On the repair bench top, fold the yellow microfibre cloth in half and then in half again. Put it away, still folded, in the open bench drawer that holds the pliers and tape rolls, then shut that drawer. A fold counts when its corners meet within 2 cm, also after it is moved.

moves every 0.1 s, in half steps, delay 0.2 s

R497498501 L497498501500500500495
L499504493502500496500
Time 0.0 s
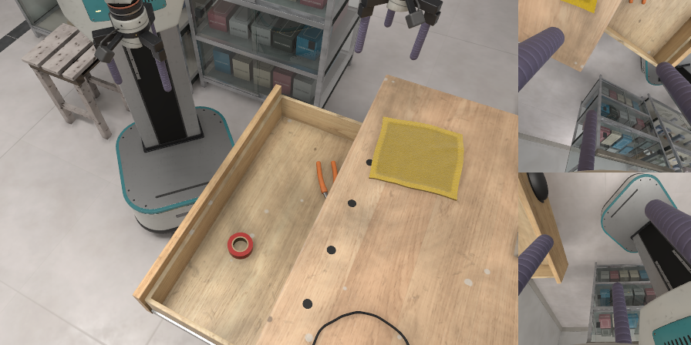C556 R438657422500600500405500469116e349559401 L569644430500600500405500469116e485540461

L499514479504498488487
L502526462508496480500
R497500501 L503534447509496473491
L503540438511496470500
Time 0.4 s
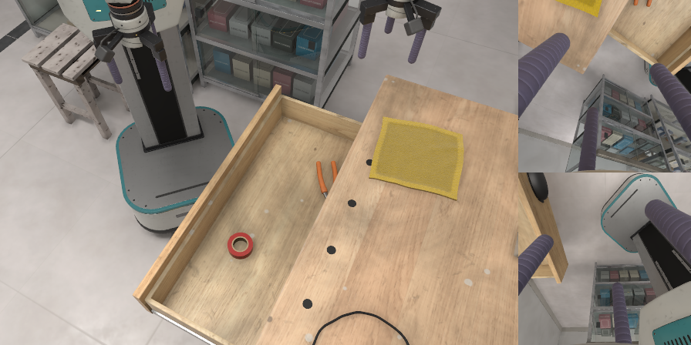C556 R438657423500600500405500469116e349559401 L570648426508600504406509468103e481543455

L504542437512496468490e459554436
L504542437513496466500e471550447
L506540437512494468500e479550450
L504530454509496475500e494534468
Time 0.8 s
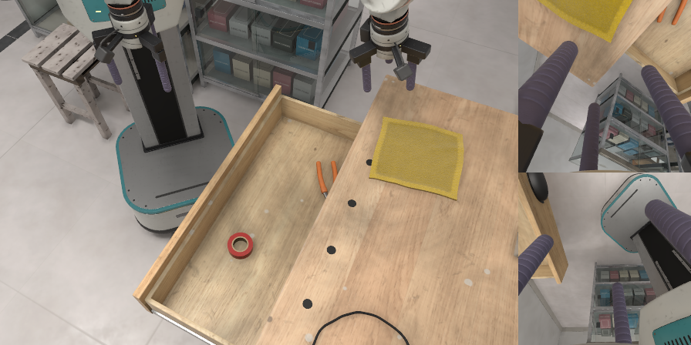C556 R438657422500600500405500469116e349559401 L571658411531594514412534467084e472554442

L501512480e514504498
Le527482517
Le535478520
Le536480521
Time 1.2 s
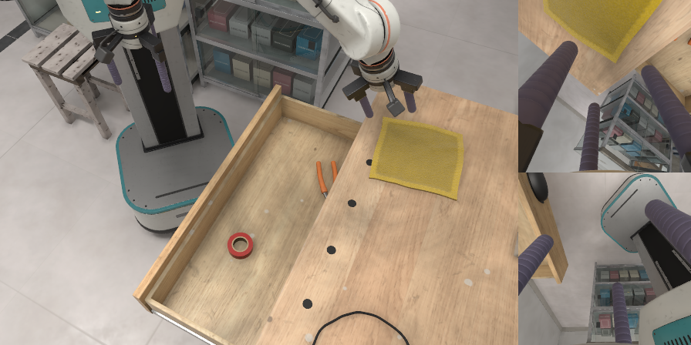C556 R438657422500600500405500469116e349559401 L572662405541590518417544467084e474556440

Le536484521
Le536486521
Le536486521
Le538486522
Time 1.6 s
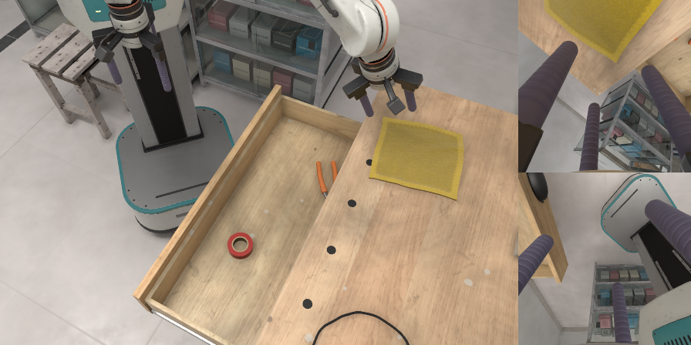C556 R438657422500600500405500469116e349559401 L572662405540590518417544467084e479552444

Le539488520
Le539492520
L499502493502500496491e527504505
L501518467507496483500e490538454
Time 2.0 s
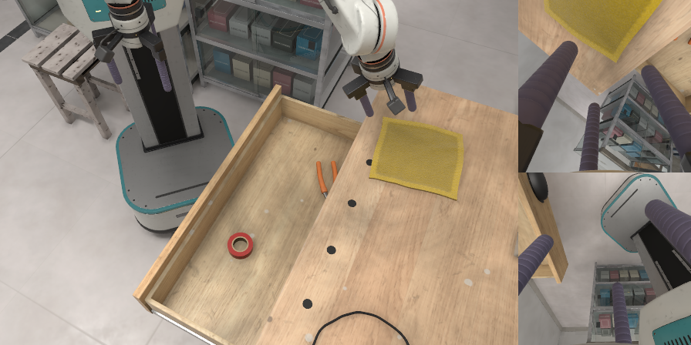C556 R438657422500600500405500469116e349559401 L572662405540590518417544467084e489548451

L505534444510494472482
L502542431513496466500
L501540433513496466491
L501538437512496468500e465604425
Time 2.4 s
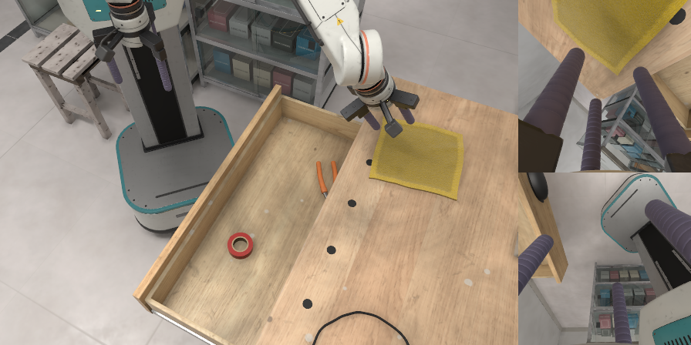C556 R438657422500600500405500469116e349559401 L573669395555580526427560468066e482561437

L501534446510496472496e491594443
L502526458508498477500e508572463
L501516471506500485500e512550477
L499506488502500492500e508528489
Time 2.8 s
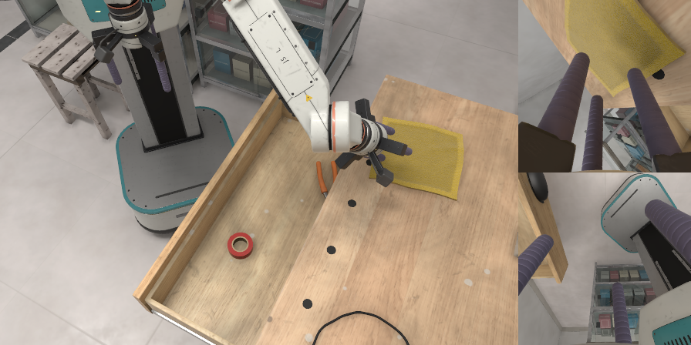C556 R438657422500600500405500469116e349559401 L574676383567566534441575472052e478576426

L498500499
hold
hold
hold
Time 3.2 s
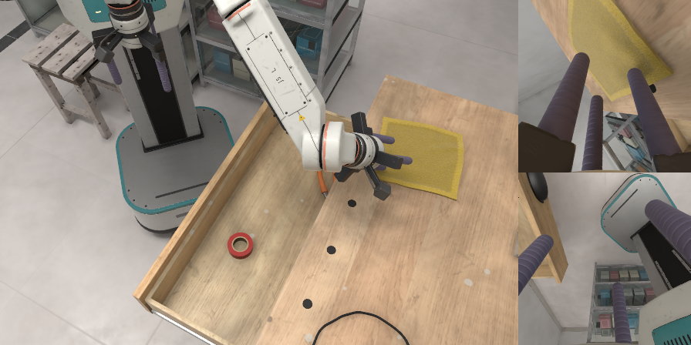C556 R438657422500600500405500469116e349559401 L574677380571561535445579473052e479582423

hold
hold
L500496504
hold
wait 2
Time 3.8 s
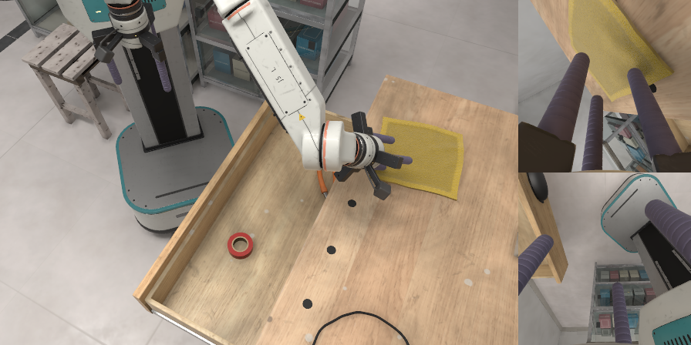C556 R438657422500600500405500469116e349559401 L574677380571561535445579473052e479582423

L499518502
L499538502
L499540502
L499528502
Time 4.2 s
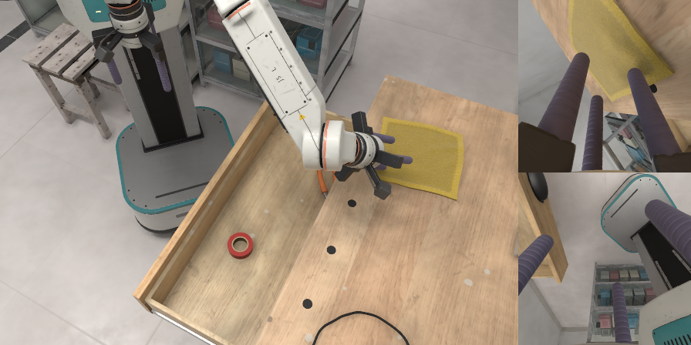C556 R438657422500600500405500469116e349559401 L574680381571562535445579473052e480585422

L498512504
L498504504
hold
hold
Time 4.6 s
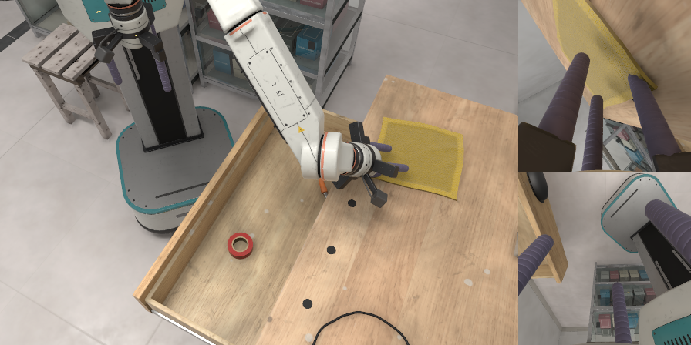C556 R438657422500600500405500469116e349559401 L574685380571561535445579473052e480587421

L499504502500500500490
L496506503500500500479
L495508502
L496510500499500502468
L493512501
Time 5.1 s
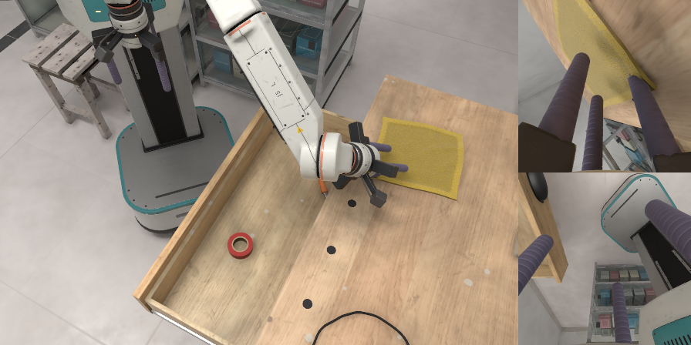C556 R438657422500600500405500469116e349559401 L574685380571561535445579473052e480588421

L491514500499498502460
L492516498499498502460
L496512500499500502465
L498504504
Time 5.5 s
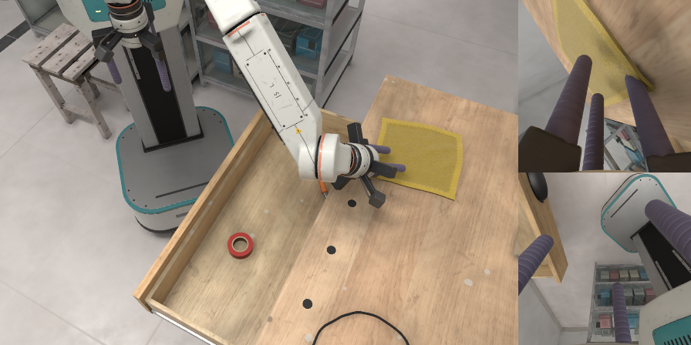C556 R438657422500600500405500469116e349559401 L573686380571561535445579473021e480589421

L498504504
hold
L498504504499500502500
L500500504496500507500
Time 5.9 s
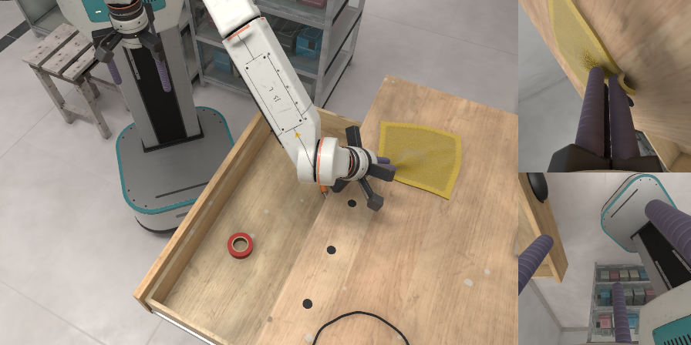C556 R438657422500600500405500469116e349559401 L573687380571561535445579473008e480589421

L502498505493500514500
L503494506490500524500
L505488507487500529500
L508486506484500530500
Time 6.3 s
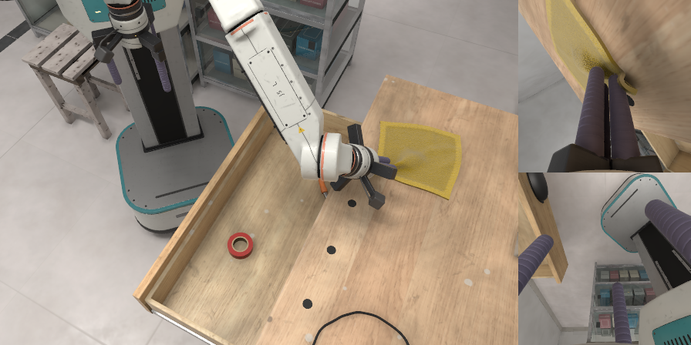C556 R438657422500600500405500469116e349559401 L573687380566567533440574470008e484584423

L508486506484500530500
L508488506483498532500
L508490506483498532500
L511490508483500532500
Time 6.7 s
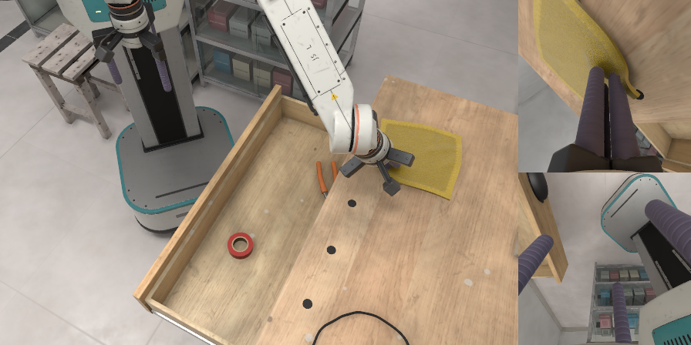C556 R438657422500600500405500469116e349559401 L575685381549584524425555463008e498573432

L511490510484500530500
L511490510484498530500
L509492509484498530500
L511490510484500530500
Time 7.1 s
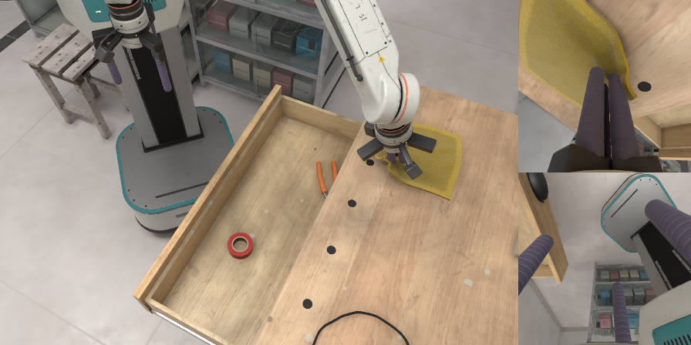C556 R438657422500600500405500469116e349559401 L577683382527595513415530457008e515568444

L511490510485500528500
L508492506488500523500
L504494505492500516500
hold
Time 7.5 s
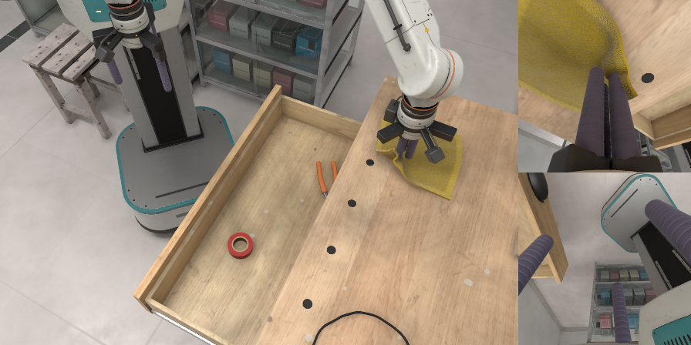C556 R438657422500600500405500469116e349559401 L580682384508600503411508455008e527569453

hold
hold
hold
hold
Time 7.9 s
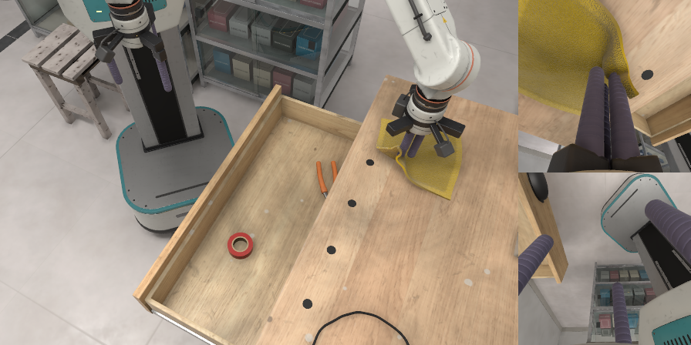C556 R438657422500600500405500469116e349559401 L581681384500600500411500454008e531570457

hold
L496498503
hold
hold
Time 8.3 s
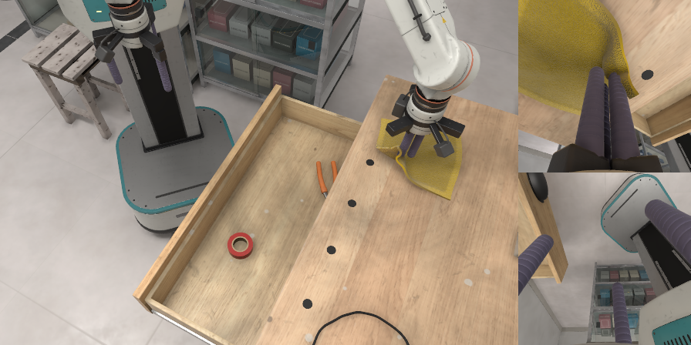C556 R438657422500600500405500469116e349559401 L581681384501600500411500454008e531570457

hold
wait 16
L496496503499498502500
L503496508496496507500
L511496513494494512500
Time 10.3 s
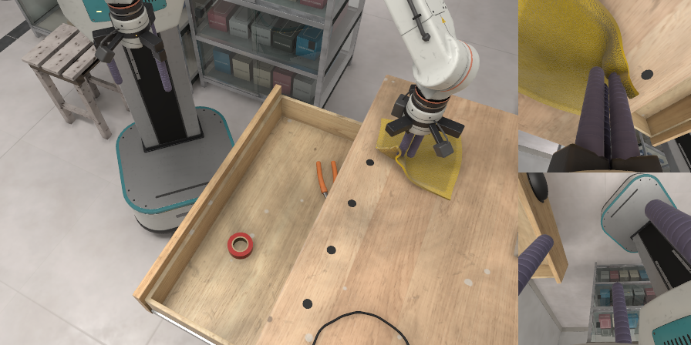C556 R438657422500600500405500469116e349559401 L580681384500600500411500454008e531570457

L521496520489492521500
L525496526484488526500
L526498532486482522500
L523496534489478517500
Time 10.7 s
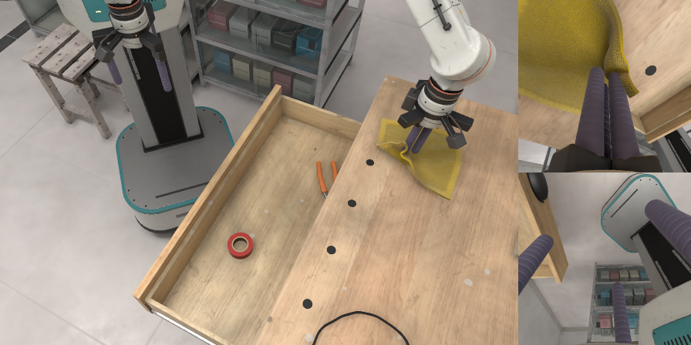C556 R438657422500600500405500469116e349559401 L585681388486599491416484449008e540574465

L517494536494472508500
L514494539499466502500
L506494537500464500500
L501494532500464500500e498476526
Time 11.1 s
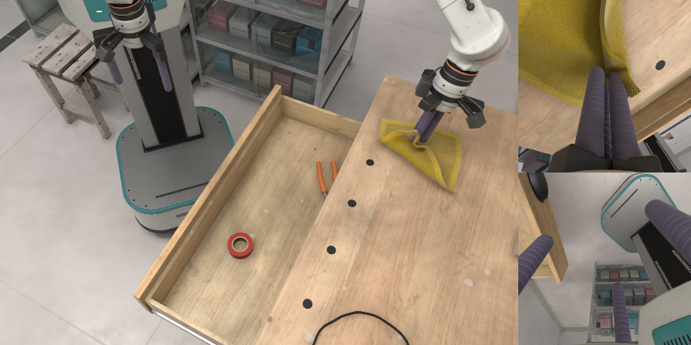C556 R438657422500600500405500469116e348559401 L590681396481597482430474433008e544573474

L499494531500464500500
L495494531500464500500
L492494528500464500500
L491494522501464498500
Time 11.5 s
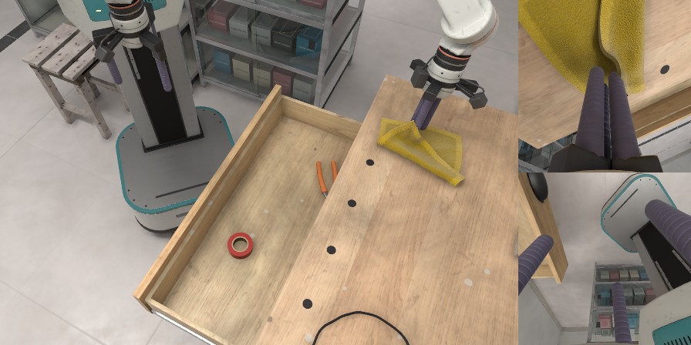C556 R438657422500600500405500469116e349559401 L590680402486596478449474418008e544568480

L493496519501464498500
L491498518502464501500
L489498517500464500500
L489498517500464500500
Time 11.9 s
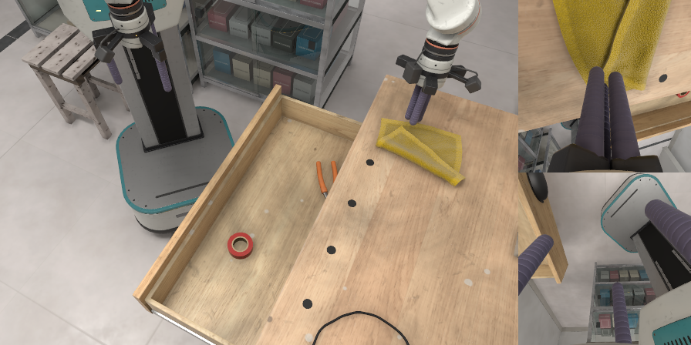C556 R438657422500600500405500469116e349559401 L589680407493597475473474407008e539561481

L490498515500466500500
L489498512500466500500
L490498511500464500500
L491498509500464500500
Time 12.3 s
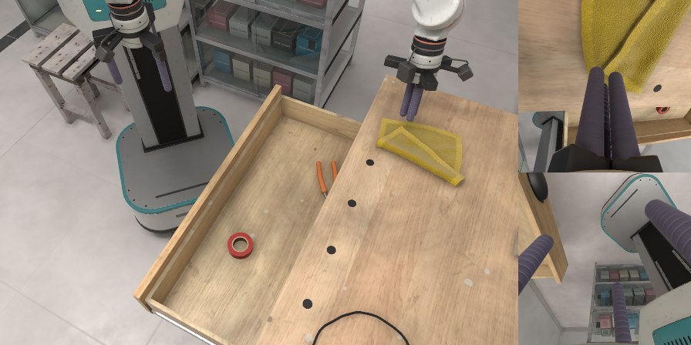C556 R438657422500600500405500469116e349559401 L587680410501597474503474403008e531555479

L489498508500466500500
L489498508500468500500
L493498505501476498500
L494498503501486498500
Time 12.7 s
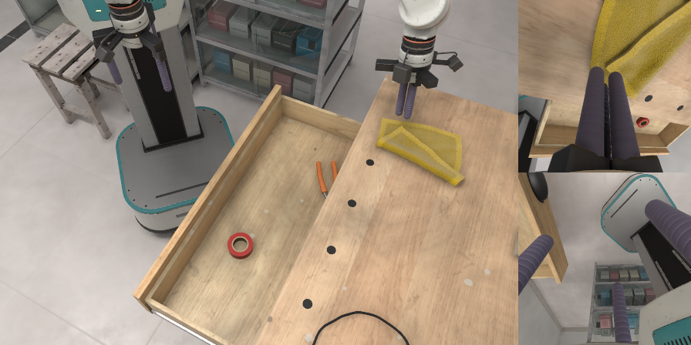C556 R438657422500600500405500469116e349559401 L585680412507597475529474408008e525551474

L496498503500492500500
hold
hold
hold
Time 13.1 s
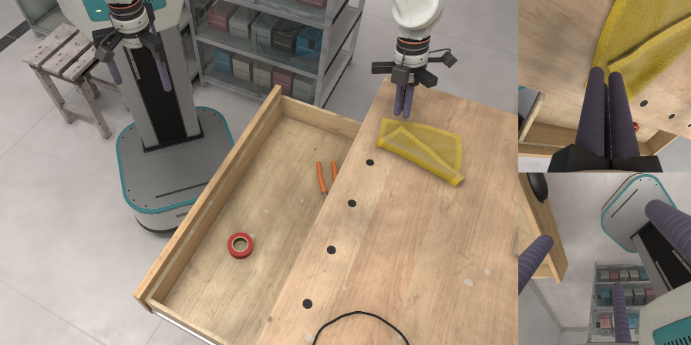C556 R438657422500600500405500469116e349559401 L585681412510597476536474410008e523551472

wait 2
L497496501
L496496500
hold
L497496501
hold
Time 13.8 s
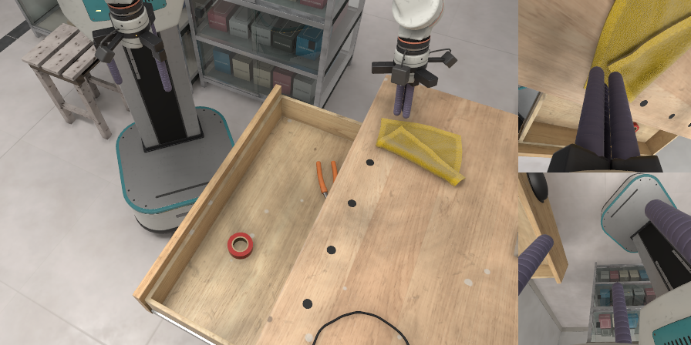C556 R438657422500600500405500469116e349559401 L584681412509597476535474410008e523550472

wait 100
L497496496494496503508
L496496491488492510510
L493494487482488518509
L493494483476486519514
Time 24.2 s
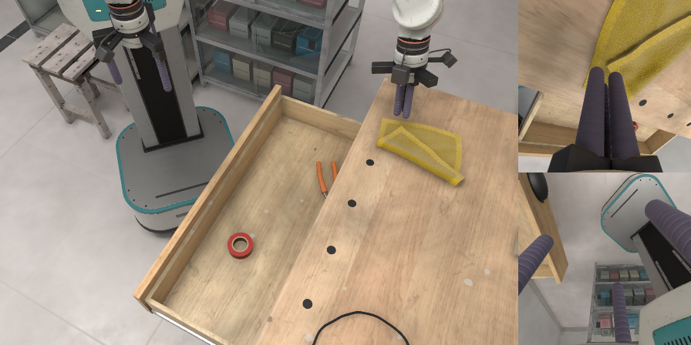C556 R438657422500600500405500469116e349559401 L584680411508596473538472412009e525551475

L494492481474484520500
L495490479473484522524
L495490479473484522500
L494492481473484522517
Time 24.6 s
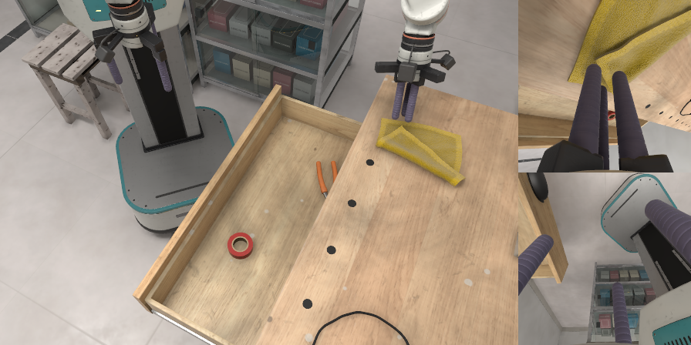C556 R438657423500600500405500469116e349559401 L583680408499592460550466420018e533554485

L494492481473482522500
L495490479473482522511
L496488482475484521500
L498490483476486519505
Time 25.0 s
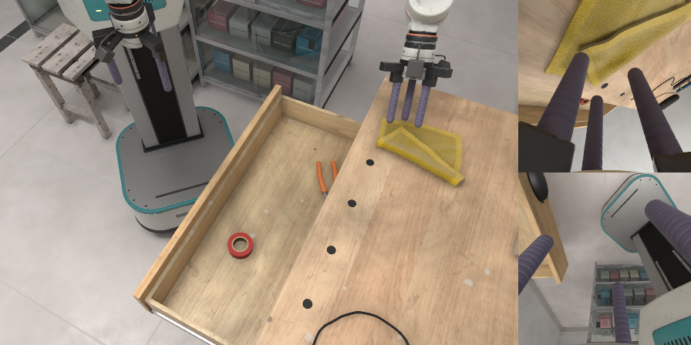C556 R438657422500600500405500469116e349559401 L583678402490579439568461438058e546564502

L496492487480488517500
L496494491485492510500
L496494495493496505500
hold
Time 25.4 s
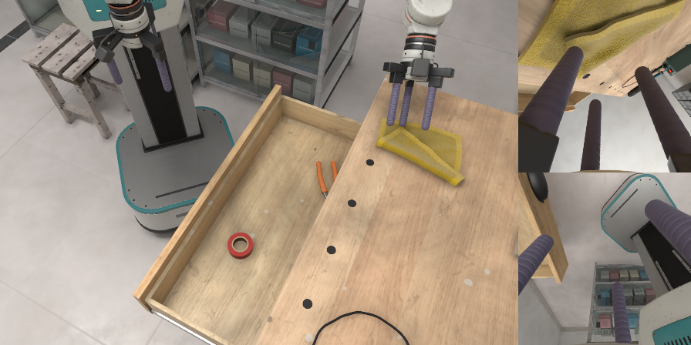C556 R438657422500600500405500469116e349559401 L583677399487566426579462452069e552573512

hold
hold
hold
hold
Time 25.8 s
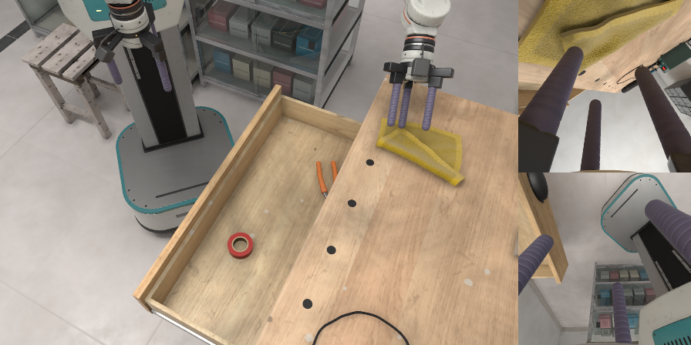C556 R438657422500600500405500469116e349559401 L582676398487565425580462453069e552573512

L500498504
hold
hold
hold
L499514497
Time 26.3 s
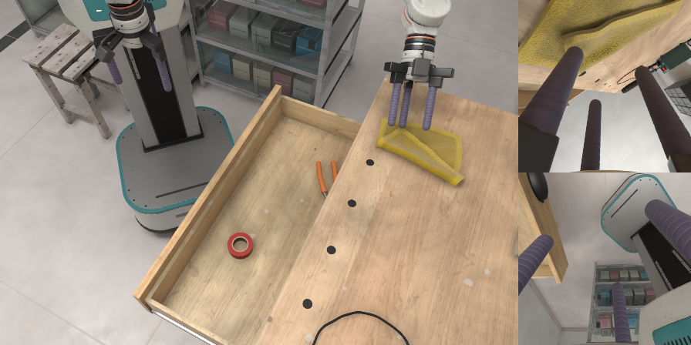C556 R438657422500600500405500469116e349559401 L583677399487565425580462453069e552573513

L498530495
L499530497
L498520499498500499490
L497510501
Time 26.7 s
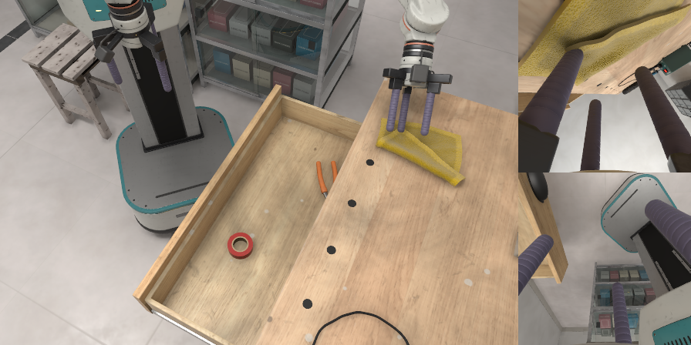C556 R438657422500600500405500469116e349559401 L583682398486565425580462453069e554577512

L497502505500500500490
L497500505500500500490
L498500504500500500490
L500502504500500500490
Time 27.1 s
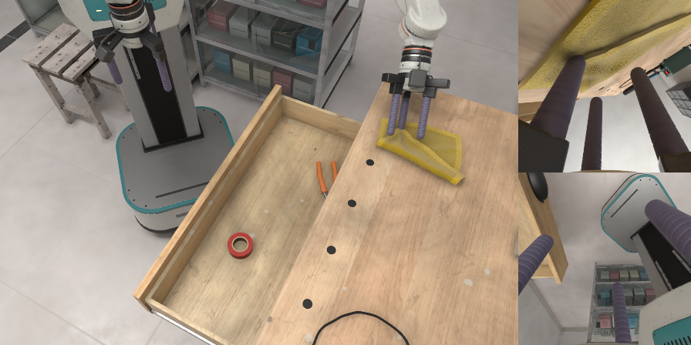C556 R438657423500600500405500469116e349559401 L583684398486564425580462453055e555579512

L499502506500500500490
L497502505500500500490
L497500505500500500490
L497502505500500500490
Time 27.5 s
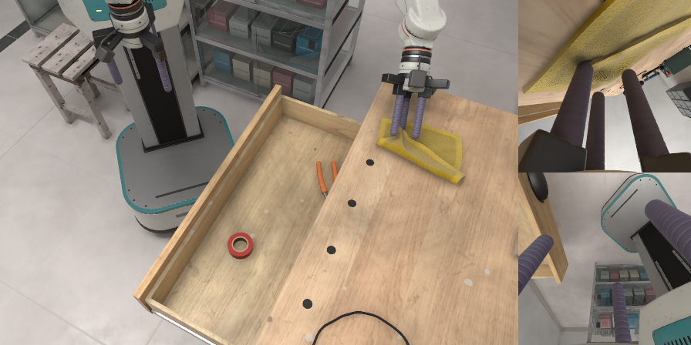C556 R438657422500600500405500469116e349559401 L583685399486564425580462453032e555580513

L497502505500500500490
L499502506500500500490
L499500506500500500490
L498498504501500498494
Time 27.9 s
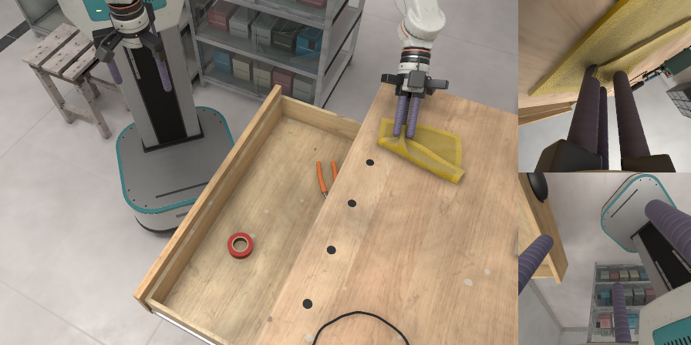C556 R438657422500600500405500469116e349559401 L583686400486564425580462453012e556580513

L497498501501500498495
L497498501498500499495
L498496504500500500495
L498492504504500500500
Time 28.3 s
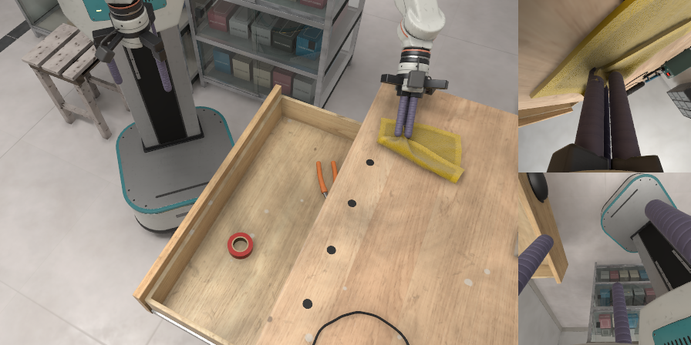C556 R438657422500600500405500469116e349559401 L583686400487564425580462453009e556581513

L498488504510498498500
L498484504515498497500
L496482503520498497500
L496482503518498496500
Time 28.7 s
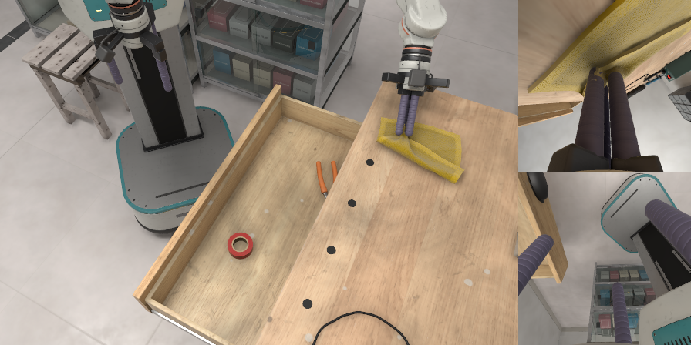C556 R438657422500600500405500469116e349559401 L584685400488570429580464451009e553574508

L498486504513498496500
L500492504507498499500
hold
hold
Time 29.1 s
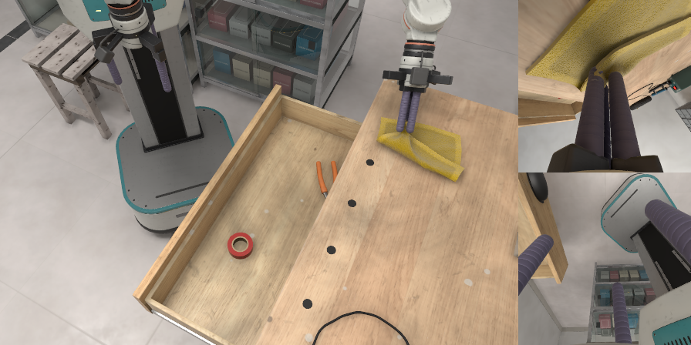C556 R438657422500600500405500469116e349559401 L584682401490577437580468449009e547566500

hold
hold
hold
L496496500
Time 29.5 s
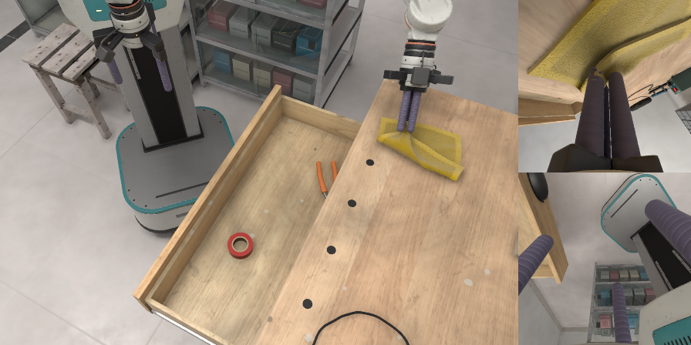C556 R438657422500600500405500469116e349559401 L584682401490577437580468449009e547566500

L496496498
hold
L497496501
hold
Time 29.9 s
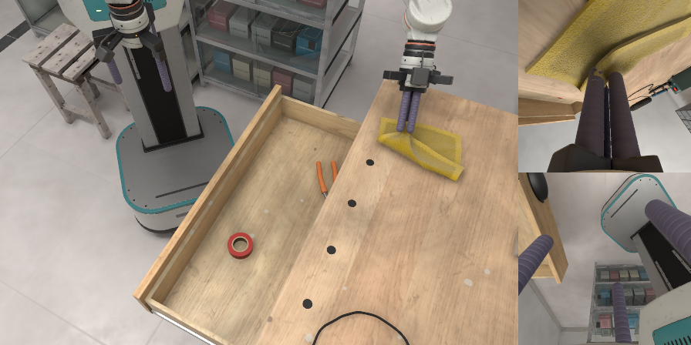C556 R438657422500600500405500469116e349559401 L584682400490577437580468449009e547566499

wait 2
L498494504505496498500
L500490509513490498500
L500488513519482499500
L499488515523478499500
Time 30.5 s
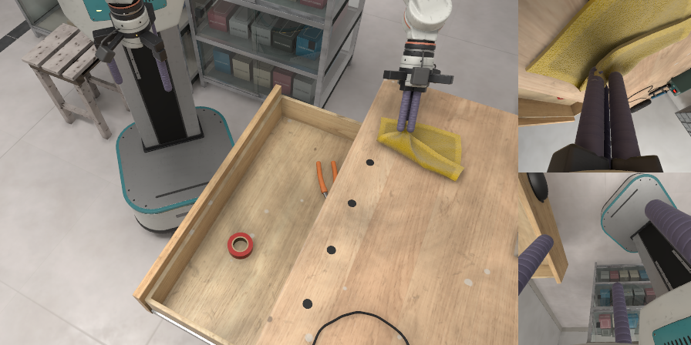C556 R438657423500600500405500469116e349559401 L584681401493579440582470451009e544562496

L502490514521472499500
L501492512516468499500
L500494513513466500500
L500494513511468501500
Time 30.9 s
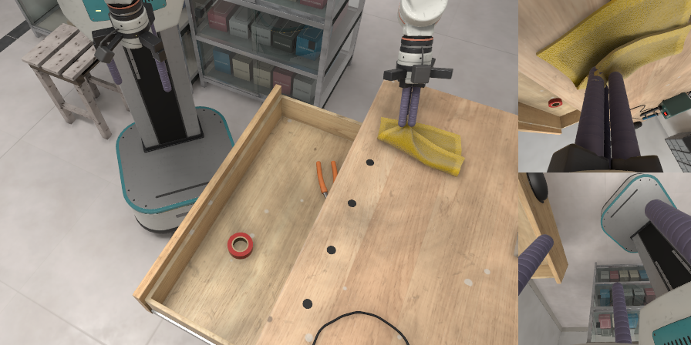C556 R438657422500600500405500469116e349559401 L584680404504588452590476465009e532553483

L499496511508476502500
L498496508504484500500
L499496506503490499500
hold
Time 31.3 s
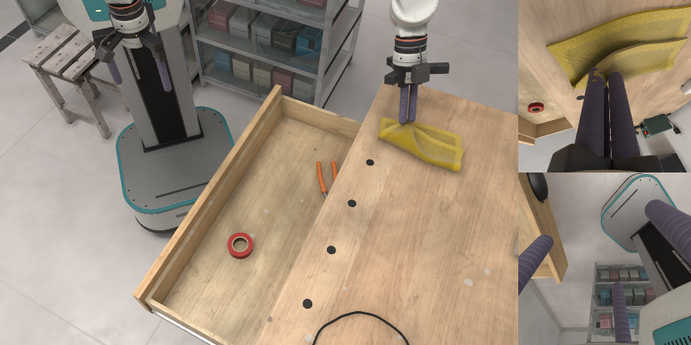C556 R438657422500600500405500469116e349559401 L585679406512590459596479481009e523550474

hold
hold
hold
L496496507500496500500
L497496514500490500500
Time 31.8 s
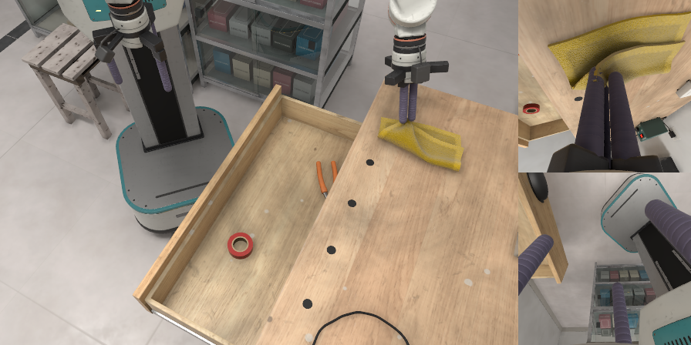C556 R438657422500600500405500469116e349559401 L585679406513591460596479483009e522550473

L497496519500488500500
L498496517500490500500
L499496511500494500500
hold
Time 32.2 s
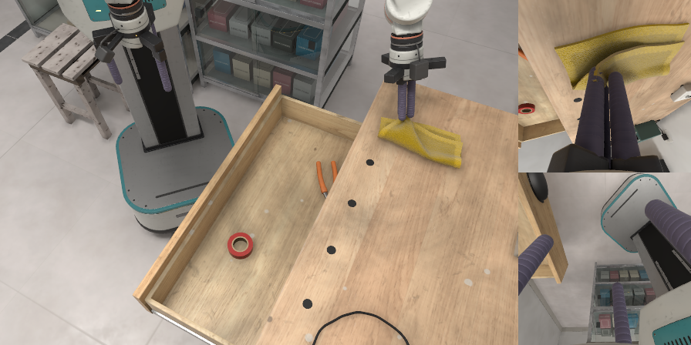C556 R438657422500600500405500469116e349559401 L585679409516591461597479490009e521548474

hold
hold
hold
L501498512500498500500
L503498520498496499500
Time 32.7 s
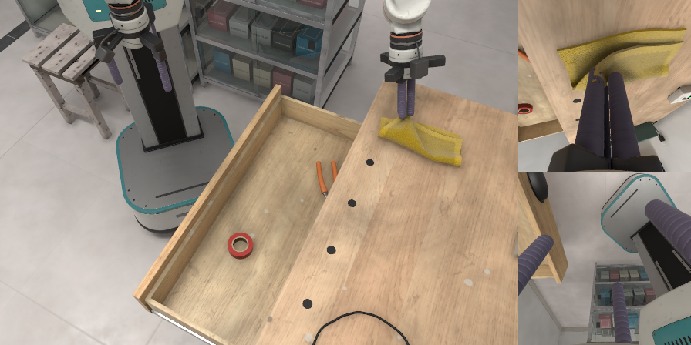C556 R438657422500600500405500469116e349559401 L585679410516591461597479491008e521548474

L500504509493496496500
L495512493487496495500
L490516484481498493500
L490516481481498490500
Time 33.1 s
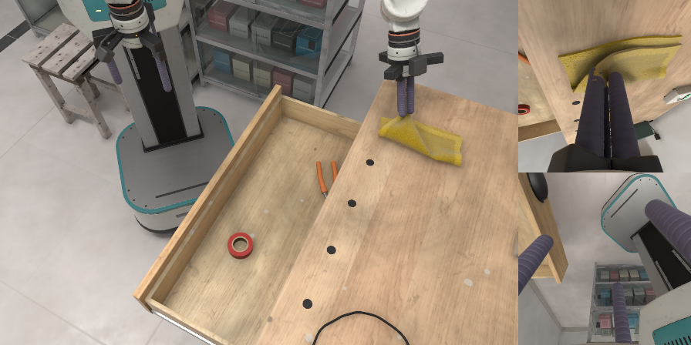C556 R438657422500600500405500469116e349559401 L585681411519588457597477495008e525549480

L490516485482496491500
L490512488484496492500
L493504492488498494500
L495498497
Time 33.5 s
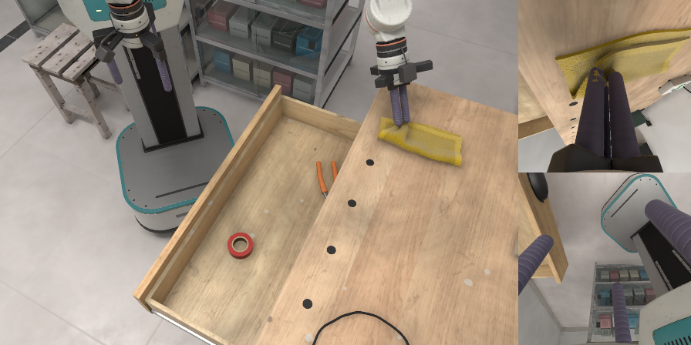C556 R438657423500600500405500469116e349559401 L584685407525580446595470501008e540557499

hold
hold
hold
hold
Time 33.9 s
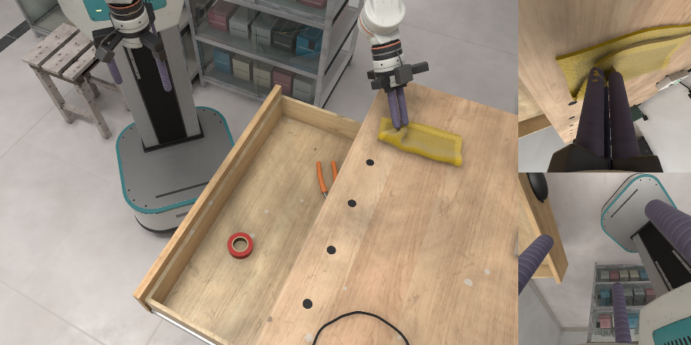C556 R438657422500600500405500469116e349559401 L583685407527579444595469502008e543560502

L500498504
L500498504
L501498503
hold
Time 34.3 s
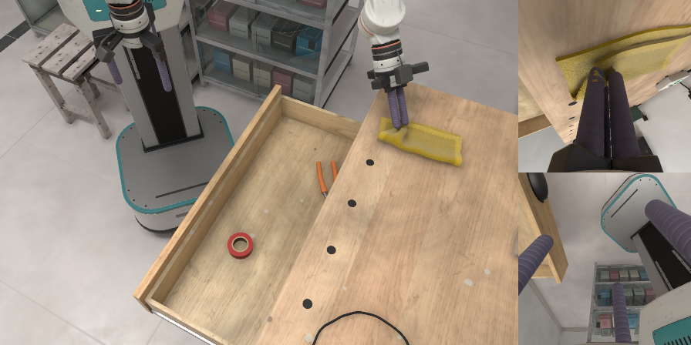C556 R438657422500600500405500469116e349559401 L583685407526579444595469502008e543560502

hold
hold
L499492497500500500519
L500488496500500500539
L499486493
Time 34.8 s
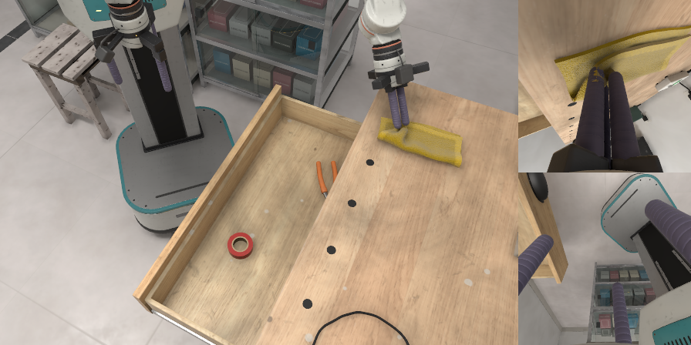C556 R438657422500600500405500469116e349559401 L584685407526579445595469502008e543560502

L499484493500500500534
L500484496
L500484500500502500500
L498480504504508497500
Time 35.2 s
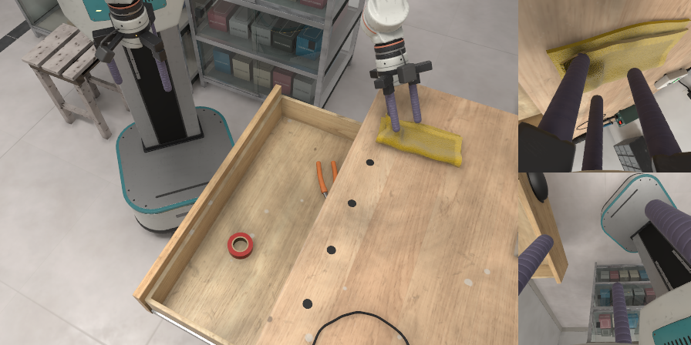C556 R438657422500600500405500469116e349559401 L584682405526579445595469502052e540557499

L496474503508514493500
L495468502512520490500
L495466502513524489497
L497476501508518493500
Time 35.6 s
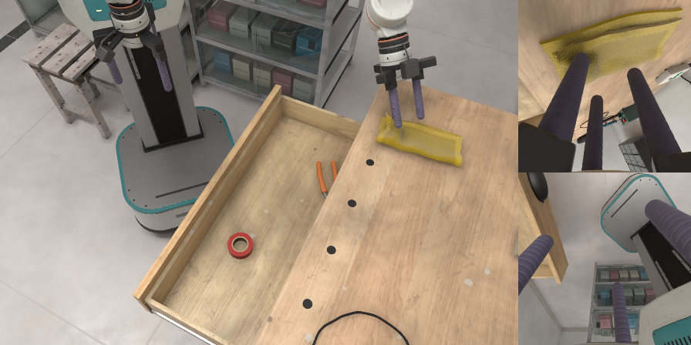C556 R438657423500600500405500469116e349559401 L584678405525580446594466493052e533551494

L499490502504506497500
hold
hold
hold
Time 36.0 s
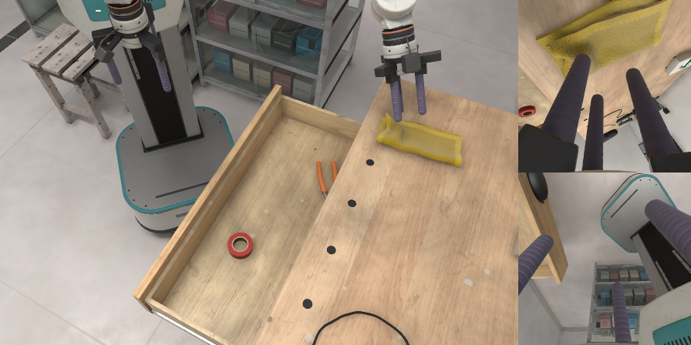C556 R438657422500600500405500469116e349559401 L584674405523582448591463481049e529548491

hold
hold
hold
L496496500
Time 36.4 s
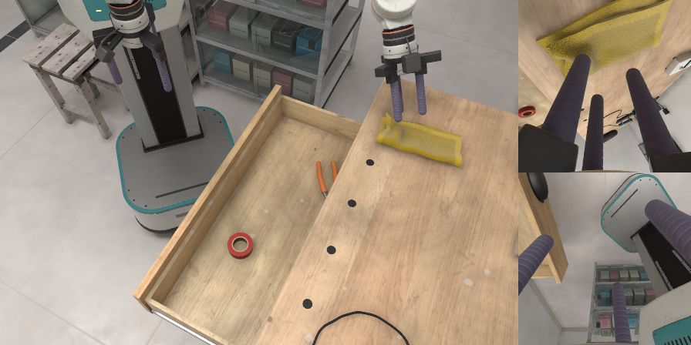C556 R438657422500600500405500469116e349559401 L584674405523582448591463482049e529548491

hold
hold
hold
L518508496
L534518491
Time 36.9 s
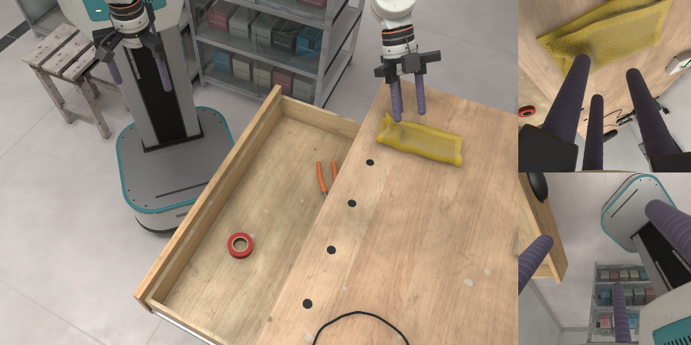C556 R438657422500600500405500469116e349559401 L584674405523582448591463482049e529548491

L536526492
L525526495
L506522501
L491518509
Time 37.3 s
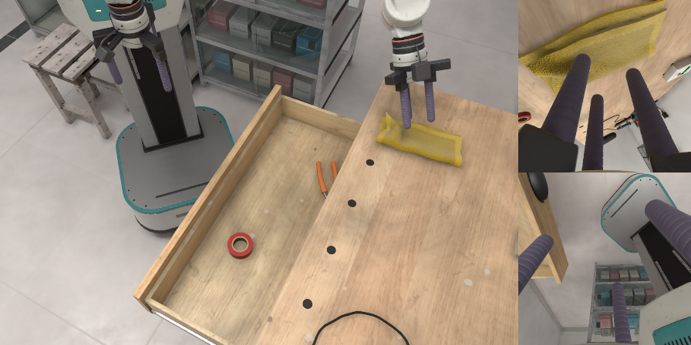C556 R438657422500600500405500469116e349559401 L591679403523582448591463482049e533552488

L482512513
L482508513
L482502513
L481498515
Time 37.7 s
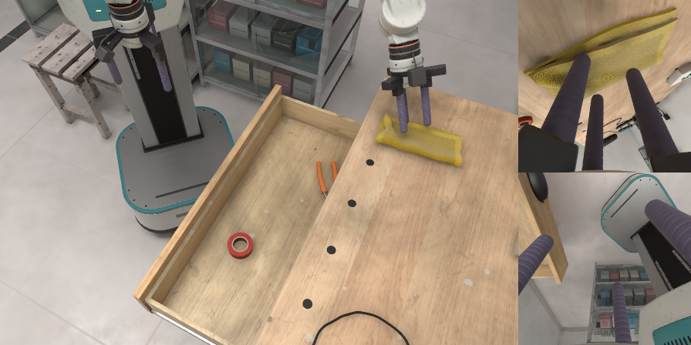C556 R438657423500600500405500469116e349559401 L589683405523582448591463482049e537556491

L480484512503504499500
L480472508504508497500
L483460502505510496500
L483460502507510495500
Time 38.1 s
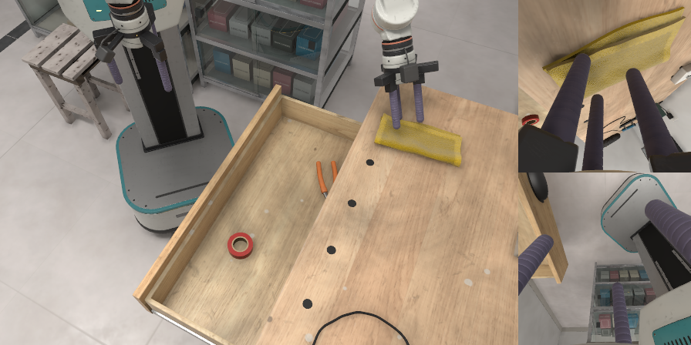C556 R438657422500600500405500469116e349559401 L585681407522583448590462479049e534553493

L487474502
hold
L501498503500502500500
L502498501
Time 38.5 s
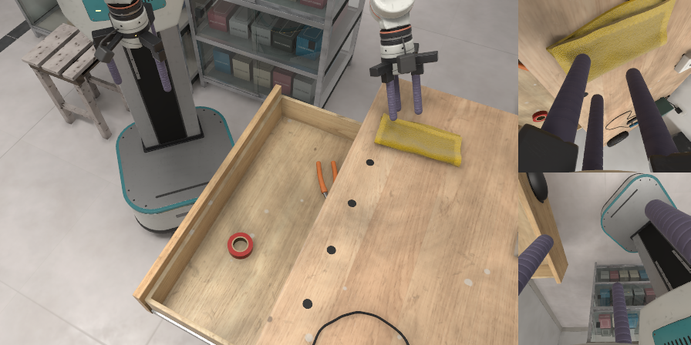C556 R438657422500600500405500469116e349559401 L583675407522584450588461473049e528548490

hold
hold
hold
L495496502
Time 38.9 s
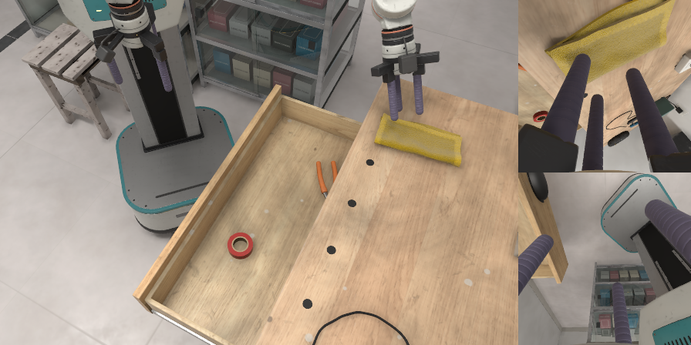C556 R438657423500600500405500469116e349559401 L584676407521584450588461473049e528548490

hold
hold
hold
L496498500504506497500
L496498500507512495500
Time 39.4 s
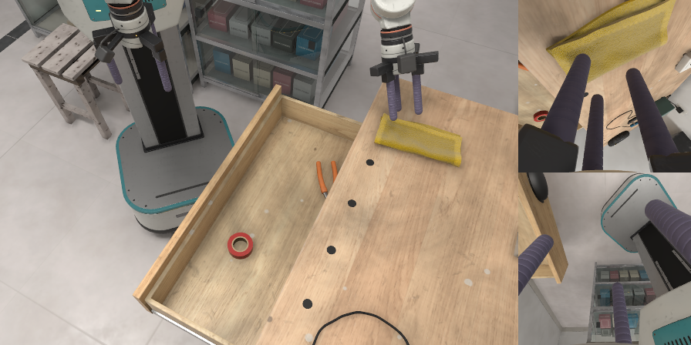C556 R438657422500600500405500469116e349559401 L583676407521584450588461473049e528548490

L495496502512520490500
L495496502514526487500
L493496501515530488500
L492498503516530486500
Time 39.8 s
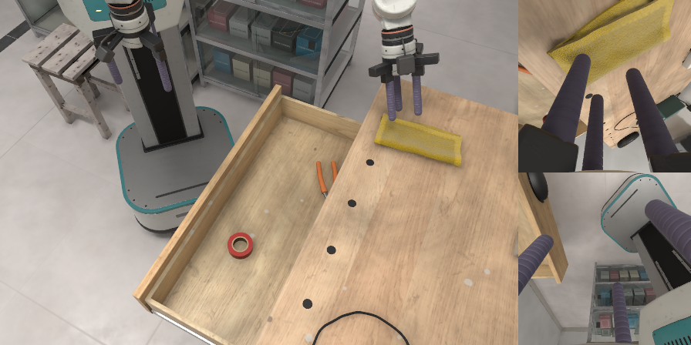C556 R438657422500600500405500469116e349559401 L583676407520586453583459463049e526547487

L494498503516530486500
L493498501518530487500
L495496502518530487500
L495496502516530486500
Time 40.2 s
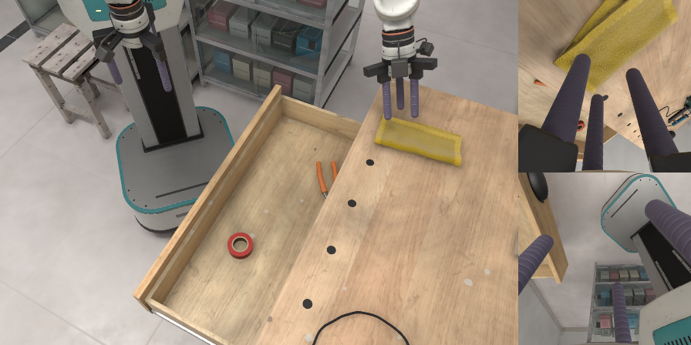C556 R438657422500600500405500469116e349559401 L582675407519589460565458437049e520546478

L494498503516530486500
L494498503515530488500
L495498502515532488500
L495498502516530486500
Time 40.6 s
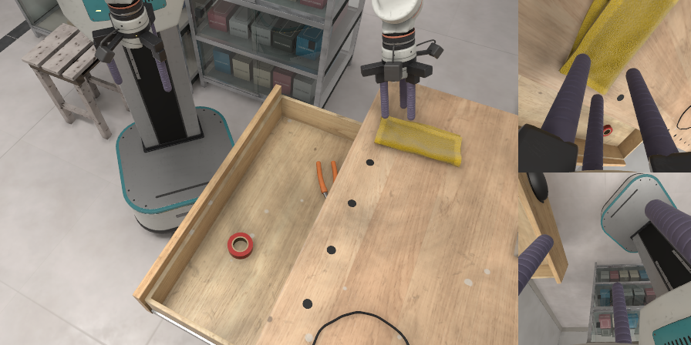C556 R438657422500600500405500469116e349559401 L581676408520592466547461421049e517545474

L495498502518530487500
L495496502518530487500
L496496503516530486500
L496498503516530486500
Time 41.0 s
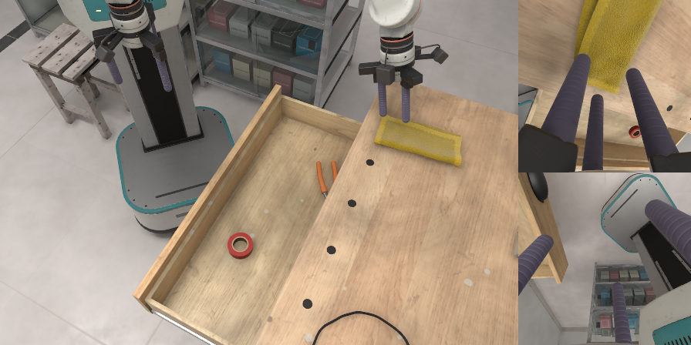C556 R438657422500600500405500469116e349559401 L580676408522594474519470407049e512546468

L496498503516530486500
L495496502516530486500
L495496502516530486500
L497498501516530486500
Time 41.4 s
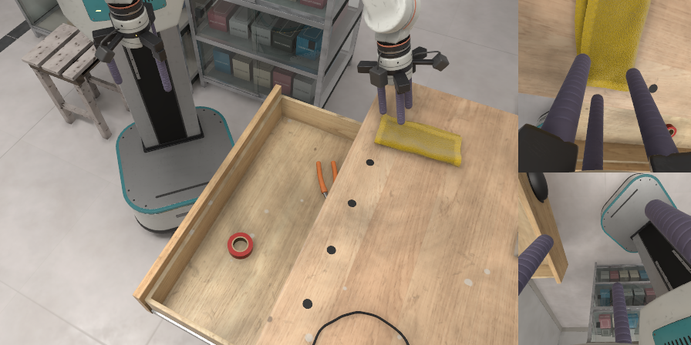C556 R438657422500600500405500469116e349559401 L580676408527594481494482402049e507546464

L497498501517530484500
L497498501518528482500
L497496501518528482500
L496496503517528484500
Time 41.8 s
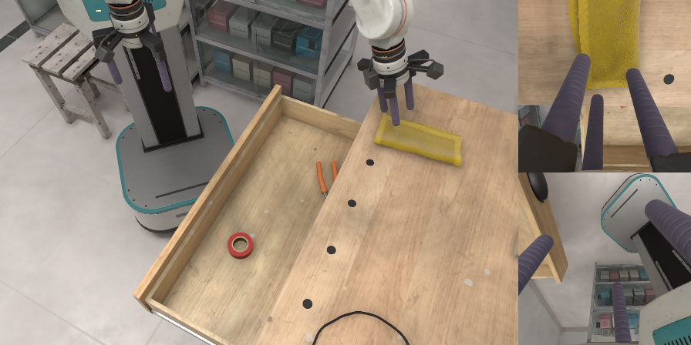C556 R438657422500600500405500469116e349559401 L579676408532594486472495404049e503546460

L496498503517528484500
L497498501516528482500
L498496499516528482500
L497496501518528482500
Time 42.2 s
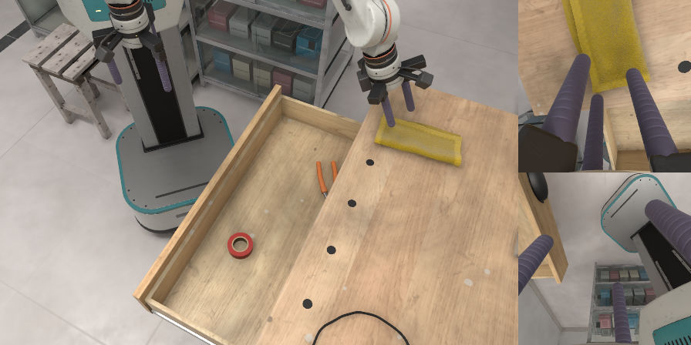C556 R438657422500600500405500469116e349559401 L579676408543590491450515414049e493548452

L497498501517526484500
L497498501515524485500
L499498502510516489500
Le501504498
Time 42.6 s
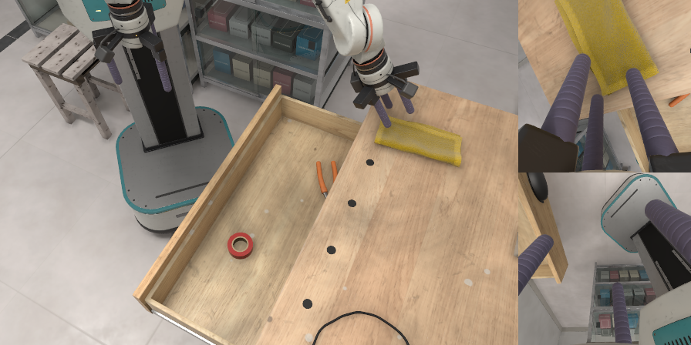C556 R438657422500600500405500469116e349559401 L579676407552585492437532429049e485551446

hold
Le518496509
Le521494511
Le521496511
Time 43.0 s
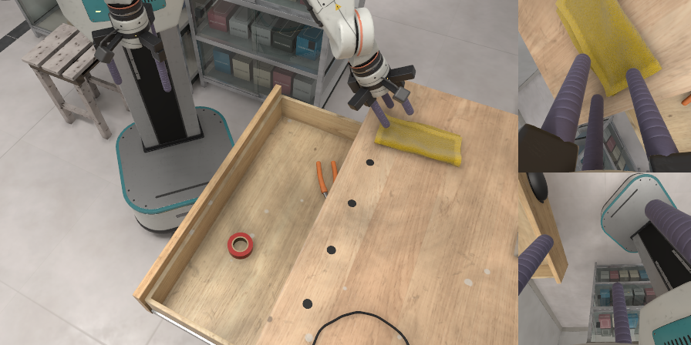C556 R438657422500600500405500469116e349559401 L579676408554584492435536434049e486550447

Le519496510
Le519496510
Le521496511
Le525496513
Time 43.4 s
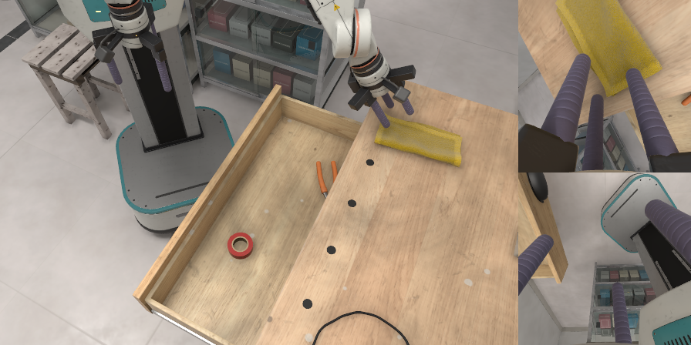C556 R438657422500600500405500469116e349559401 L579676407554584492435536434049e490549450

Le527496514
Le527496517
Le529498518
Le533498519
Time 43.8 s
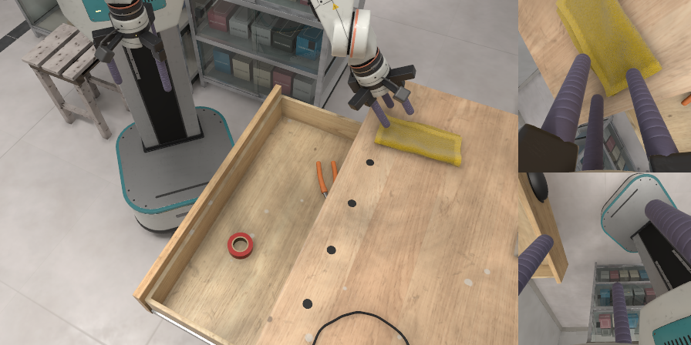C556 R438657422500600500405500469116e349559401 L579676408554584492435536434049e494548453

Le536498521
Le539498525
Le542500527
L497498501500502500500e542502527
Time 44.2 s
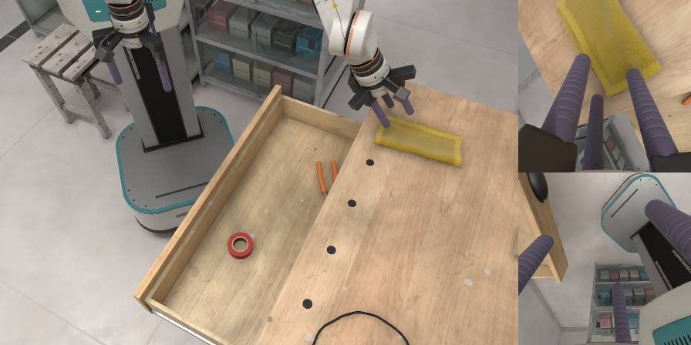C556 R438657422500600500405500469116e349559401 L579676408554584492435536434049e502546460

L497498501505510494500e517504507
L497498501514522487500
L496496498518528482500
L496496498516528482500
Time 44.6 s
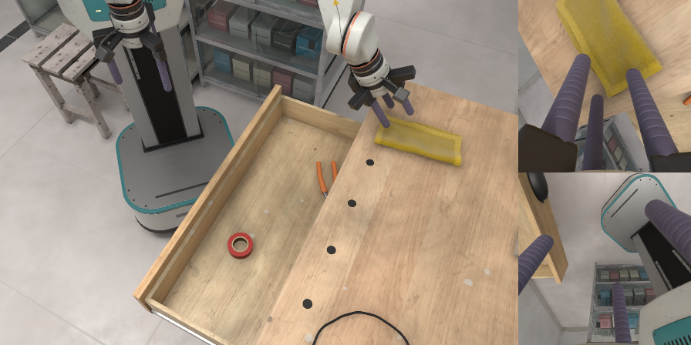C556 R438657423500600500405500469116e349559401 L579676408556582492432540439049e505546461

L496498498516528483500e459510463
L496498498517528484500
L497498501518528482500
L498498499516528482500e478512477
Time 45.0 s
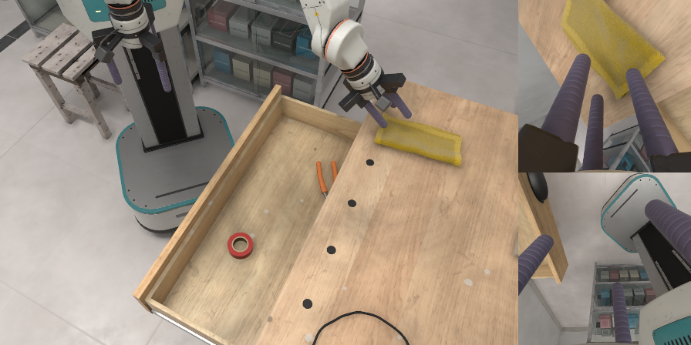C556 R438657422500600500405500469116e349559401 L579676407564576489428554458049e497547455

L496498498516528482500
L496498498518528482500
L497498496517528484500
L496498498517528484500
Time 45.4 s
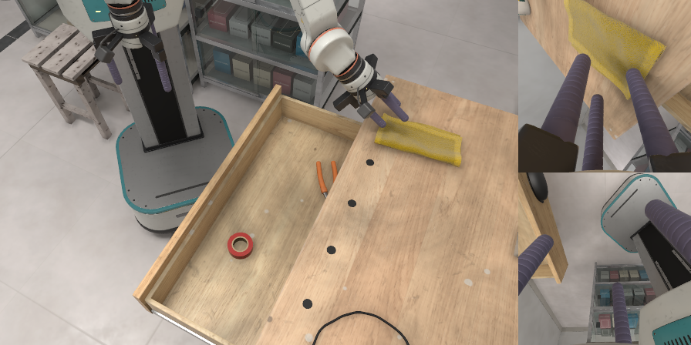C556 R438657422500600500405500469116e349559401 L579676406571568484430570485049e492549451

L496498498516528483500
L496498498516526483500
L496498498512522486500
L496498498507516490500
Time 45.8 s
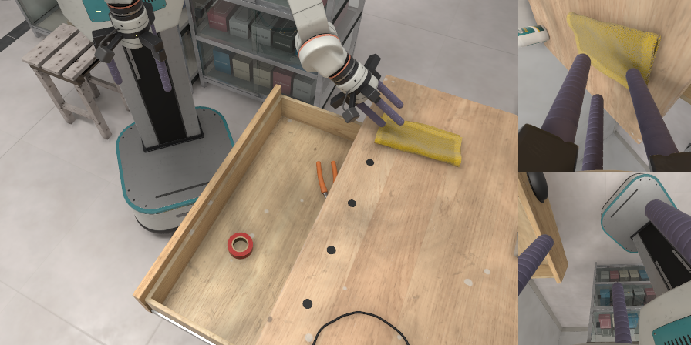C556 R438657422500600500405500469116e349559401 L578676405575563477437577507049e494550451

L497498501505508496500
hold
hold
hold
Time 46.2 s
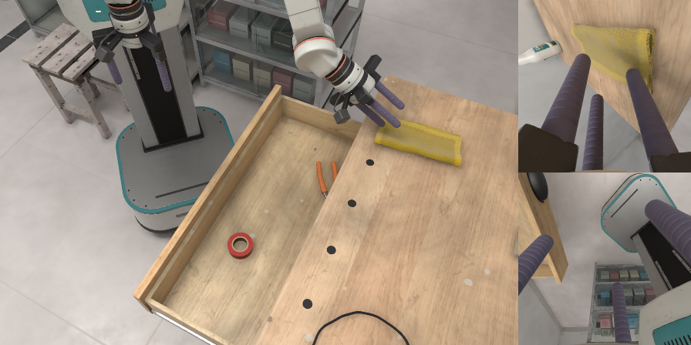C556 R438657422500600500405500469116e349559401 L578676405576559473445581520049e496550451

L499498502
L501498503
L503498504
hold
hold
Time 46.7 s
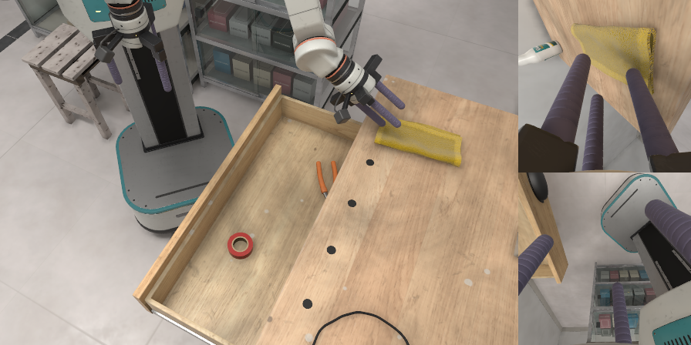C556 R438657422500600500405500469116e349559401 L579676405576559473445581520049e496550451

L498502504
L498520504500502500500
L499536502
L501538503500502500500
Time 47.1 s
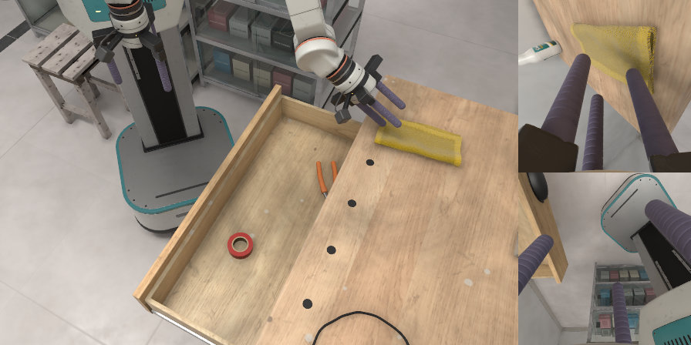C556 R438657422500600500405500469116e349559401 L579678405576559472445581520049e498551451

L499530502500502500489
L496516503
L494506503500500500481
L494504503
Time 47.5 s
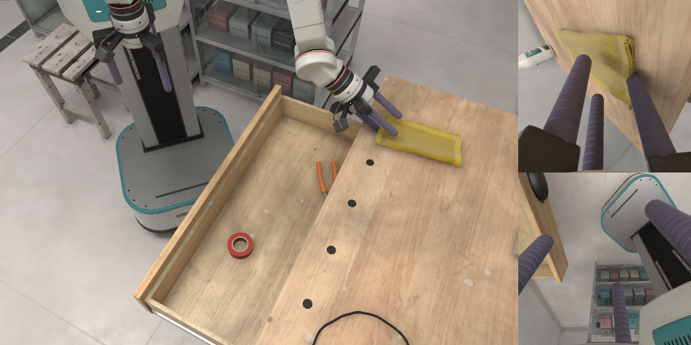C556 R438657422500600500405500469116e349559401 L579685405576559471445581521038e503556448

L495504502500500500490
L495506502
L496504503500500500482
L494506503
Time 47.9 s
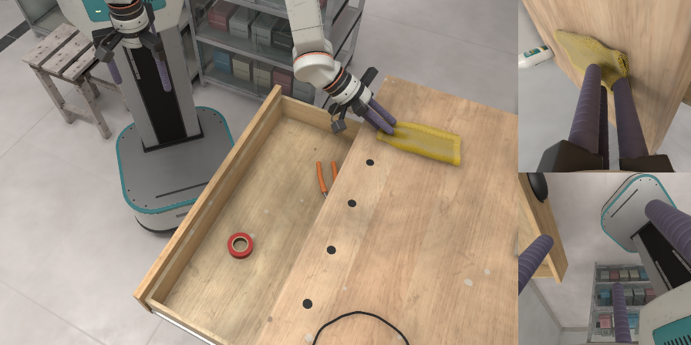C556 R438657422500600500405500469116e349559401 L578686405576559472445581521018e503557447

hold
L496504503
hold
hold
L495504504503500508500
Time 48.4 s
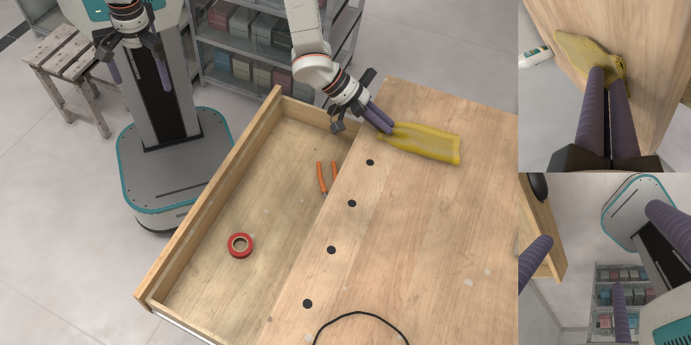C556 R438657422500600500405500469116e349559401 L578686405576558471446581521009e503557447

L493502505506500514500
L487498507509500523500
L478496511510500528500e471474512
L465494515513500532500e449476503
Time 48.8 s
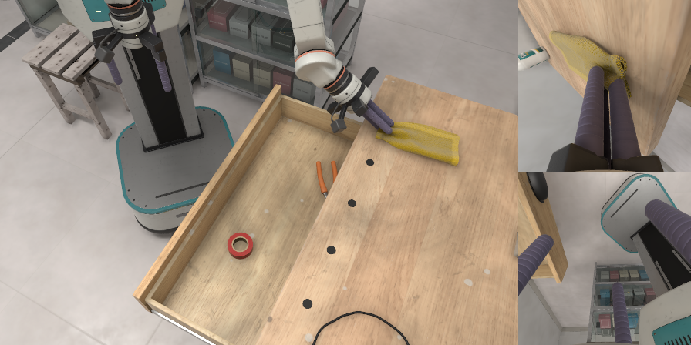C556 R438657422500600500405500469116e349559401 L577686406570566474438575523009e503554450

L454492519513500532500e430482491
L452492518511500531500e415496473
L456494515510500528500
L465496511509500523500
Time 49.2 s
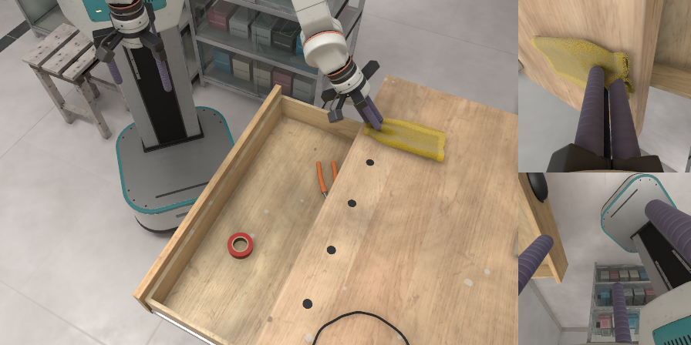C556 R438657422500600500405500469116e349559401 L569686409555581479425559529009e494550451

L475498509507500517500
L487496507507500517500
L498492504506500519500
L504488500509500523500
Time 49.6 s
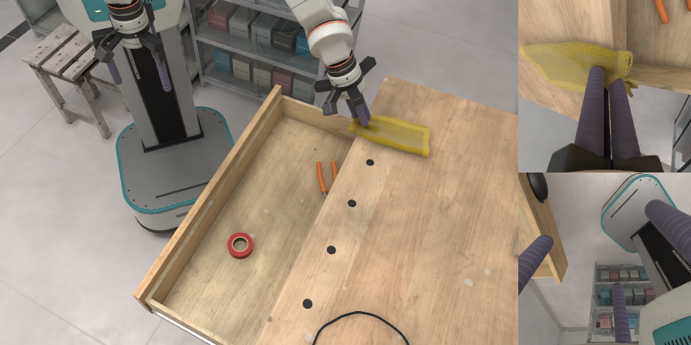C556 R438657422500600500405500469116e349559401 L563685411540590485416543532009e477552444

L507486499510500528500
L510482498513500532500e533522484
L515478497514500534500
L522478493513500536500
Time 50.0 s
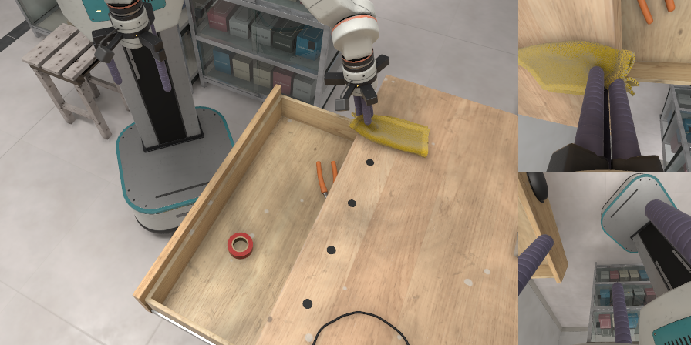C556 R438657422500600500405500469116e349559401 L564682410524597491410526534009e477556440

L531478489513500536500
L535482489514500534500
L535486489513500532500e581558484
L538490488508498527500e565576471
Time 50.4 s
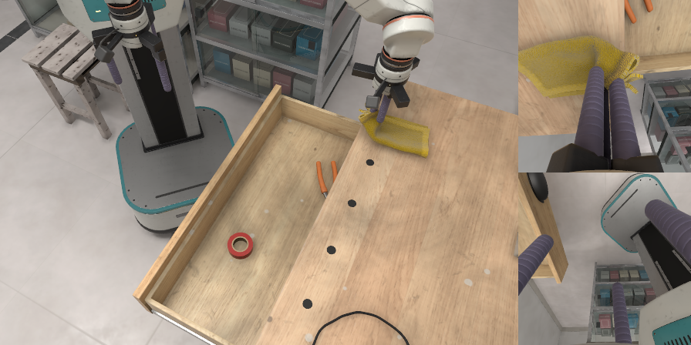C556 R438657422500600500405500469116e349559401 L571677408494600503407494536009e496563438

L542496484506498523500e558592467
L543500482506500519500e561604469
L541502483505500516500e556602480
L532502485503500515500e555594490
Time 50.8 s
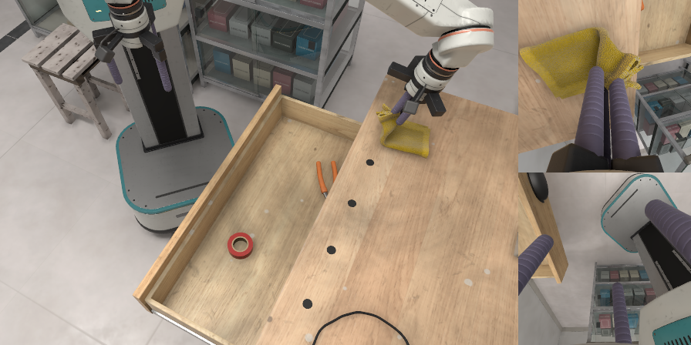C556 R438657422500600500405500469116e349559401 L581677405476597510410474534009e510582432

L515500492e535556498
L501498498499500502500e513520500
hold
hold
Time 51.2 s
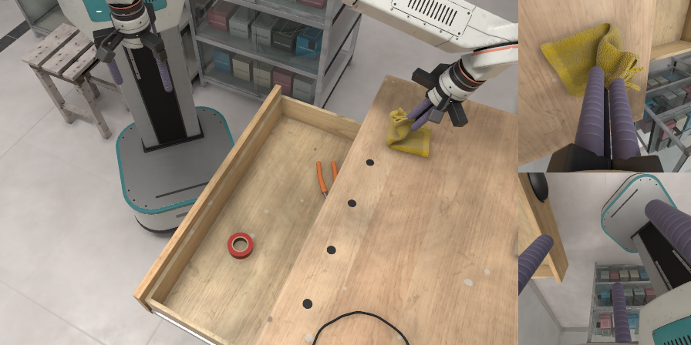C556 R439657422500600500405500469116e349559401 L587678403469595512412467533009e516593431

L497498501
hold
L497500501
hold
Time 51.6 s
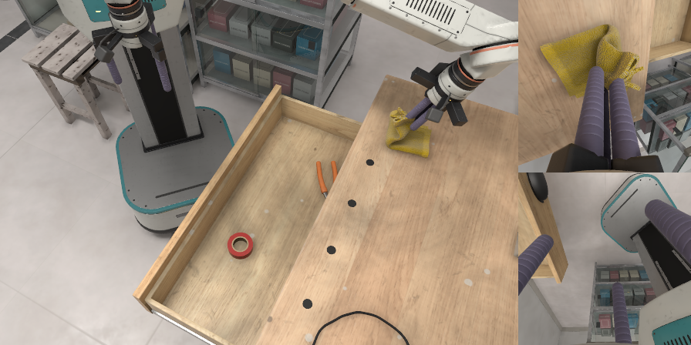C556 R438657422500600500405500469116e349559401 L586677402470595511411468533009e516593431

hold
hold
L497498501
hold
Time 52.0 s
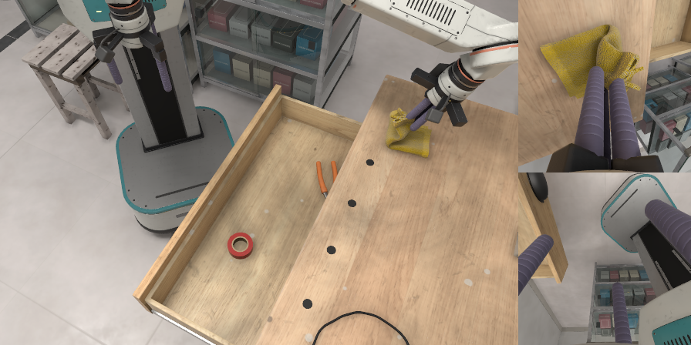C556 R438657422500600500405500469116e349559401 L586677402470595511411468533009e516593431

L504502500
L515510497e521540499
L522518493e525556500
L526520493e531558505
L526516493e533554510
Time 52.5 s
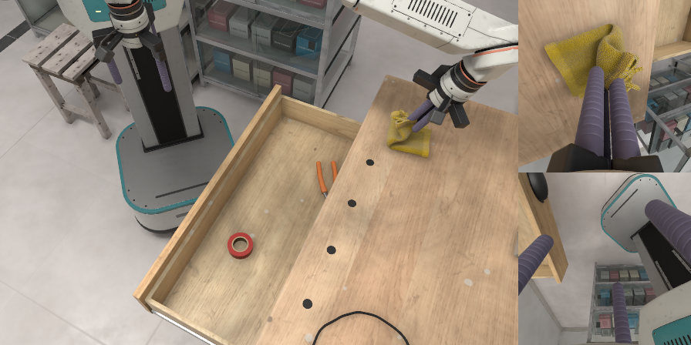C556 R438657422500600500405500469116e349559401 L588679402470595511411468533009e518597431

L522514493500500500524e535552516
L513508496e527540514
Le512524506
L498494499
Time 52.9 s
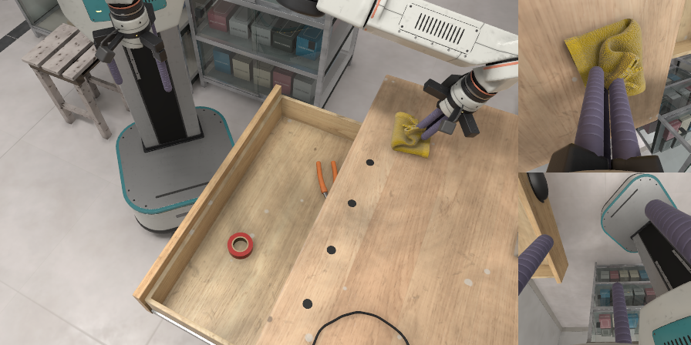C556 R438657422500600500405500469116e349559401 L594683400469594512412467533011e524608433

L498492499e504516505
L502490501e511518506
L504494502498500499503e511514506
L507490499497500496500e504508505
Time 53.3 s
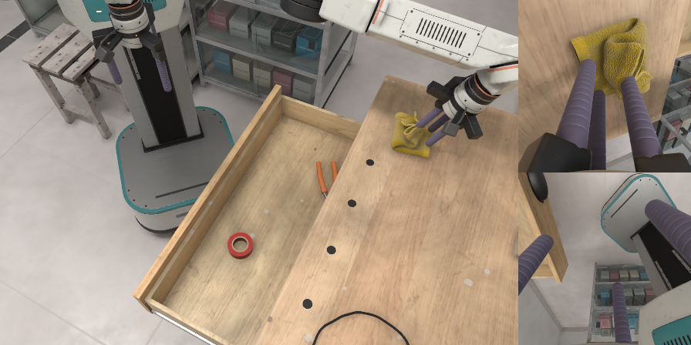C556 R438657422500600500405500469116e349559401 L595683399470594512412467533033e526611433

L508486497496500491508
L509478496493500483500
L504470497492500476504
L491468504492500476500
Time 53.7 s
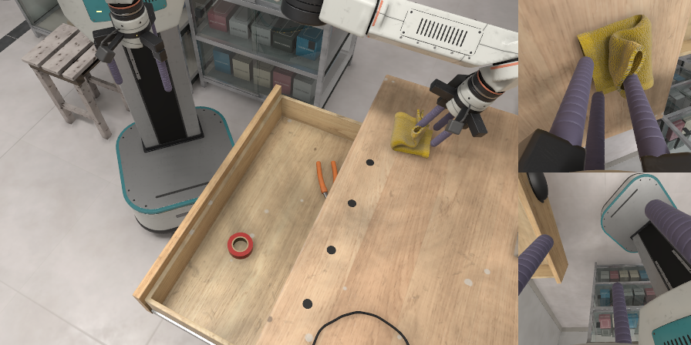C556 R438657422500600500405500469116e349559401 L598681398474596509410472534041e522610431

L473474513492500480500
L466478518493500483500
L464480517495500484500
L467482516497500485500
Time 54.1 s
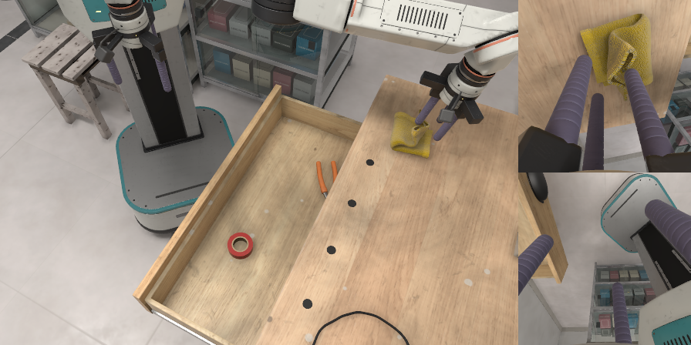C556 R438657422500600500405500469116e349559401 L596676399489599504407488535045e508605424

L473486513497500489503
L485492508
hold
hold
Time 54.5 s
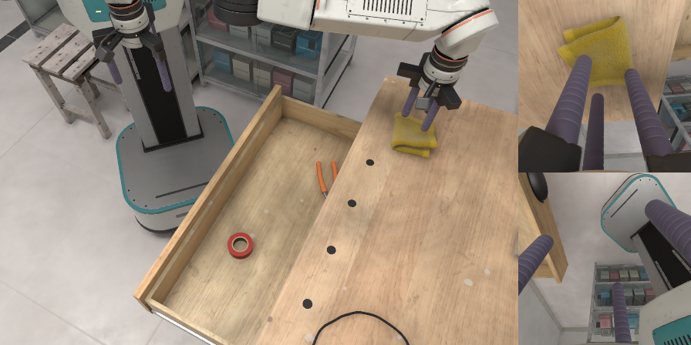C556 R438657422500600500405500469116e349559401 L589672402500600499406500535048e492601419

L499498502
hold
hold
hold
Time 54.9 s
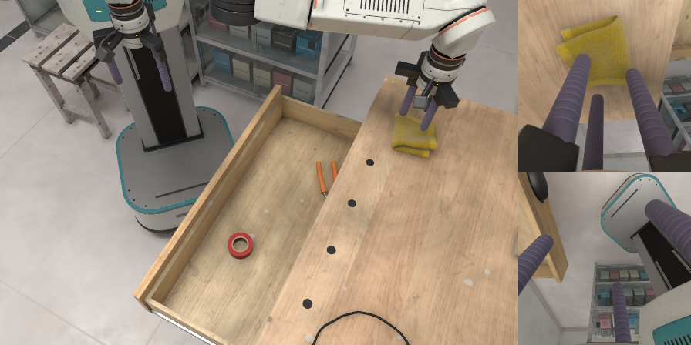C556 R438657422500600500405500469116e349559401 L589673403500600500406500535048e492601419

hold
L497496501
hold
L496496500
hold
L497496501
L499498502
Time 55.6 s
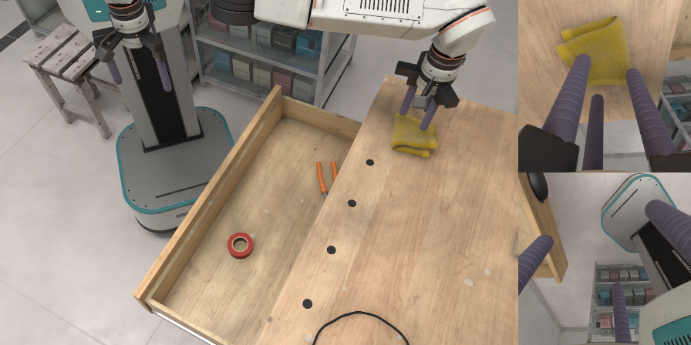C556 R438657422500600500405500469116e349559401 L588672402500600500406500535048e492601419

L505512503501498498500
L512530504500496500497
L513542505500494500500
L512544506500494500500
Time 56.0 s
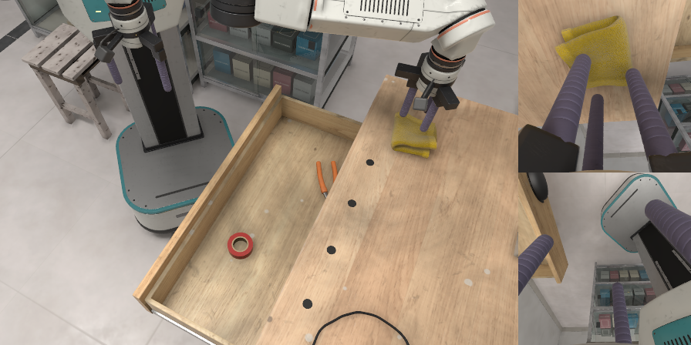C556 R438657422500600500405500469116e349559401 L590676403500600500406500534046e493603419

L505538503
L501530503
L497516501
hold
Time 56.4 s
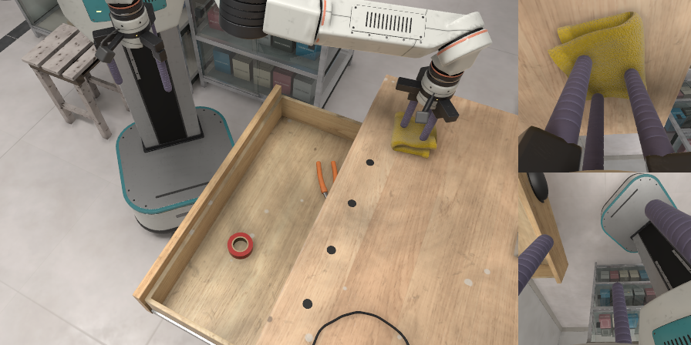C556 R438657422500600500405500469116e349559401 L592685403499600500405499531045e496609419

L497498501
L497498501500500500490
hold
hold
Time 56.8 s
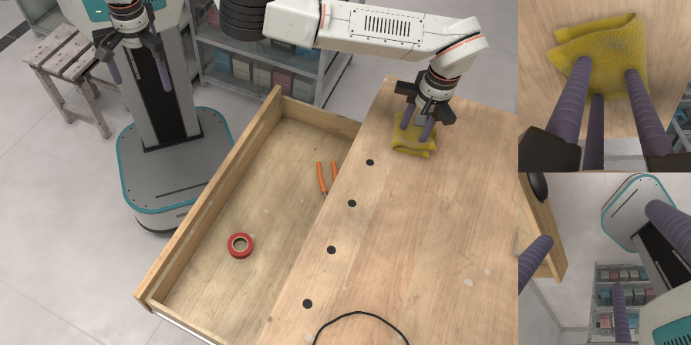C556 R438657422500600500405500469116e349559401 L592686403500600500405500531045e496609419

L499498502499500497497
hold
L496496503500500500500
L498496504500500500490
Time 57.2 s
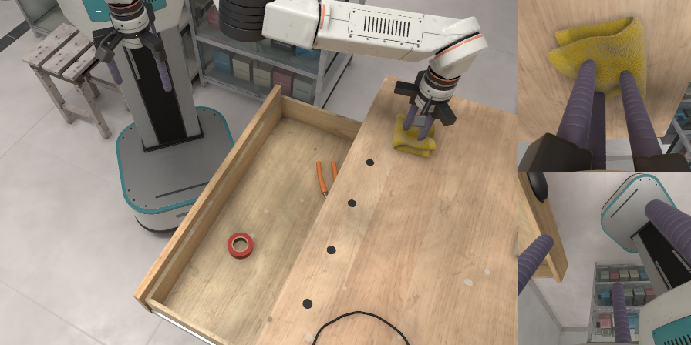C556 R438657422500600500405500469116e349559401 L592686403501600500405501531032e495609419

L499498502500500500500
hold
hold
L497498501500500500490
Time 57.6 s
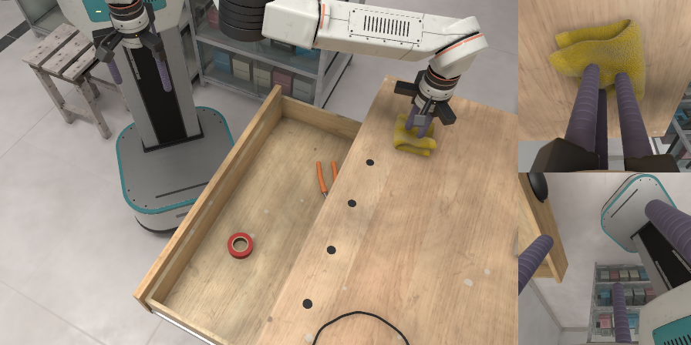C556 R438657422500600500405500469116e349559401 L592686403500600500405500531023e495609419

L497498501500500500490
L497498501500500500496
hold
hold
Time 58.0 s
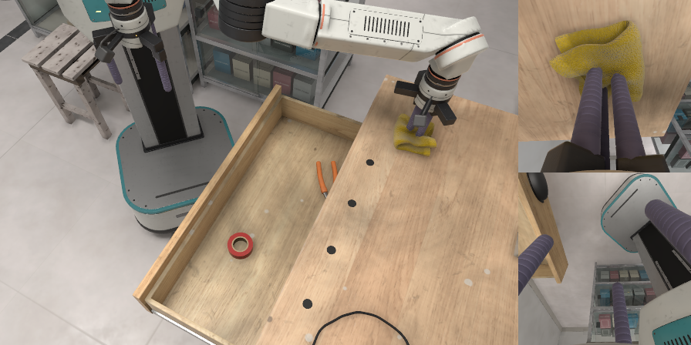C556 R438657422500600500405500469116e349559401 L592686403500600500405500531014e495609419

hold
L499498502500500500493
L499498502500500500493
L497498501500500500495
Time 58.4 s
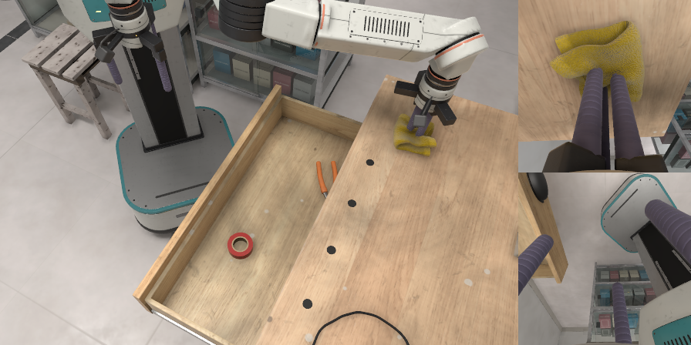C556 R438657422500600500405500469116e349559401 L592686403500600500405500531010e496609419

L497498501500500500495
L497498501500500500495
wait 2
L497478501
L496462503
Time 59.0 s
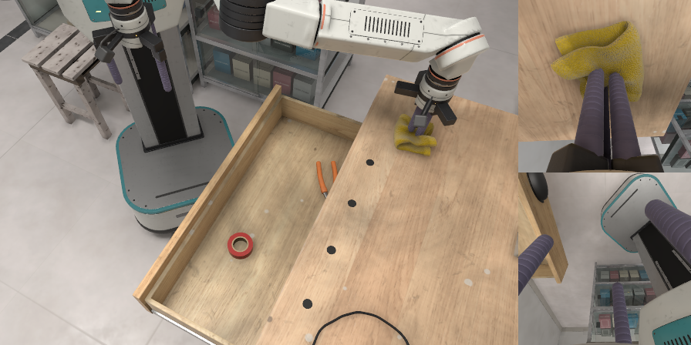C556 R438657422500600500405500469116e349559401 L592686403500600500405500531009e496609419

L490470502
L486490502
L488512501
L495526502500500500518
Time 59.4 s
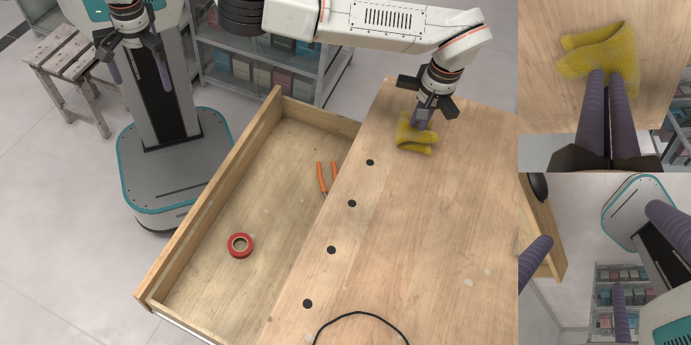C556 R438657422500600500405500469116e349559401 L591681403500600500405500531009e494606419

L497518501
L499502502498500499534
L497492501
hold
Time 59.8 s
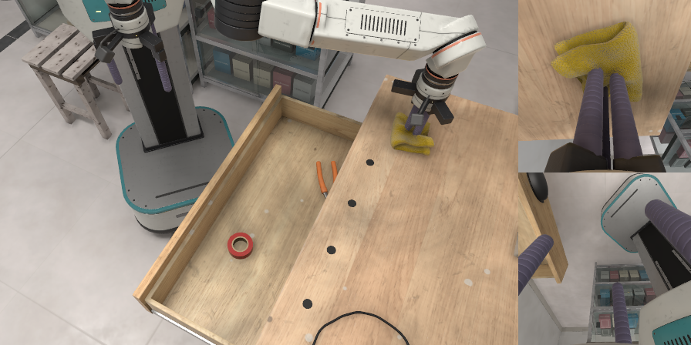C556 R438657422500600500405500469116e349559401 L590685403500600500405500531029e494608419

L497492501
L499490502
L502472501
L504452502500500500504
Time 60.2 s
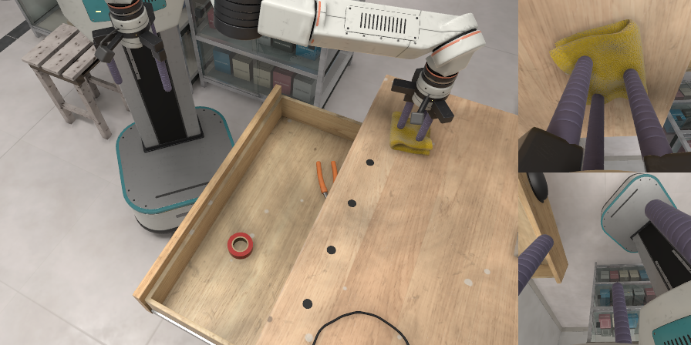C556 R438657422500600500405500469116e349559401 L590684403500600500405500531043e493608419

L505444503
L505452503
L504470502
hold
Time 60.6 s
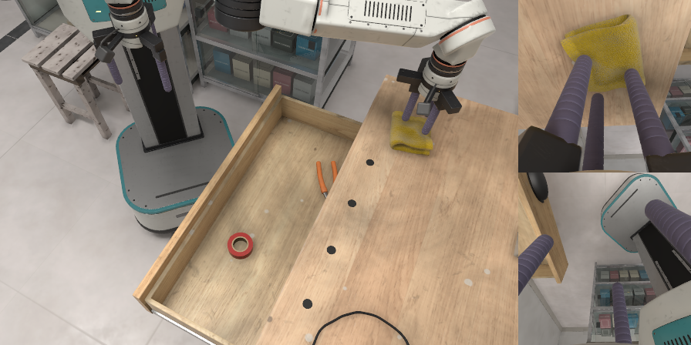C556 R438657422500600500405500469116e349559401 L591674403500600499405500531047e495602420

hold
hold
hold
hold
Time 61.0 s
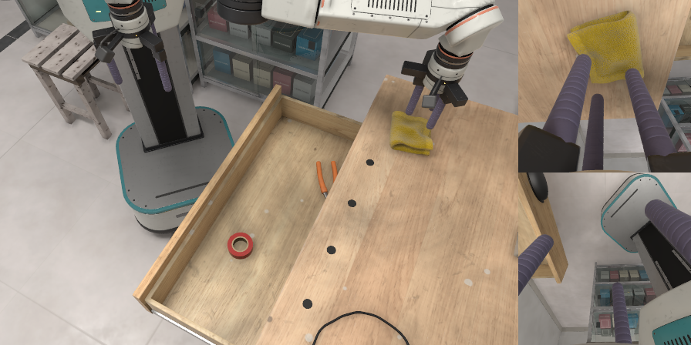C556 R438657422500600500405500469116e349559401 L592672403500600500405500531047e495601420

L493520505
L489542508
L489550508
L492546507
L495540504
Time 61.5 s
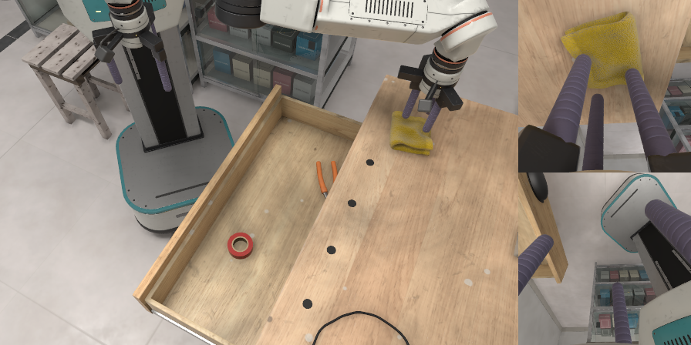C556 R438657422500600500405500469116e349559401 L591679404500600500405500531047e494605419

L496534503
L497518501
hold
hold
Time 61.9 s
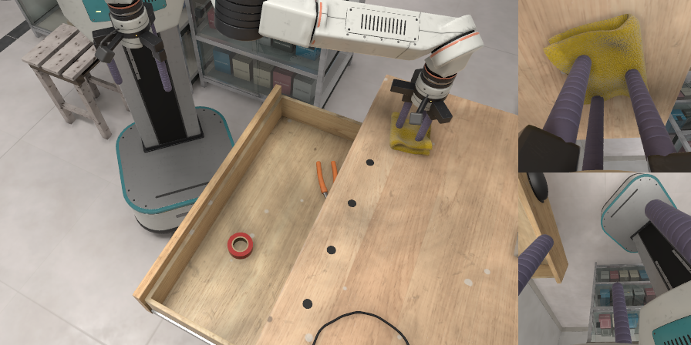C556 R438657422500600500405500469116e349559401 L590687404500600500405500531047e494609418

L497504501500498500490
L497504501500498500490
L496502503502500501490
L498502504502500501497
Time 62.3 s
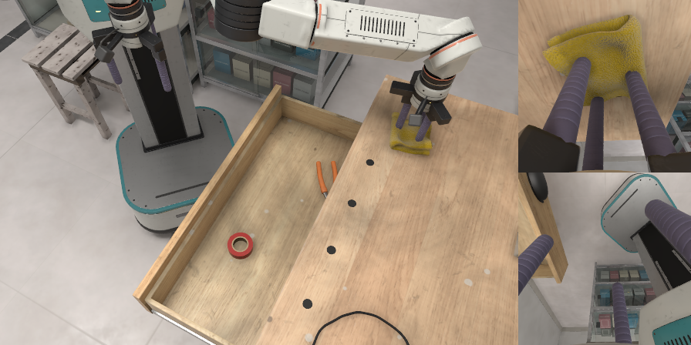C556 R438657422500600500405500469116e349559401 L590687404500600499405500531044e494609418

hold
hold
L499502502501502498490
L499502502501502498490
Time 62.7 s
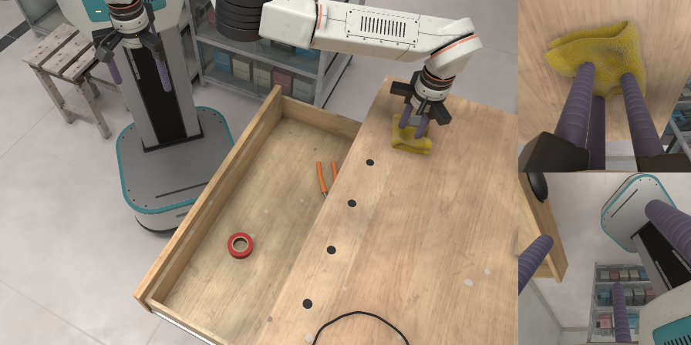C556 R438657422500600500405500469116e349559401 L590687404500600500405500531035e494609419

L496504503500500500496
hold
hold
L499502502500500500490
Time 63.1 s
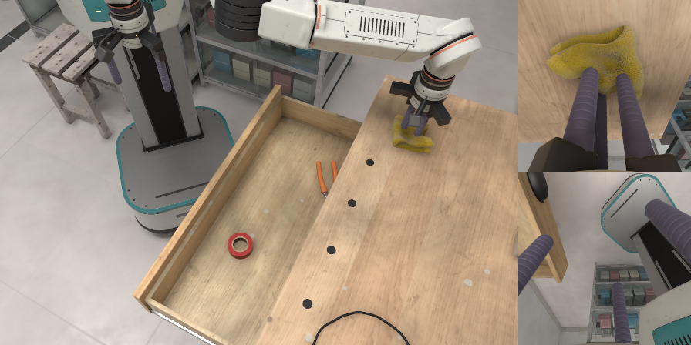C556 R438657422500600500405500469116e349559401 L590687404500600500405500531024e494609418

L497502501500500500490
L496504503500500500490
L498504504500500500491
L499504502502500501491
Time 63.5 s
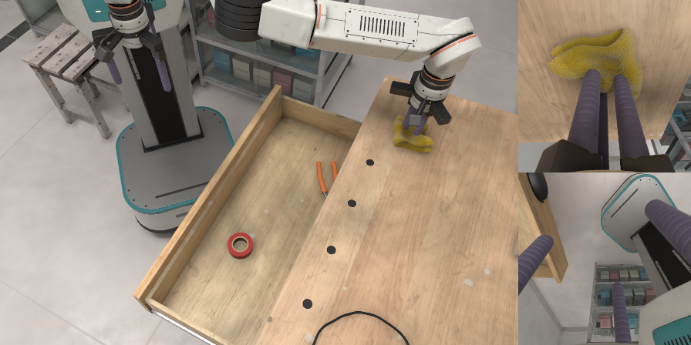C556 R438657422500600500405500469116e349559401 L590687404500600499405500531019e494609418

hold
hold
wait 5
L496494503
L496478503
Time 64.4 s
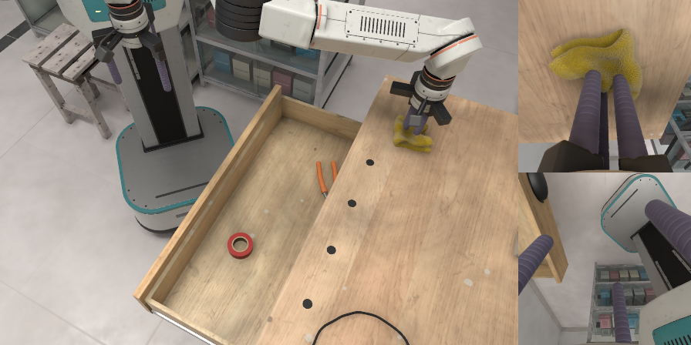C556 R438657422500600500405500469116e349559401 L590687404500600500405500531017e494609419

L499456502
L499436502
L496432503
L496446503
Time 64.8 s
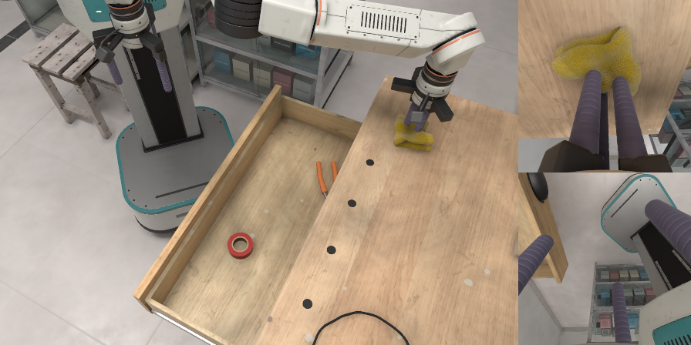C556 R438657422500600500405500469116e349559401 L590681404500600500405500531016e493604419

L497466501
L498484499
hold
hold
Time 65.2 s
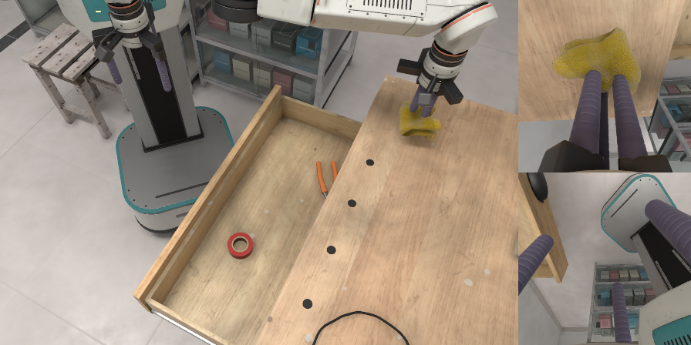C556 R438657422500600500405500469116e349559401 L590671404500600500405500531016e493600420

hold
L498498504
Le508480506
Le511458513
Le512454515
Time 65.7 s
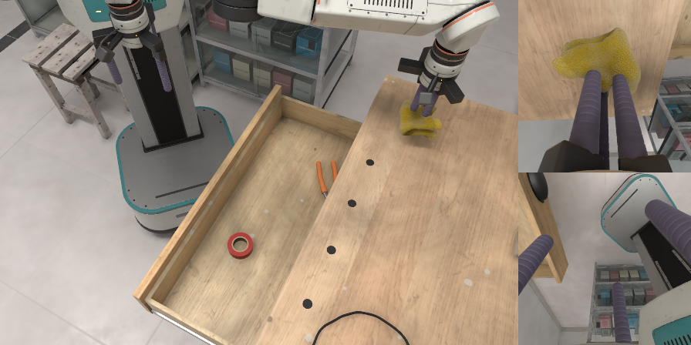C556 R438657422500600500405500469116e349559401 L590671405500600500405500531016e494598420

Le510458516
Le511462517
Le515462519
Le517462523
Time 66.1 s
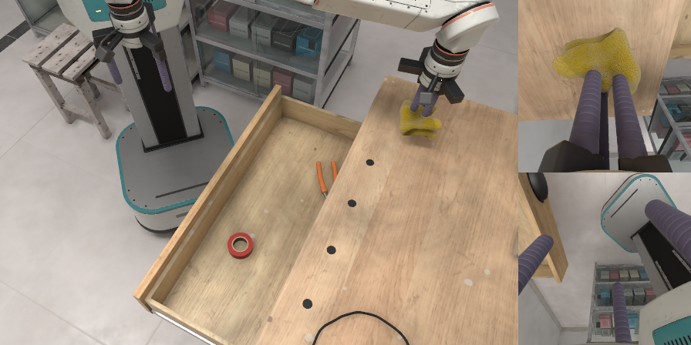C556 R438657422500600500405500469116e349559401 L590671405500600500405500531016e495590423

Le517464523
Le519466524
Le521466525
Le523470525
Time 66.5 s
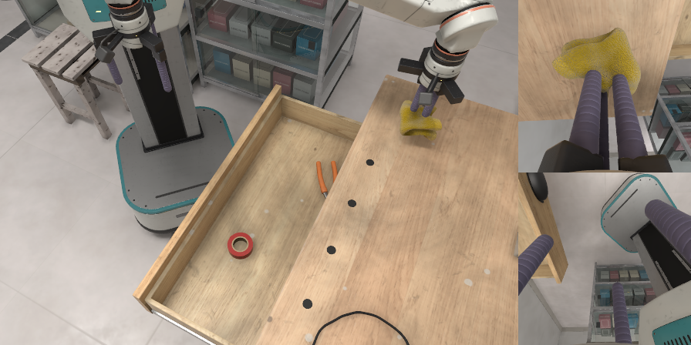C556 R438657422500600500405500469116e349559401 L590671404500600500405500531016e499578430

Le522472527
Le524474528
L482496500e509476521
L460496499498500504500e486482506
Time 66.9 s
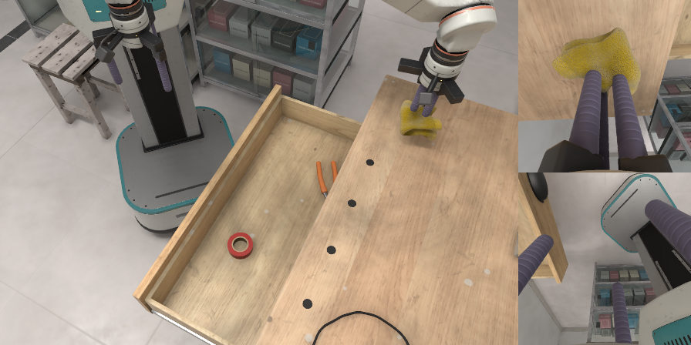C556 R438657422500600500405500469116e349559401 L590671404500600500405500531016e504571436

L430494495496500507500e462480498
L406494494497500510500e451474499
L393494494499500511500e443472502
L388494494498500512500e442474503
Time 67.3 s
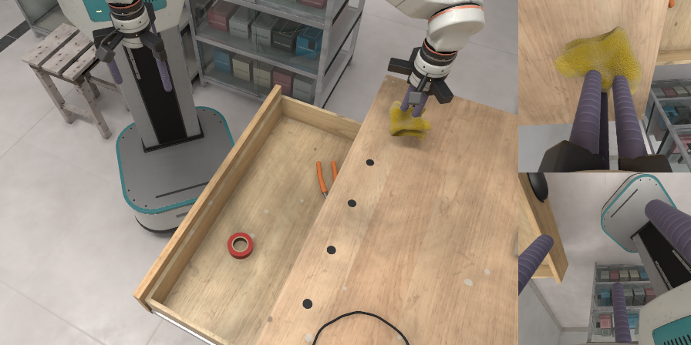C556 R438657422500600500405500469116e349559401 L580671403497600498405497531016e496564437

L387496495496500512500e441476505
L388496494496500512500e442478508
L387496493498500512500e440482507
L387496493e433486508
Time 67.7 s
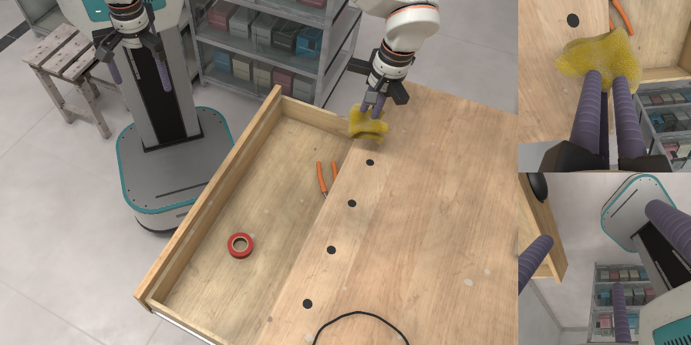C556 R438657422500600500405500469116e349559401 L555671402489599496405491531016e481558439

L390496494499500506500e444476520
L390496494498500508500e467462537
L397512494e490464540
L408538495e498482521
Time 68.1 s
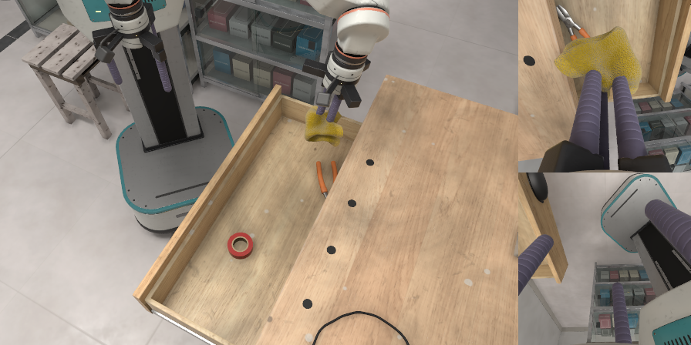C556 R438657422500600500405500469116e349559401 L531670400484599495406487531016e468551445

L436566493502500496500e509502496
L471590494503500490500e510528467
L497604496502500488500e505552446
L508606497503500486500e504562441
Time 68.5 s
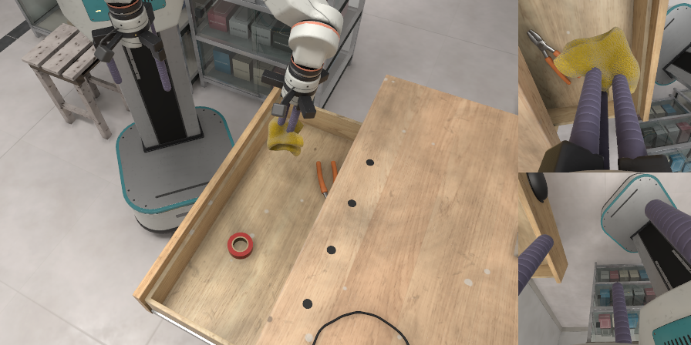C556 R438657423500600500405500469116e349559401 L515679399484599495406487531016e468549447

L510602498503500486500e505566444
L510598498503500486500e501570446
L504586497502500488500e501562455
L492568494500500491500e512546468
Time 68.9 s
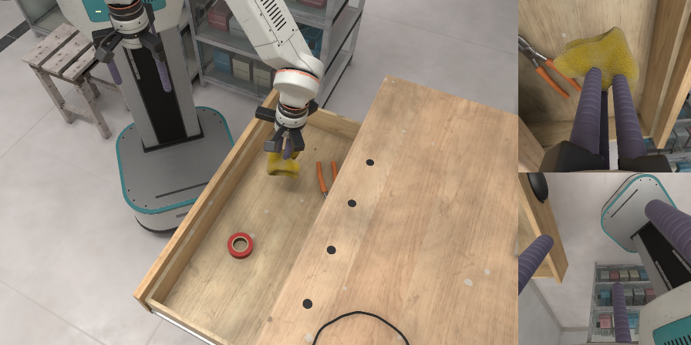C556 R438657422500600500405500469116e349559401 L515705398495600499405495531016e470565432

L482554491e516534479
L477546488499500497500e506534480
L474540489
L476530490
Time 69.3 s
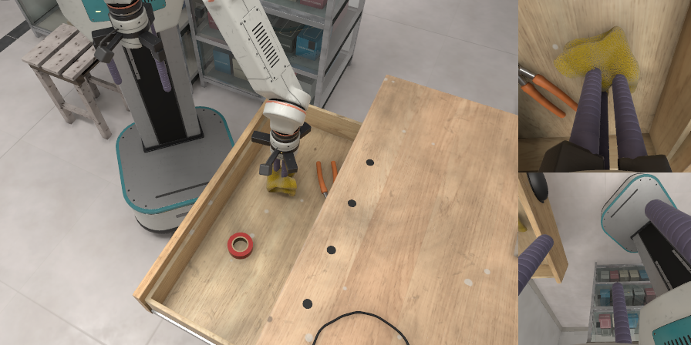C556 R438657422500600500405500469116e349559401 L513720396500600500405500531016e472574427

L481518493
L492506498
hold
hold
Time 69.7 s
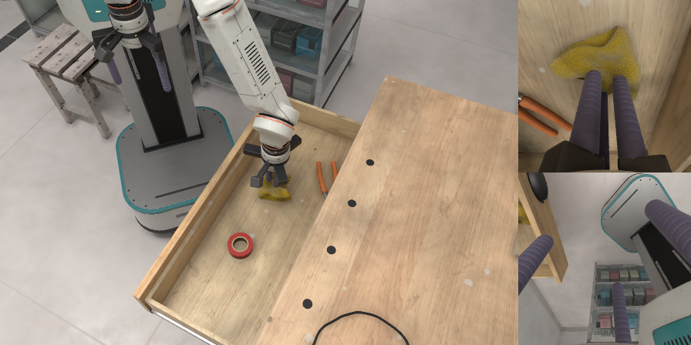C556 R438657422500600500405500469116e349559401 L509726393500600500405500531016e470577425

L499502502500500500512
L499500502
L499496502500500500530
hold
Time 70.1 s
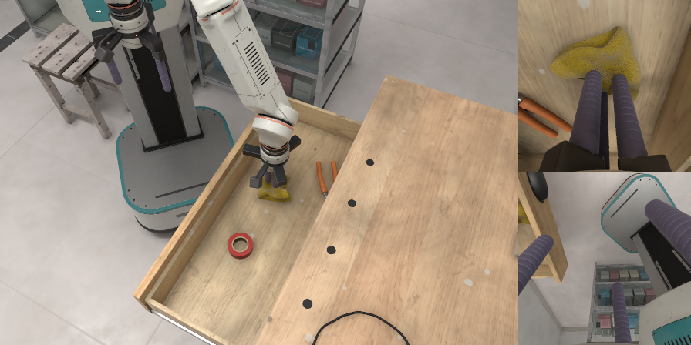C556 R438657422500600500405500469116e349559401 L509726393500600500405500531016e470577425

L500494504500500500504
hold
L499490502
L499476502
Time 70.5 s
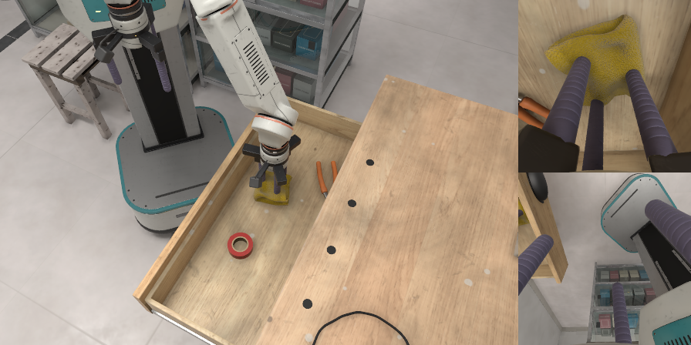C556 R438657422500600500405500469116e349559401 L509726393500600500405500531048e470577425

L501458503
L507442508e492466520
L512434511e504456527
L512442511e514460525
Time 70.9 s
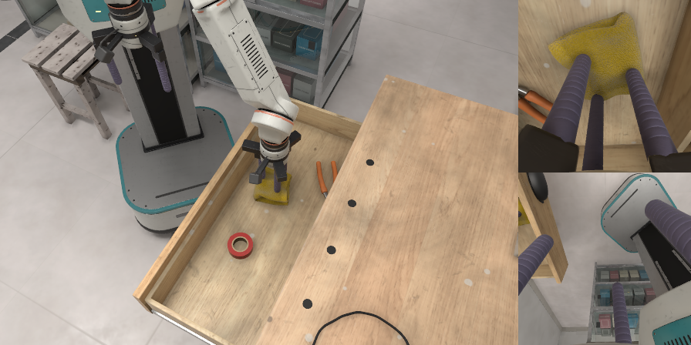C556 R438657422500600500405500469116e349559401 L509721394500600500405500531048e468574427

L511456510e509472518
L506476505
L502492501
hold
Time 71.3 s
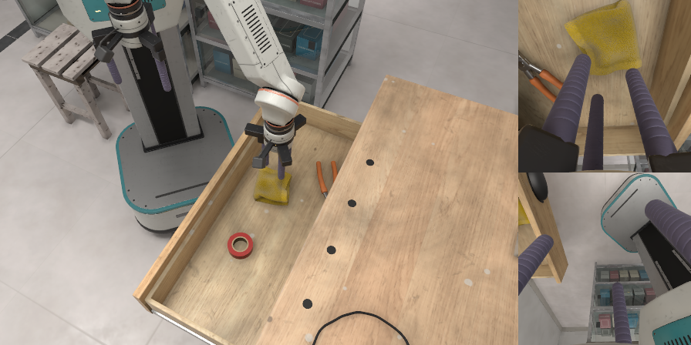C556 R438657422500600500405500469116e349559401 L512708396500600499405501531048e469563434

hold
hold
hold
hold
L501500503
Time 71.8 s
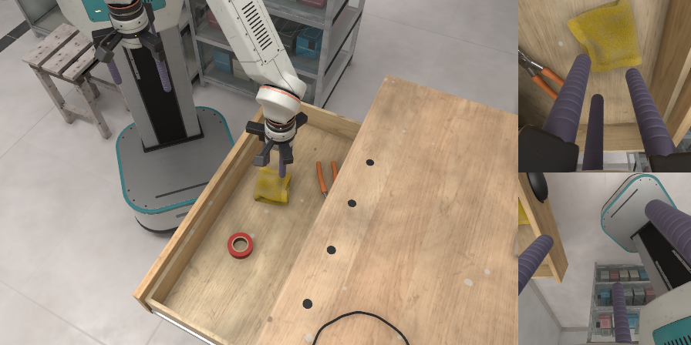C556 R438657422500600500405500469116e349559401 L512708396500600500405500531048e469564434

hold
hold
hold
L503514504500500500479
L504532505500500500460
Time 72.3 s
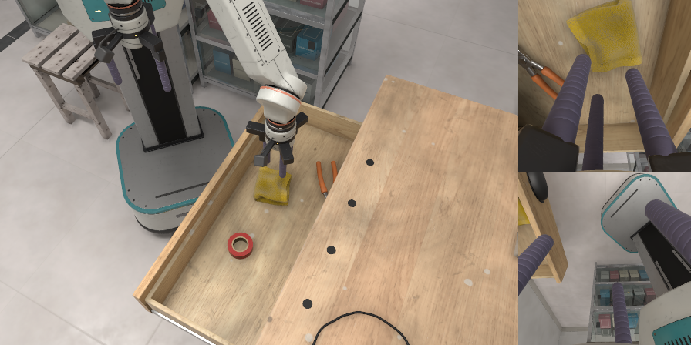C556 R438657422500600500405500469116e349559401 L512708396500600500405500531048e469564433

L505542503
L505542503500500500470
L503534506e525524486
L501528507
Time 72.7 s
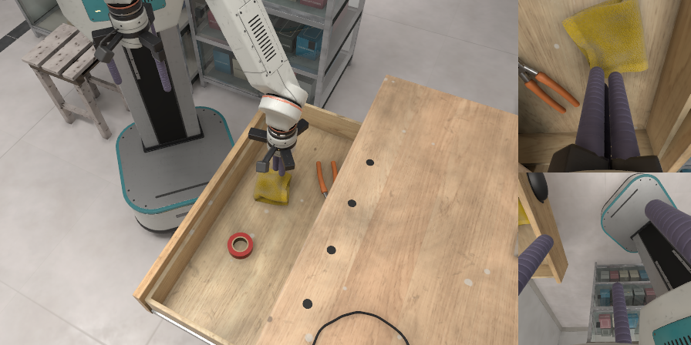C556 R438657422500600500405500469116e349559401 L513717396500600500405500531008e473569430

L498524508
L495520509
L494516511
L496512512
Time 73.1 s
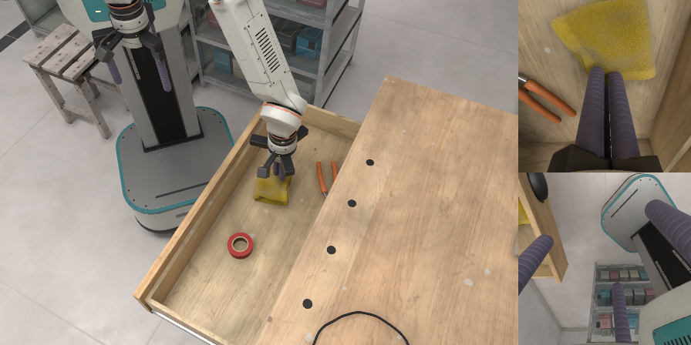C556 R438657422500600500405500469116e349559401 L513723397500600500405500531008e476572428

L495510509
L496508507
L498488504
L500462500
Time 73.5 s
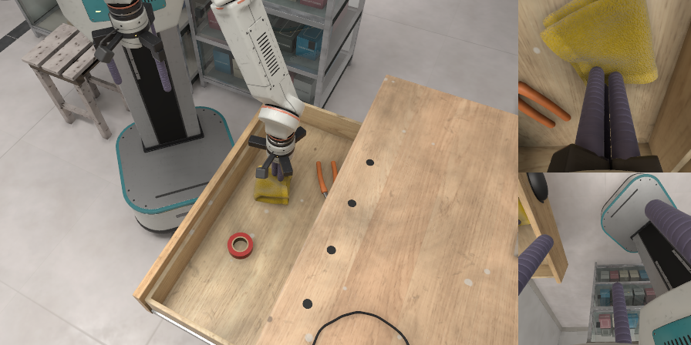C556 R438657422500600500405500469116e349559401 L512725399500600500405500531008e477573427

L498442495e476470517
L497434489e472468519
L498438486
L499452488
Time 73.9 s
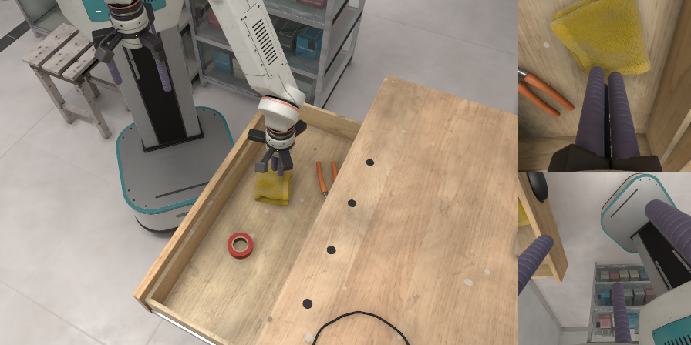C556 R438657422500600500405500469116e349559401 L512714398500600500405500531008e473566431

L499472493
hold
hold
hold
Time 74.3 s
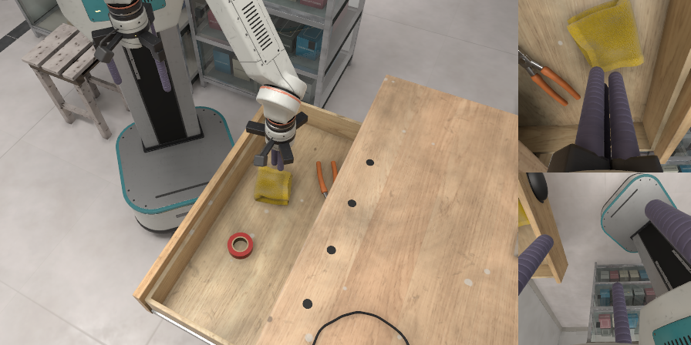C556 R438657422500600500405500469116e349559401 L512708396500600500405500531008e469564433

hold
hold
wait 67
R502508492499504493493 L503480506500500500508
R506520480498508486481 L506462510500500500510e498478517
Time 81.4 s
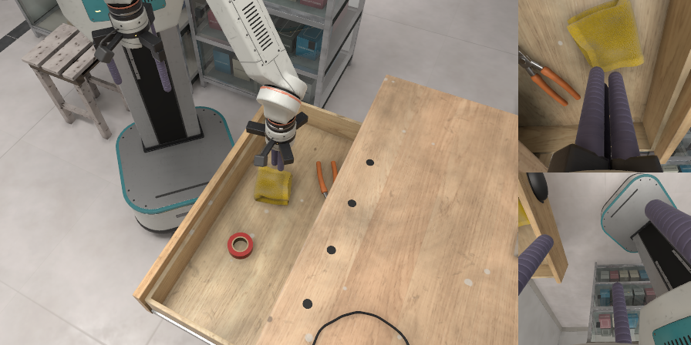C556 R438657422500600500405500469116e349559401 L512708396500600500405500531008e469564433

R508532468499510477500 L509442514e505464530
R511540458496512469469 L513428518500500500513e506456539
R512544455497516467500 L515420519e497454544
R513544453497516467487 L514418521500500500512e489460542
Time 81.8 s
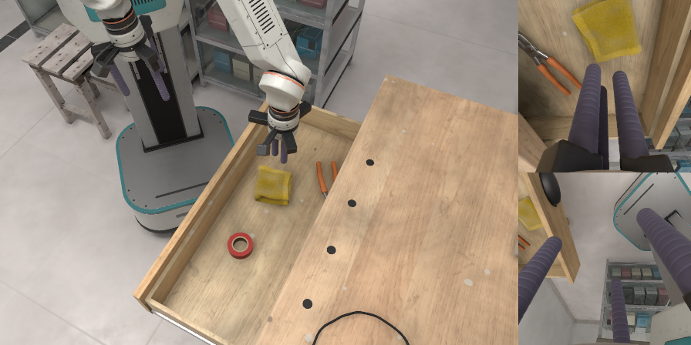C556 R440664415516599498404515476083e340565397 L514696398500600500405501531031e469555441

R512544452495516466500 L517420520e494462542
R512544452495516466486 L515426519502500501506e496468538
R513542453495516466500 L510442515e494480529
R513542453495516466487 L508460511e493490517
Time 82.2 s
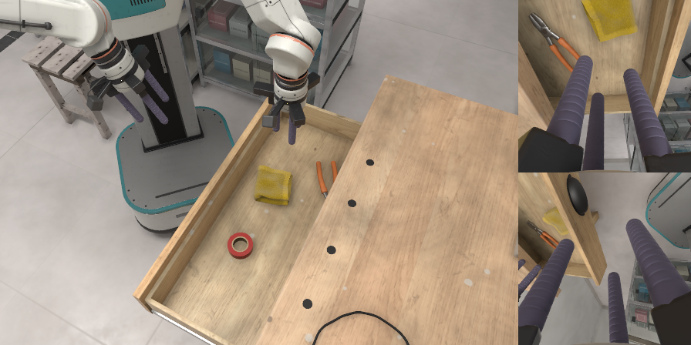C556 R443674404540591493409539488057e329576393 L518679402500600499405501531050e467546451

R512540452497516467500 L503480506
R511538454496514469486 L501494503
R510538455495514470500
R511536458495514470500e461590493
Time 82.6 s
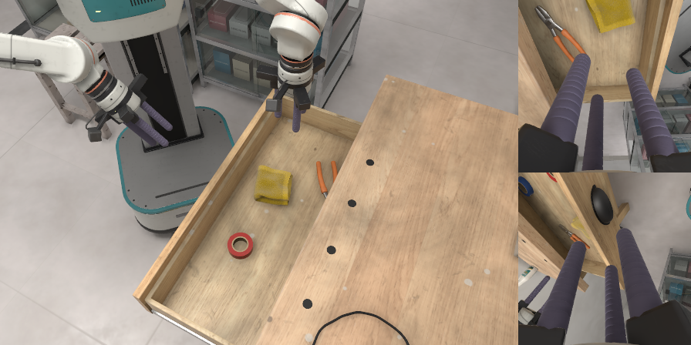C556 R446683394560579486420560497030e320592390 L519674403500600500405500531049e466544454

R510532460497514471487e467584499 L501498503
R510532460497514471500e470580502
R509532462497514471490e472582506
R508530463496514473500e477586509 Le500504496
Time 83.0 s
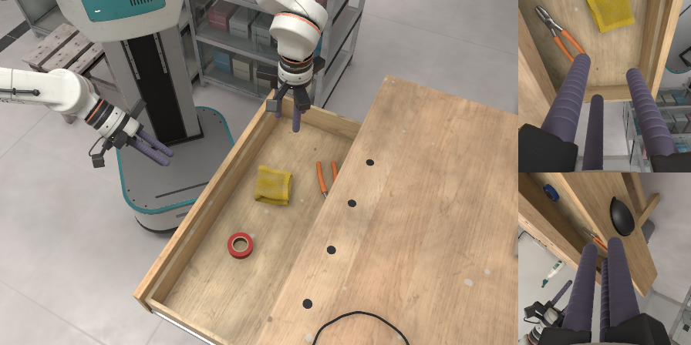C556 R448691384573564477434575503017e313610390 L519674404500600500405500531049e466544454

R510530469497512476500e481584510
R509532473497512476491e489584512
R511536474496512478500e491582513
R513540475496510478500e499584515
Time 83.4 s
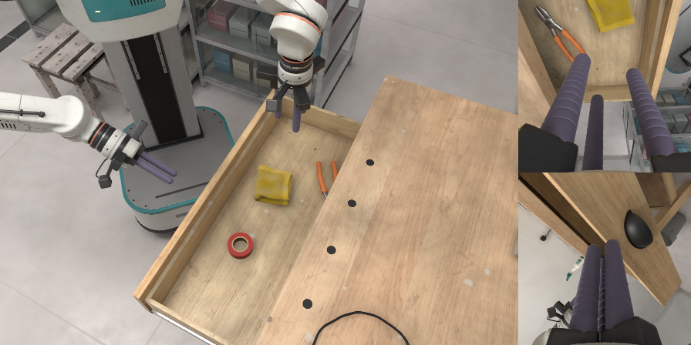C556 R450699377581550469450586507009e309627392 L519674403500600500405500531049e466544454

R515544476496510478500e506582514
R516546482498512478500e516578513
R518548487498512478500e523574512
R520548488498510478500e528568510
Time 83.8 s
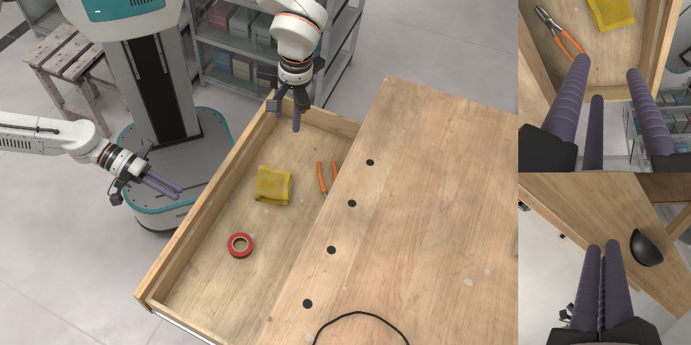C556 R453709372585536462465593509009e310644395 L519674403500600500405500531049e466544454

R519544490497508480500e528564512
R515538492498508483500
R510522498498506490500
R504506502
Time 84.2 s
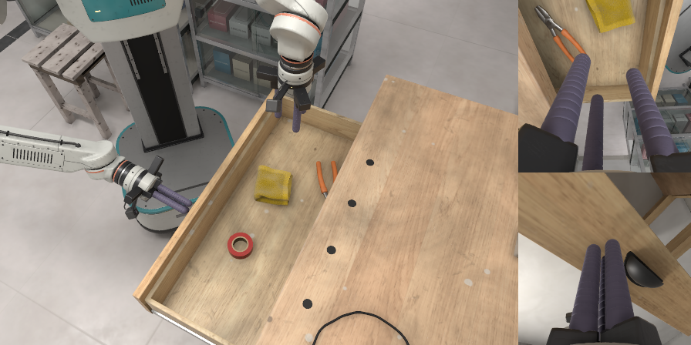C556 R457719369587522456480597510009e315658398 L519674403500600500405500531049e466544454

hold
R499498502500500500500
hold
hold
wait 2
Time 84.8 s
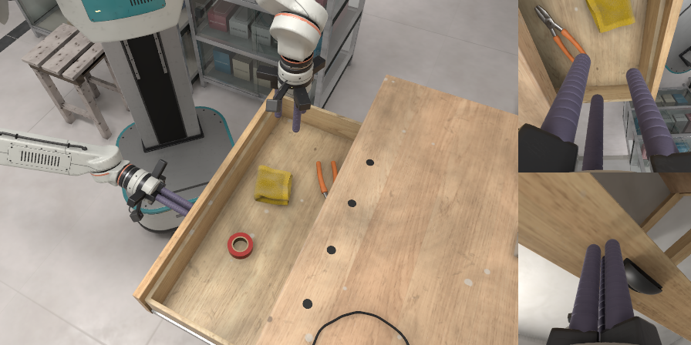C556 R457720369587521455481598510009e316660398 L519674403500600500405500531049e466544454

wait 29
R514498494
R529498488
R533498484
R533498484
R546498477
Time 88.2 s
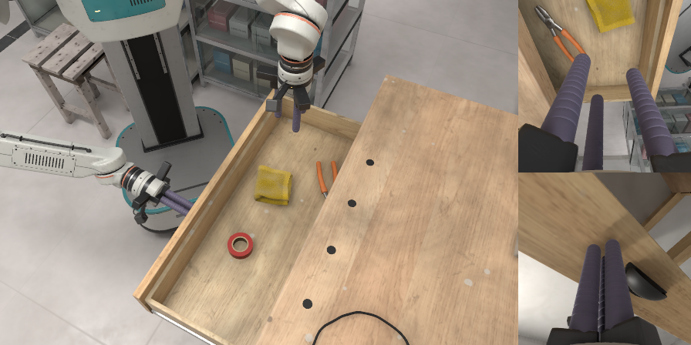C556 R462720367587521455482598510009e320661397 L519674403500600500405500531049e466544454

R566498465
R584498456
R592498453e581512479
R592498453
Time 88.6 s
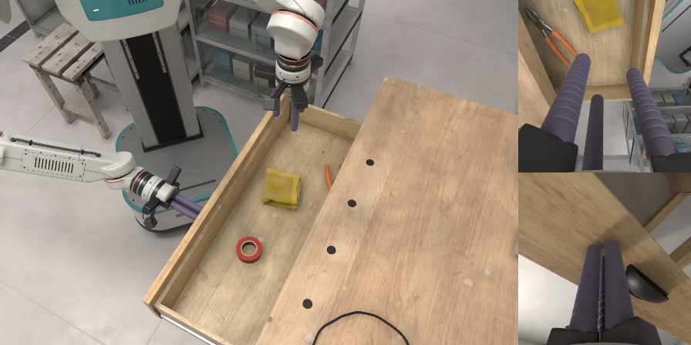C556 R471720362587520455482598509009e329662393 L518673404500600500405500531049e466544454

R587498455
R583498458
R584496456
R587496455
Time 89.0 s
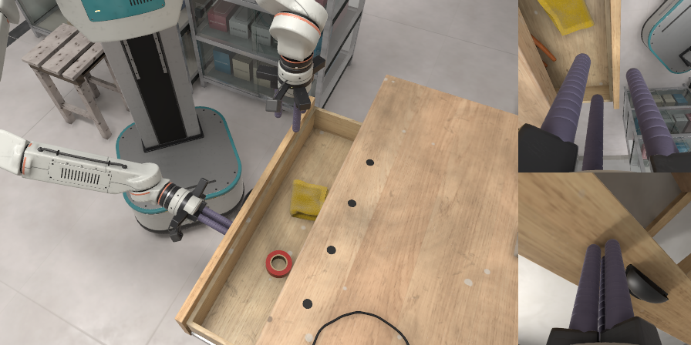C556 R488720354587521455482598510009e346663390 L518673404500600500405500531049e466544454

R587496455
R587498455
R585498454
R584496456e593518524
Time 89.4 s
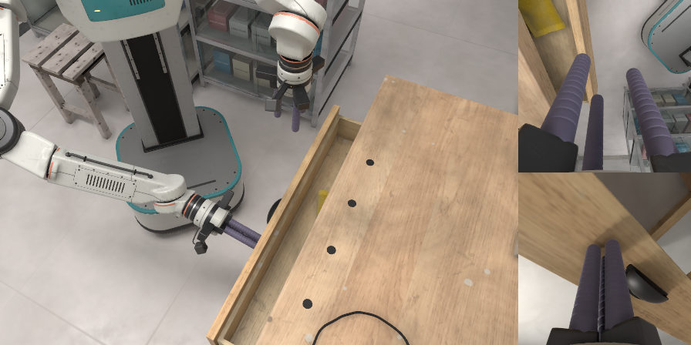C556 R505720345587521455482598509009e363664390 L518674404500600500405500531049e466544454

R583496458e594520531
R575496460e592516535
R565496466e588506535
R552498473e581492527
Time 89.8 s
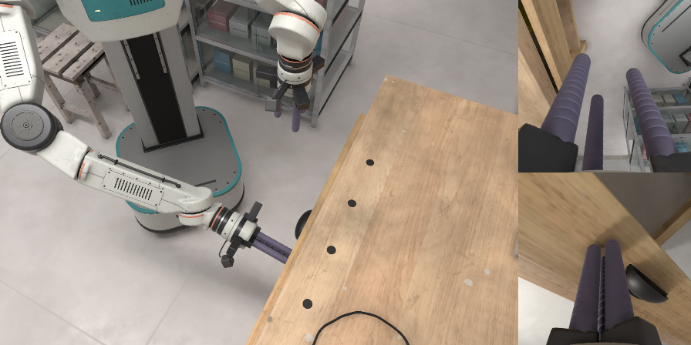C556 R521721337587521456481598509009e381668396 L519674404500600500405500531049e466544454

R542496477e571482519
R535498480
R535498480
R534502482
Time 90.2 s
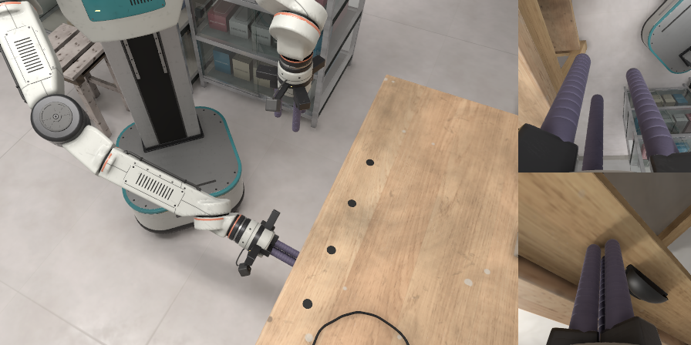C556 R528721333587520455482598509009e391667399 L519674404500600500405500531049e466544454

R533500484
R525496486
R515494492
hold
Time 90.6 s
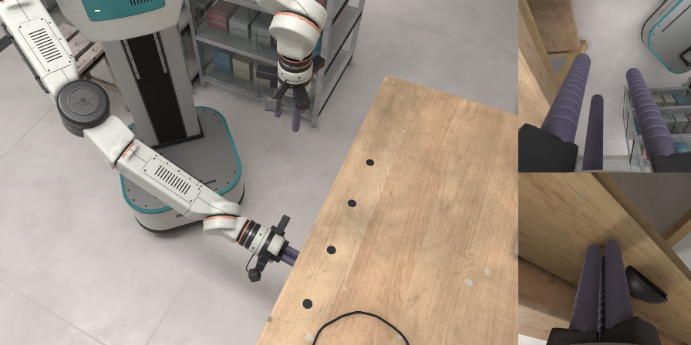C556 R535721330587520455482598509009e406662405 L519674404500600500405500531049e466544454

hold
L500500500
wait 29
R509498496
R515496492
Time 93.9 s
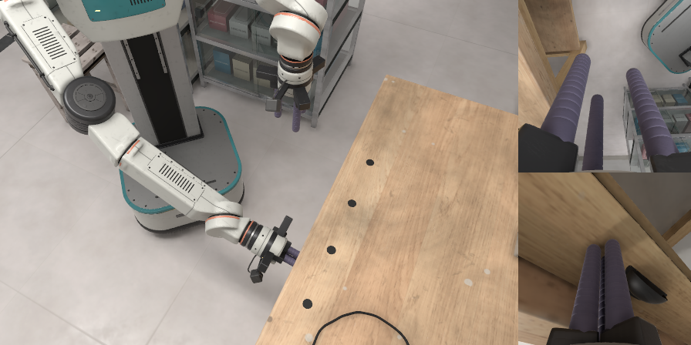C556 R535721330587520455482598509009e407661405 L519674404500600500405500531049e466544454

R515494492
hold
hold
hold
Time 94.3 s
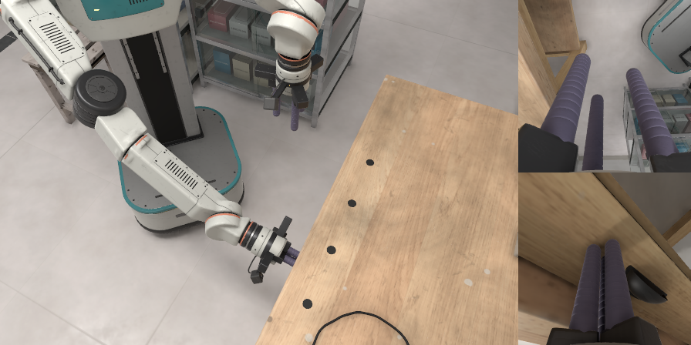C556 R535721330588519456483598508009e411662410 L518673404500600500405500531049e466544454

hold
hold
hold
hold
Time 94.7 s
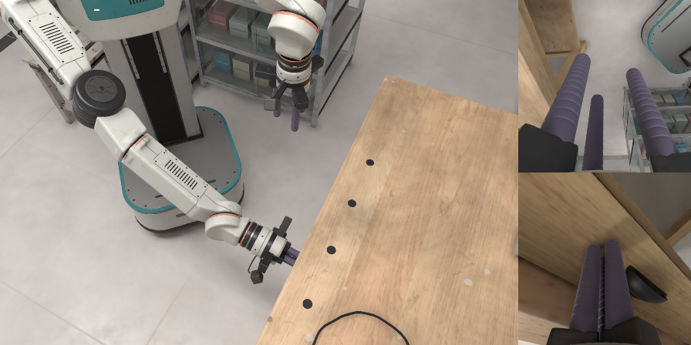C556 R535721329588519456483598508009e411662409 L518673404500600500405500531049e466544453

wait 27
R505504498503504506510
R496500503
R492498507503502504500
R487486511500500500513
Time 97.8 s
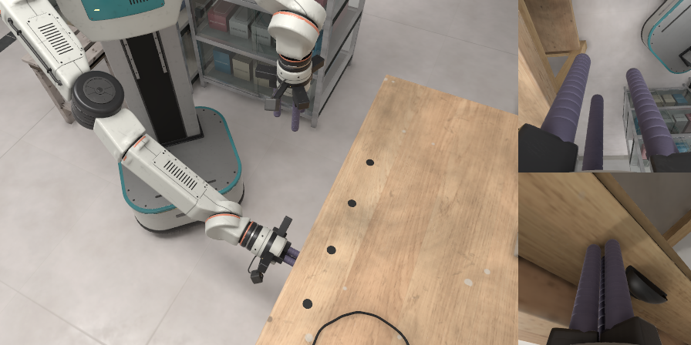C556 R535721329587519455483598509009e409662407 L518673404500600500405500531049e466544453

R473486517
R459490522
R455494522
R459494522
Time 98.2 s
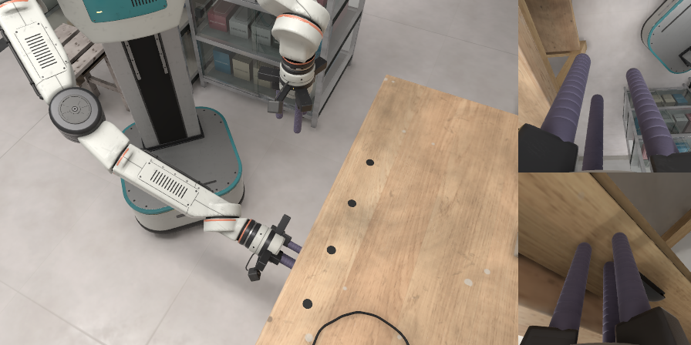C556 R531721331587521455481598510031e394666400 L519674404500600500405500531049e465543454

R459494526498500499520
R447494533 L502498501
R436496536500498500513
R440496532
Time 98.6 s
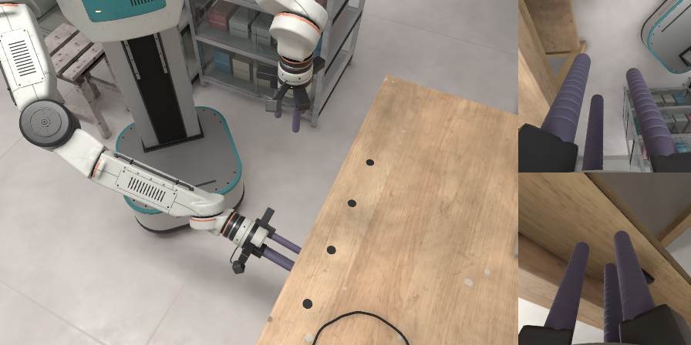C556 R521721336587521454482598509051e379666394 L519674403500600500405500531049e465544454

R458494523
R480496512
R495498504
hold
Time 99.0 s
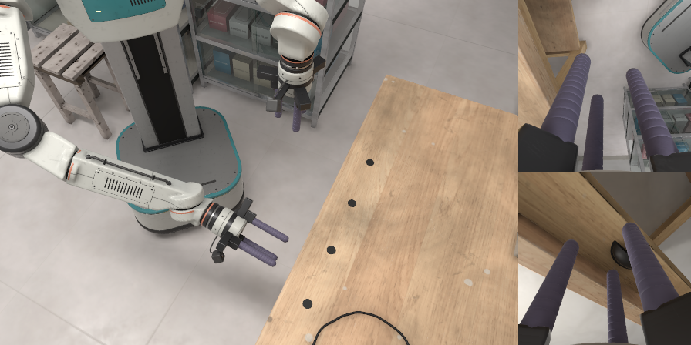C556 R511720342587521455481598509060e369665391 L519674404500600500405500531049e465544454

hold
hold
hold
R498496504
R498494504
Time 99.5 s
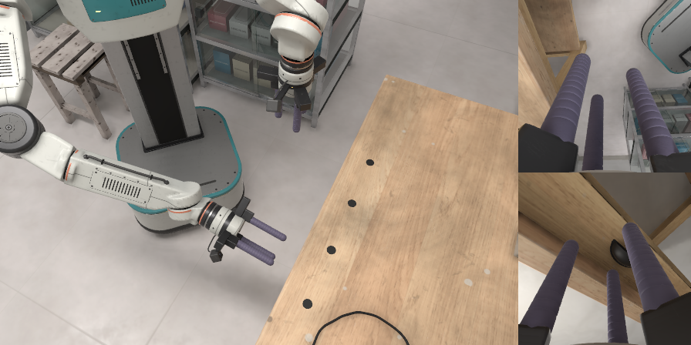C556 R510720342587521455481598509060e368665391 L519674403500600500405500531049e465544454

hold
hold
hold
hold
hold
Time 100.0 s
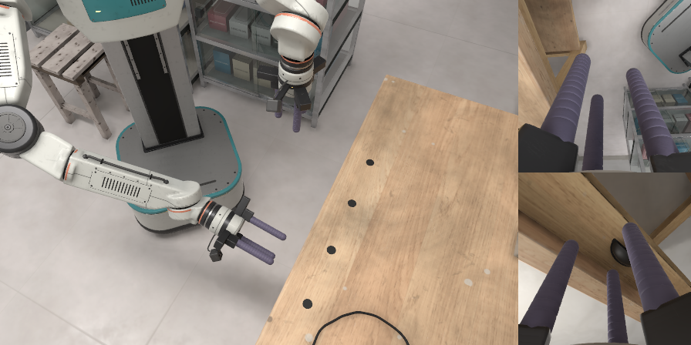C556 R510720342587521455481598509060e368664391 L519674403500600500405500531049e465544454

hold
hold
hold
hold
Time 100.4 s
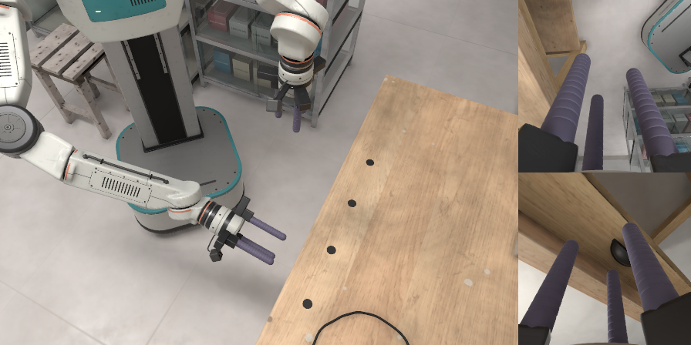C556 R510720342587521455481598509060e368664391 L519674403500600500405500531049e465544454

hold
hold
hold
hold
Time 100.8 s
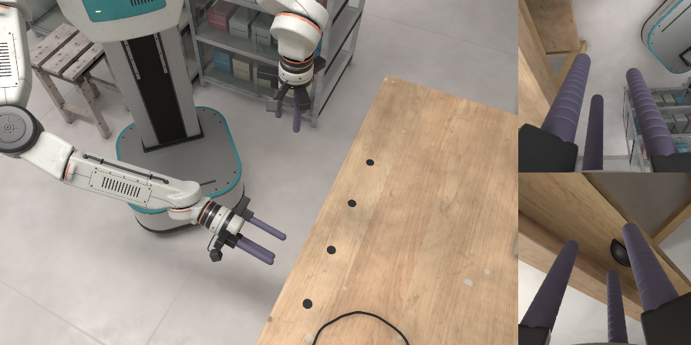C556 R510720342587521455481598509060e368664391 L519674403500600500405500531049e465544454

done
